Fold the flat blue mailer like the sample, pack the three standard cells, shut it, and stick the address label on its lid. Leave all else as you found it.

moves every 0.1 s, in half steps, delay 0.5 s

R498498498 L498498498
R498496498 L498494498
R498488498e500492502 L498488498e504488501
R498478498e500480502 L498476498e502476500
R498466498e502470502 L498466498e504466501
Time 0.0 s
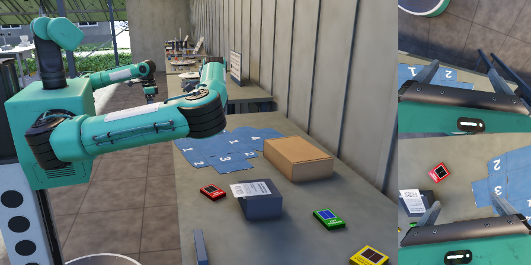C520 R510598518500600500476500597110e498556427 L434613633500600500477500597110e347580658

R498458498e502462502 L498456498e504458501
R498450498e502454502 L498448498e504452501
R498442498e499450504 L498442498e504448501
R498446498e500452502 L498446498e504450501
R498450498e500454502 L498450498e504452501
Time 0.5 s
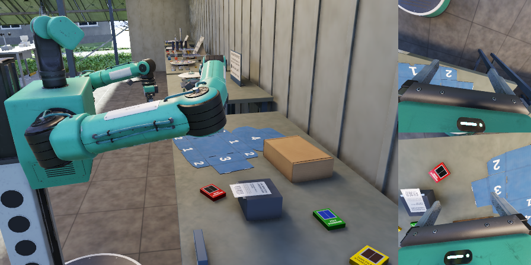C520 R511595518500600500476500597110e498552427 L434610633500600500477500597110e347576658

R498454498e500458502 L498454498e504454501
R498456498e500460502 L498456498e504456501
R496464497e502466502 L498464498e502460500
R498460498e502462502 L498460498e502458500
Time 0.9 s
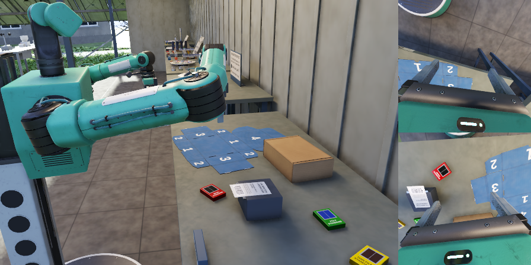C520 R511584518500600500476500597110e498542427 L434599633500600500477500597110e347566658

R498456498e502458502 L498454498e504454501
R498452498e500454502 L499450496e504450501
R497454495e500458502 L499452496e504452501
R499456496e500462502 L498456498e504456501
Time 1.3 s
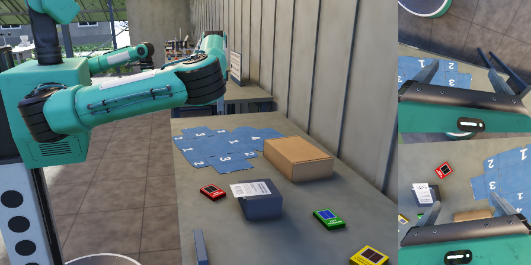C520 R511575518500600500476500597110e498534427 L434591633500600500477500597110e347557658

R498462498e502466502 L498462498e502462500
R498458498e501462504 L498458498e504458501
R498456498e502458502 L498456498e504454501
R498454498e500456502 L498454498e504452501
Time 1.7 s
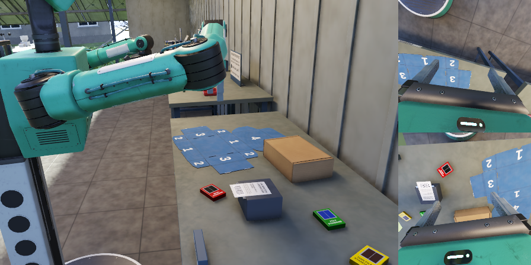C520 R510565518500600500476500597110e498524427 L434580633500600500477500597110e347548658

R498458498e500460502 L498456498e504456501
R498460498e500462502 L498458498e504460501
R498462498e502464502 L498462498e504460501
R498460498e502462502 L499458496e502456500
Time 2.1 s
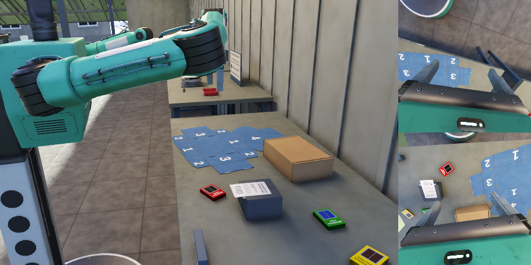C520 R511557518500600500476500597110e498516427 L434573633500600500477500597110e347540658

R497462495e502462502 L499460496e502454500
R497468495e502466500 L498468498e500458500
R499480496e502478502 L498480498e500472500
R500490498 L498490498
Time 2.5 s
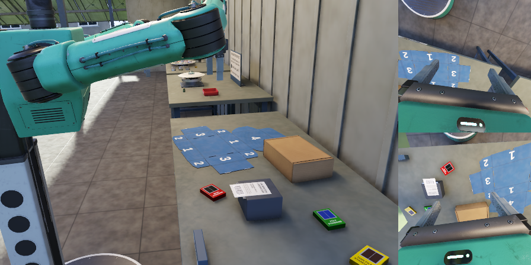C520 R511548519500600500476500597110e498508427 L434564633500600500477500597110e347532658

hold
hold
hold
hold
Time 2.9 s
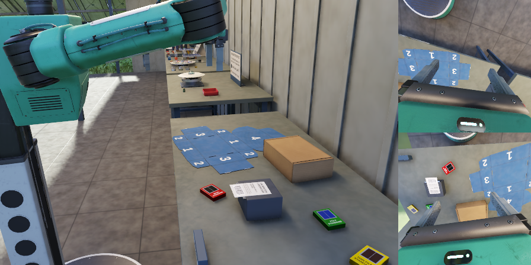C520 R510542518500600500476500597110e498500427 L434558633500600500477500597110e347524658

B503501500
B513504499
B526509498
B538513497
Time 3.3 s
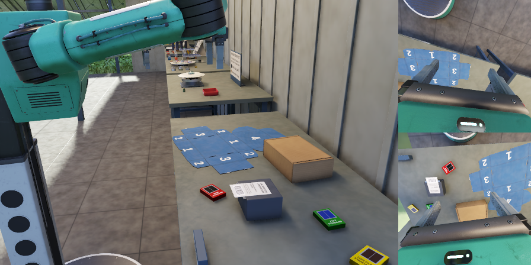C520 R511542519500600500476500597110e498500427 L434557633500600500477500597110e347524658

B546516496
B549517496
B546516496
B539513496
B528509497
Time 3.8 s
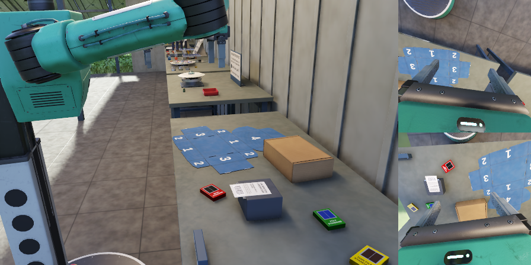C520 R516541521501600501476500597110e506501432 L439557636500600500478500597110e356523663

B513505499
hold
hold
hold
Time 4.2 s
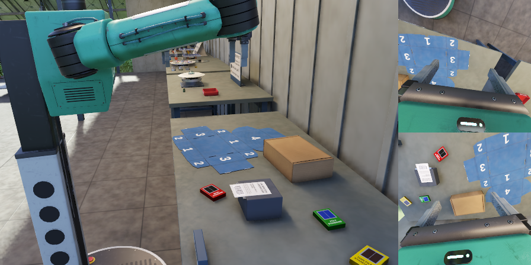C520 R535542532500600500478500597110e522500441 L460558647499600499479500598110e374524674

hold
R506504501
hold
hold
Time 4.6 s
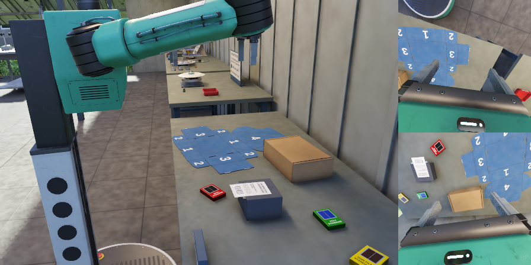C520 R539542534500600500478500598110e525500442 L464557649500600500479500598110e377524676

hold
R496498497
R496502501502502502500
R491506507505504505500
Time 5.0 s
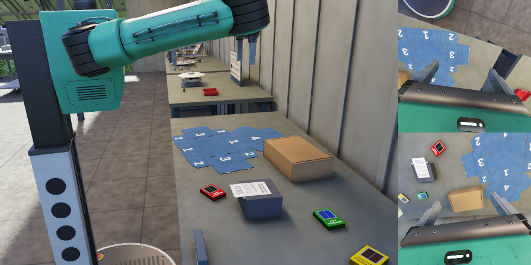C520 R539542534500600500478500598110e525500442 L465558650499600500479500598110e378524676

R483510516511508508500e502508502
R474512524514512512500e502510500 L498498498
R465514533517516519500e503514505
R457516542523520524500e504520501
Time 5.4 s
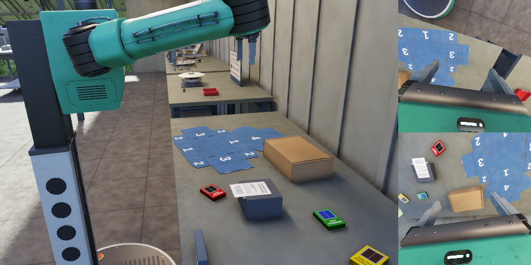C520 R539542534500600501478499598110e525501443 L464557649500600500479500598110e378524676

R450516549526524528500e504526499
R443512554527530535500e504528499
R438506559528534543500e504528501
R435498565529540551500e504532501
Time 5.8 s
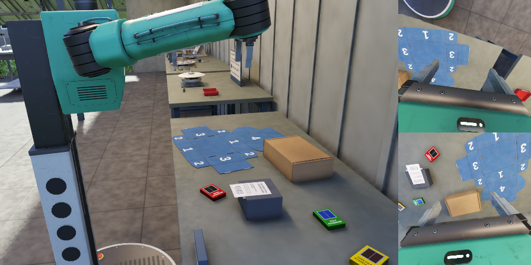C520 R535544538493599508485491598110e525503442 L465557650500600500479500598110e378524676

R437488567528546557500e503536494
R439480569524552564500e503542494
R447470569521554574500e503544496
R457460568520558582500e502548498
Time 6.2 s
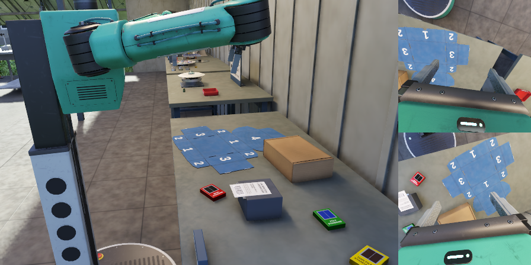C520 R525548549475593529508472596110e526508442 L465557650500600500479500598110e378524676

R472454564517560590500e501548494
R487450561511562597500e499548494
R505452559506562604500e500546502
R519454558504560608500e500540510
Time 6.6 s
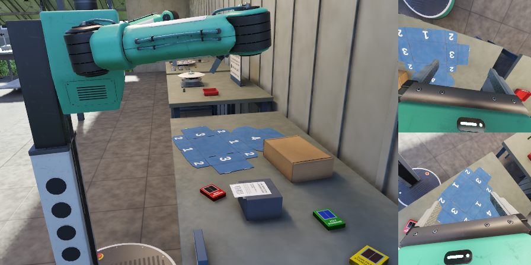C520 R512545564455570556551469580110e526515441 L465557650500600500479500598110e378524676

R532468557501558611500e500544514
R540480557497556611500e500538524
R540502557491552610500e502528537
R534528558485550609500
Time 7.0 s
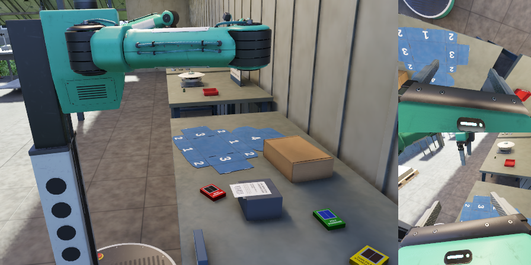C520 R508535580454526585589519543110e526523440 L465557649500600500479500598110e378523676

R524548556478550602500
R510570550471548597500e503506561
R494590540466546590500
R476608525459542581500
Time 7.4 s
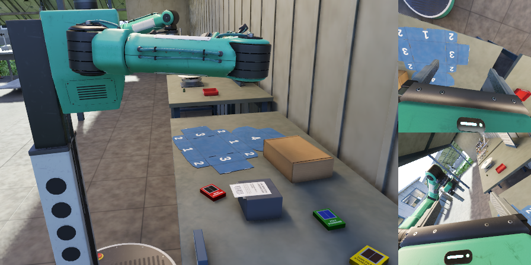C520 R516531592481501598557582510110e527530445 L465558649500600500479500598110e378524676

R462616508454540574500
R451618492449540567500e496490564
R437618476444538558500
R427610460443534552500
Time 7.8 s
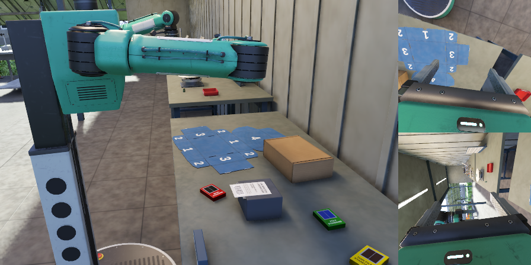C520 R520542602508514599496599486110e527532457 L465557650500600500479500598110e378524676

R423600448443532544500
R423588437444528538500
R424572432444524532500e491492547
R428558428447522526500e489492547
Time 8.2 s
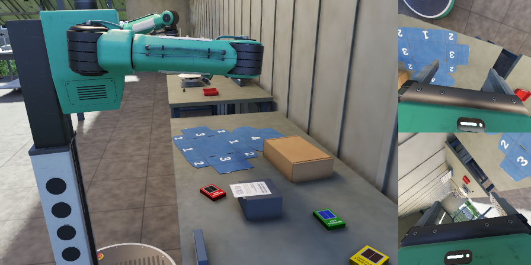C520 R512567603518552583442574466110e526531470 L465557650500600500479500598110e378524676

R434544429451518519500e489492543
R439532434455514515500e491498535
R449522439462512512500e491494531
R458512447466510509500e492494527
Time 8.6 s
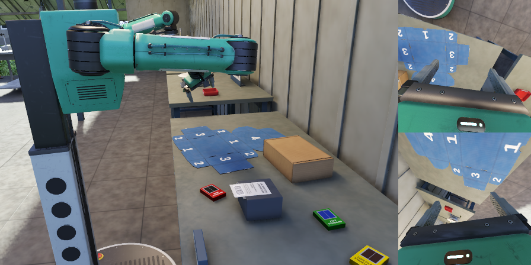C520 R496587593512585552416536460110e525530480 L465557650500600500479500598110e378524676

R466508456473506506500
R475504468481504503500
R483502477488502502500
R492500487
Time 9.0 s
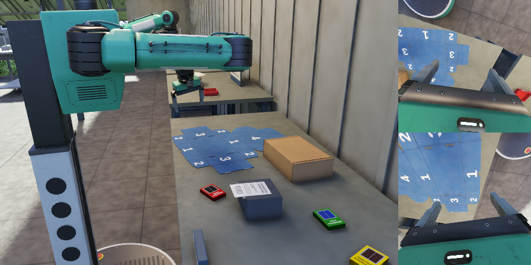C520 R483597579504598519407511464110e523529487 L465557650500600500479500598110e378524676

R497500493498500502500
hold
hold
hold
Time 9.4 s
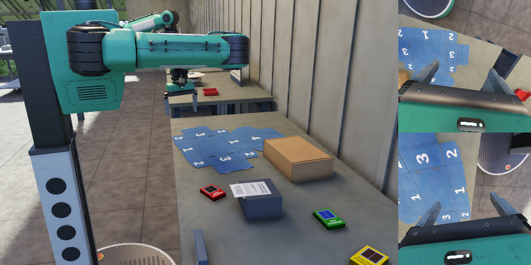C520 R477598571501600502406501467110e522528490 L465557650500600500479500598110e378524676

hold
R498496498
R497496495
hold
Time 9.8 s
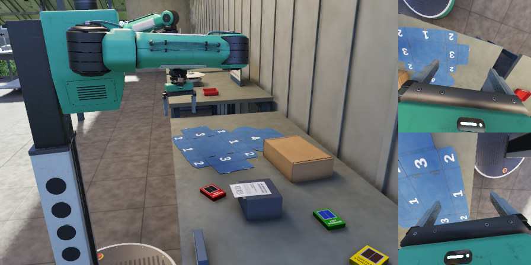C520 R476599570500600500406500467110e522528490 L465557650500600500479500598110e378524676

hold
hold
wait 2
L498500498
L498502498500498500500
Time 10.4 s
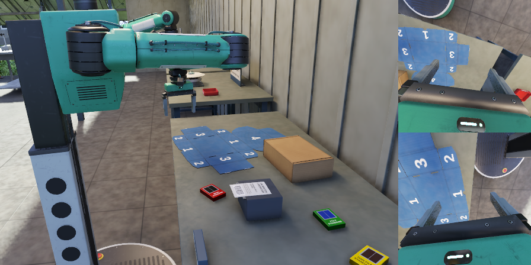C520 R476598570500600500406500467110e522528490 L465557650500600500479500598110e378524676

L498504498
L500504498498498500500
L500506498498496500500
L500508498498496500500
L500512498498496500500e498510498
L502512498496496499500e498516498
L502512498496494497500e500518498
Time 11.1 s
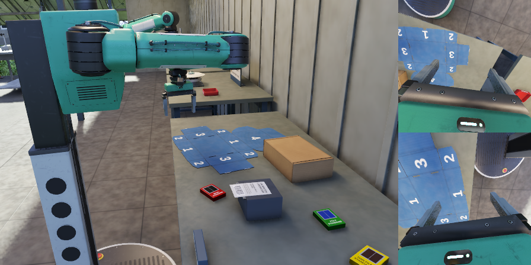C520 R476598570500600500406500467110e522528490 L465559650500600499478501598110e378524676

L502514498496494497500e500512498
L503520496496494499500e498510500
L505520495496494499500e502508500
L507522495496494499500e502512500
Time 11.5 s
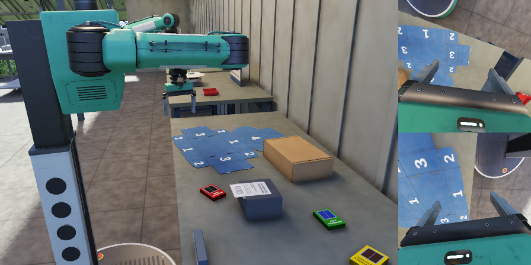C520 R476598570500600500406500467110e522528490 L465561650500600497475503597110e378526676

L509522493494496499500e504518501
L509522491494496499500e510520500
L510526489494494499500e510518500
L512526488494494499500e506516501
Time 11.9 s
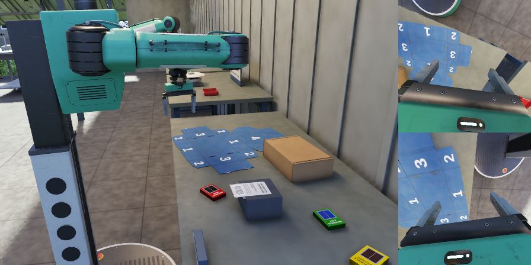C520 R476598570500600500406500467110e522528490 L466565650501600494471506595110e377528676

L512528486494496499500e512520500
L517526484494496497500e514518500
L517528482494496497500e514514500
L517528480494496499500e518516501
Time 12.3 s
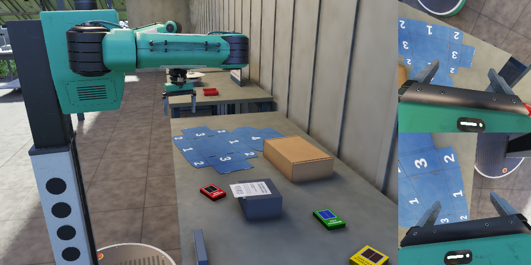C520 R476598570500600500406500467110e522528490 L469571649502599490467510594110e379533676

L519528479494498499500e526518500
L522528477e524518502
L524528475496500499500e526516502
L525526471496500499500e532516501
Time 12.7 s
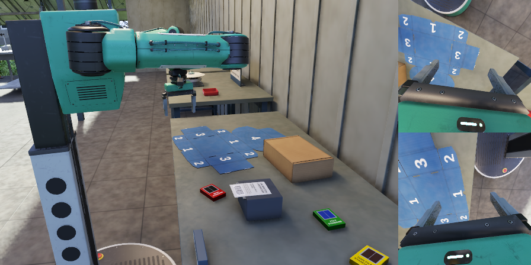C520 R476598570500600500406500467110e522528490 L473578646503599485464515592110e381537676

L525524471496500499500e532516501
L525524471e532514501
L525524471e534510501
L525520471500502500500e536506502
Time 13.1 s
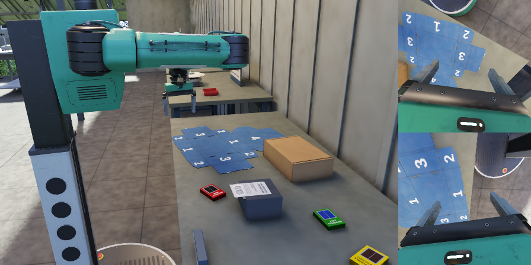C520 R476598570500600500406500467110e522528490 L477583642503598482463518591110e386540676

L522518473e536504502
L524518473500502500500e536502502
L524518475502504500500e538498502
L521516479e538496500
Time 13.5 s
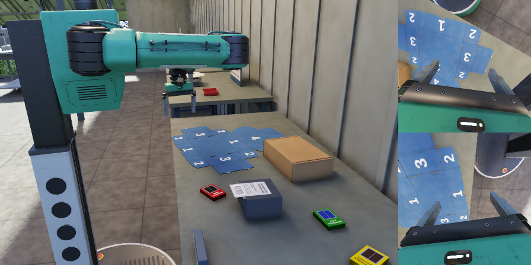C520 R476598570500600500406500467110e522528490 L482589637503598480463519591110e393542676

L519514481504502501500e534492501
R498498498 L519512481504502501500e536488502
L517510484506504499500e534484501
L516510488506502499500e535484499
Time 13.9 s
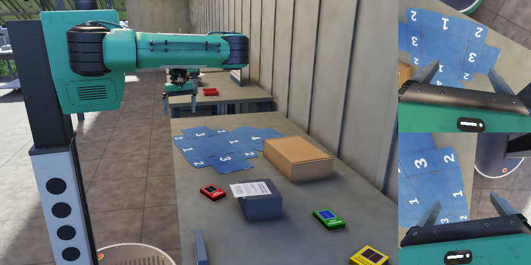C520 R476598570500600500406500467110e522528490 L488593632502598481465519592110e400542677

L513508492506502501500e528486500
L513508494506502501500e533482499
L513506496508502499500e528480500
L510504498508502499500e524482500
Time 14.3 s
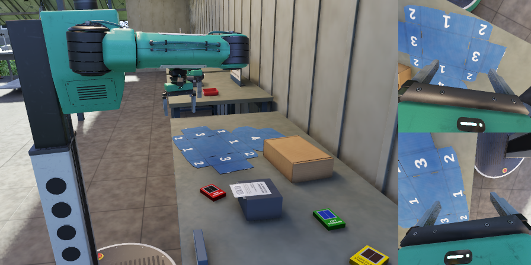C520 R476598570500600500406500467110e522528490 L492597628501599484466516593110e407539677

L508504501508502501500e520480501
L508502503508500501500e522480499
L508502503506500499500e523480497
L506502503506500499500e514480500
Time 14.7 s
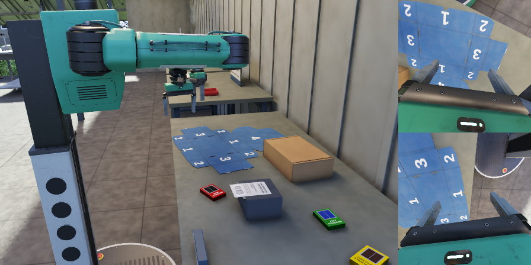C520 R476598570500600500406500467110e522528490 L495599628501599488468511594110e413535677

L503500505506500501500e516482498
L503498507506500501500e512484500
L503498507506500499500e510486500
L501498504506500499500e512488498
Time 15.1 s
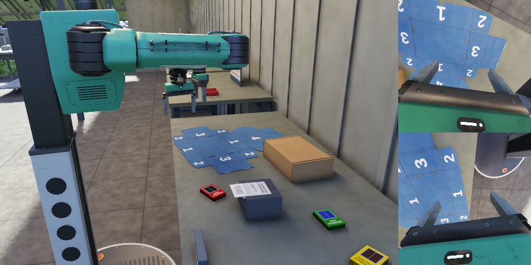C520 R476598570500600500406500467110e522528490 L497600628500600493468506595110e417531677

L502498502e508490499
L500500502502500500500e510492498
L500498502502500500500
hold
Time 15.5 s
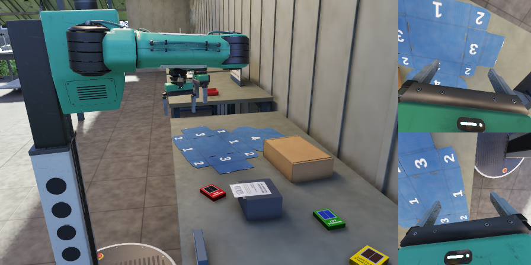C520 R476598570500600500406500467110e522528490 L498601630500600497468503595110e419527677

hold
L498498498
hold
hold
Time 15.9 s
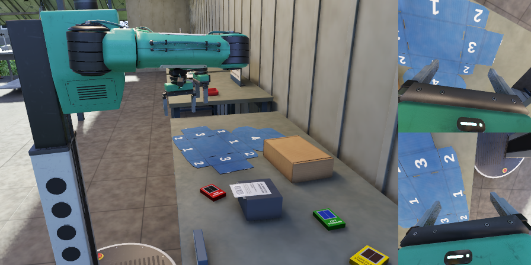C520 R476598570500600500406500467110e522528490 L498601631500600499468501595110e420526677

hold
hold
L497496495
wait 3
R494540501500500500470 L503538494
R490584502500500500460 L506580489
R486606502500500500460 L506604487
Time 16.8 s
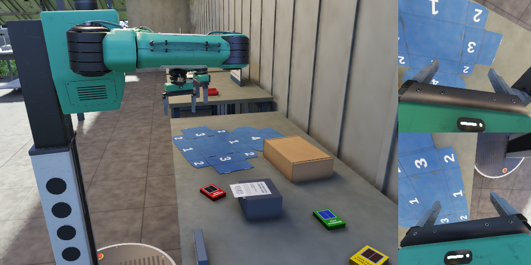C520 R476598570500600500406500467110e522528490 L498601631500600500468500595110e420525677

R488602502500500498460 L508602489e539536486
R485602504500500498460 L506600487e537536485
R485602504500500500460 L506598487502498498500e541538482
R488600502502500500471 L504598488e537540481
R490596500 L504594490
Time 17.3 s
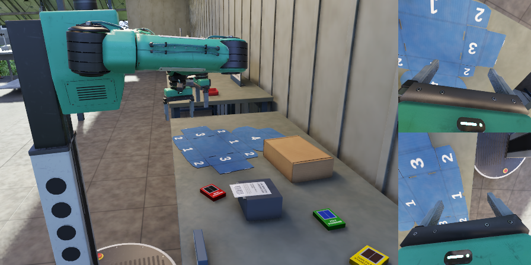C520 R475612570500600500406500467069e520537492 L500614629500600500468500595110e424530676

R494580499 L501578494
R496562497e482534509 L501558496
R498544498 L500540498
R498530498 L498528500
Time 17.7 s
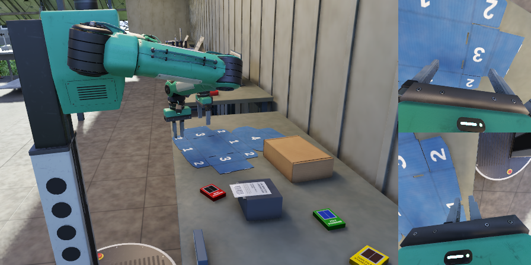C520 R472631572500600499406500467000e516549496 L501633628500600500467500594110e432538672

R498516498 L498516500
hold
hold
R523504510 L496518499502502502500
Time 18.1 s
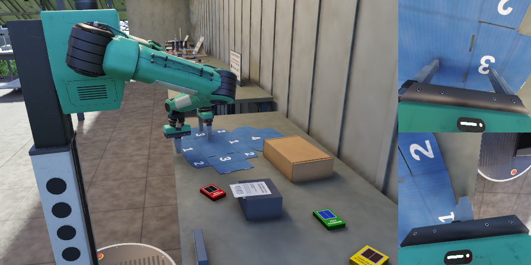C520 R472647572500600500406500467000e512557497 L502648627500600500467500594110e436544669

R540502518500498500500 L494520499502506500500
R540502518
R521500509
R517496507
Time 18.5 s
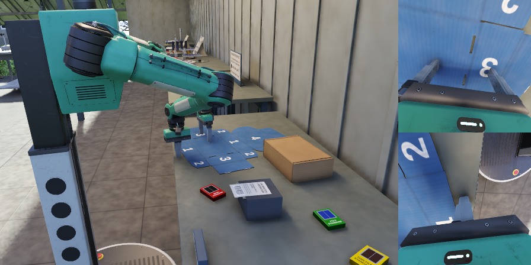C520 R471649572500600500406501467000e511558497 L502649627501600500467501594110e436545669

R517488507
R513478506
R511468508
R513464508
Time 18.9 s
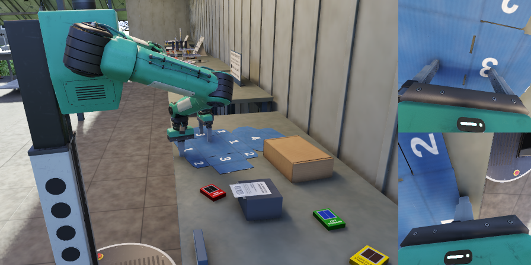C520 R475649573499600499406499466000e511558497 L502649627501600500468501595110e436545669

R515460508e512470502
R521458511
R524458512
R528462512
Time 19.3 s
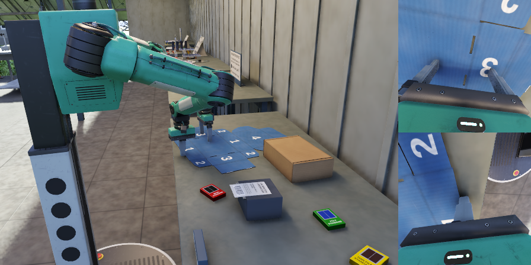C520 R476647574499600499406499466000e512556497 L502649627501600500467501595110e436545669

R532466515
R536470516
R542478519
R550496520508500499500
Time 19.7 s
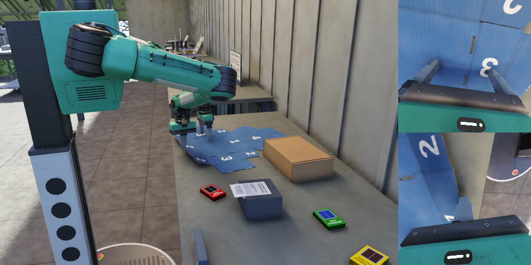C520 R478640574499600499406499466000e514551497 L502649627501600500467501595110e435545669

R555514521514500502500
R562522520519500505500
R560520519521500505500e507516467
R556524517521500507500
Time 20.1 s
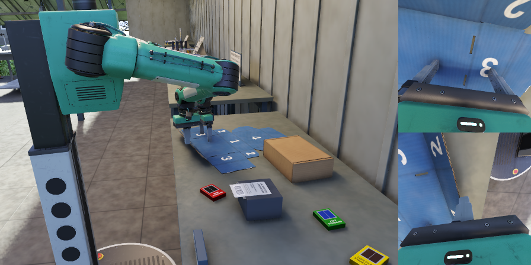C520 R484633577499600499406499466000e516547496 L502649627501600500467501595110e435545669

R548528516519500507500
R531522509
R512510502
R502502498502502498500
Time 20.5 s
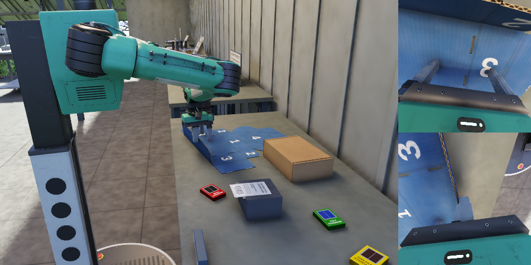C520 R495636581496599510406500466000e517550491 L502649627501600500467501595110e435545669

hold
hold
R491490495492498497500
R477478490486498496500
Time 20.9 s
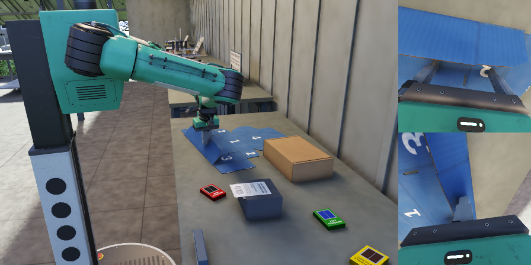C520 R502640584492598519406499466000e517554487 L502649627501600500467501595110e435545669

R464474486483498493500
R456478483483500493500
R450488480481500493500
R451498478483502491500e491486533
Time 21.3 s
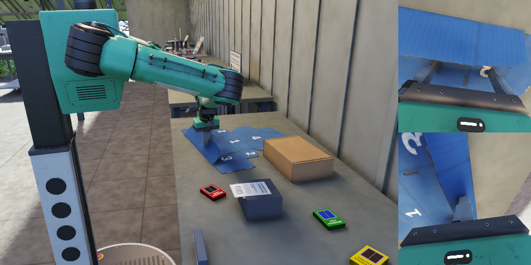C520 R502640583493598519406500466000e517553487 L502649627501600500467501595110e435545669

R464504470496512489500e501490508
R480506458508522485500
R492506450515530484500
R493506452515530484500
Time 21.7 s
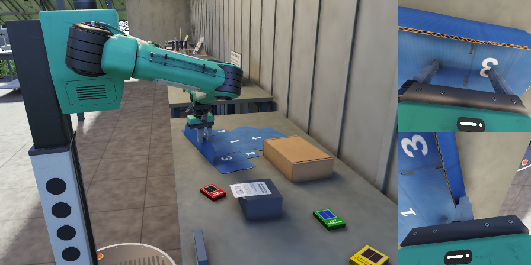C520 R494636581497600507406500465000e516550493 L502649627501600500467501595110e435545669

R497508455515530484500
R500508458515530482500
R507510457517530482500
R512512459517530484500e504518464
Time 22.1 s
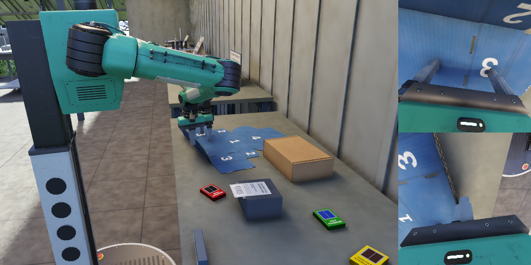C520 R488637574507600506403508476000e518548490 L502649627501600500467501595110e435545669

R518512460517532484500
R522512461515530482500
R522514461515530482500
R526516462515530482500
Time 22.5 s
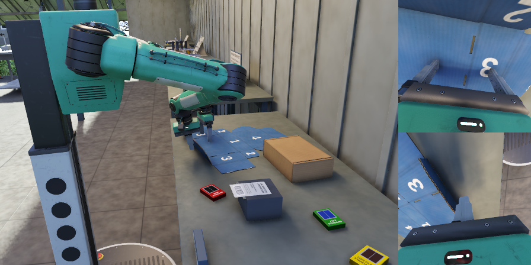C520 R487638565522597514402522499000e520552482 L502649627501600500467501595110e435545669

R524516463515530484500
R524512465515528484500
R514508478510518489500
hold
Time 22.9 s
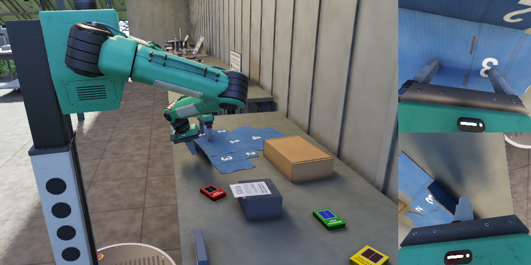C520 R491641557537591519408532523000e519557475 L502649627501600500467501595110e435545669

hold
R500498500
hold
hold
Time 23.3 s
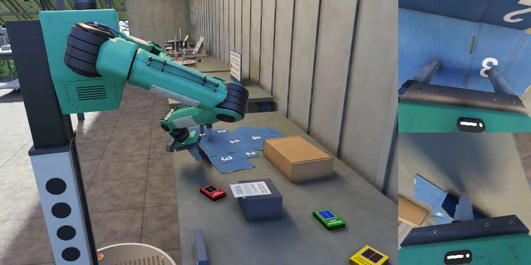C520 R496644549551584519420538546000e517563469 L502649627501600500467501595110e435545669

R500500500
R502500500
hold
hold
hold
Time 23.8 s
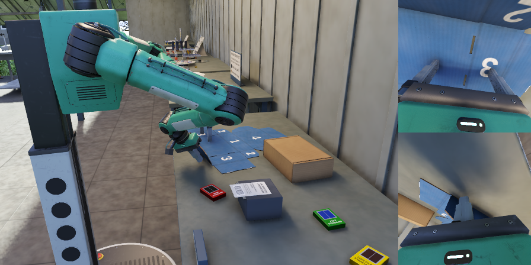C520 R497644549551584519420539546000e517563469 L502649627501600500467501595110e435545669

R508504499508512503500e499504494
R518506501513526506500
R530500503517532507500
R536492505519532507500
R537488508519532511500
R536486514516530515500e500502484
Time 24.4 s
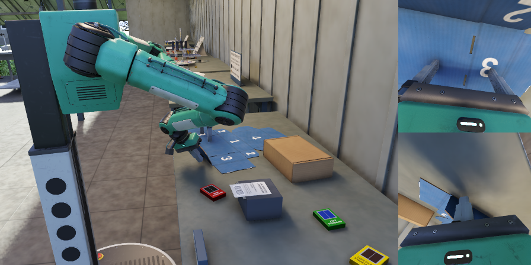C520 R497644549551584519420538546000e517564468 L502649627501600500467501595110e435545669

R535484522511528518500
R532484529509528520500
R527488537505526523500
R522490544504524525500
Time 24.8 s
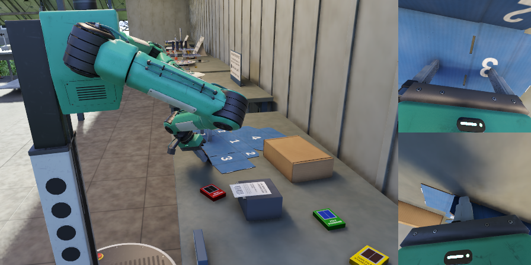C520 R504644551550584518433525570000e516567463 L502649627501600500467501595110e435545669

R514494551506522529500
R508502554507520533500e491508533
R497512556507518533500e488512539
R489518557505516533500
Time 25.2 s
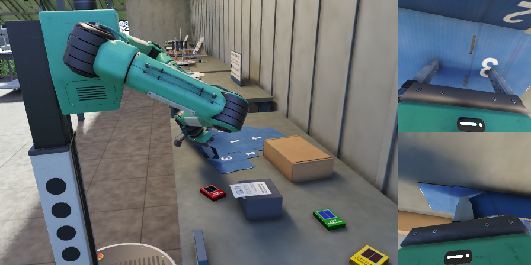C520 R510641555543589515444513582000e516567464 L502649627501600500467501595110e435545669

R476520549505514531500
R467518541506510529500
R463516529504504525500
R467514519503500521500
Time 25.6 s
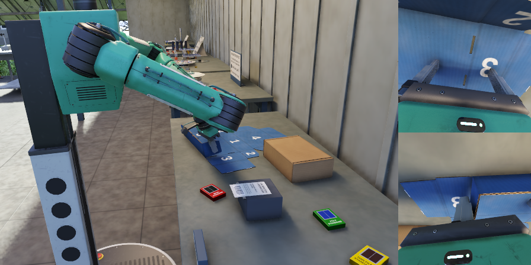C520 R513641566524596513457499590000e514569470 L502649627501600500467501595110e435545669

R470512512502498514500
R473508506503498509500
hold
R494500497
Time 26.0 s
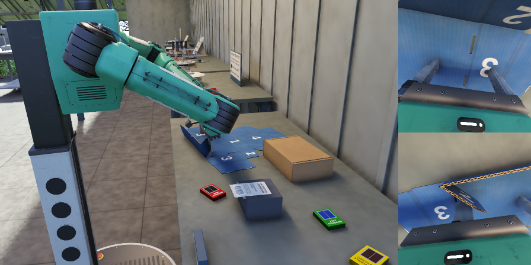C520 R508645576504599515466487593000e510574477 L502649627501600500467501595110e435545669

hold
hold
hold
hold
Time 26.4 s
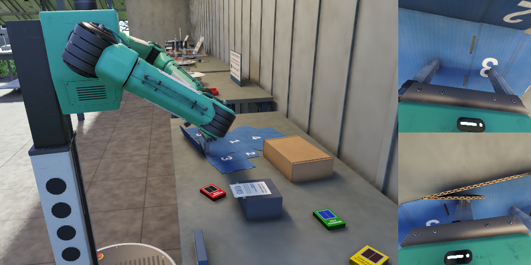C520 R502647578495599516467483593000e508577478 L502649627501600500467501595110e435545669

R521500495496500499500
R542498488492500499500
R554496476488500496500
R554498462487500494500e517476493
R544500448487500494500e517478480
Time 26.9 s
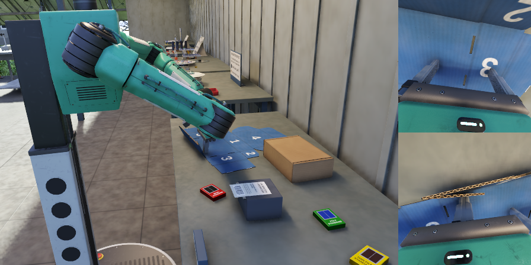C520 R502647578495599516467483593000e508577477 L502649627501600500468501595110e435545669

R532500440486500496500e514484472
R514500448488500496500e510492473
R508498459492500497500e510494477
R533486469497500495500e514484478
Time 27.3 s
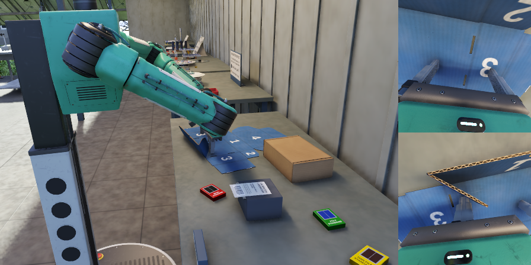C520 R512647573497600509466490594000e510573477 L502649627501600500468501595110e435545669

R565476474501500494500
R586476481501500492500
R591488486501500494500
R592494492501500494500
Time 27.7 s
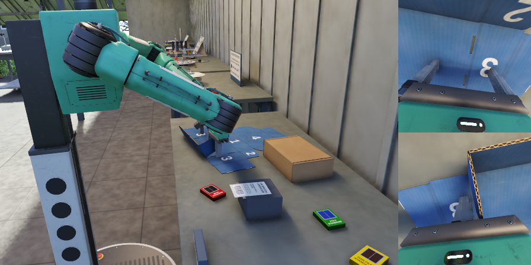C520 R516647563500600502466499594000e513571472 L502649627501600500468501595110e435545669

R592498494503500492500
R590500496503500492500e506484515
R582504494501500492500
R555518496
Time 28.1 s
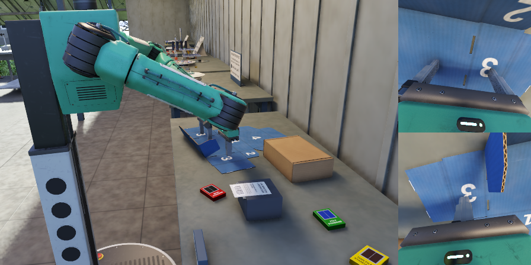C520 R532643559504600502466500594000e516567468 L502649627501600500468501595110e435545669

R525534496
R505536497
R500526498
hold
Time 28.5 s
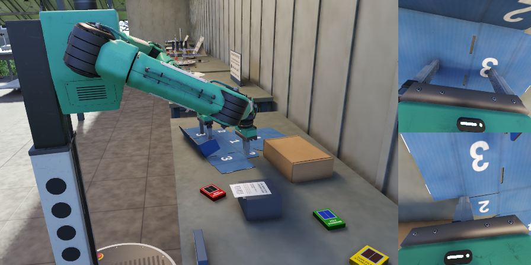C520 R550643558509600503466500594000e517564471 L502649627501600500468501595110e435545669

R498510498
hold
hold
R496506516
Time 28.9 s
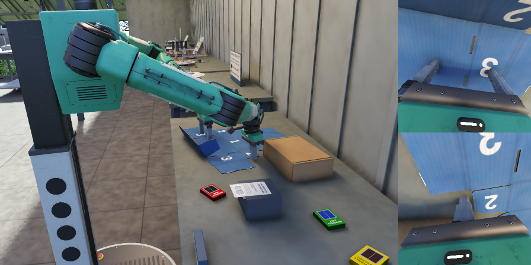C520 R554649557510599503466500594000e515566473 L502649627501600500468501595110e435545669

R493504529500498500500
R493502531
hold
R496496512
R494490511
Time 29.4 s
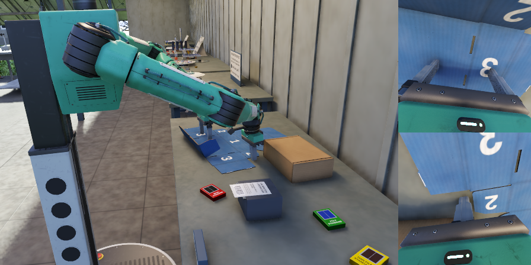C520 R554649558510599503466501594000e515566474 L502649627501600500468501595110e435545669

R494478511
R494470513
R491464517e508482499
R491462519e510480504
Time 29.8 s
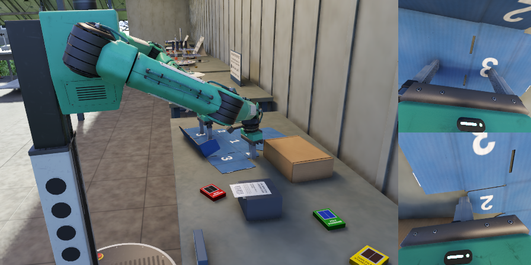C520 R554649560510599502466502594000e514566477 L502649627501600500467501595110e435545669

R490462523
R488464526
R487466530
R484470536504500501500
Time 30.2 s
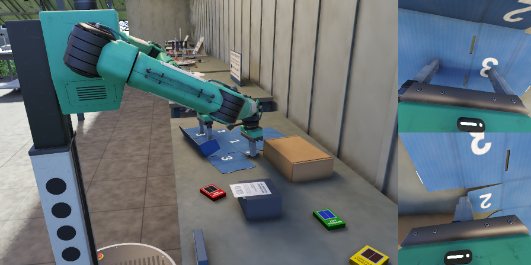C520 R553644561510599502466502594000e516564477 L502649627501600500467501595110e435545670

R484476540
R481482542
R481500546506500503500
R480512550512500504500
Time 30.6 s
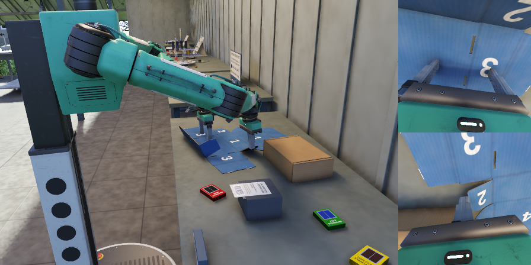C520 R552636565510599502465502594000e517560478 L502649627501600500467501595110e435545670

R478518551516500504500
R478516551517500505500e484514528
R481522548517500507500
R483530542517500507500
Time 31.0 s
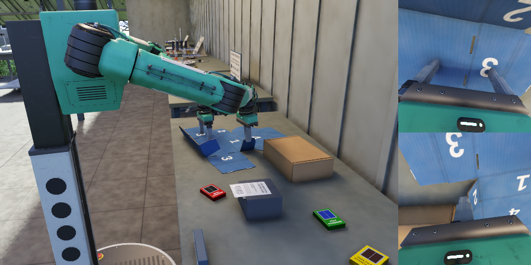C520 R548633575509599505465498594000e516560484 L502649627501600500467501595110e435545670

R487540532515500506500
R490542525516500504500
R492538515512500504500
R495528507510500504500
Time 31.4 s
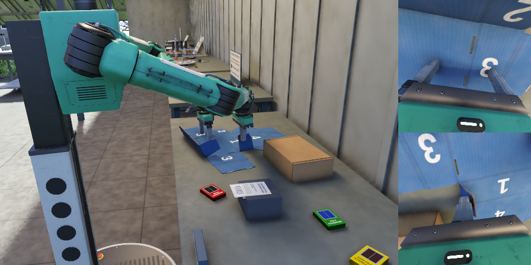C520 R545637584506599516465487593000e512563490 L502649627501600500467501595110e435545669

R497514504
hold
hold
R501484494494500497500
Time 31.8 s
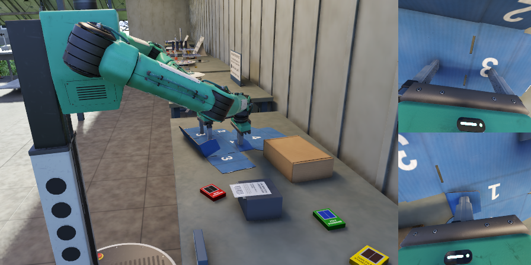C520 R543645590502597525466477591000e508569492 L502649627501600500467501595110e435545669

R504462484487500494500
R511448471483500493500
R516452460483500493500e526462486
R520464450483500493500
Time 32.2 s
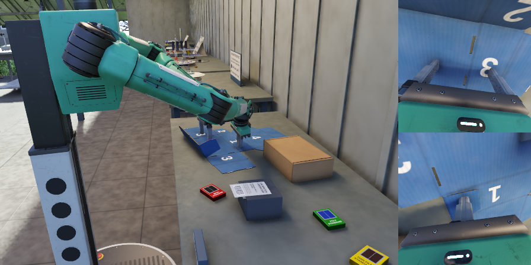C520 R542647590501596528466474591000e507570492 L502649627501600500467501595110e435545669

R518472448483498493500
R510470461488484496500
R503460482492470499500 L490512496502506502485
R499456494496462499500 L490478496
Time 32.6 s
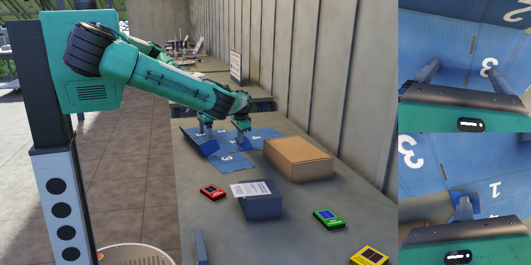C520 R544638585505598517466485593000e511564490 L502649627501600500467501595110e435545669

R494458497496460499510 L492436497502504502477
R486462496496460499506 L498398498e481454517
R478468497498460500506 L492390497500502498480e475450518
R470480497498460502500 L468406497503500494500e458456520
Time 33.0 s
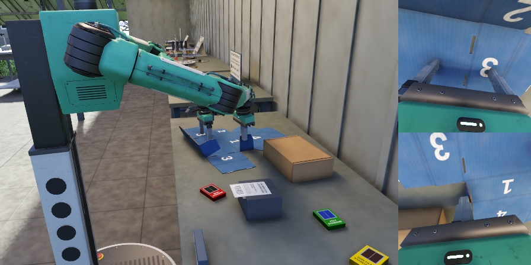C520 R547631578507599509456495589000e515559486 L502649627501600500468501595102e435545669

R463486502496462499521 L442428497504500490483
R454492507496462499500 L417462497506500485500
R450496510496460499511e498494514 L405486498507498481484
R448498508496460501500e498492514 L397500496507498479500
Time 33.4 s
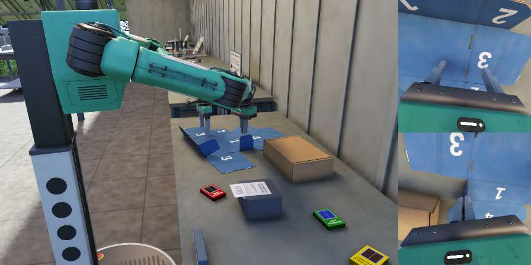C520 R545624578505600509432497573003e518555484 L501633627501600500470500595060e431537673

R450498508498462500511 L397502496507498479483
R450498508498462500500 L397502496507500479500
R450500508498460500511 L403506499507500479492
R452502509496460499500 L427530503508498475500
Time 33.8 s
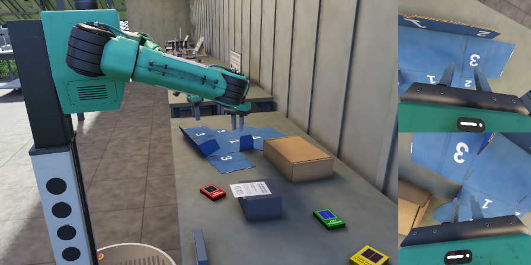C520 R536622579503600507414499551035e518554485 L486623627511599504469499595026e413532677

R459508506496462499511 L459556506511498471500
R467520505496460501500 L497574508511500469500
R477534503498460502511 L525578510508500473500
R488548500498462500500 L531568509507500479500
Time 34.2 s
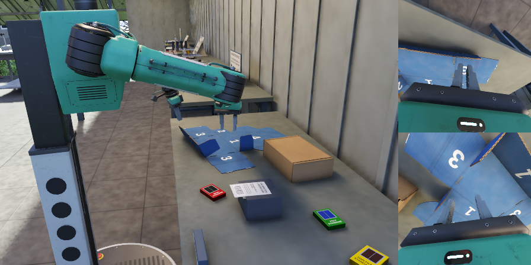C520 R526622582501600505403500525057e518553487 L465624627526596510468499595000e391528678

R494558497496462499511e485518520 L523550506507500483500e543536497
R496562497496460499500e482518524 L510526502
R496562497498462500500
R498562498500478498500
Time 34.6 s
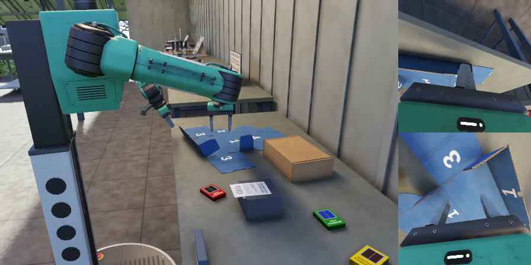C520 R519626583500600503400500496079e516555490 L462638629545588516467500594000e393533678

R498560498500492498500
R498550498
R498536498500500500500
R498518498
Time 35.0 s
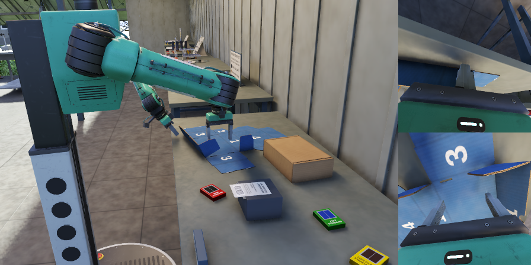C520 R518641583500600500406500467090e513559494 L465645630551584518467500594000e398538677

hold
hold
hold
hold
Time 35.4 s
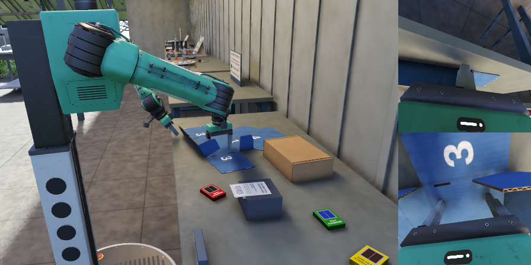C520 R519648583501600500406500465090e509564496 L465645630551584518467500594000e398538677

hold
L502498500
L502498502
hold
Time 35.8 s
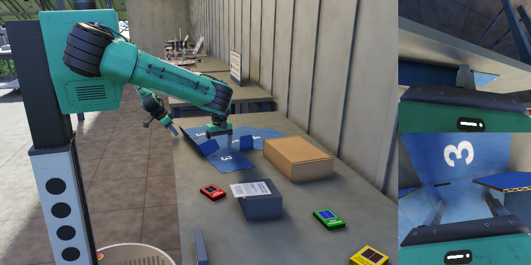C520 R519648583501600500406500465090e509564496 L465645630551584518467500594000e398538677

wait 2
L514504502500498500500
L525506508
L532500513
L531492519
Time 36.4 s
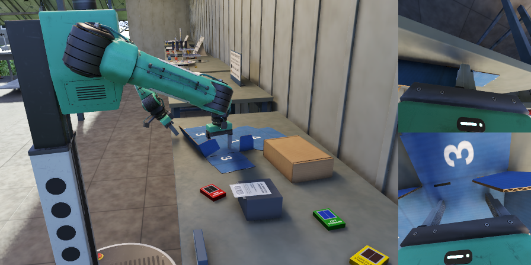C520 R519648583501600500406500465090e509564496 L466645630551584518467500594000e398538677

L534486517499498504500
L538484514497498508500
L542484504496500512500
L545484499496500516500
L546486489493500519500
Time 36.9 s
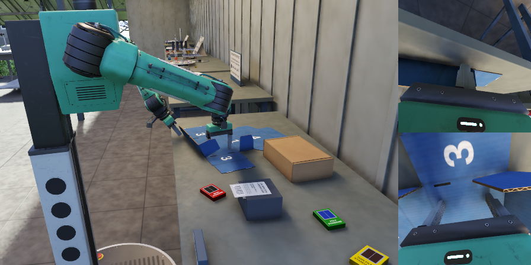C520 R519648583501600500406500465090e509564496 L471645632551584519466500594000e400538677

L547488481491498521500
L545494471486500522500e566494494
L542502462482500524500e568500490
L538510453478500523500e567504488
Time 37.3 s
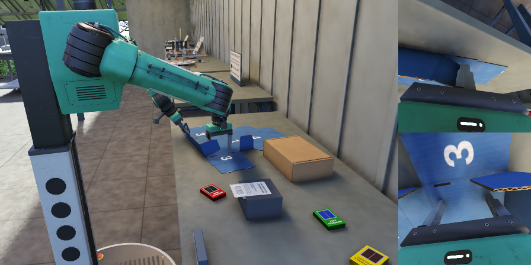C520 R519648583501600500406500465090e509564496 L478643634546587517465500594000e405537677

L529518446478502523500
L514520446479502521500
L502520446481502519500
L491516454483502518500
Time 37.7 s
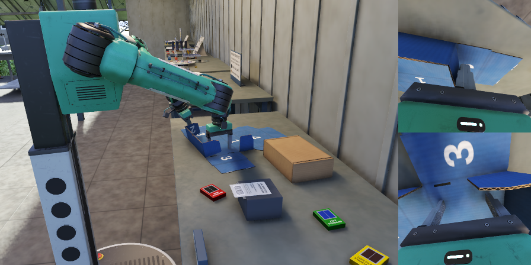C520 R519648583501600500406500465090e509564496 L488641630532594510465502594000e417536676

L486514461485502516500
L484512471488502510500
L485510477491502505500
L490504488
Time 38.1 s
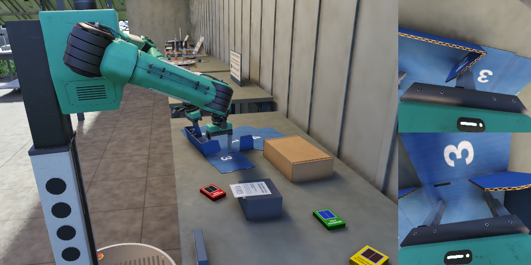C520 R519648583501600500406500465090e509564496 L493645620516599495465511593000e428539673

L495500495
hold
hold
hold
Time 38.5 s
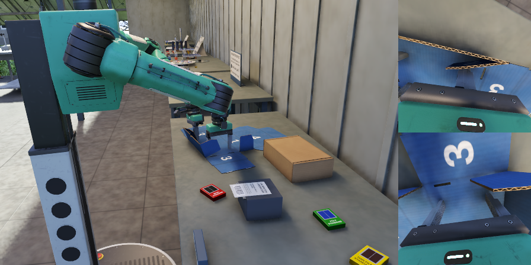C520 R519648583501600500406500465090e509564496 L490648612507599485465517592000e430541672

L514498516504500503500
L525498534508500503500
L526496553511500506500e514488498
L517498561513500506500e510486500
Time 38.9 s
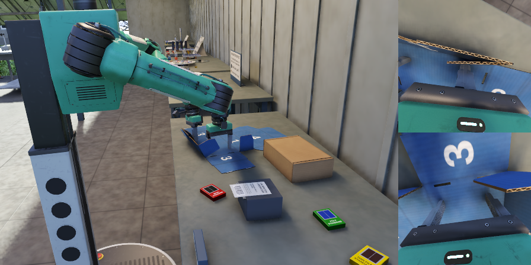C520 R519648583501600500406500465090e509564496 L489648611507598484466518592000e430541672

L500498567514500504500e495488503
L484500562514500504500e483488507
L476498549512498504500
L482496536508500503500
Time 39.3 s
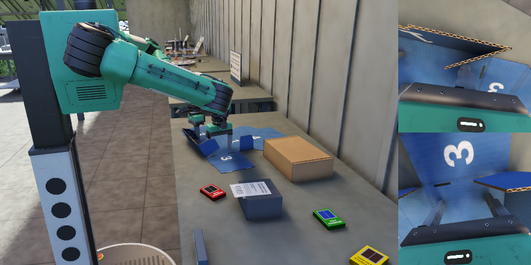C520 R519648583501600500406500465090e509564496 L493648618504599488465513593000e432540672

L507486544
L535476564504500501500
L556478571
L567486567
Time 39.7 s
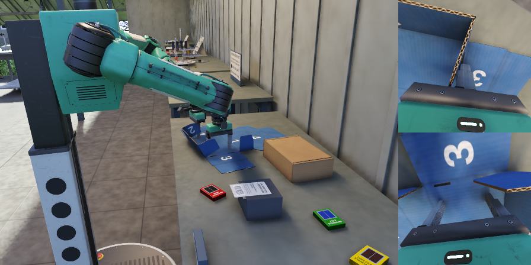C520 R519648583501600500406500465090e509564496 L491648630501600497465503593000e429537673

L571492566e540498488
L571496564
L571498562502500500500
L564502558
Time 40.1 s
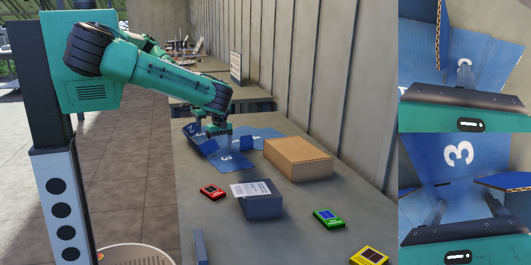C520 R519648583501600500406500465090e509564496 L497644642501600500465501594000e428535674

L545518539
L519536519
L506536503
L500524500
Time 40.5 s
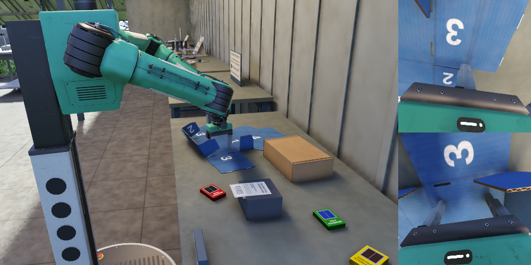C520 R519648583501600500406500465090e509564496 L511644656500600500465500594000e436536671

L500512498
hold
hold
L506504487
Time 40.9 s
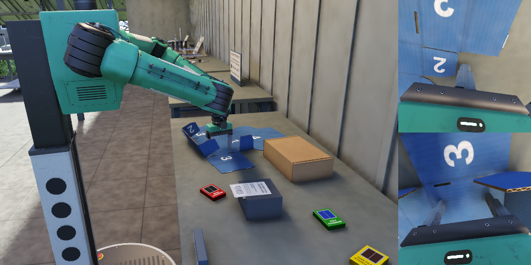C520 R519648583501600500406500465090e509564496 L518649661500600500465500594000e442540668

L512502474500502500500
L514502474
hold
L504496488
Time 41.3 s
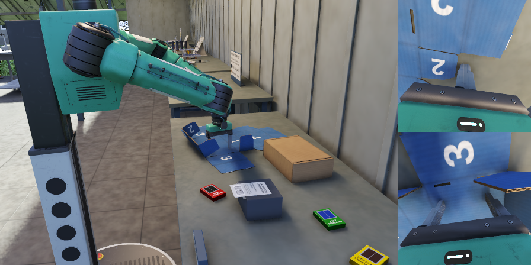C520 R519648583501600500406500465090e509564496 L518650661500600500465500594000e442541667

L504488488
L504478486e506486501
L504470484
L507466483
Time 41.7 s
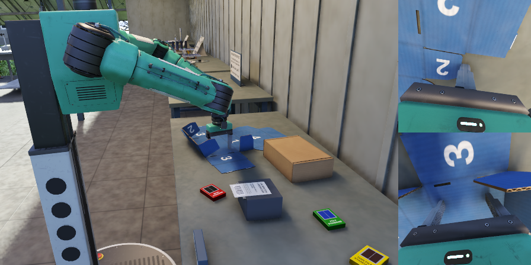C520 R519648583501600500406500465090e509564496 L519650659500600501466499594000e444541667

L507464481
L508464477
L508464473
L509466467
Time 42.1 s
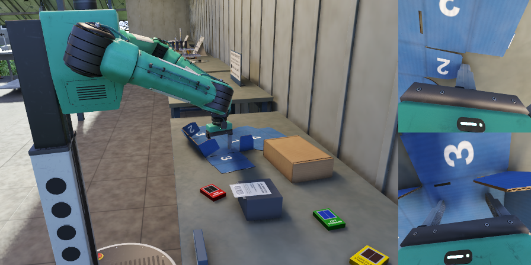C520 R519648583501600500406500466090e509564496 L519647659500600501466499594000e444538667

L512468463
L514476460
L515484456
L518502448494500497500
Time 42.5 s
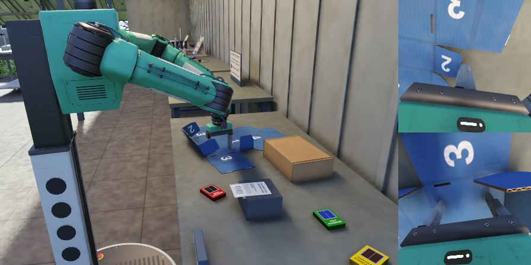C520 R519648583501600500406500466090e509564496 L520639656500600501466499594000e443535668

L519520440488500496500e524514486
L521530441484500496500
L521518445483500493500
L516520450483500493500
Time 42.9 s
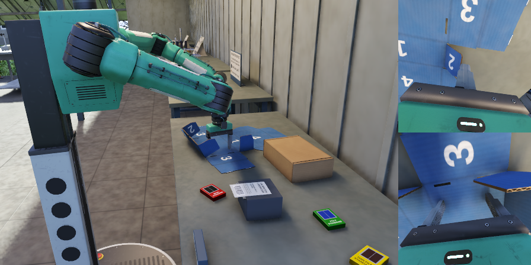C520 R519648583501600500406500466090e509564496 L523633649500600501466499594000e444533668

L515528454483500493500
L512538461485500494500
L511542471485500494500
L505538483489500494500
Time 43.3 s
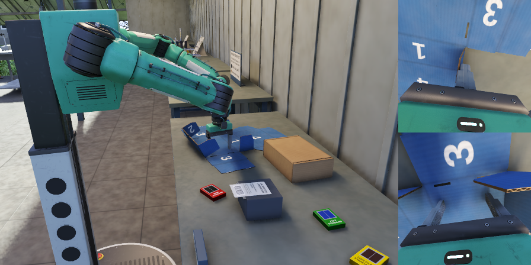C520 R519648583500600500406500466090e509564496 L527637638503600491466509593000e448536666

L504530490490500496500
L501516494
hold
hold
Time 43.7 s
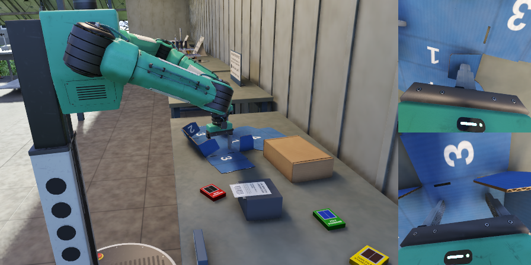C520 R519648583501600500406500466090e509564496 L530644630507598480466522592000e449543663

L497484506508500503500e504480503
L494462513514500504500e507462507
L490448527517500505500e498458512
L484452538517500507500
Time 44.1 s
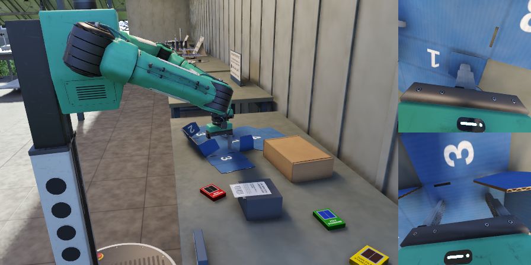C520 R519648583501600500406500466090e509564496 L530648629509597476467526591000e449546663

L481462548517500507500
L484470550517500509518
L500462540511500520500
L516448529503500531533
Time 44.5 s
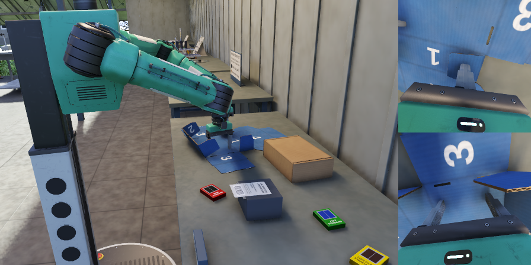C520 R519648583500600500406500466090e509564496 L529642632507598483466518592000e449540664

L526446514496500536500
L527460508495500536512
L524480502493500535500e576510441
L521494497491500535513e580522429
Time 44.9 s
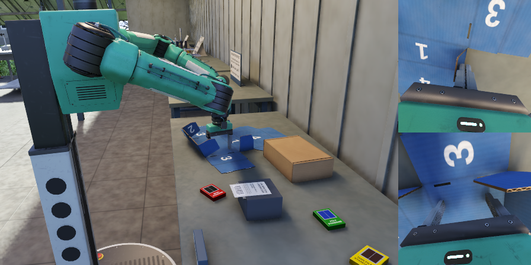C520 R519648583501600500406500466090e509564496 L527633642496600494465504594028e448535666

L517504493489500535500
L510514489489500533500
L492540487493500521500
L476560484497500508500
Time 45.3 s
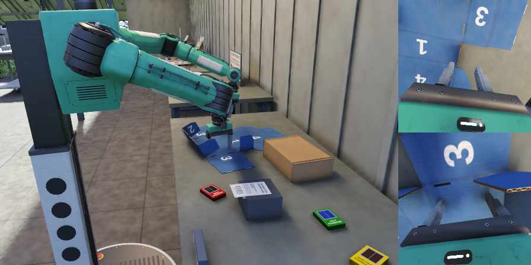C520 R519648583501600500406500466090e509564496 L532626644474596490465500594046e462535657

L469564489500500502500
L473548490
L485528492
hold
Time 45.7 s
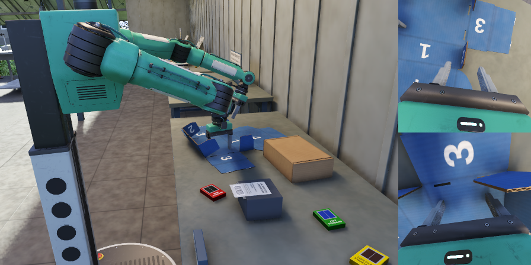C520 R519648583500600500406500466090e509564496 L533632642453587483465500594059e475543642

hold
hold
L500498500500502500471
L500498500500502500460
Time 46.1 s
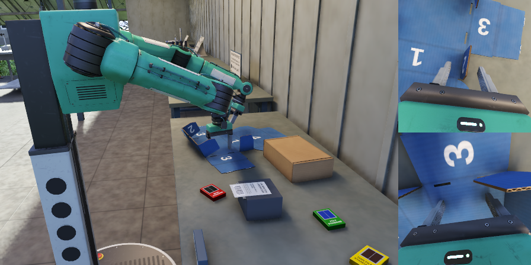C520 R519648583501600500406500466090e509564496 L529640640453586483465500594059e473549642

L498498498500502500460
L498498498500500500470
hold
L498498502503500496500
L496494501506500485500e478474535
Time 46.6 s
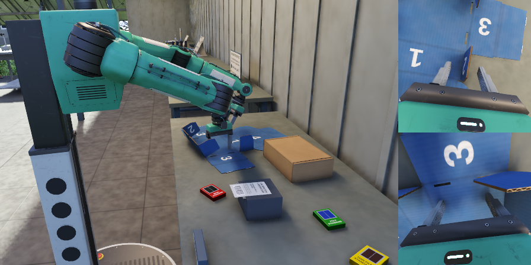C520 R519648583501600500406500466090e509564496 L529641640453587483466500594030e473549642

L490490500510500473500
L488488500513500468500
L486488498513500466500
L486490498513500466500
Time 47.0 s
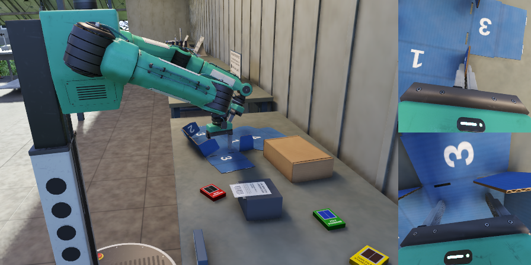C520 R519648583500600500406500466090e509564496 L529640640454587483466500594002e472548643

L484490496514500464500
L484492496514500464500e447472540
L484492496513502466500e450472535
L483494495513502466500
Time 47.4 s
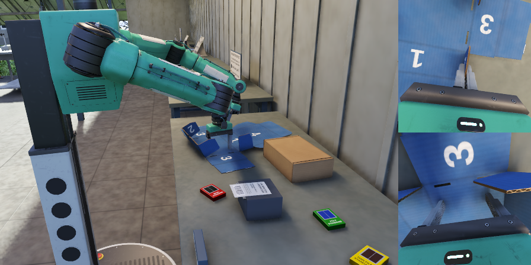C520 R519648583500600500406500466090e509564496 L527639639470595489466500594002e461540656

L483494495513500466500
L481496495513500466500
L481498495513502466500
L481500493513502466500
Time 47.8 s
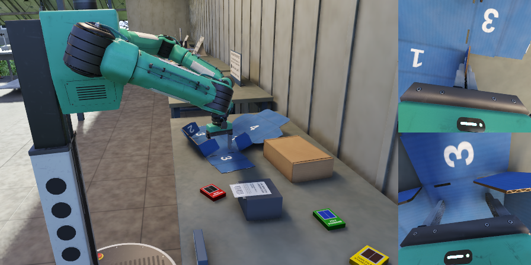C520 R519648583500600500406500465090e509564496 L524637638494600498466500594002e450534665

L481502493513502468500
L481504493513500468500
L481504493513500468500e464520509
L481506491513502468500e469524505
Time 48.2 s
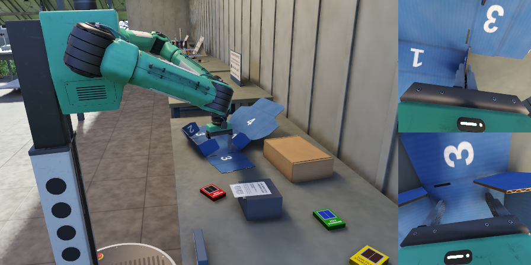C520 R519648584500600500406500465090e509564496 L520635637523597508466500594002e439533671

L483508491511502471500e473528502
L487506494507500483500e486520500
hold
hold
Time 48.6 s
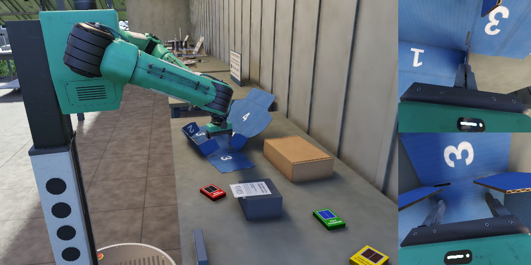C520 R519648584500600500406500465090e509564496 L517635636544589516466500594002e429536673

hold
R499472496500500500506
R499428496500500500511e526460488
R500390500e534438487
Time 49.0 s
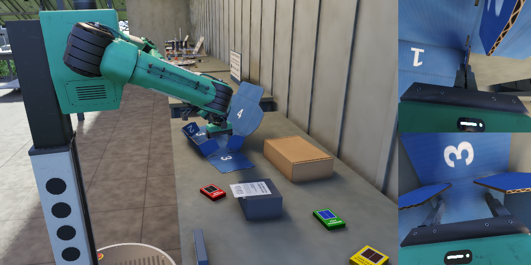C520 R519648584500600500406500465090e509564496 L515636635559578521466500594002e425540674

R499386494500502500506
R504400476
R511422455500502500503
R515458444
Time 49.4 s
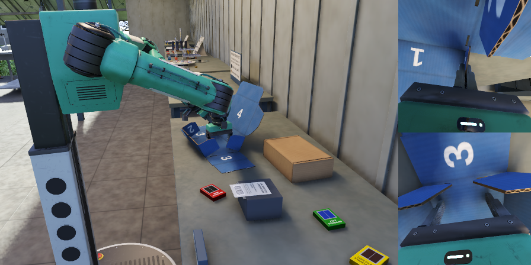C520 R518645583500600500406500465101e512560494 L515636635559578521466500594002e425539674

R515488444
R508502463
hold
hold
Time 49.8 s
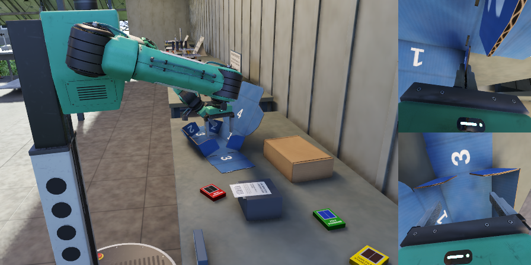C520 R519624581501600500406501466110e518550487 L515636635559578521466500594002e425539674

hold
R498500498500500498500
hold
R499508496500500500500
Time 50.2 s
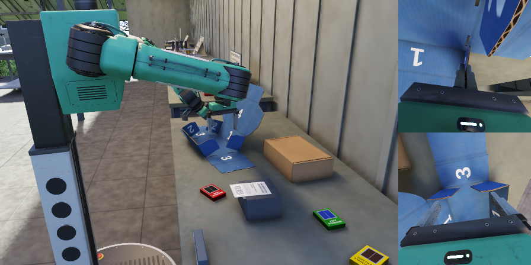C520 R522621572501600501406501466110e521549480 L515636635558578521466500594002e425539674

R497526495500500502500
R497534495499498504500
R497528495
R498518498
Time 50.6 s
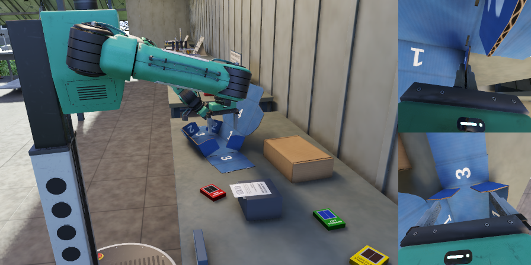C520 R521621572501600500406501466110e521549480 L515636635558578521466500594002e425539674

R498514498
R498512498 L497504495500502500528
R499512496498500502500
L500502498
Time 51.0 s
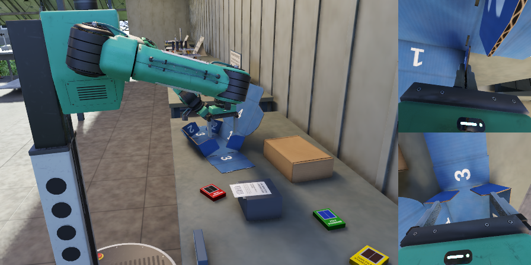C520 R521626571500600500406500466110e520552480 L515636635558578521466500594002e425539674

R499512496
hold
hold
hold
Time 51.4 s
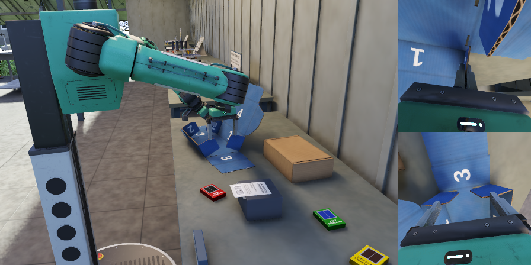C520 R521627571500600500406500466110e519553480 L514636635559578521466501594021e425540674

hold
hold
L499498496
hold
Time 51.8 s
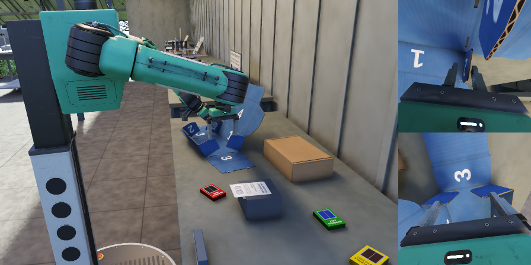C520 R522627572501600500406501466110e520553481 L514636635559578520467500594030e425540674

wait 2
R497514495499500504492 L475468490
R497516495 L453438487500500502494
R497520493e497506508 L447434500496498510500
R497520495497500504484 L455452517495498519492
R499526496 L466472537492500527500
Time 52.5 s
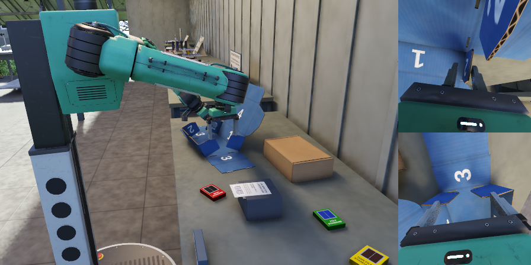C520 R522627572501600500406501466110e520553481 L514636635559578520467500594030e425540674

R499526496497500504483 L472484548489500531493
R499530494 L476490553487500532500
R499530494497500504485 L476492553489500535492
R499534494 L476498553489500535500e498480502
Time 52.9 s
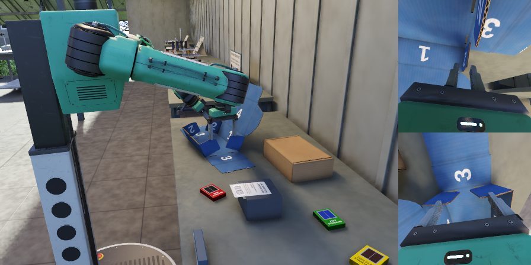C520 R522628572501600500406501466091e520552481 L506626634555581520466500594016e415533677

R501530496499500504490 L473506555489500533500e504482501
R501532496 L468526562489500529500
L463546567492500523500
L461558571493500521500
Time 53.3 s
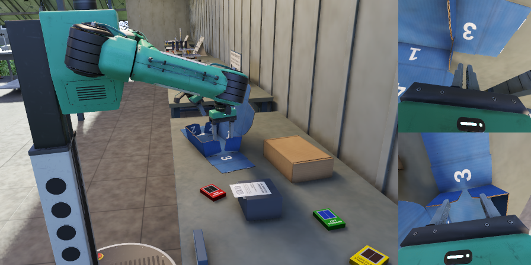C520 R521630572500600500406500466050e519554481 L499622646533594512466500594000e409527678

L463562569493500519500
L469566558496500516500
L475570547496500514500
L486564526
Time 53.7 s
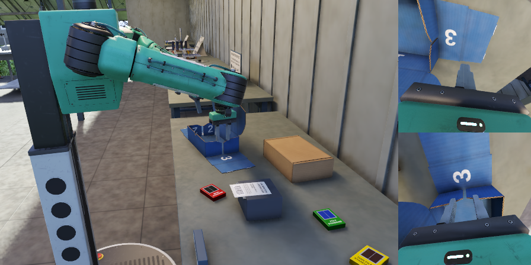C520 R521631572499600500406499466037e519554481 L494626656515599505467500594000e409526678

L495554509
L500540500
L500526498e523510495
L502512498
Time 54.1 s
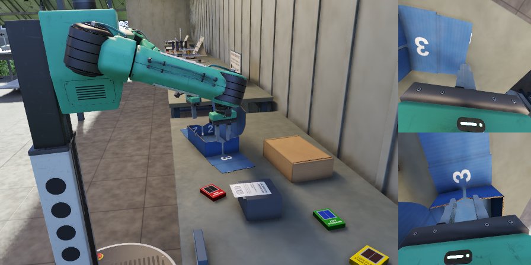C520 R521631572499600500406499466037e519554481 L486641671502600500467501594000e412529678

hold
hold
L504504486500498500500
L510502475500496500500
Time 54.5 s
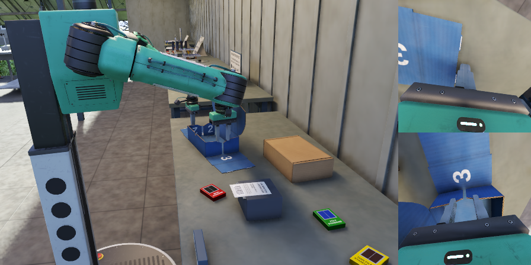C520 R521631572499600500406499466037e519554482 L485650672501600500467500594000e417533677

L510502473
hold
L504496488
L504490488
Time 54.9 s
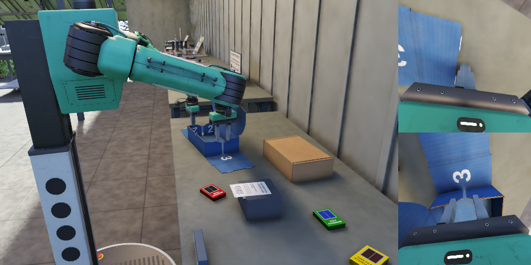C520 R521631572499600500406499466037e518554482 L485650672500600500466500594000e417532677

L506480489492500497500
L506472487483500493500
L507468483473500490500
L507468481466500487500
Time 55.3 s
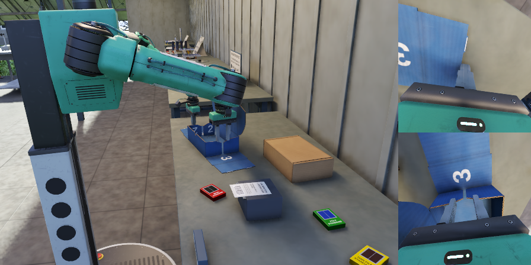C520 R521631572499600500406499466037e519554482 L486650670500600500465500594000e418533677

L508466477462500486500
L510466473462502484500
L513470466462502484500
L515478458462500486500
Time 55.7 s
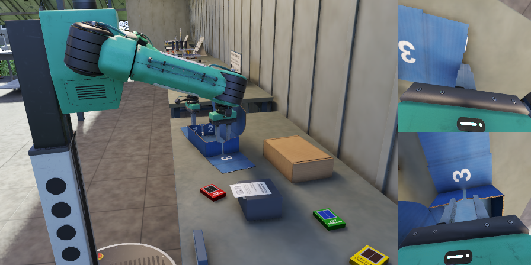C520 R521631572499600500406499466037e519554481 L486646669503600491465509593000e414531677

L518488452464500486500
L518500450470500487500
L516516460479500493500e525520496
R495520495498500502512 L512526463488500496500
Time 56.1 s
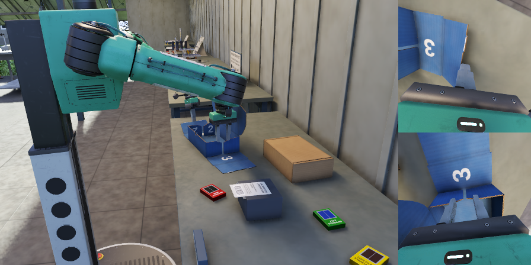C520 R522631572499600500406499466037e519554481 L488639666513593466468536587000e407531678

R495516495 L508504473
R495514495 L504472476502500500500
L505454470508500501500
R502518490 L508448463510498500500
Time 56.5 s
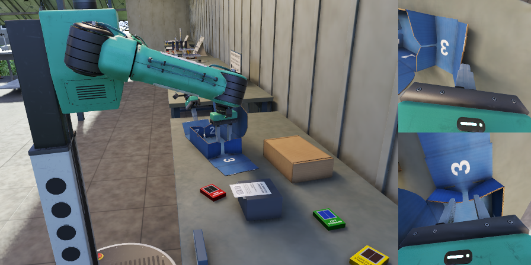C520 R522632572500600500406500466040e519554481 L491639658520583448471556578000e409534678

L511450457510498500500
L514454452510496498500
L514464446511496496500
L514476446511496494510
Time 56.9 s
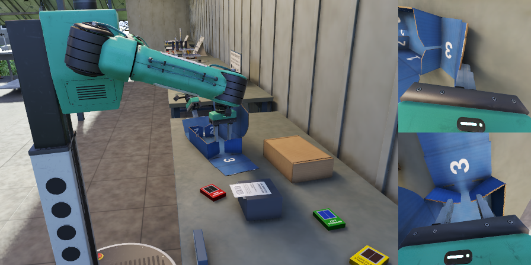C520 R521631572499600500406500466051e519554482 L492636653520583449471555578000e408533678

L512488451515496494500
L509496457517494495526
L508504463517494495500e520496499
L507510467517496495519
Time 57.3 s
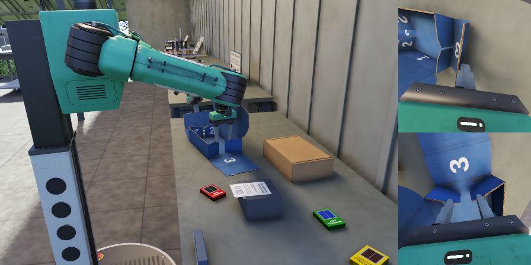C520 R522631572499600500406499466051e519554482 L495627644522587456469549582000e405529678

L509514469515496494500
R499516492498500500500 L509516469513496494506
L509518471513496494500
L508520473515496492500
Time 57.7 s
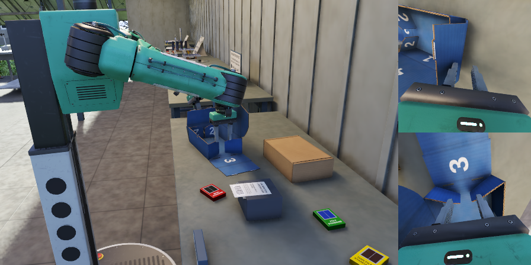C520 R522631572499600500406499466051e519554482 L497625635527590467468541585032e406528678

L507526479516496490500
L506528485516496490493
L507530495519496493500
L506530501523496495490
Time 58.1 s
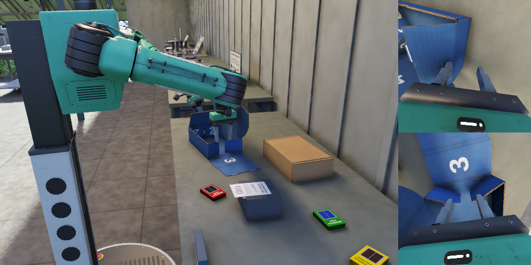C520 R522631572500600500406500466051e519554482 L499628629533592478467533588056e411529678

L509530507527498498500
L507536517531496499493
L507542519535496499500e549524487
R499516492 L507540519535496499500e549526485
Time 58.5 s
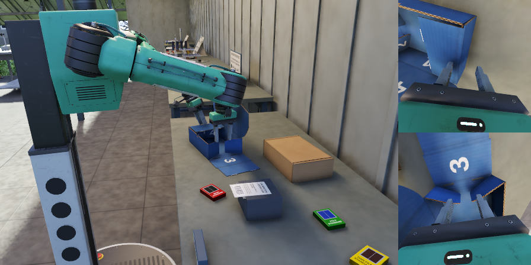C520 R522631572500600500406500466051e519554482 L500632626541591489467526591042e414532677

L503532521526496500500
hold
hold
L494518523507498505500
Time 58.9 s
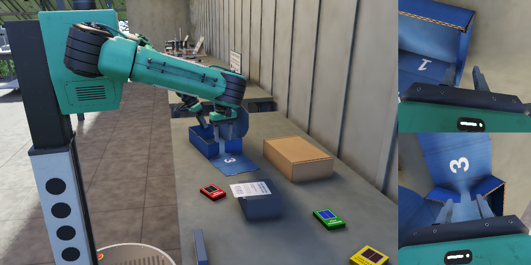C520 R522631572500600501406500466051e518555482 L503636625544590506466510594037e420536676

hold
hold
R499518494 L499510506509496505500
R499520494 L505506491513494506500
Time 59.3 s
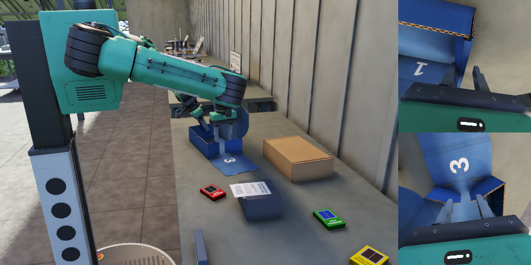C520 R522631572500600501406500465051e518554482 L503637625545588511466506594037e424538675

R499522494 L510514485514496504500
L512520488514498502503
L509524495516500500500
L508522499518500501504
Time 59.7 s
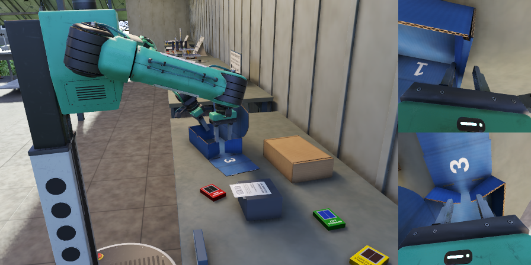C520 R522631572500600500406500465051e518554482 L503637625545589512466505594036e424538674

L501514506519500505500
L496500516521500507490
L493492517519500507500
L493492521517498507486e515494496
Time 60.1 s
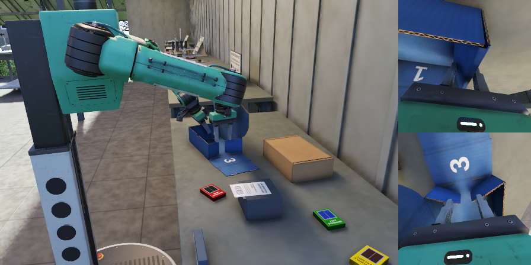C520 R522631572500600500406501466051e519554482 L505641623543588520464496593038e431542671

L493498519e513496496
L496506514510498504500e513502494
L499514508e511508494
L497520508e509510493
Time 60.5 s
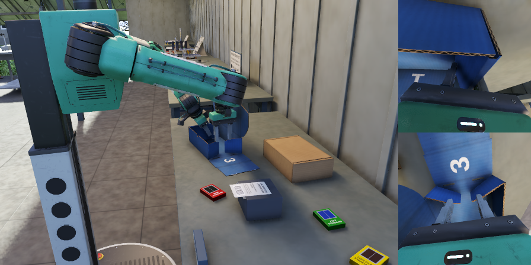C520 R522631572500600501406501465051e519554482 L505642624541586530466484592033e436544669

L496528510
L496532510
L496528510
hold
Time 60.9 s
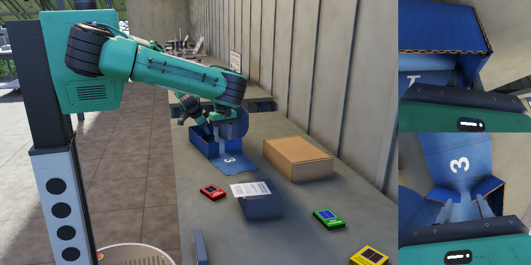C520 R522631572500600501406501465051e519554482 L505642626540585534465480592022e437544669

hold
hold
L497520506504498503503
L497526506
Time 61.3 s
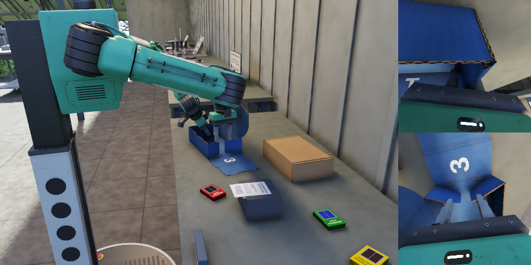C520 R522631572500600501406501465051e518554482 L505645626540585534465480592022e438545668

L497532506
L497534504504500501500
L499540506
L499546506
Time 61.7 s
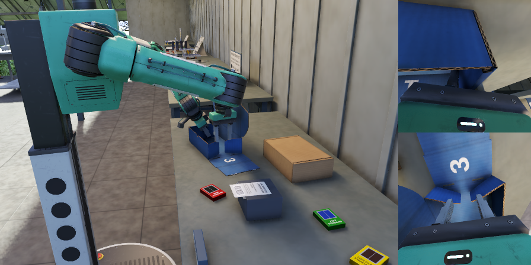C520 R522631572500600501406501465051e518554482 L505646626540585534465480591025e438545668

hold
L501544506
hold
hold
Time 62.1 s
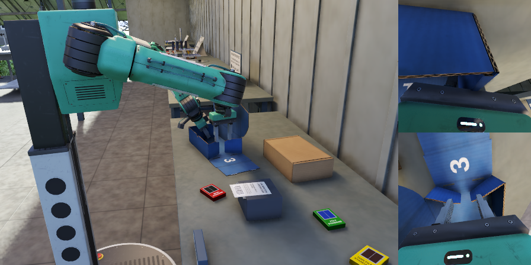C520 R522631572501600501406501465051e518554482 L504647626537587534466479592025e438546668

R504502501500500500500 L504502501500500500500
hold
hold
hold
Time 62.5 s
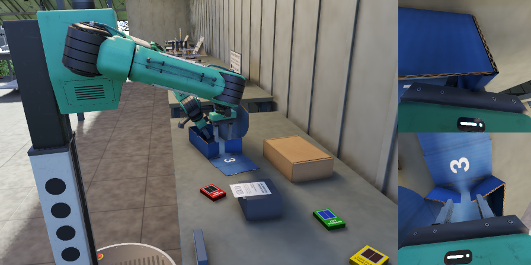C520 R522631572501600501406501465051e518555482 L504647626536587533466479592025e439546668

hold
R497516495 L495510503507498491500
R497526495 L493516507512498486500
R497528495
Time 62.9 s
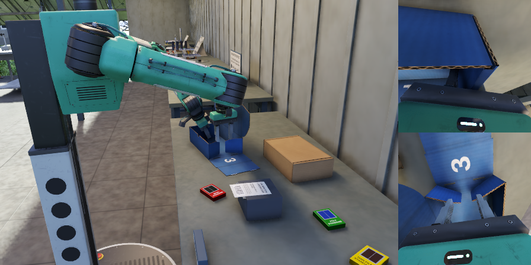C520 R523631573501600501406501465052e519554482 L505647626534589531467480592025e438545668

hold
L491522505505498495497
L491520505505500495496
L491520505505500495508
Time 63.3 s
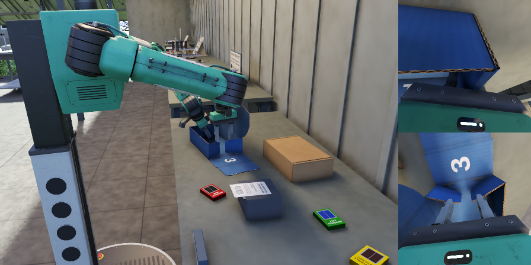C520 R522631573501600502406502465051e518554482 L505646627537586534466478591026e438546668

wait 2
R500490488497502504500
R503458480497508504491
R509454471497520504500
R512470461500532502485e514484464
R513490455500538500500
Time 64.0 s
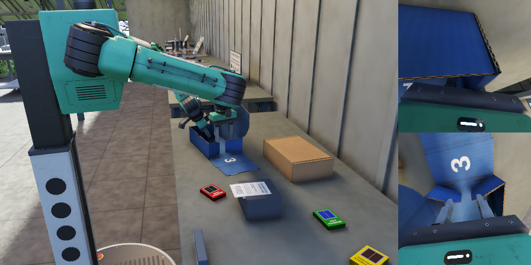C520 R522632573502600502406503466051e518555482 L505646627538586535465478591025e438546668

R516496452500538500492
R516498452498538502500
R518498452498540502491
R517498454500540500500
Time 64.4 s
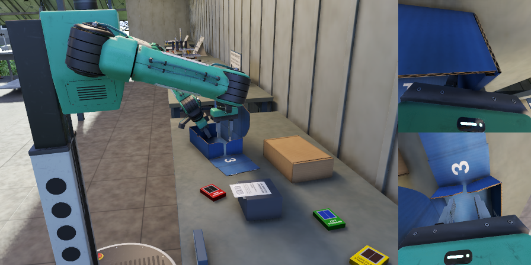C520 R524625569500600501403501475034e521552476 L505646627538586535465478591025e438546668

R518500452500538500493
R518504452498538500500
R517508456498538500500
R516512460500538500500e497506465
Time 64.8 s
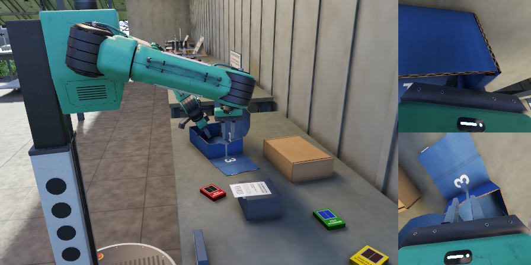C520 R527624559500600500400500503017e522552466 L505646627538586535465478591025e438546668

R516518460500538500500e497508467
R516522460500538500500e495512469
R514526464500538502503e492518472
R516524464500538500503e492516472
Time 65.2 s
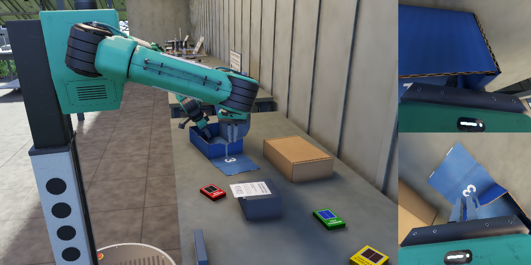C520 R531625549500600500405500530009e522553457 L505646627538586535465478591025e438546668

R514526464498540500497e492516474
R516526462498538500500
R516526464500538500491
R516526462500538500500
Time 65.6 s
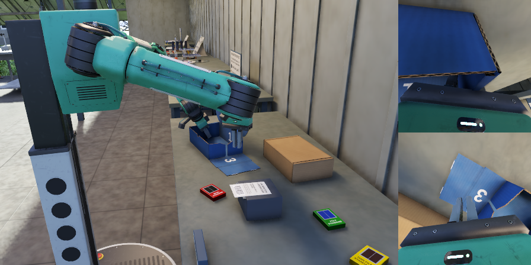C520 R535629541500600500417500555009e521555450 L505646627538586535465478591025e438546668

R516526464500538500500
R515528468500536500500
R511536471500532500500
R507544481498520500500
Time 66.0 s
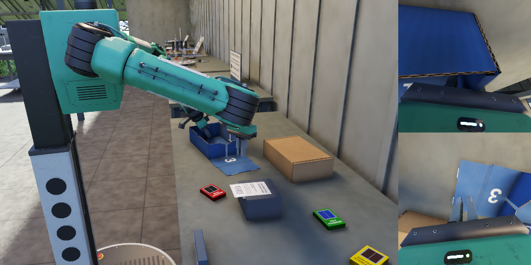C520 R538634533500600500435500576000e519559444 L505646627538586535465478591025e438546668

R501552492e492520511
R498542500500502500500
R498528500
R500512502
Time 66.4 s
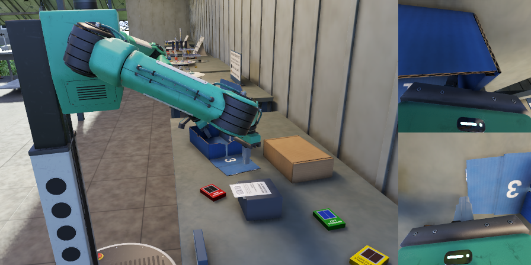C520 R541640526500600500458500591000e517562439 L505646627538586535465478591025e438546668

hold
hold
R491508519
R487506534
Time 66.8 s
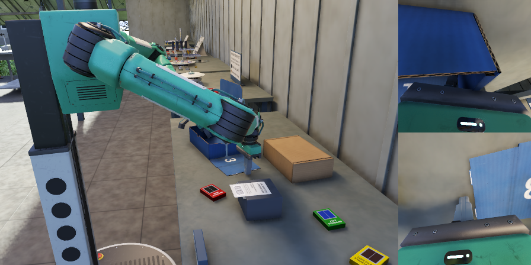C520 R542649524499600499464500593000e515566440 L505646627538586535465478591025e438546668

R484506536
hold
R492500511
R492494511
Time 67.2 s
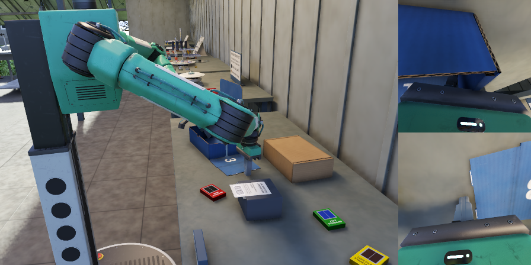C520 R542649524500600499464500593000e515566441 L505646627538586535465478591025e438546668

R492484513510498504500
R492474515517498507500
R489468517528498512500
R489466519534500513500
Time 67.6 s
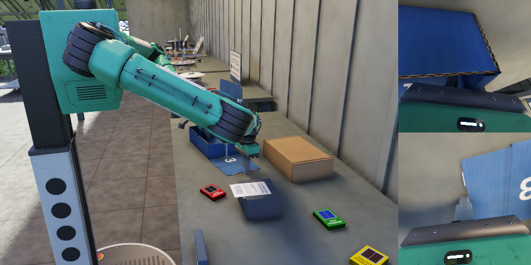C520 R541649527500600499465501594000e516566443 L505646627538586535465478591025e438546668

R488466522538500516500e487506455
R488466528540500516500e485508463
R484472536540500516500
R481478544538500514500
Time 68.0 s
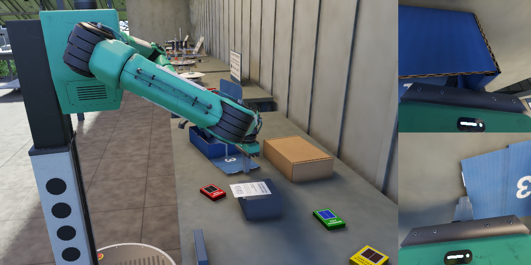C520 R541646528497600505464494593000e515566439 L505646627538586535465478591025e438546668

R478490549534500513500
R480502550531500511500
R484516538521500507500
R486524528
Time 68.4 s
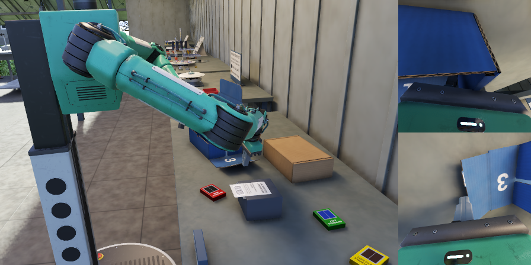C520 R539638531486593534467464587000e512567430 L505646627538586535465478591025e438546668

R486504524
R484478528498500500500
R480462535496500497500 L496520501
R482452538493502495500
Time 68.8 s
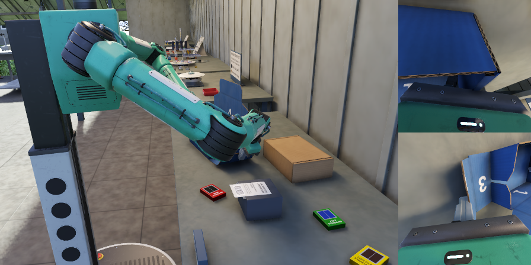C520 R536639540480583552470445578000e508574430 L505646627538586535465478591025e438546668

R479450541493502493500
R477452547493502491500e523476532
R477462547494502489500e521478536
R477472547494504489510e518484539
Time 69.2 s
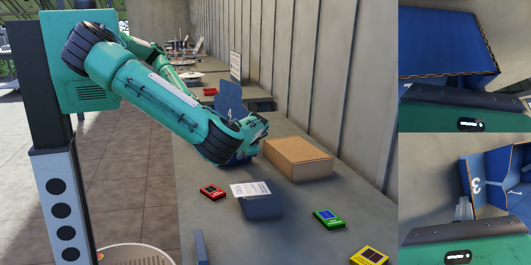C520 R534637543480583552470445578000e509573432 L505646627538586535465478591025e438546668

R477484543494504487500
R480496539492504485531
R481504533490504484500
R484510528490504484519
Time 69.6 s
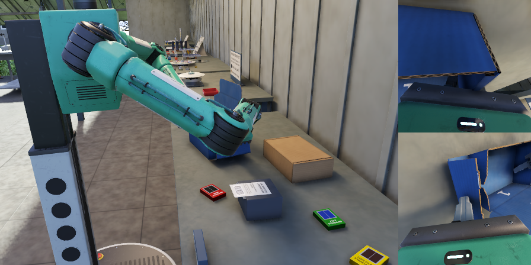C520 R531628552486587548469450581000e513569438 L505646627538586535465478591025e438546668

R484514524490504486500
R484516526492504487506
R486518526494504485500
R488522524495504483500
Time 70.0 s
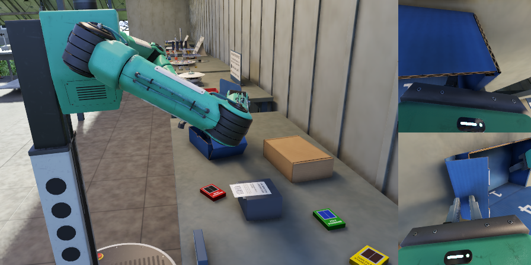C520 R527625560496590544467457584032e515568446 L505646627538586535465478591025e438546668

R493524519495504483500
R498526512493504483492
R501526504491504482500
R506524501487504480492
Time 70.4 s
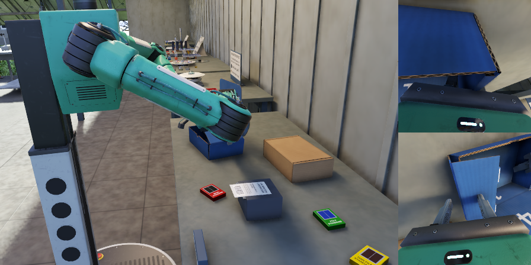C520 R524627566507592539466465588056e515569453 L505646627538586535465478591025e438546668

R510520500485502477500e501494535
R512520498483502477494
R512524498479502477500
R510528500479500479500
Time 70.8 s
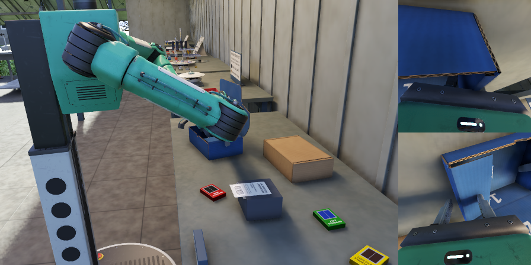C520 R523632570519592535465473590048e514571459 L505646627538586535465478591025e438546668

R508518501486500486500
R504508499
hold
hold
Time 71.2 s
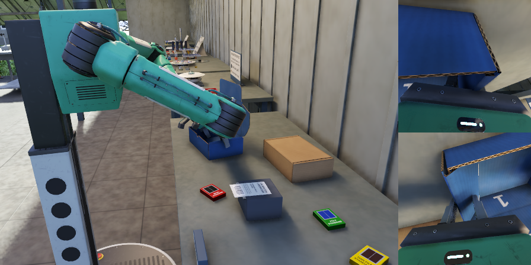C520 R525636570533591525464487592035e514571466 L505646627538586535465478591025e438546668

R504514501489500490500
R508524501480500483505
R509518495476500484500
R510504485478500488490
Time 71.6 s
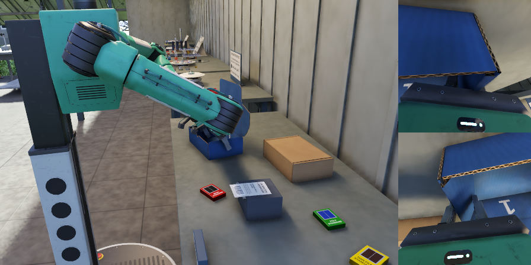C520 R526639570541589518464498593035e513571470 L505646627538586535465478591025e438546668

R509494479481500493500e505484519
R510490477485500494487e508482513
R511494483
R506502489494502497500
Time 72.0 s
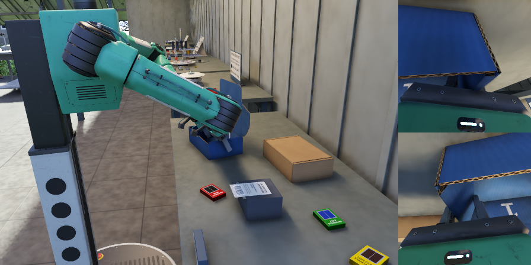C520 R527642570547587510464509593040e512571476 L505646627538586535465478591025e438546668

R507512491
R505518491
R505520491
R505524491
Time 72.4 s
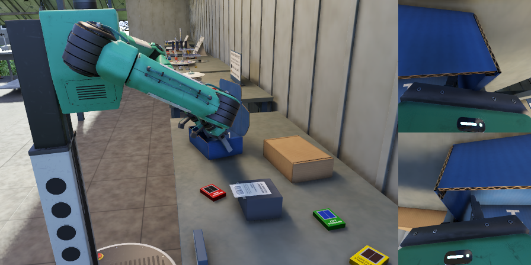C520 R528641568551586501464520591023e512569479 L505646627538586534466479591025e438546668

hold
R503516492496500499500
hold
hold
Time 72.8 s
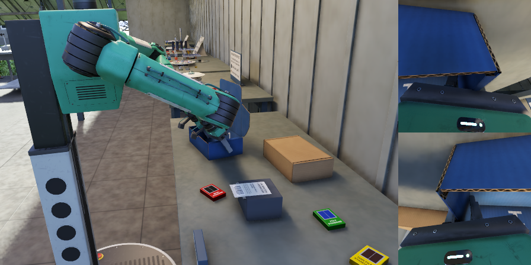C520 R528643567552586501464521591022e512570479 L505646627538586535465478591025e438546668

hold
hold
hold
R503520494496500499503
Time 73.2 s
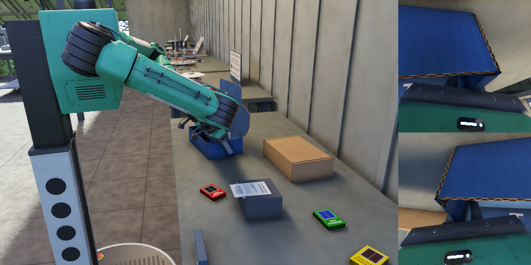C520 R528644567552585500464521591022e511570479 L505646627538586535465478591025e438546668

R503530494
R503538494
R503538494
R505536495
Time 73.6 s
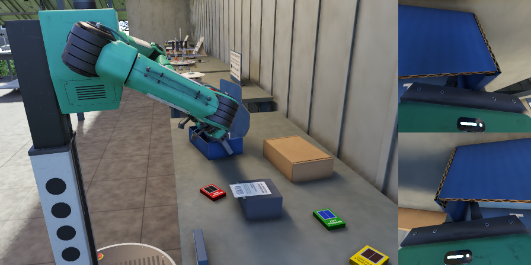C520 R528644567552586500464521591022e511570479 L505646627538586535465478591025e438546668

hold
hold
R507510495501500494516 L495504503505500493517
R505482495503500496518e510488489 L493486503503500494519
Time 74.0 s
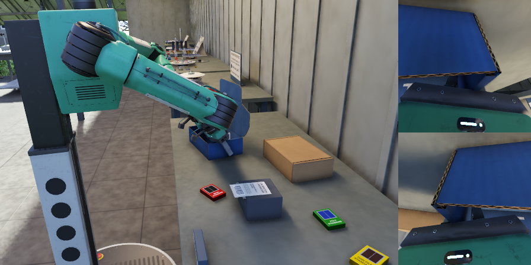C520 R528646567551586499464523591026e511571480 L505646627538586535465478591025e438546668

R497448495507500507500e522474475 L486452498492498501500
R487416494513502522500e529466458 L479420493477498507500e455442529
R476404488515502531500e526468449 L472402488468498511500
R474410482515502533508e522472449 L471406489468498513500
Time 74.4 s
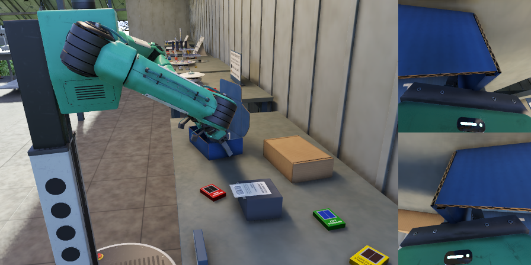C520 R528646567550587498464522591026e511571480 L505646627538586535465478591025e438546668

R476430462510500530500 L473426502474506512500
R477450440504498525509 L476444514481518505500
R475474415499494518500 L472462526488528500500
R473492401496490512510 L469470532495534495503
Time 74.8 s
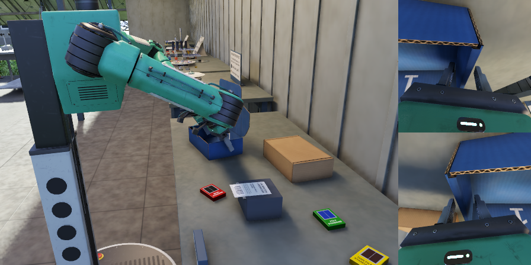C520 R527635566540592502463514592044e516566472 L502636627534590526465486593044e429537673

R474502393495490509500e497494404 L468478538497538493500
R474504393495490509509e494488406 L470480540497538493500
R474504393494490511500e490486405 L469482542497538493500
R476506393495490509509e484486404 L471482542497538491500
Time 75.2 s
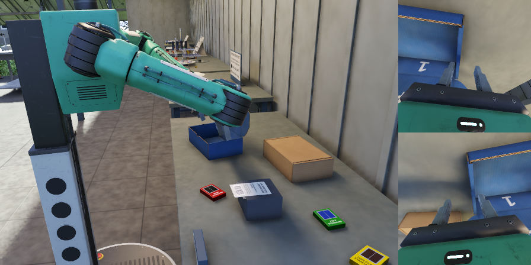C520 R521621554520598508461501592061e519562457 L496621629530595507475501597044e414528678

R476504395495490509500e480484406 L474480538497538491500
R476504395495490509509 L478478535499538494500
R474504393494490511500 L489476529499538494500
R474504393494490511511 L502474525497538491500
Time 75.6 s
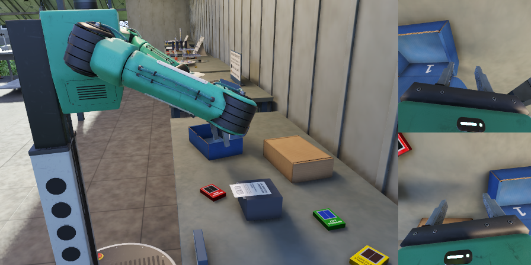C520 R516621535514599506454501589080e517560437 L490617636534594497499504600047e396525679

R476512395494490511500 L516472517497540491500
R476528403495490509500 L525470510499540492500
R482556432e469500455 L534468501499538494500
R491578464 L540468500497538493503
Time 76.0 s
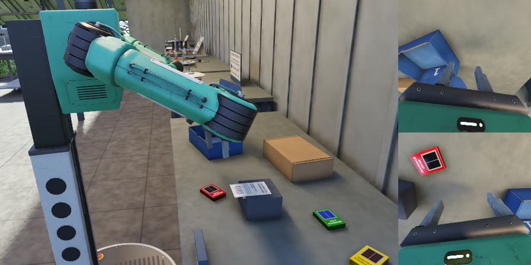C520 R511622511506600503447501585098e512557417 L486612645537592484529505596047e384523678

R496578485 L544466501497538491500
R499562496 L544466501497538491500
R498532498500500500500 L543464499497538491500
L543464499497538493500
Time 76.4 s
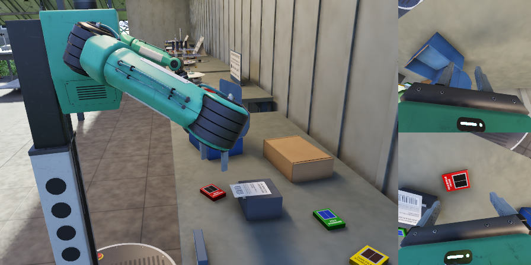C520 R507626493500600500442500581108e504555401 L489607648537589474552504586047e386522678

L543464499499538494500
L541466498499538492500
L539468498497534491500e559494499
L533472497497530493500
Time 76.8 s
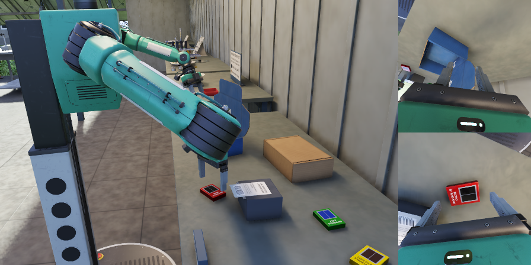C520 R506641491500600500442500581108e502559402 L499600648533587462573503568050e394522679

R498500500 L521480497499518496500
hold
hold
hold
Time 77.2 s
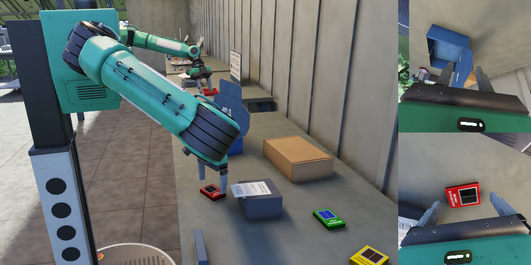C520 R506641491499600500442500581108e502559402 L508593648525584452589499546050e405522679

hold
hold
L498500500
hold
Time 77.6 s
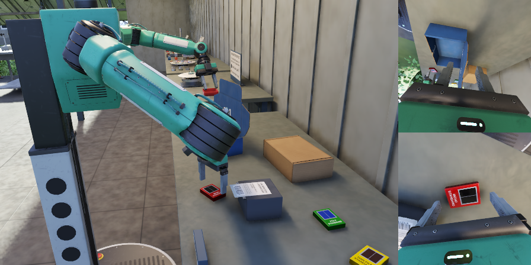C520 R506641491499600500442500581108e502559402 L512590648522583449593498536050e409521678

hold
hold
R501516496
R501532494
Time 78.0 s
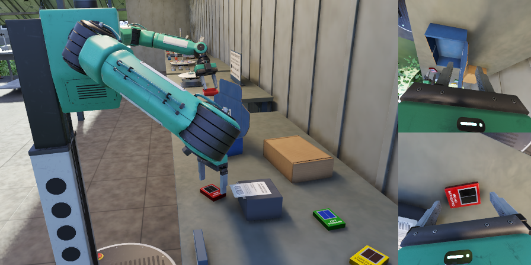C520 R506641491500600500442500581108e502559402 L512591649522583449593498536050e409521678

R499536494
R499528496
R500516498
hold
R498500498
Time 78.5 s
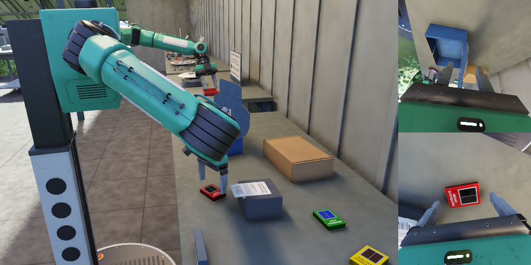C520 R507644490500600500442500581108e501561402 L511591649522583449593498536050e409521679

R498498498500500500467
hold
hold
hold
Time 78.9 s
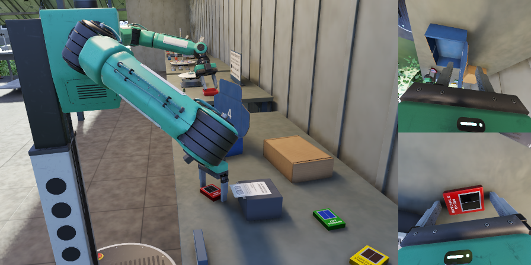C520 R507649490499600500442500581108e501562403 L512591649522583449593498536050e409521679

hold
hold
R498500498500500498495
R498492498
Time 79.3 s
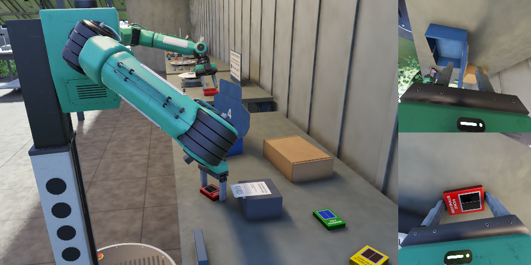C520 R507648490499600499442500581079e501562403 L511591649522583449593498536050e409521679

R498456498
R500416500e514462486
R500394502
R499396506500498502500
R502416525500490502500
R505442547500480500500
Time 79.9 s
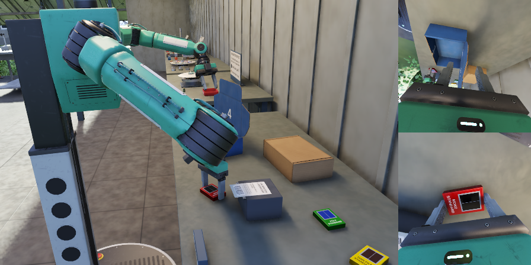C520 R507645490500600500442500581080e501561402 L512591649522583449593498536050e409521679

R508470568500470500500
R510488580500464500500e546504580
R509498586500462500500e545504588
R509500586502464500500e539504589
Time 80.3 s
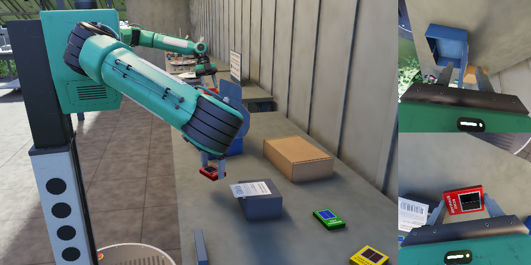C520 R507625492500600500440500580080e504553401 L511590649522583449593498536050e409522679

R507500586502464500500
R507500586502462498500
R509498586502462498500
R509498584502464500500
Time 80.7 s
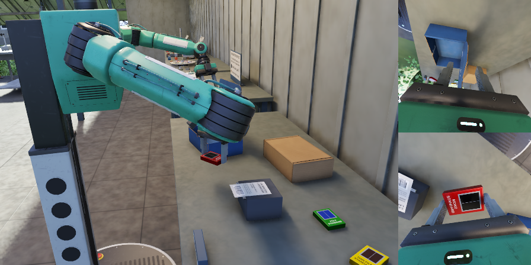C520 R509622508500600499422500563080e513553417 L512591649522583449593498536050e409522679

R509500584500464500500
R509500586500462498500
R509498586502462498500e508494590
R509498586502464500500e504492590
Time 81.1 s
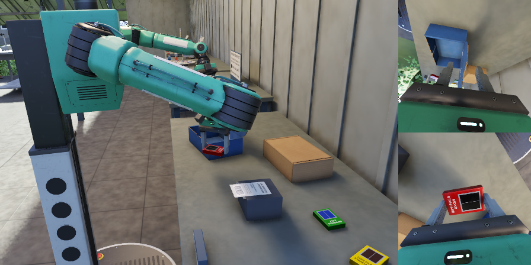C520 R511622527500600500408500540080e519554435 L512591649522583449593498536050e409522679

R509498584502464500500e500490589
R507500584500464500500
R507498584500462498500
R507498584502464498500
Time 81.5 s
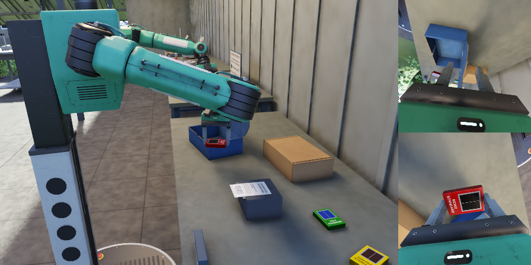C520 R513622545500600499401500514080e522554454 L512591649522583449593498536050e409522679

R507498574502468498500
R507498560502474500500
R505496547502478500500
R504496537502484498500
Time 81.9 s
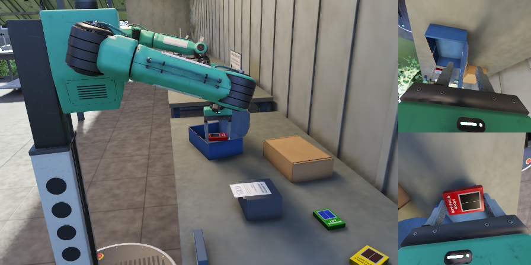C520 R515623563499600499401499487080e521553472 L512591649522583449593498536050e409522679

R501498520500490498500
R499498506
hold
hold
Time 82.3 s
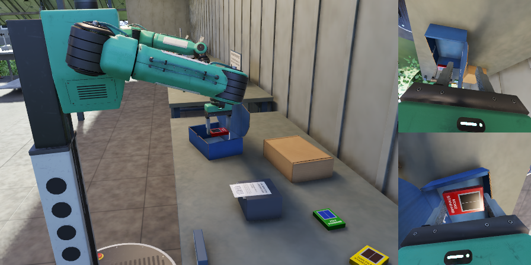C520 R517623578499600500406499466080e518552485 L512591649522583449593498536050e409522679

hold
hold
R496496497
hold
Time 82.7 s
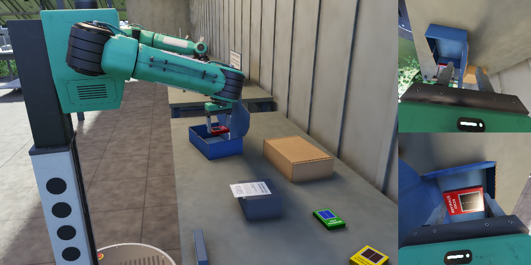C520 R517623580500600500407500464080e517552488 L512591649522583449593498536050e409522679

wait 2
R501532494
R501568492500498500500e487530506
R501584492e482536509
R501576496
R498562498
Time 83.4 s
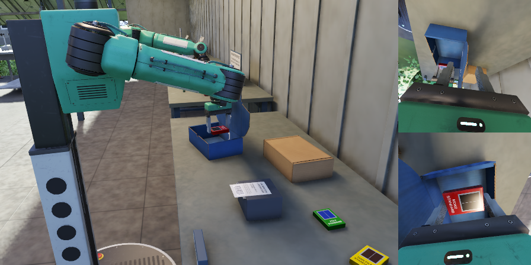C520 R517623580500600500407500464080e517552488 L512591649522583449593498536050e409522679

R496550497
R496534497
R498526498502500500510
R498512498502500500507
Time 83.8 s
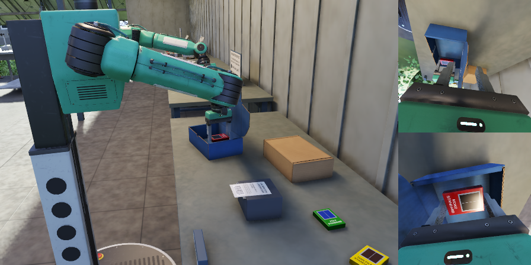C520 R518638579500600499407499463080e514559490 L512591649522583449593498536050e409522679

hold
hold
R498498498
hold
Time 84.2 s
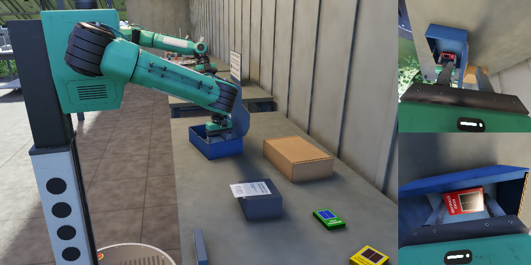C520 R518646579500600500407500463080e511564491 L511591649522583449593498536050e409522679

hold
R498454498
R500410498e526454492
R503384496e530442486
R502392486e529444484
R510414459
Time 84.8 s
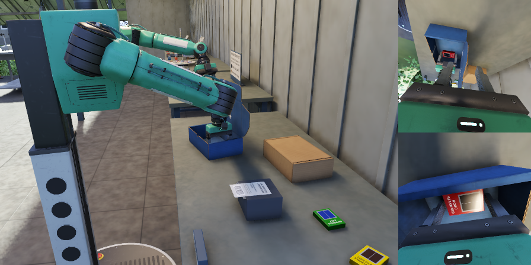C520 R518648579500600500407500463087e511564490 L511591649522583449593498536050e409522679

R523440429498504500500
R531470404500506500500
R535490392500506500500
R535500390500504502500
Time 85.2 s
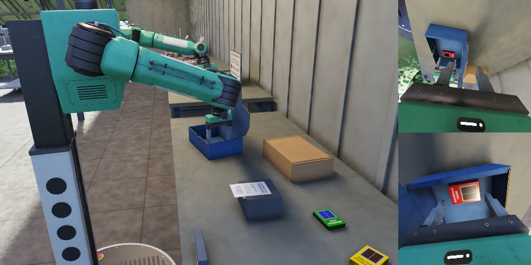C520 R518630579500600500407500463087e517554487 L512591649522583449593498536050e409522679

R535500392500504502500e509490404
R535498394500506500500e504488406
R535498394498506500500e500486407
R533500394498506500500e494490408
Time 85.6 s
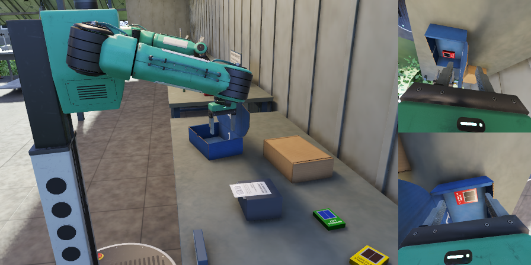C520 R523620564500600500406501465087e523549469 L512591649522583449593498536050e409522679

R535498394500506500500e490488409
R535498392500504500500e484490408
R535498392500504500500e481488414
R535500394500506500500e477486415
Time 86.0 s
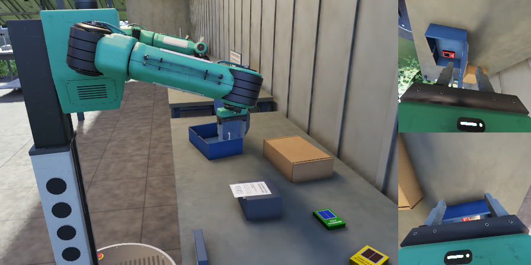C520 R530620542500600500405500469087e524547448 L511591649522583449593498536050e409522679

R535500394500506500500e475486423
R535498394500504500500
R535498394500504500500
R535498394500506500500
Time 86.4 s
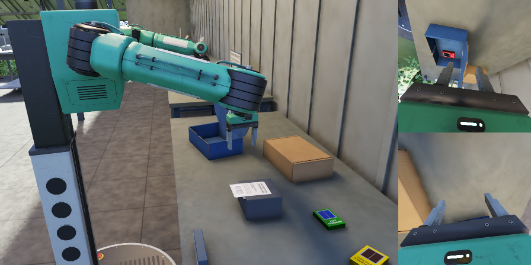C520 R538620520500600500404500472087e521544428 L512590649522583449593498536050e409522679

R535500392498506500500
R535500392498506500500e466484442
R533500394500506500500e466484446
R535498394500506500500e467482450
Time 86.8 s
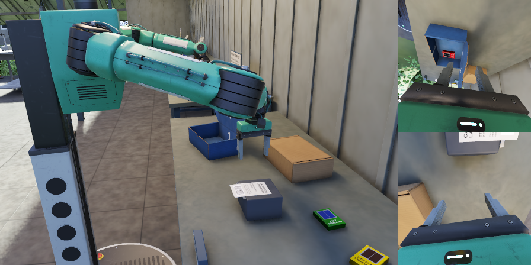C520 R545620498500600500403500476087e514541411 L511591649522583449593498536050e409522679

R535498394500504500497
R535498394500504500500
R535498394500506500500
R535498394
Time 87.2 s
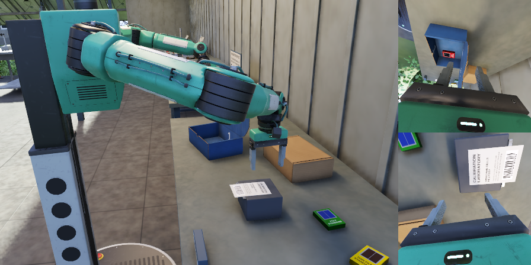C520 R553620474500600500402500480087e506538398 L512590649522583449593498536050e409522679

R532498398498504500500
R529498405498506500500e483488481
R527500415
R523498427500504498500
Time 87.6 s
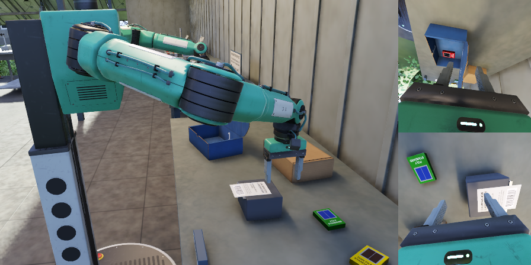C520 R560620455499600500401500483084e499536388 L512590649522583449593498536050e409522679

R520498436
R512498459
hold
hold
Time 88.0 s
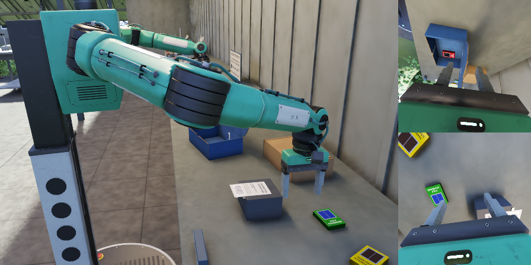C520 R567620434499600500401499487084e494534383 L512590649522583449593498536050e409522679

R498498502500502500500
hold
hold
hold
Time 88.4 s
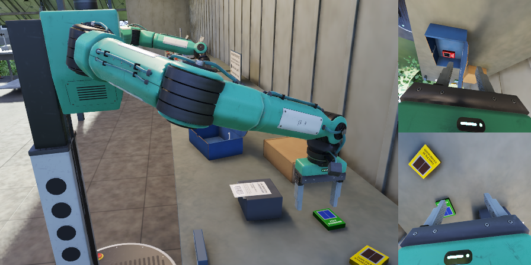C520 R571620423500600500401500488084e493534382 L512590648522583449593498536050e409522679

hold
hold
R498498502
hold
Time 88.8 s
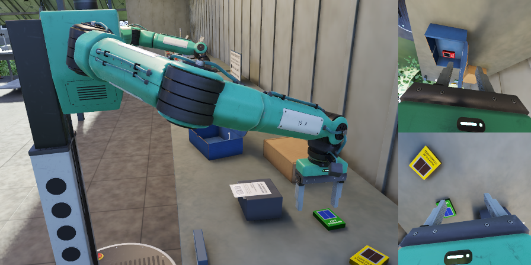C520 R570620423500600500401500489084e493534382 L512590648522583449593498536050e409522679

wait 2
L499498496500502500500 B501500501
L502498490 B503500505
L505498483500504500500 B505500509
L508500475500506500500e520492499 B508500513
L509500469500508500500 B510500516
L511498465500508500500 B512499520
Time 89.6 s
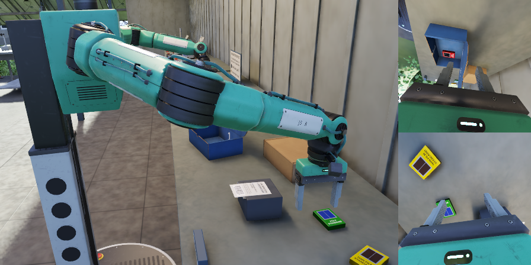C520 R570620424500600500401500489084e493534382 L512590649522583449593498536050e409522679

L512498463500508500500 B512499521
R498498500 L512496461500508500500 B513499521
L510496463500508500500 B512500520
L507498469500506500500 B511500518
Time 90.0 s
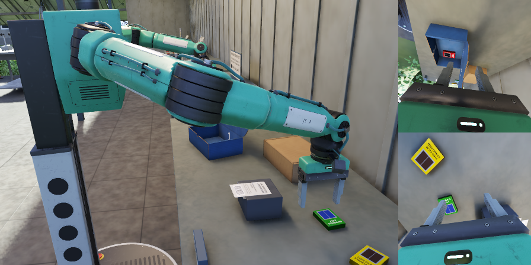C520 R575620429500600500401500486084e500534386 L511591648522583449593498536050e410521679

L506498475500506500500 B508500515
L505498481 B506500510
L502496488 B503500506
hold
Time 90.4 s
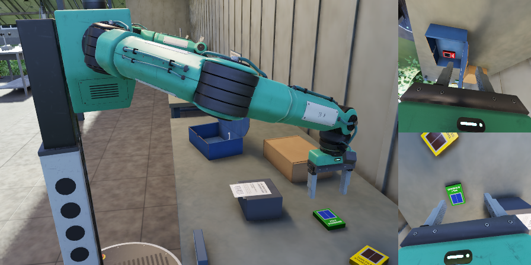C520 R585620441500600500402500480084e513534394 L512590648521583449593498536050e409522680

hold
hold
L498500500
hold
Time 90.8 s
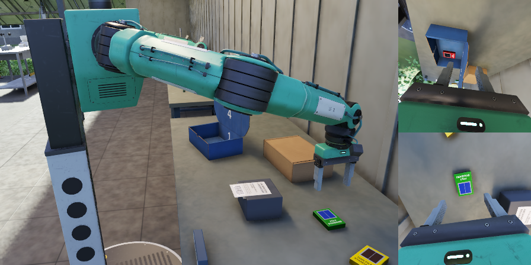C520 R591620449500600500403500477084e519534398 L511591649521583449593498536050e409522681

hold
hold
R497532493
R496564487500502500500
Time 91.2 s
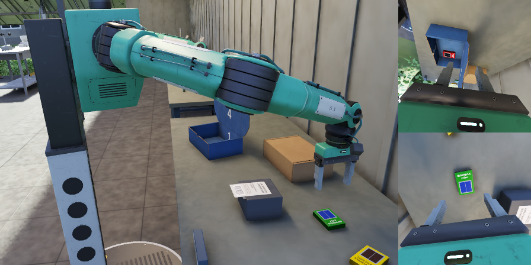C520 R591620449500600500403500476084e519534398 L511590649522583449593498536050e409522681

R496580487
R499572494
R498560498
R496544501
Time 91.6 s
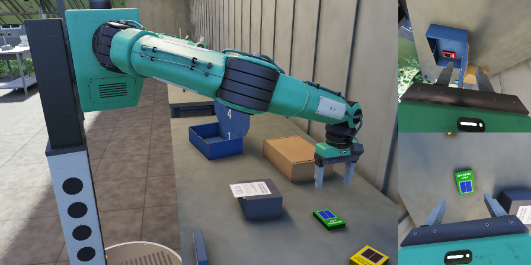C520 R591620449500600500403500476084e520535398 L511590649522583449593498536050e409522681

R496522499
R498506500
hold
hold
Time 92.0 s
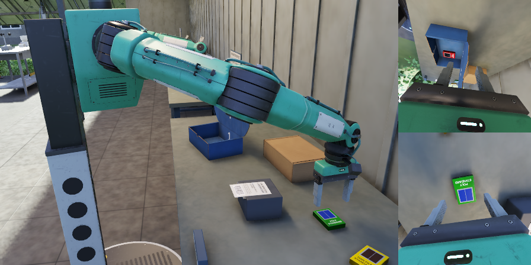C520 R591636447499600500403499477084e521541402 L511590649522583449593498536050e409522681

R498514500
R498532500500502498500e511514518
R498536500
R498528500
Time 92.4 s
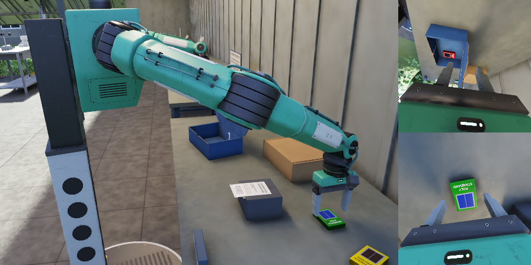C520 R591641447500600500403500477084e521543403 L511590649522583449593498536050e409522681

hold
R498504500
hold
R498498500500500500468
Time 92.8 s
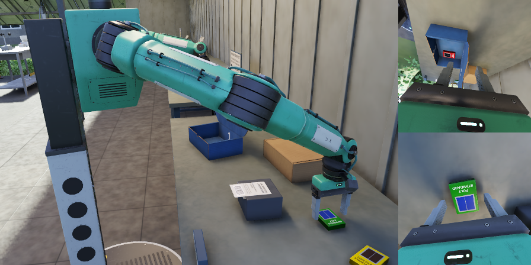C520 R591646447500600500402500478084e522545404 L511590649522583449593498536050e409522681

hold
hold
hold
hold
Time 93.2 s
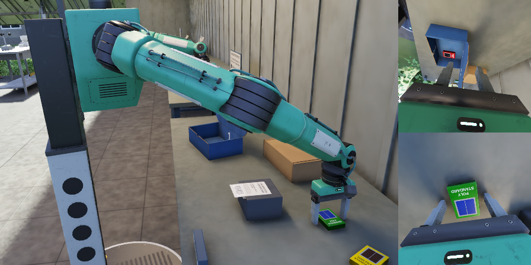C520 R591648448500600500402500478084e522546405 L511590649522583449593498536050e409522681

hold
R498498500500500500495
hold
hold
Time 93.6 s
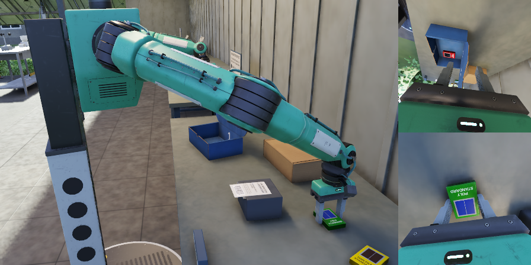C520 R591648448500600500402500478056e522546405 L511590649522583449593498536050e409522681

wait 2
R498454500
R498408500
R498382502
R490388511500502500500e491456476
R474414536500510500500e498466488
R456444564500518502500e502482498
R442474584500522502500e512494512
R439486592500524500500
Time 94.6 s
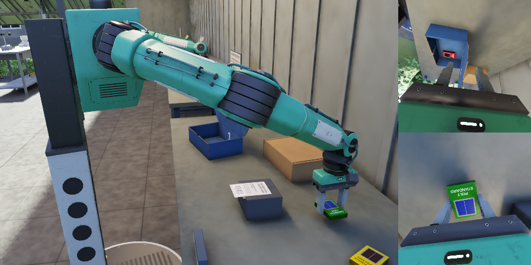C520 R591634448501600500402501478056e520540400 L511590648522583449593498536050e409522681

R435496593500524500500
R435496593500524500500
R435498591502526500500
R435498591502526500500
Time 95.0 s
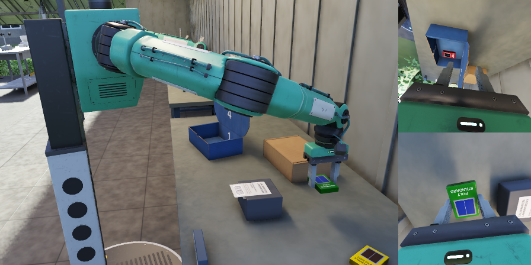C520 R582621462500600500400500491056e520534398 L511591649522583449593498536050e409522681

R437496592500524500500e529512545
R437496592500524500500e533512552
R435496591500524500500e532516556
R435498591500524502500e531520559
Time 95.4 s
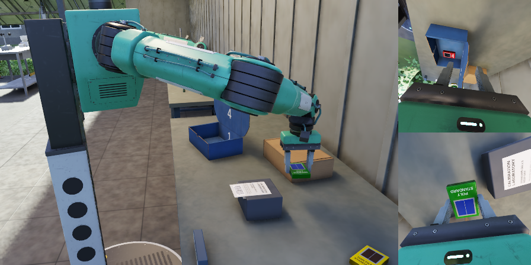C520 R570621479501600500400501507056e523537403 L511590649522583449593498536050e409522681

R437494592502524502500
R435496591502524500500
R438496590500524500500
R437498592500526500500
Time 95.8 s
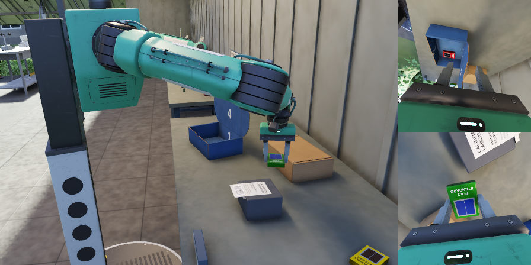C520 R557621498501600499403501524056e529540413 L511591649522583449593498536050e409522681

R445498597500526500500e524524591
R449500597502524500500e521520598
R454500600502524500500e515524601
R456500599500524500500e508528602
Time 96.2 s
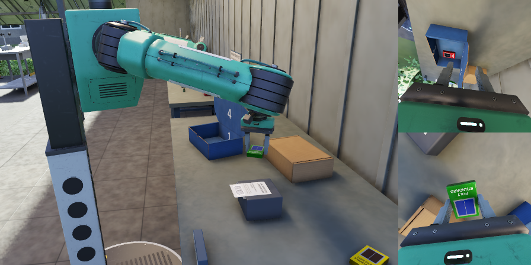C520 R544620517500600500408500540056e535545427 L511591649522583449593498536050e409522681

R458500601500524500500e504526606
R458500601502524500500e498524605
R458500601502524498500e492522604
R458500601500524498500e485522607
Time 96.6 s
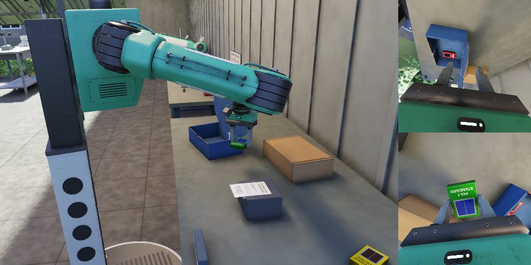C520 R534621538500600500417500556056e539550446 L511591649522583449593498536050e409522681

R458500599500524500500e480520606
R458500601502524500500e474516603
R458502601502524500500e468514604
R458500599502524500500e464512604
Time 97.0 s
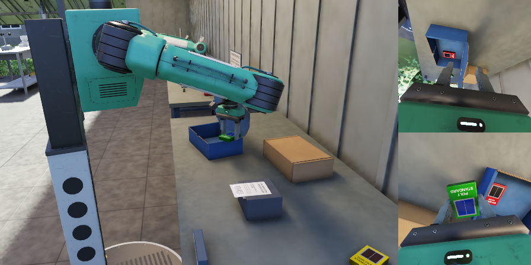C520 R526621559500600500429500570056e539555468 L511591649522583449593498536050e409522681

R459500597500524498500e458510603
R461500593500522498500e454506598
R465498582502520500500
R472498566502516500500
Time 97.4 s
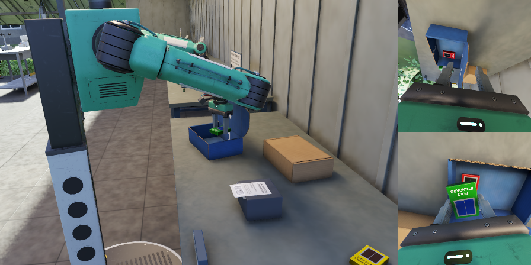C520 R517622581500600500442500581056e534558490 L511591649522583449593498536050e409522681

R478498549502512498500
R484498538502510498500
R491498521
R497498506500502500500
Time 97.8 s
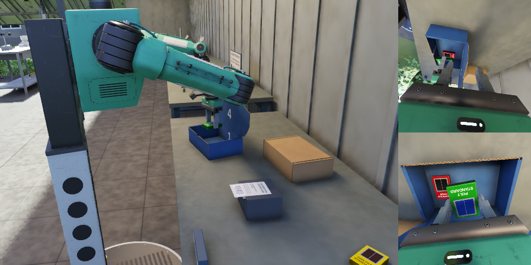C520 R509623602500600500457500590056e525560509 L511591649522583449593498536050e409522681

hold
hold
hold
hold
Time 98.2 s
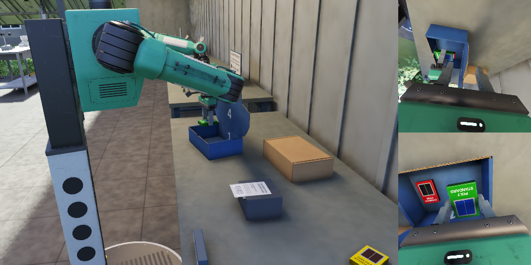C520 R506623609500600500462500593056e520560517 L511591649522583449593498536050e409522681

R499496496
R499496494
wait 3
R500532502500502500500
R501568506
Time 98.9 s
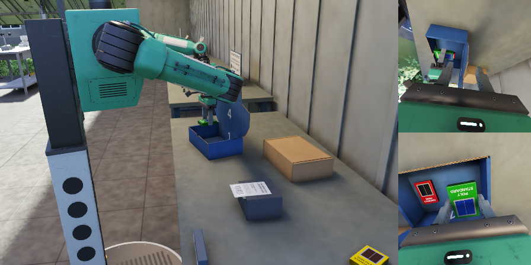C520 R506623609500600500462500593056e520560517 L511591649522583449593498536050e409522681

R499586504500502500500e470532514
R498576502e472528512
R498562498e476524509
R499548496
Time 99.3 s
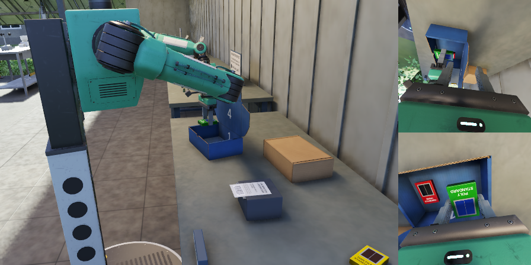C520 R506623609500600500463500593056e519561517 L511591649522583449593498536050e409522681

R499536496
R498526498500500500510
R498512498500500500507
R498502498
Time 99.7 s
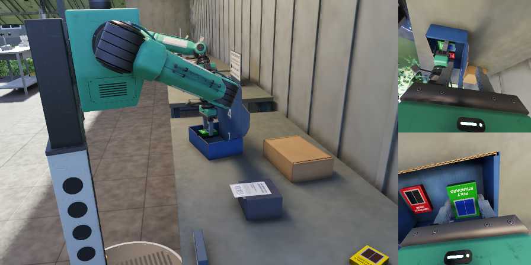C520 R506640610500600500464500593056e514567519 L511591649522583449593498536050e409522681

hold
hold
hold
R500452498
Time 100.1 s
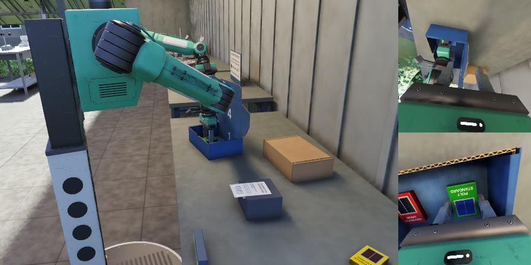C520 R506648610500600499464500593066e511570520 L511591649522583449593498536050e409522681

R500406498
R501382496e539446494
R504390484500498500503
R517414458500490500500
R529446432500484500500
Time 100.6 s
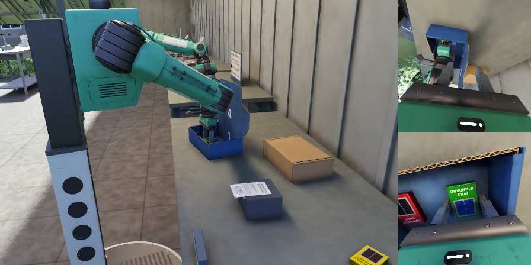C520 R506648610500600499464501593063e513569519 L511591649522583449593498536050e409522681

R534474426500482500500
R528492434500484502500
R523500441500486502500
R523500441500486500504e526492449
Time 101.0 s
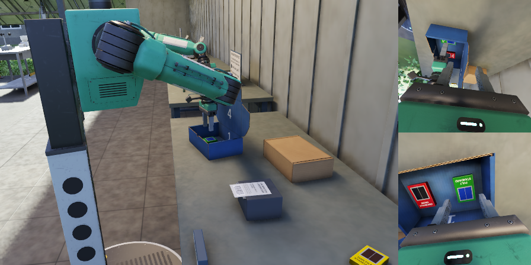C520 R507625608500600500462500593066e522560515 L511591649522583449593498536050e409522681

R532500424498480500500
R541500405498476500503
R547500394500474500500
R547498394500474500500
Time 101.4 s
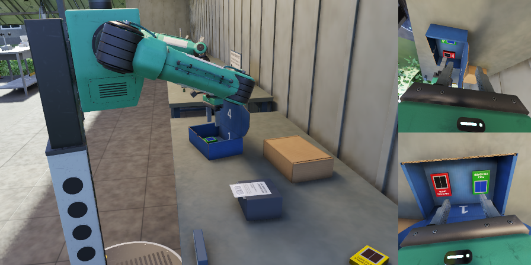C520 R513620595500600500452500587066e530559501 L511590649522583449593498536050e409522681

R546500396500474500500e521482400
R544500398500474500505e517478401
R544500396500474500500e511478401
R545500394498476500500e505480402
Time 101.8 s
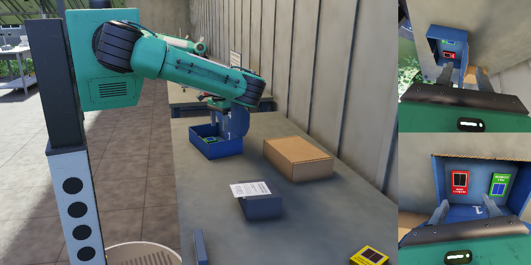C520 R521621578500600500439500579072e536557484 L511591649522583449593498536050e409522681

R547500394500476500500e499478403
R546500396500474500504
R546500396500474500500
R544500396498474500500
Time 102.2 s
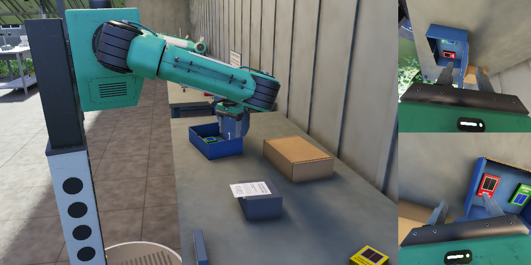C520 R530621557500600500425500566077e540553462 L511591649522583449593498536050e409522681

R544500396500474500500
R544500396500474500505
R547500394500474500500e476470421
R546500396500474500500
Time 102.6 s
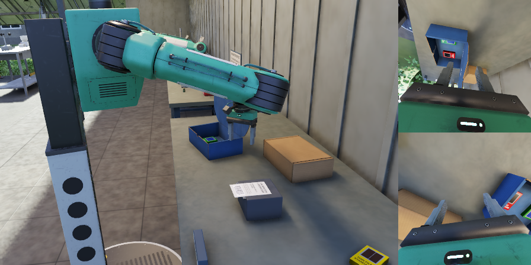C520 R541621533501600501413500550081e539549441 L511590649522583449593498536050e409522681

R546500396500474500500
R544500396498474500505
R545500394498474500500
R546500396500474500500
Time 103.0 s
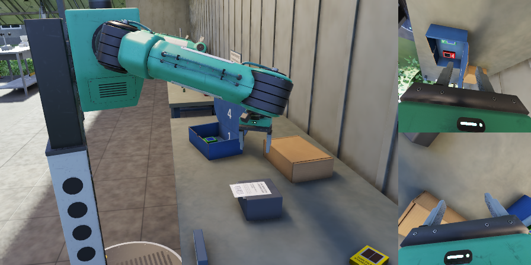C520 R550621514500600501406500534086e533543422 L511591649522583449593498536050e409522681

R546500396500474500500
R546500396500474500504e470478457
R544500396500474500500
R544498396500474500503
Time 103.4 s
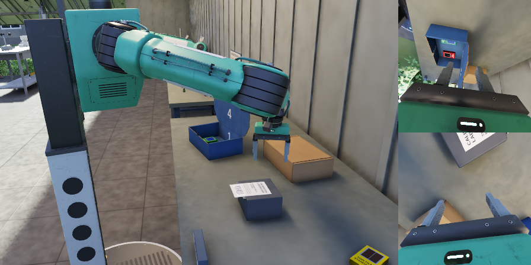C520 R559621493500600500401500516091e526539408 L511590649522583449593498536050e409522681

R544498398500474498500
R546500398498474498500
R544500398498474500500
R546500396500474500504
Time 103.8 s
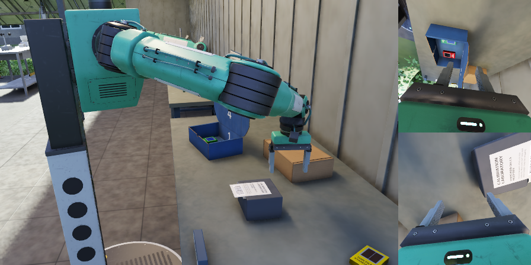C520 R569622471500600500400500497095e519535397 L511590649522583449593498536050e409522681

R546500396500474500500e491490491
R544500396500474498503
R546498398500474498500
R544500396498472500500
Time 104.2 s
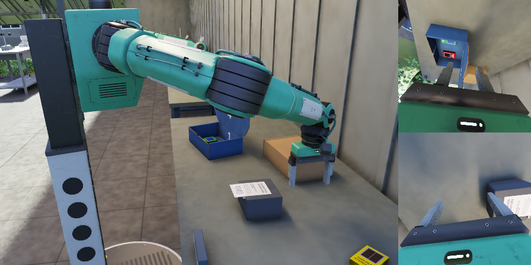C520 R580622447500600500403500477098e513533391 L511590649522583449593498536050e409522681

R544506398498472500500
R541518403500472500500
R529548432500482498500
R516576460498492498500
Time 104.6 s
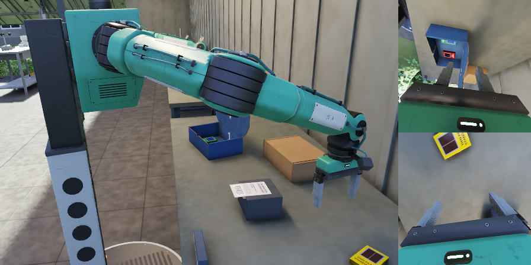C520 R590622425500600501409500459105e511532389 L511590649522583449593498536050e409522681

R504580486e525536534
R498564498
R498532502
R498510502
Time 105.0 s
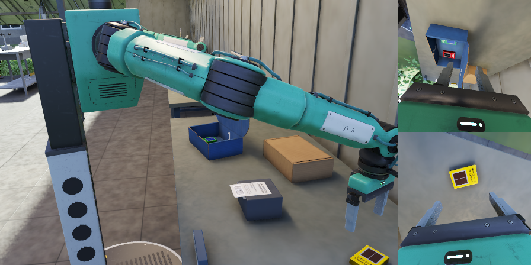C520 R598625407499600501417500444105e513536392 L511590648522583449593498536050e409522681

hold
hold
hold
hold
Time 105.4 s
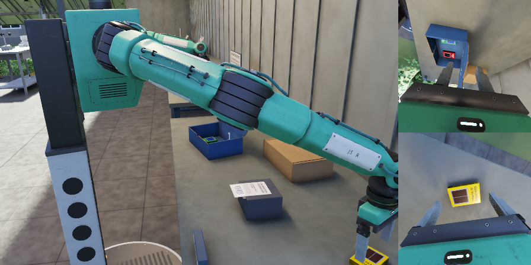C520 R599640404500600500418500443105e517542397 L511591648522583449593498536050e409522681

R497496504
R497496504
hold
hold
R498516502
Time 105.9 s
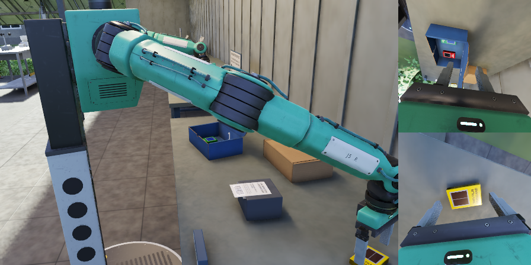C520 R599641404500600500418500443105e517542397 L511590648522583449593498536050e409522681

R495534503
R495538503
R496528501
R498514500500500500500
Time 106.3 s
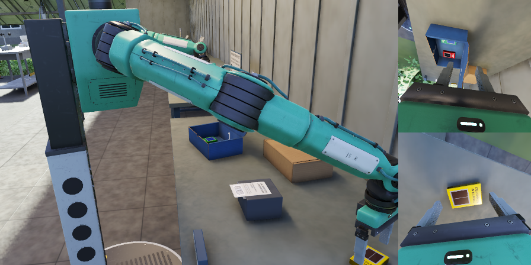C520 R599641405500600500418500443105e517542397 L511590648522583449593498536050e409522681

R496504499
hold
R496498499500500500470
hold
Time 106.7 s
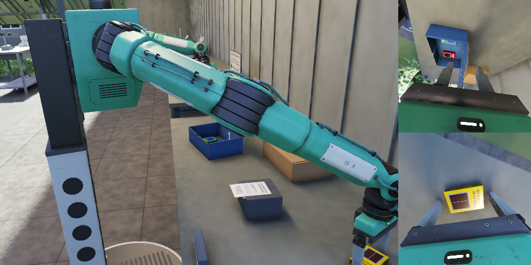C520 R599648405500600500418500443105e518546400 L511590649522583449593498536050e409522681

hold
hold
hold
R498498502500500500495
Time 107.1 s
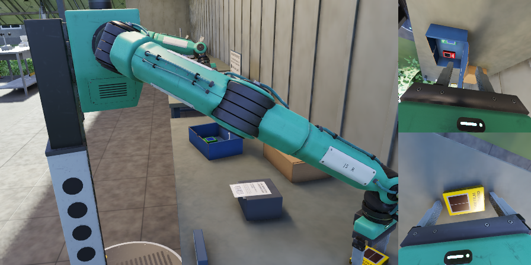C520 R599648405500600500418500443095e518547400 L511590648522583449593498536050e409522681

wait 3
R500452500
R500406500
R498380502e483438463
R492388513
R479414543502502500500
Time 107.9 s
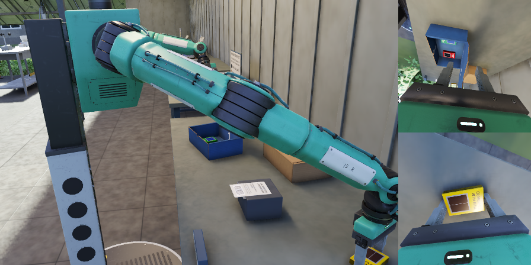C520 R599649405500600500418500443080e518547400 L511590648522583449593498536050e409522681

R466448574
R455476596500504500500
R450490604500504500500
R449496607500504500500
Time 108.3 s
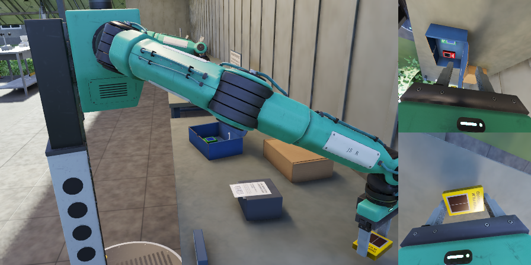C520 R599631406500600500418500443080e514535393 L511590648522583449593498536050e409521681

R449498606502504500500e513498510
R452498604502504500500
R452498604
R452498604500502500500
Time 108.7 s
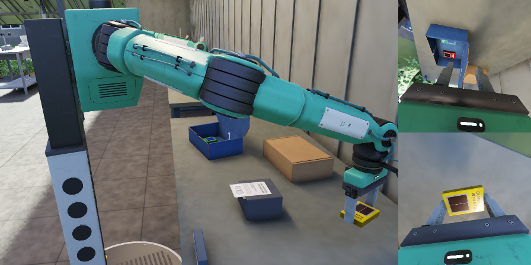C520 R592622421500600500417500445080e511532389 L511590648522583449593498536050e409522681

R450498602500504500500
R450498602e531506533
R450498602502504502500
R452498602500504500500
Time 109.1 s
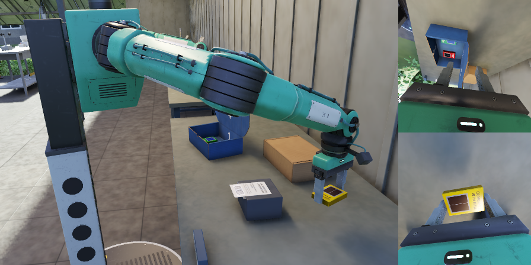C520 R582622443500600500415500447080e513532391 L511590649522583449593498536050e409522681

R450500602500504500500
R452498602
R452498602502504500500
R452498604e542516567
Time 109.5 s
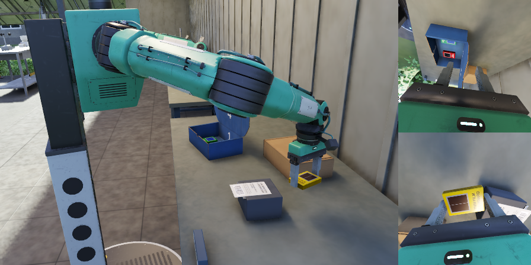C520 R571622467500600500414500449080e518534397 L511590649522583449593498536050e409522681

R450498602500504500500e542514571
R452496600500504500500e539518577
R450498602e536522580
R450498602502502500500e533522586
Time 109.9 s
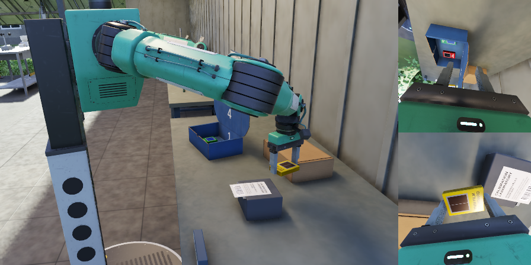C520 R562622486500600500413500451080e526538407 L511591649522583449593498536050e409522681

R450498600500504500500e531522590
R452498602e526522593
R452498602502504500500e522522596
R452498602502504500500e517520598
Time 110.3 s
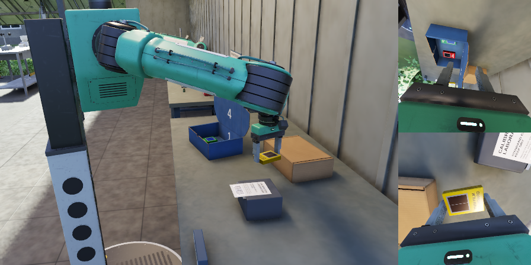C520 R553622507500600500411500454080e534542422 L511590649522583449593498536050e409522681

R450498600
R451498598500504500500
R452498600
R452498600502504500500
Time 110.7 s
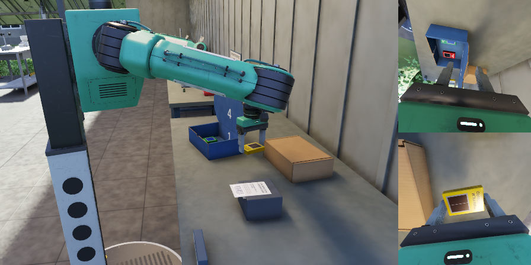C520 R543622529500600500410500456080e539546441 L511590649522583449593498536050e409522681

R452498600e490512606
R453498598500504500500e485508607
R453496598500504498500e480508606
R459498585e478508592
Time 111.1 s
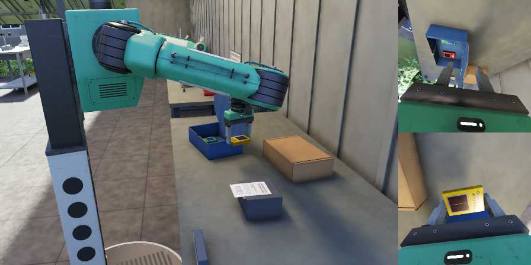C520 R533622550500600500409500459080e541550462 L511591649522583449593498536050e409522681

R465496569502502500500
R474498551
R477498541502502500500
R480498535
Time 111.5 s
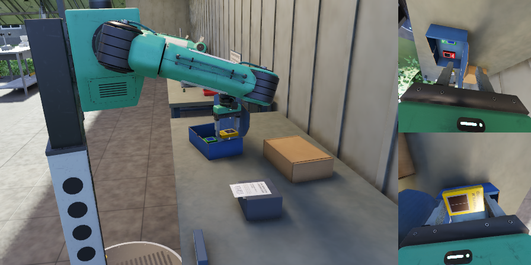C520 R523622571499600500408499461080e538553483 L511591649522583449593498536050e409522681

R480496535
R482496538500502500500
R483498534
R487498520
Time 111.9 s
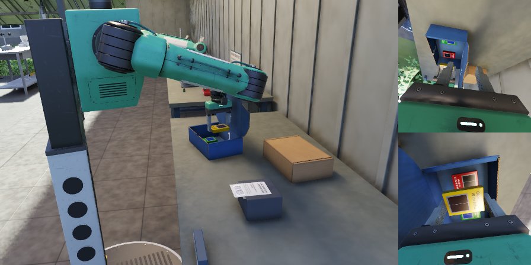C520 R516623586500600500407500462080e534554496 L511591649522583449593498536050e409522681

R495496505
R500496498
hold
hold
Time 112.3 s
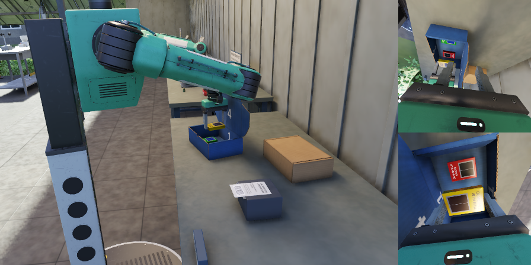C520 R513622594499600500407499463080e530555504 L511591649522583449593498536050e409522681

hold
R499498496
R499498494
hold
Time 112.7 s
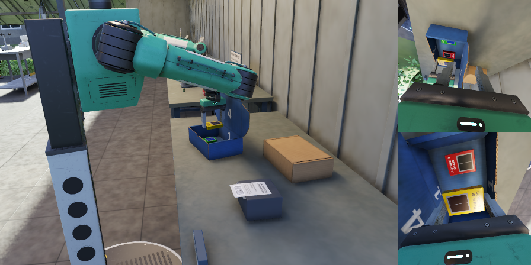C520 R512622596500600500407500464080e530555505 L511591649522583449593498536050e409522681

hold
hold
R496532497
R496568497500502498500
R496584497e476540510
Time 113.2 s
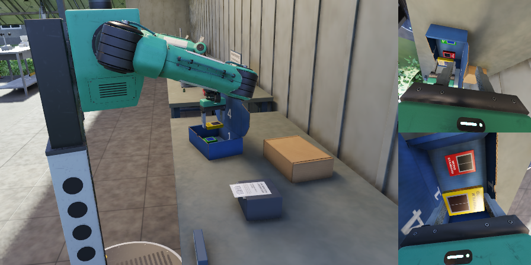C520 R512623595500600500407500464080e530555504 L511591649522583449593498536050e409522681

R498578498e478532511
R498564498
R498550498
R498534498
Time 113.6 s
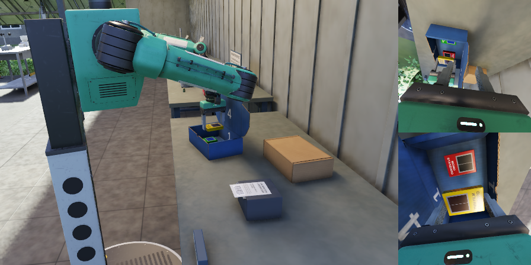C520 R512630595500600500407500464080e528559505 L511591649522583449593498536050e409522681

R499526496500500500510
R499514496500500500507
hold
hold
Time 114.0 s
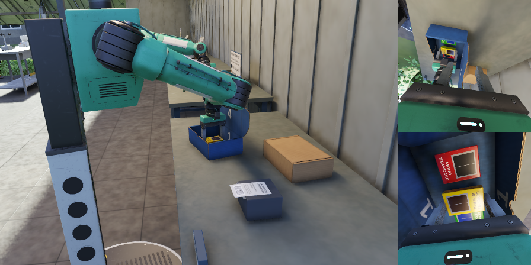C520 R512644595500600500407500464080e524565506 L511591649522583449593498536050e409522681

hold
hold
hold
hold
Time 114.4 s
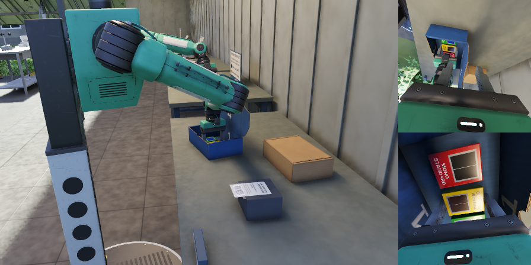C520 R512648595500600500407500464080e523567506 L511591649522583449593498536050e409522681

R496454497
R493410495
R491386495e531446495
R491388493500500500496e529444498
R495388491
R498388488500500502493
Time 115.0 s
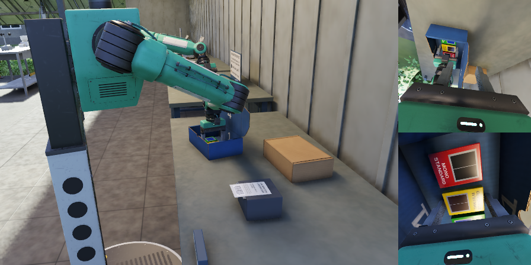C520 R511645595500600500407500464087e524566506 L511591649522583449593498536050e409522681

R502390484
R505390481498500500492
R509392481e519442493
R512392488500500500493e517442495
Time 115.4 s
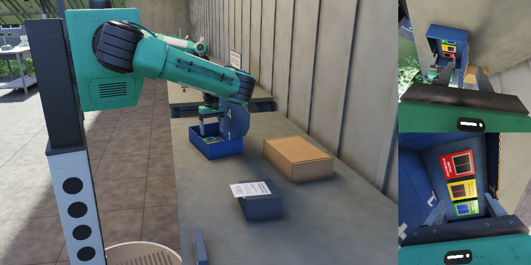C520 R510625594501600500407501464083e530554504 L511591649522583449593498536050e409522681

R521392497e512444502
R528396504500500500492e507446509
R535394509e504440513
R539402512e502442512
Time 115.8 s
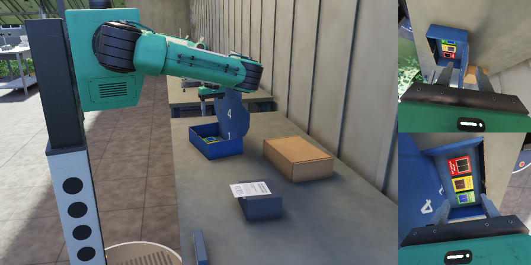C520 R511602591500600500407500464068e535544501 L511591649522583449593498536050e409522681

R556422519
R569450525
R569478525
R556496519500500500497
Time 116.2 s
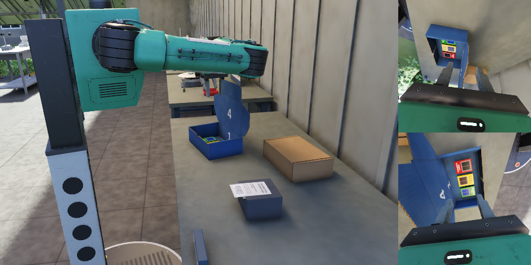C520 R516580592500600500407501464053e537531501 L511591649522583449593498536050e409522681

R533502509
hold
hold
hold
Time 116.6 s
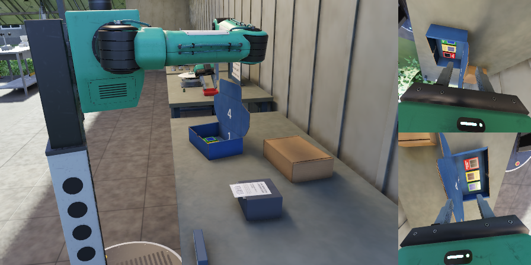C520 R528566596500600500407500464053e537524505 L511590649522583449593498536050e409522681

hold
hold
R501530496500500500494
R503560496500500500490
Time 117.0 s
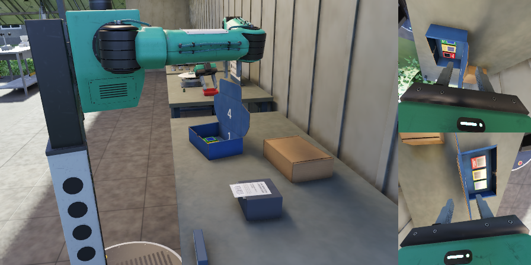C520 R534566598500600500407500464050e536524506 L511591649522583449593498536050e409522681

R503566496
R503548496
R501526496
hold
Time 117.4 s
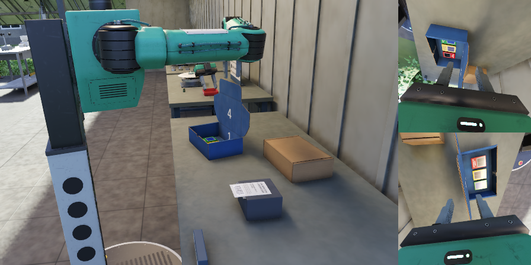C520 R534568598500600500407500464044e536525506 L511591649522583449593498536050e409522681

hold
R498496498500500500460
hold
R498498498
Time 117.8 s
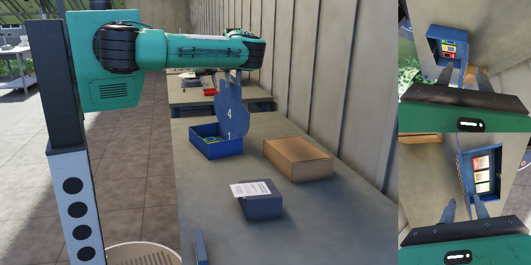C520 R535580598500600500407500464040e536531505 L511591649522583449593498536050e409522681

Re497496504
hold
hold
R497498495503500496500
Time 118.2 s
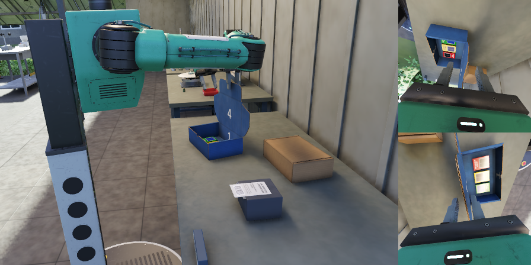C520 R535579598500600500407500464006e536531505 L511591649522583449593498536050e409522681

R485500492506500485500
R474502488510500473500
R472504488513500470500
R479504491512500472500
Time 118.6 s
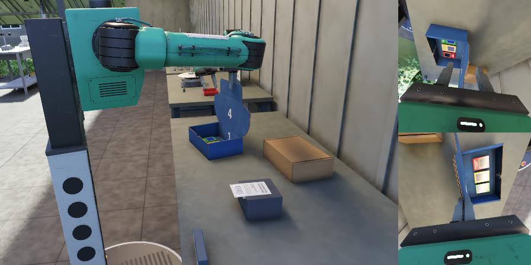C520 R535579598500600500407500464002e536531505 L511591649522583449593498536050e409521681

R485506492510500473500
R489508494510500473500e503492496
R487508494510500473500e503490496
R487510492510500473500
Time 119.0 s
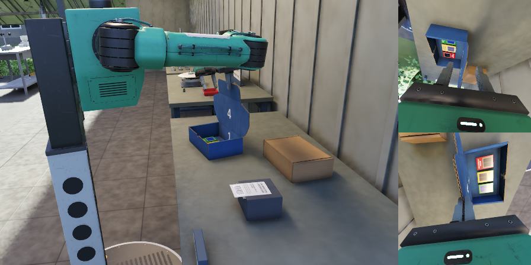C520 R531580597515599506408516465002e537530502 L511590649522583449593498536050e409521681

R487510492513500470500
R487512492513500466500
R487514494514500462500
R489514494514500462500
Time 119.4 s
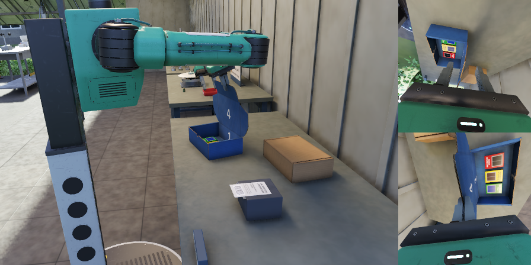C520 R528580596533594513413535466002e538528500 L511591649522583449593498536050e409522681

R493514495514500462500
R498514498514500464500
R500516498514500464500
R502516498513500466500e485504530
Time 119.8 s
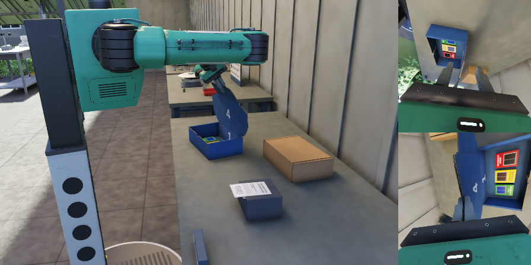C520 R525581595554581521424558471002e538527501 L511591649522583449593498536050e409522681

R502514498513500470500
R502514498510500473500
R502514498510500475500
R502512498510500477500
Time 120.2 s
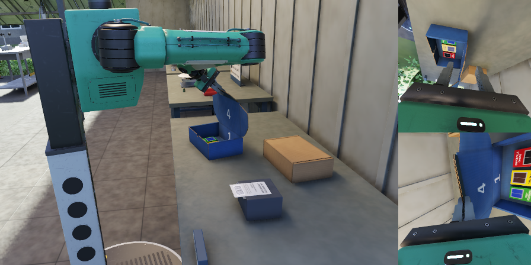C520 R524583594574561529443579478002e536527505 L511591649522583449593498536050e409522681

R504512499508500477500
R504514499507500479518
R500520498506500487500
R495530495503500496539
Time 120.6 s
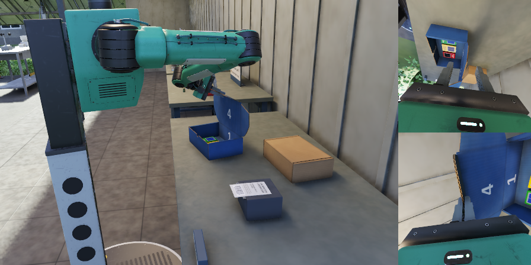C520 R525585594585541533462591485002e533528511 L511591649522583449593498536050e409522681

R491540495e490522511
R491548493498502500518
R497554495
R502554498500500502500
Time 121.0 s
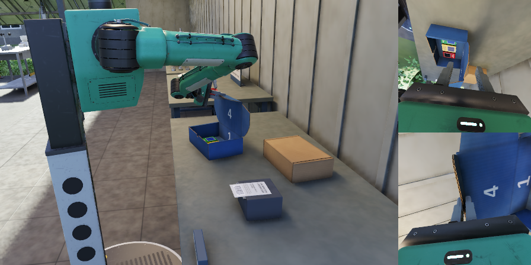C520 R525588595590526535476597491021e531531514 L511591649522583449593498536050e409522681

R512548502
R519540505
R527532508
R529526509
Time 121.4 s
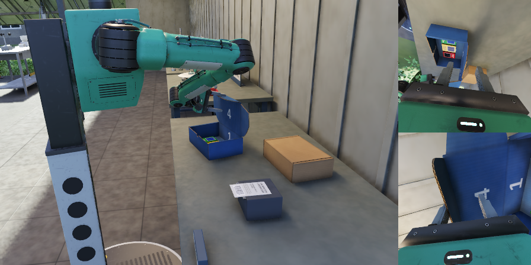C520 R524597594591525534477597491061e529537517 L511590649522583449593498536050e409522681

R520514503e502516490
hold
hold
R500500498
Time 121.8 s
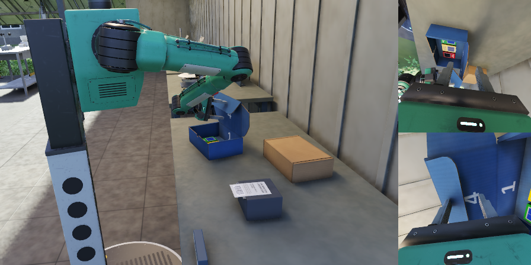C520 R527605595590525535477597491061e528542516 L511591649522583449593498536050e409522681

R498498498
R485488492
R472474488
R468460485
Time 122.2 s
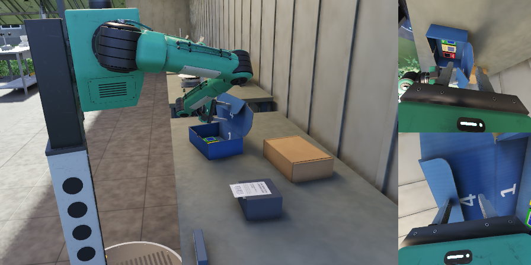C520 R530607596590525535476597491060e528544515 L511591649522583449593498536050e409522681

R474450488
R489444494
R503446492500500500504e513462492
R517464458500498510500e533462455
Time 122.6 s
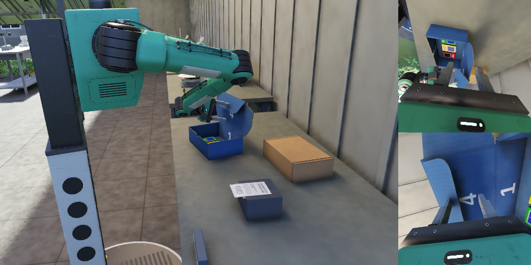C520 R527604595590526535476597491060e528543515 L511591649522583449593498536050e409522681

R527486419501494520508e550470411
R532496396500492524500e557472381
R532498396500492526500e547470378
R530496408500494528500e539466377
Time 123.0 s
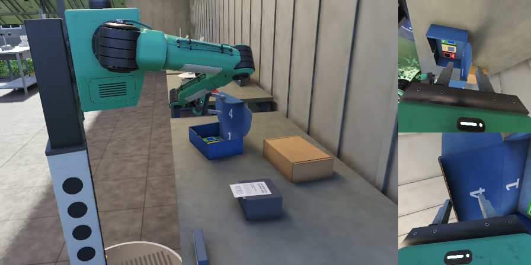C520 R524594594590526535476597491060e530537514 L511591649522583449593498536050e409522681

R528494423501492531500e529462377
R523492443501492533500e520466386
R519492456501490535497e513464393
R518494464500490536500
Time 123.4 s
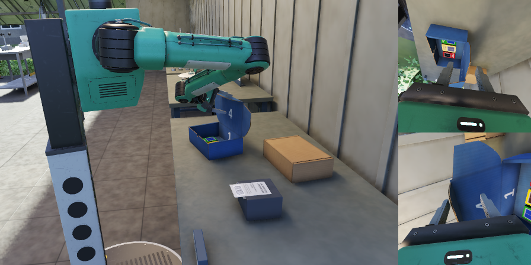C520 R530592575583540539461591489068e541530492 L511590648522583449593498536050e409522681

R517492466500490536500
R519490467500490536500
R517492466500488536497
R519490467500488536500
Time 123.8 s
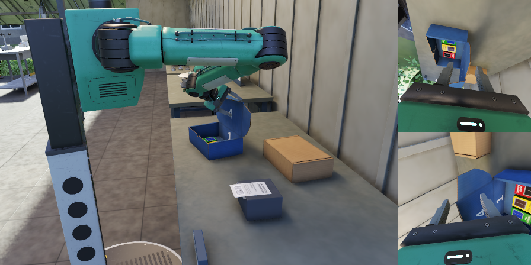C520 R535591563569558544441580486065e545523468 L511591649522583449593498536050e409522681

R519490469500490538500e485454439
R518492474500490538500
R519494483500490536495
R519498493500490536500
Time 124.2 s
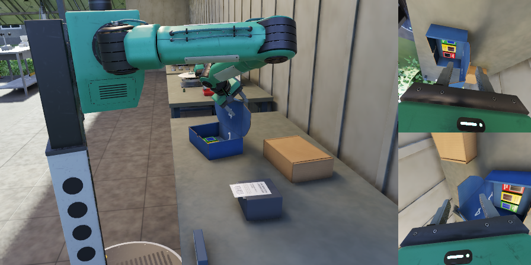C520 R539590556548573549424562481062e544516449 L511590649522583449593498536050e409523681

R520498501500490536496
R521500509500490536500
R520502513500490536497
R520504515500490536500
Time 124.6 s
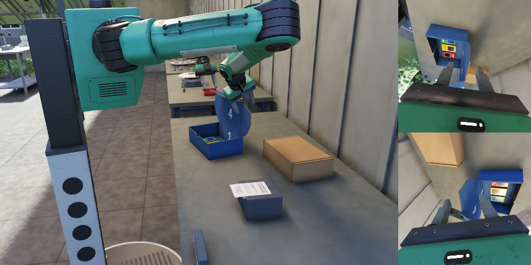C520 R543589551523583551412540475057e541508438 L511591649522583449593498536050e409521681

R518504515500490536500
R509500509502492525500
Re503514509
hold
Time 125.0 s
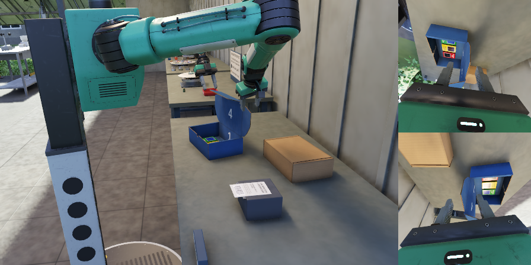C520 R548589553497585552406516469050e541507439 L511591649522583449593498536050e409522681

R496498497
R498502502500500500496 L501502496500500500496
R496526514500500502500 L513522484499502504500
R492548527497500504496 L525544471497504506494
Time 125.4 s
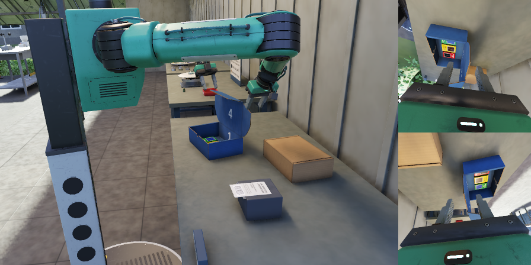C520 R551589556479583552407500464050e543515440 L511591649522583449593498536050e409522681

R491556531497500506500 L527554468497504508500
R491548529 L524548473497504508500
R490538523499502504500e505526535 L518536476
R490526515e504516529 L513526480497502504500
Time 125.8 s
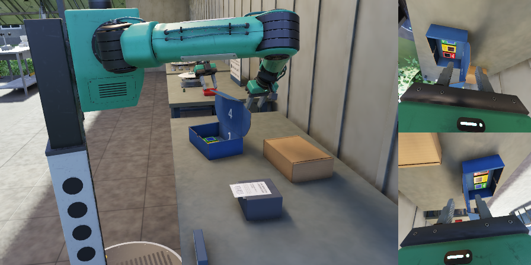C520 R550591557479583552407499464046e543516442 L512592648521583449593499536046e411522681

R495514507
R498504500500500500497 L501502494500500500497
hold
R498498498500500500461 L498498498500500500461
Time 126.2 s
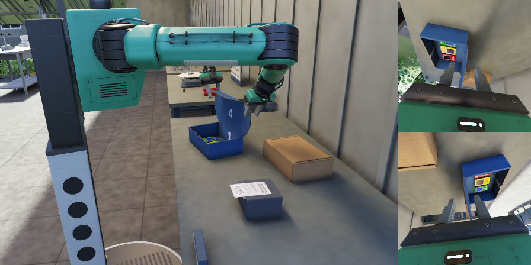C520 R549602564476583551407495464042e544522450 L517603642515583446594505533043e421526680

R498498498 L498498498
hold
hold
hold
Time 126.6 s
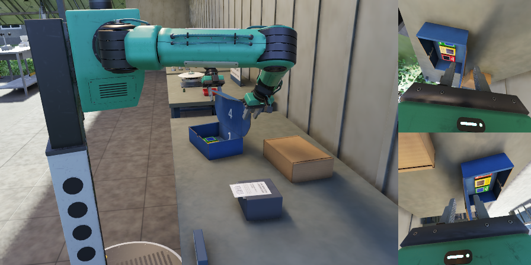C520 R549604565476583551407495464029e545523452 L518605641514583445594505533029e423528679

hold
R499498496500502500500 L497498495502498498500
R491498495501516496500 L489498492503484496500e479488505
R481498491501530492500 L479498489505470493500
R477498490501538494500 L478498486505464495500
R481498493498540498500e500444516 L481498489502462498500
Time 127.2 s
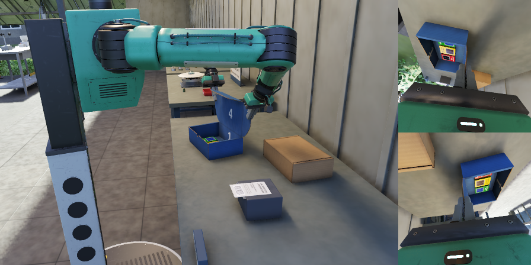C520 R548604565476583551407495464002e545523452 L518605641514582445594506533002e423528679

R484498496498540500500e500460516 L487498490502460500500
R482498497498538502500e500486512 L488498488502460500500
R480498497498538502500e501512504 L486498486502460500500
R480498499498540502500e502532498 L486498486500460500500e482494501
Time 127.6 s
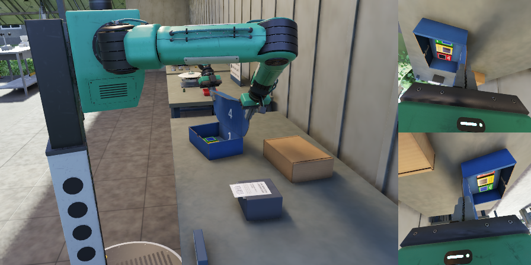C520 R545604564488583555402499481002e545516451 L515604640526583451587502549002e415525681

R482500501498540502500e502538502 L488498486500460500500e482498499
R482500501498540502500e503538509 L490498486502460500500e490502500
R483500503498538502500 L492498485500460500500e496500499
R483500503498538502500 L492498485500460500500
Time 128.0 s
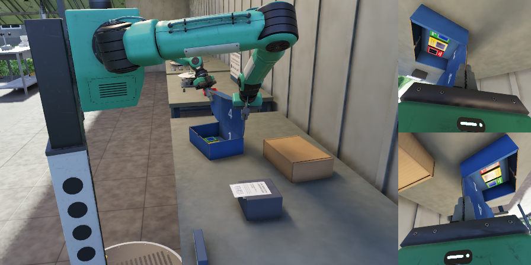C520 R542603564504583556400499508002e544512452 L513604638539583460570501572002e408523681

R483500505498538502500 L493498483500460500500
R485500506498540502500 L495498483500460500500
R485498506498540502500 L495498483500460500500
R487498506498538502500e501516543 L497498481502460500500
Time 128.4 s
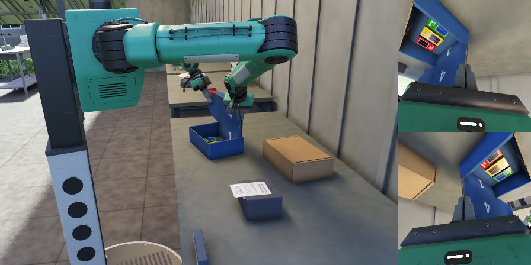C520 R539603564519583552407499536002e545520452 L511604635548583473547501588002e404522681

R487500508498538502500e501514547 L497498481502460500500
R487500508498540500500e498520554 L499498482500460498500
R489500508498540500500e495522556 L501500482500460498500
R489500508498538502500e496516550 L501498482500460500500
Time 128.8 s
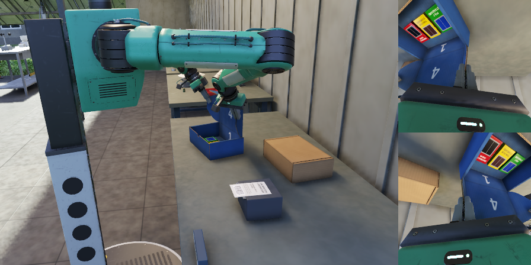C520 R536603566533583545420499560002e545527459 L509604632553584488520501598002e405524681

R490500511500538502500 L503498482500460500500
R490500511500540502500 L503498482502460500500
R492500511498540500500 L505498483502460500500e563516487
R493502509500536498500 L502500484502462498500e559514487
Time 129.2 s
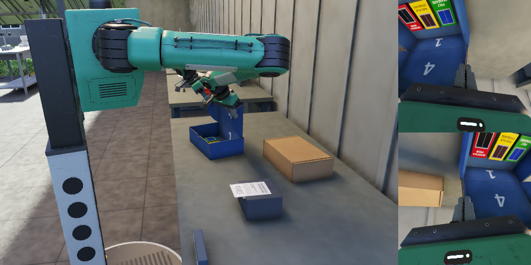C520 R534603569544583533440500580002e545530469 L509604628555584504492501600002e411527681

R484508500504524486500 L490508484506474485500e530522492
R475514490510510473500 L476514486511490471500
R468520483513502466500 L466520487513498466500
R468522483513502466500e487526532 L465522489515500466500
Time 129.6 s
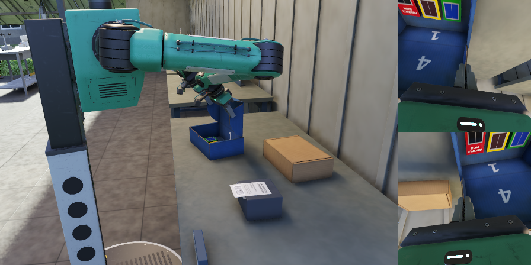C520 R532603572551583520464500593002e543534480 L510604625551584520464500593002e422531679

R472524484514502464500 L470524487516498464500
R474526486514502462500 L472528488516498464500
R474530486514502462500 L472530488516498464500e496556485
R474530486514500462500 L471532489516500464500e500552484
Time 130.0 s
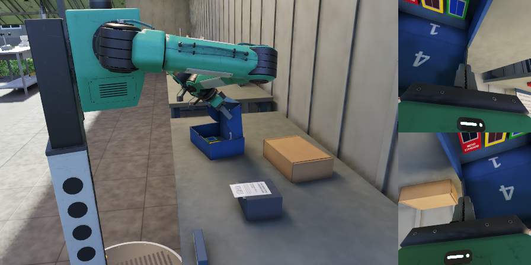C520 R527606571568570521473498596002e541539487 L506607622564570531455502589002e423537678

R478532486514500462500 L473534490514500464500e503554480
R481530489513502466500e467556529 L477532490513500468500
R487518492510502477500e477542515 L485520494507498479500
Re491520503
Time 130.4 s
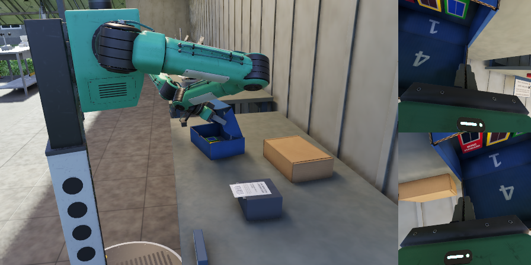C520 R522611569582550526473495596002e537547495 L502612620578550537455505589002e420548676

L496502497500500500500
hold
hold
L496500497500498500518
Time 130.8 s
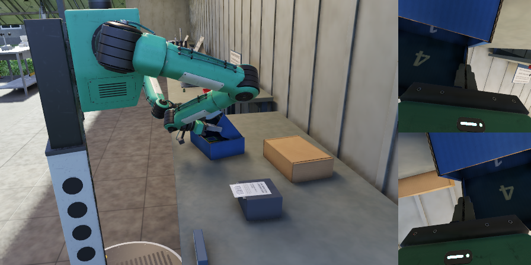C520 R519617568591528529471493596002e531556501 L498618619587528540456507590002e421558672

hold
L498500498
hold
hold
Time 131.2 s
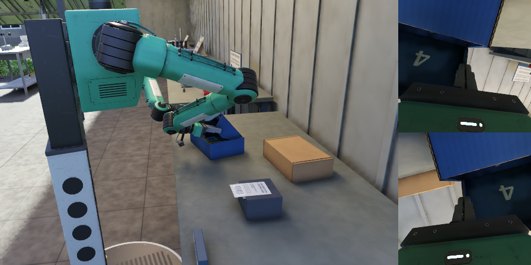C520 R518618567591528529471493596002e531557501 L498618619587527540456507590002e421558672

hold
L493496495
L460486482
L429476475502502502506
L438478494502512510500e452464521
L468484523505520519511e444428532
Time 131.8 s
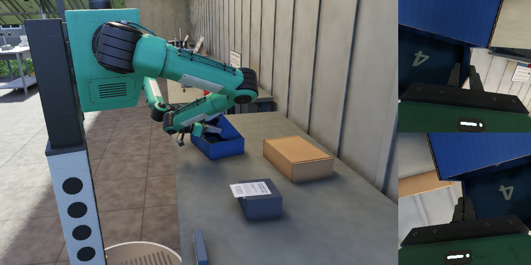C520 R519617567591528529471493596002e531556501 L497618619587527541456507589020e421559672

L493492547507526523500
L503496559508528526506
L507494560508528526500
L506488552508528526506
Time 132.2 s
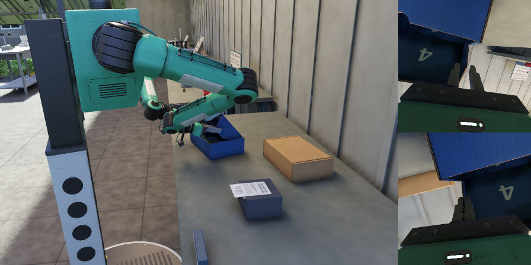C520 R518617567591528529471494596002e531557501 L487615616587530538458505591026e414557674

L509484536506528525500
L509480522506526525506
L511478510506526525500
L512476504506528525505
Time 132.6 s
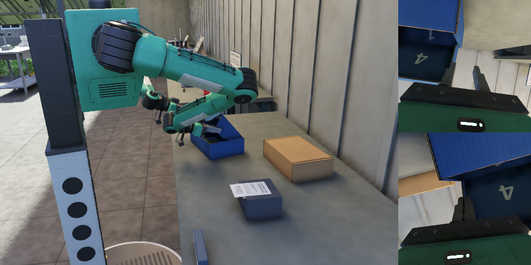C520 R518617567591528529472493596002e531556501 L487614628587543524477494597038e398538680

L512472500508528526500
L512472498508528526506
L513472494506528525500
L513472496506528525506e508488501
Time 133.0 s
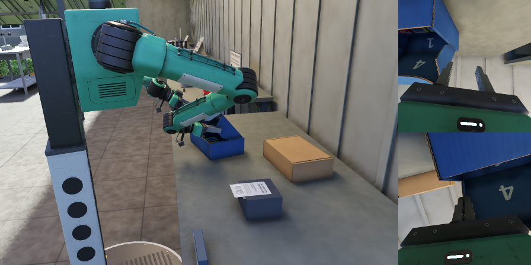C520 R518617567591528529472493596002e531556501 L489611634581558510497487599050e387528680

L513472496508526526500
L511472494508528526506
L511470492506528525500
L511472494506528525505
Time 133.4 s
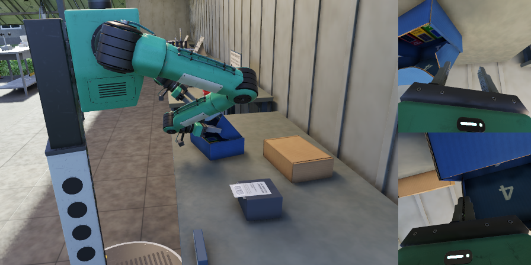C520 R518617567591528529472493596002e531556501 L492605634570571497520484597061e384523680

L510476489508528526500
L510478485508528526505
L512480476506528525500
L515482468506526525505
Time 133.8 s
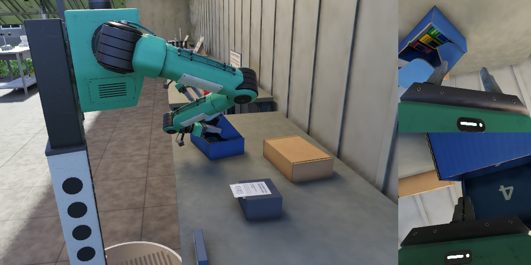C520 R518617567591528529472493596002e531557501 L495599633555583489541485590073e388520680

L515488454508526526500
L515494444508528526504
L513496439506528525500
L513498439506528525505e607472478
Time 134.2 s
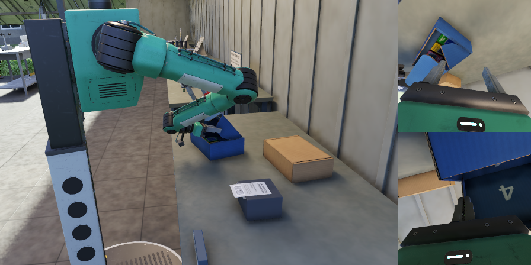C520 R518617567591528529472493596002e531557501 L498595630534592483563491577089e400516681

L513498441508526526500
L513496439509526524504
L513498439507528523500
L513498441507528523504
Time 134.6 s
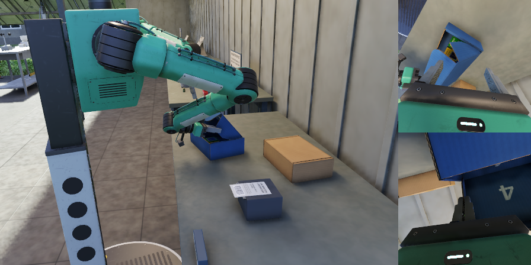C520 R518617567591528529472494596002e531557501 L501594620516597483576499565092e420511679

L512498447507524523500
L511498453505520519500e575492457
L505498470502512510500
hold
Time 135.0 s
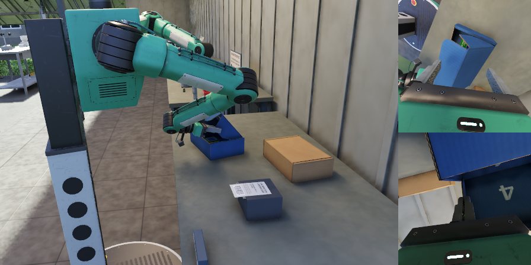C520 R518617567591528529472494596002e531556501 L504594608495599487587511548101e441506673

hold
hold
L498526498500500500495
L497552495500500502492
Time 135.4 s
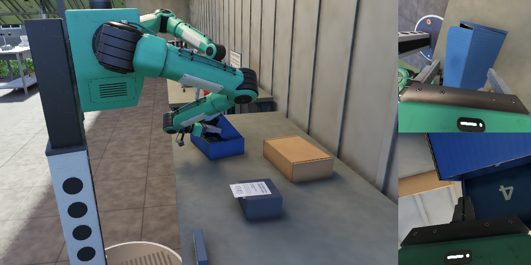C520 R519617567591528529471494596002e531557501 L506594599480598492591521536105e456505665

L495556493
R500498498500500498518 L495542495500500500481
L494530497503500494500
R496498497502500498513 L496520497505500491500e507502495
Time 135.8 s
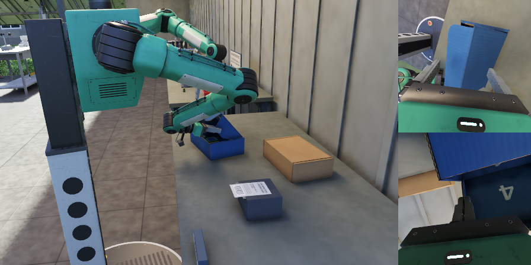C520 R518617567591528529472493596002e531557501 L506595600481598492591521536100e456506665

R485494494503498496500e497512493 L496512497503500492500
R472492488503494496500e496520487
R461492488503490496500e493544467 L498500498
R461490488503490496500e478604410
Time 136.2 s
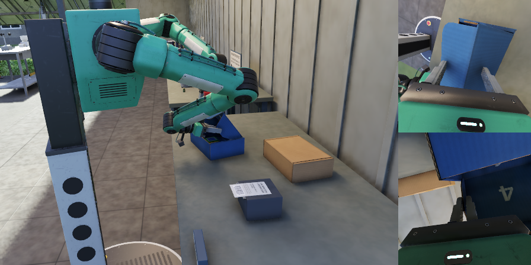C520 R519617567592528529472494596021e531556501 L505606599482598493591520536079e458511664

R466488483503492494500e471610400
R470488471500492490500e478566434
R460486459494490487500e485538451
R458490443484490487503e480546432 L498502500503500494493
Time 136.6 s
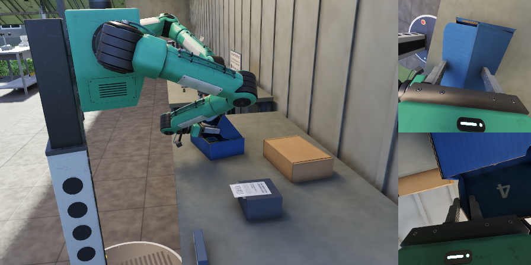C520 R513616566591525534467493594021e530561498 L505607599484599494592517536079e458511664

R471494427474494488500e477550411 L496510497509500483494
R486498421467496489500e476544403 L495514495510500475500
R492500420465498489500e476536405 L495514495510502475500
R492500420465498489500e474528409 L495512495508502477490
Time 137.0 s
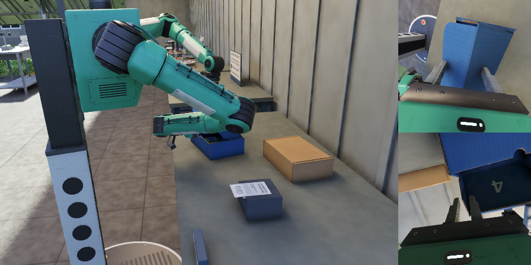C520 R507614561590521538462496592021e525578483 L505607599484599494592517536079e458511664

R490500422465500489500e471522413 L497512495507500479500
R490500420465500489503e471518413 L496512497507500479497
R490500420465498489500e471512415 L496514497509500479500
R492500420465498489500e472506417 L494514497509500479497
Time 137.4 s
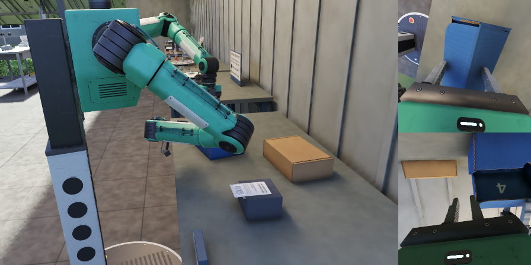C520 R502614543590523536459522589024e520587464 L505610599501600501593499536071e457510665

R492500422465500489500e472502421 L496512497509500481500
R492500422463500488503e468498420 L496514499509500481497
R492500422463498488500e465494414 L496514499509502479500
R498502421465498489500e460488407 L496514497507500479496e493542505
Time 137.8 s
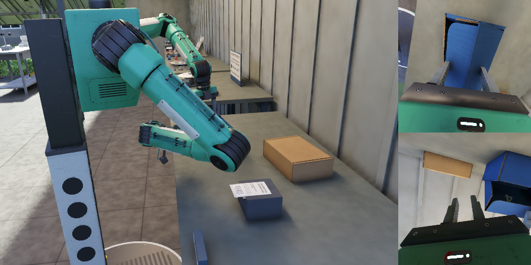C520 R500614529592524531461544581027e514591446 L504612598514599505592485536066e456512665

R509502418465500489500e458478403 L494516497507500479500
R519504418465500489500e459466401 L494518497510500477497e495548503
R523506419465500491500e458458403 L494522497512502474500e491564503
R525506419465498491500e458452406 L492524497510500473497e488574502
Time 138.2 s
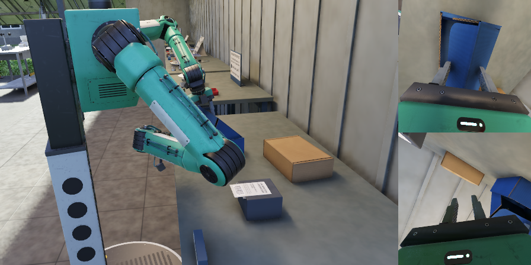C520 R499614513593525526464566566030e507591429 L504614598529595512589469535061e457515665

R525506419465498489500e459448413 L490526496507500479500e492560499
R525506419465498489500e458446421 L488522496503500492500
R525506419465498489500e468442432 L488516498496500514500
R525506419465498489500e484438447 L490510498490500527500
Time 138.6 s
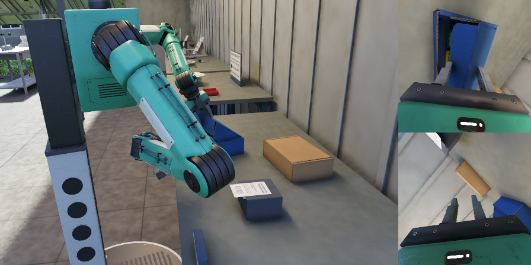C520 R502615496595524520469583547030e498585408 L503618598544588518582452532055e455526666

R524506423465500489500e496442459 L492508499490500527500
R521504430469500491500 L494508499492500523500
R517504444475500494500 L494506499493500521500
R510502461483500495500 L492508499491500521500
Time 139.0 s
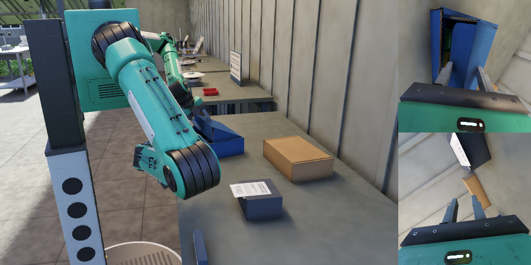C520 R508617479596521516476594524030e490573391 L501622597549585519579447531053e454533666

R505502481 L486514496490500525500
L483518495490500527509
L479520495489500531500
L479522495489500531524
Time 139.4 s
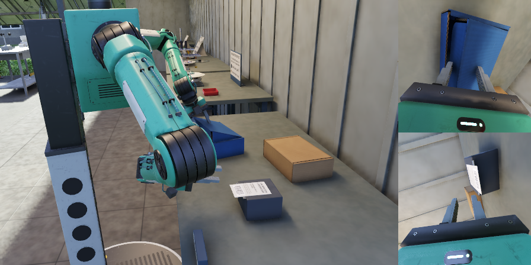C520 R513618465598518512482598502030e489562384 L500623596534593514587463534053e454529666

L483522495490500523500
L490522496494500515518
L494520499
L498518500
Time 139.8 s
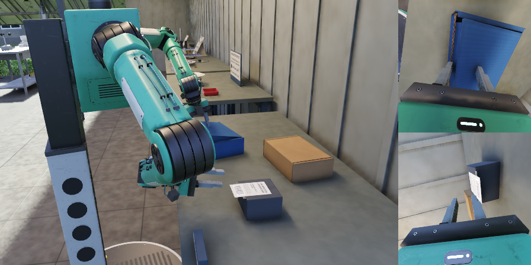C520 R514618462598517511483599498030e488560383 L497627595517598507592481536052e455528666

hold
hold
hold
hold
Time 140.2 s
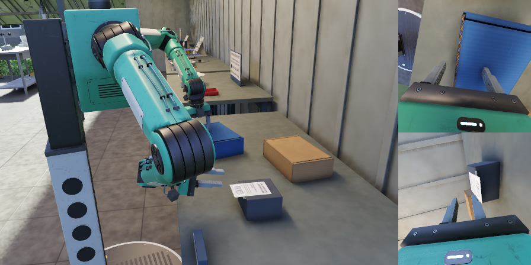C520 R513618462598517511483599498030e488560383 L495631594505600502593494536080e457529665

hold
R498498502
hold
R500498502
R500498502
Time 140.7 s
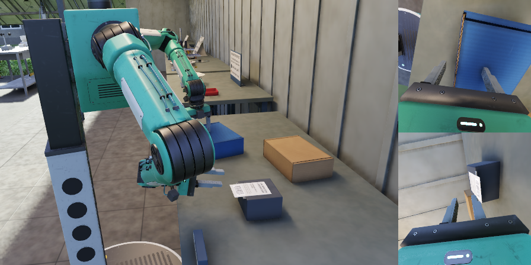C520 R513618462598517511483599499030e488560383 L495632594506600503593493536080e457529665

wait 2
R514538502 L504466503500500502497e499472504
R530570505498500500500 L515428508499500504472e495448507
R546560505 L542416519e495440507
R548530505 L562432530497500504474e498454502
R532510503 L573446536e502466498
R512500502500500500470 L572452533500500502489e509474493
L557462527e511480492
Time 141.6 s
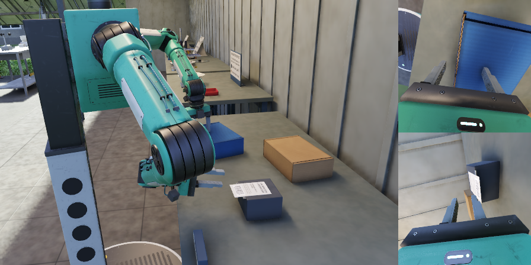C520 R516623463598517511483599498030e489564385 L496627595506600503593494536068e456524666

L541470521500500500500
L522482512
hold
hold
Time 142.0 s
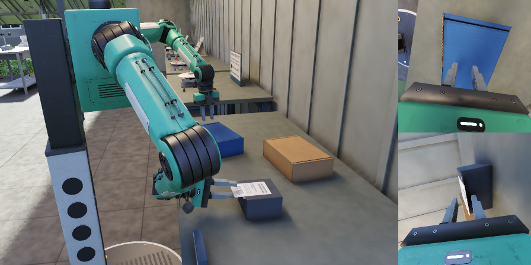C520 R524630464598517511483599498029e491565387 L509614601504600501593496536022e457516666

hold
hold
R488488500
R480474499500500502500
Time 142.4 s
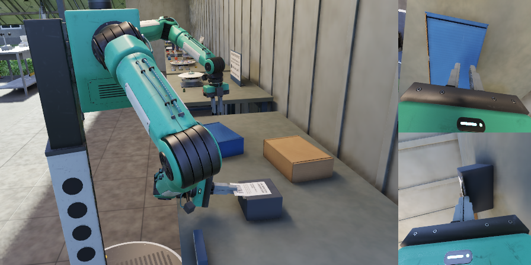C520 R524629464598516511484599498000e491565387 L517609604503600501593497536021e457514665

R470456497
R470442497
R471420502
R472410514e500470486
R478430551500498498500e512512512
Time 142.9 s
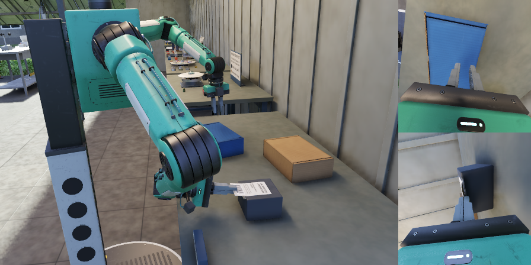C520 R523628464598517511483599498000e491564386 L517609604503600501593497536021e457514665

R484464589500494498500e522560544
R487488607500492500500e526586565
R491496612500492500500e527590577
R491498612500494500500e521588584
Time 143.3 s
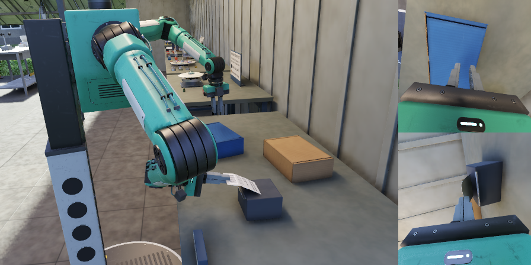C520 R517615464598518511482598498000e489558382 L516609604503600501593497536021e457514665

R489502612500494500500e502590581
R489502612500492500500e490586579
R489502612500492500500e478584578
R491500610500492500500
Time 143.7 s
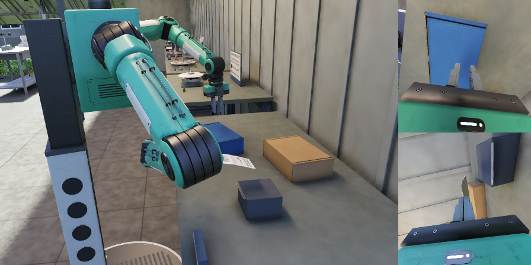C520 R514608481597518515482598497000e494572393 L517609604503600501593497536021e457514665

R489500610500492502500
R491500610500492502500
R491502610500494500500e506544602
R491502610500494500500e506536604
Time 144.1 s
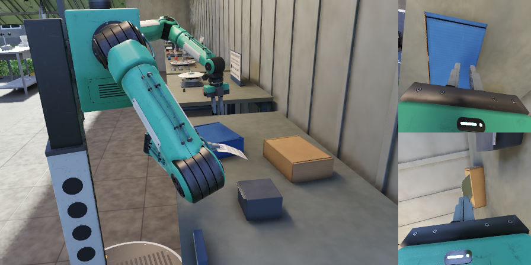C520 R512608504596518519482598496000e493591411 L516609604503600501593497536021e457514665

R489500610500492500500e505530602
R489500610502492502500e501524599
R491500608502492502500e499518599
R491500608500492502500e497514597
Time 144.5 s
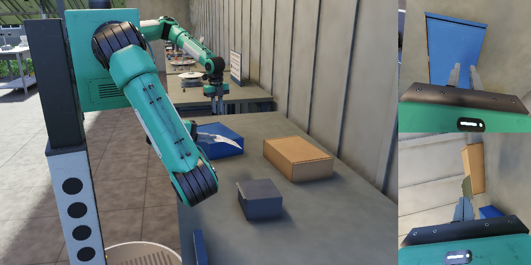C520 R511609527595519524482598495000e492602431 L517609604503600501593497536021e457514665

R489502608500492500500e495510596
R489500608500492500500e493504596
R491502608500492502500e492498594
R492504606500492502500e488494591
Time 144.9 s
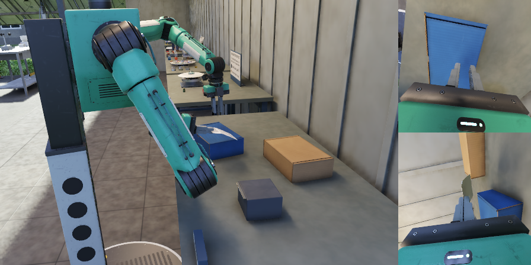C520 R509609554594520529481598494000e492608452 L516609605503600501593497536021e457514665

R491514600500492502500e485494583
R490544565e482500550
R490572525e481506515
R486574498e483510495
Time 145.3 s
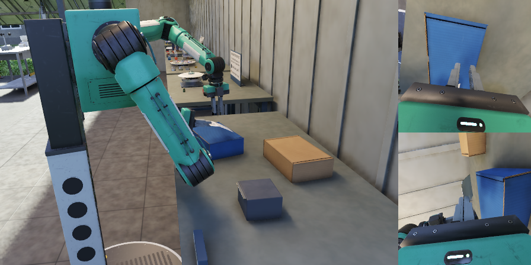C520 R508610574592520533482598493000e490609473 L516609605503600501593497536021e457514665

R485552490
R489526492
hold
hold
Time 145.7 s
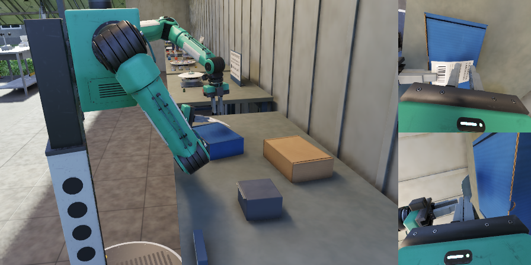C520 R506616592591521536481598492000e486609484 L516609605503600501593497536021e457514665

hold
hold
hold
R499500496
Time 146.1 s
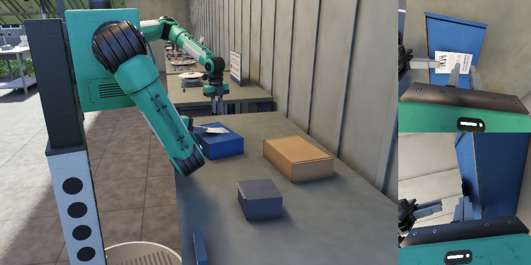C520 R504625591591521536481598492000e484611483 L516609604503600501593497536021e457514665

R499500494
hold
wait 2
L505530483500498500500
L509560469
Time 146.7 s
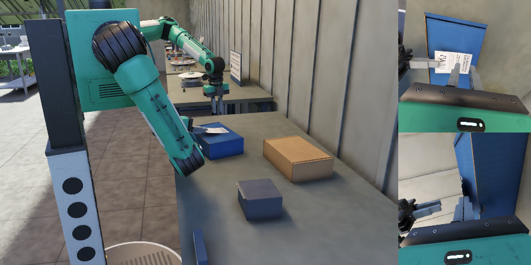C520 R504626591591521536481598492000e484611483 L516609605503600501593497536021e457514665

R500498498 L512576463500498500500
L509570469500498500500e539540470
L503558480
L499546492
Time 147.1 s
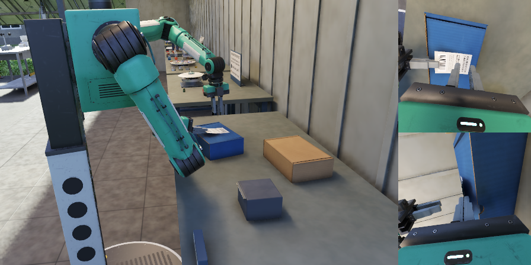C520 R504626590591521536481598492000e484611482 L517611604503600501593497537021e459516664

L498536498
R498498498500500500512 L498526498
R500492498 L500518498
R493490495
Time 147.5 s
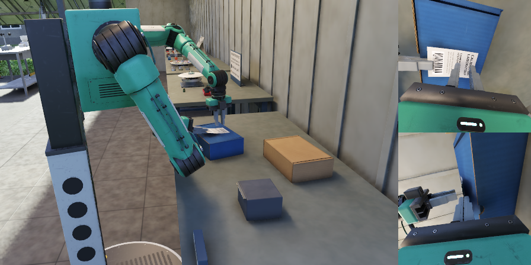C520 R505626590591521536481598492000e484610482 L519626598503600501592497538021e466524659

R464486482
R434482466500500500508
R430474443e483516467
R447470425502500498513e495512451 L498508498
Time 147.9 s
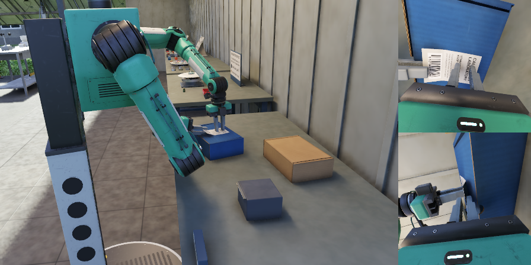C520 R504625590591521536481598492012e484610483 L518630598502600501592497538021e467527658

R471468413e508506436 L485490492
R484468406500500500512e511500427 L466474483
R491466401e497502415 L445470475
R489466401500502498510e482504406 L436484472
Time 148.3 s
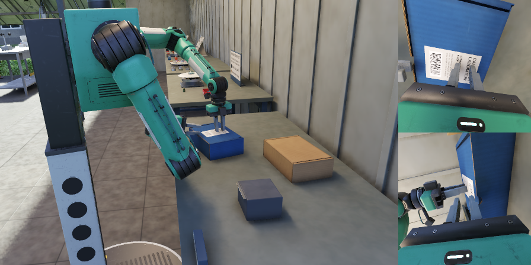C520 R493622584591521537480598492020e481613479 L519630598502600501592498538021e467527658

R490470407500502498500e487500413 L447508478
R492472418500502498505e486496421 L468522485
R498478437e489494438 L489528494
R497484453 L496524497
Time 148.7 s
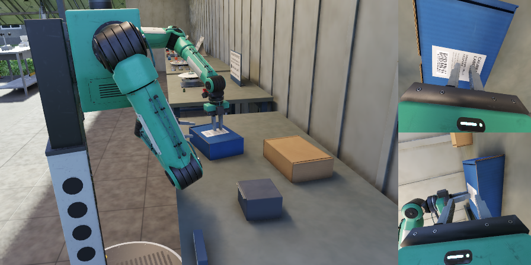C520 R489615563590521537480598492054e481614463 L511627594503600501592497538021e465525660

R498492473 L498516500
R498498490500500500500
hold
hold
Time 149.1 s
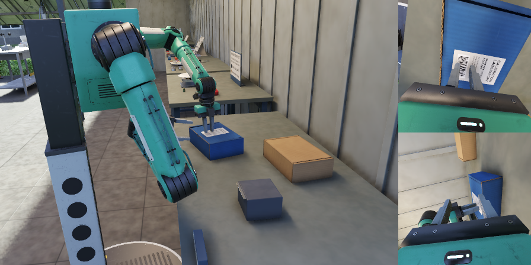C520 R487610549591521536481598492060e478613447 L505630592503600501592497538021e464528660

hold
hold
R500498500
R500498502
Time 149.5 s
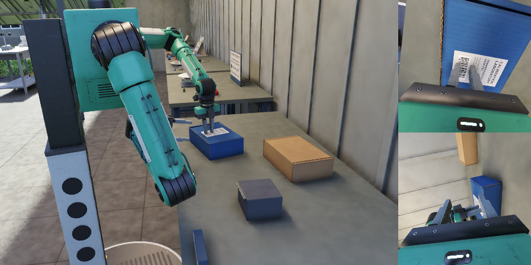C520 R487609545591521536481598492060e478612444 L505631592503600501592497538021e464528660

hold
R500500500
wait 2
L496474501
L493436505500500500514e486456514
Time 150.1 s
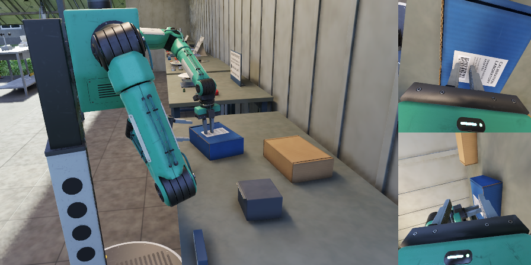C520 R487609546591521536481598492060e478613444 L505631592503600501592497538021e464528660

L483416522
L466422539500500500518
L455434556
L452442561502500500516
L451446565
L452448563500500500513
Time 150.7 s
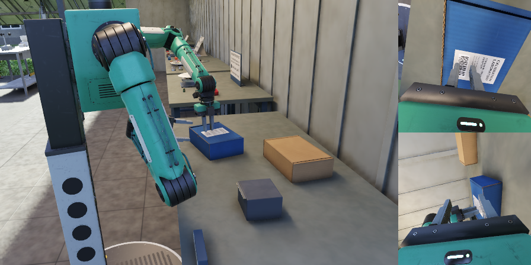C520 R488609546591521536481598492060e478613444 L505623593503600501592497538035e460521663

L455452558e408478530
L460458548e422478522
L475474529e454488511
hold
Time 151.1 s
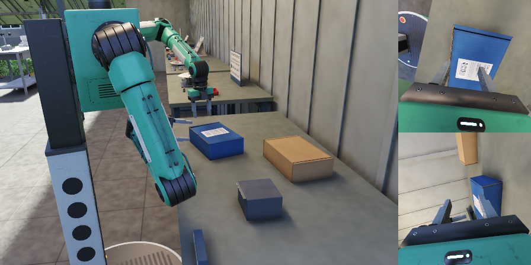C520 R487609546591521536481598492060e478613444 L495608607503600501592497538067e443514673

hold
hold
hold
hold
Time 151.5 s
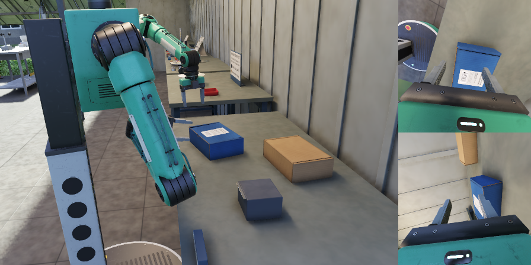C520 R487609546591521536481598492060e478612444 L487600617503600501592497538080e426510678

hold
hold
hold
hold
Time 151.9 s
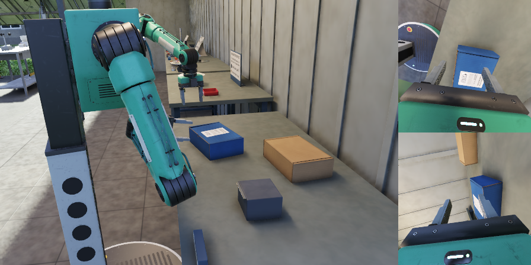C520 R487609546591521536481598492060e478613444 L487600617503600501592497538080e426510678

hold
hold
hold
hold
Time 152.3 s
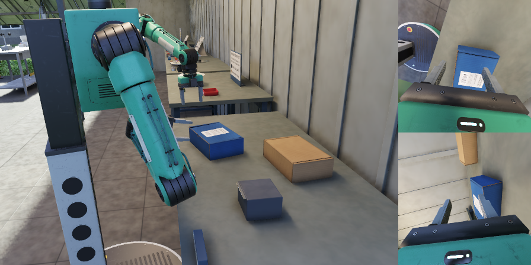C520 R487609546591521536481598492060e478613444 L487600617503600501592497538080e426510678

hold
hold
hold
hold
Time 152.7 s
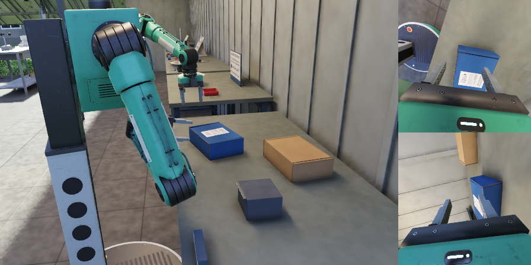C520 R487609546591521536481598492060e478613444 L487600617503600501592497538080e426510678

hold
hold
hold
hold
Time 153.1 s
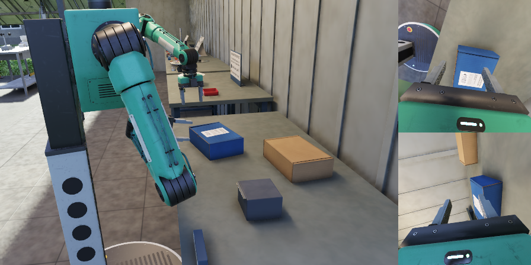C520 R487609546591521536481598492060e478613444 L487600617503600501592497538080e426510678

done
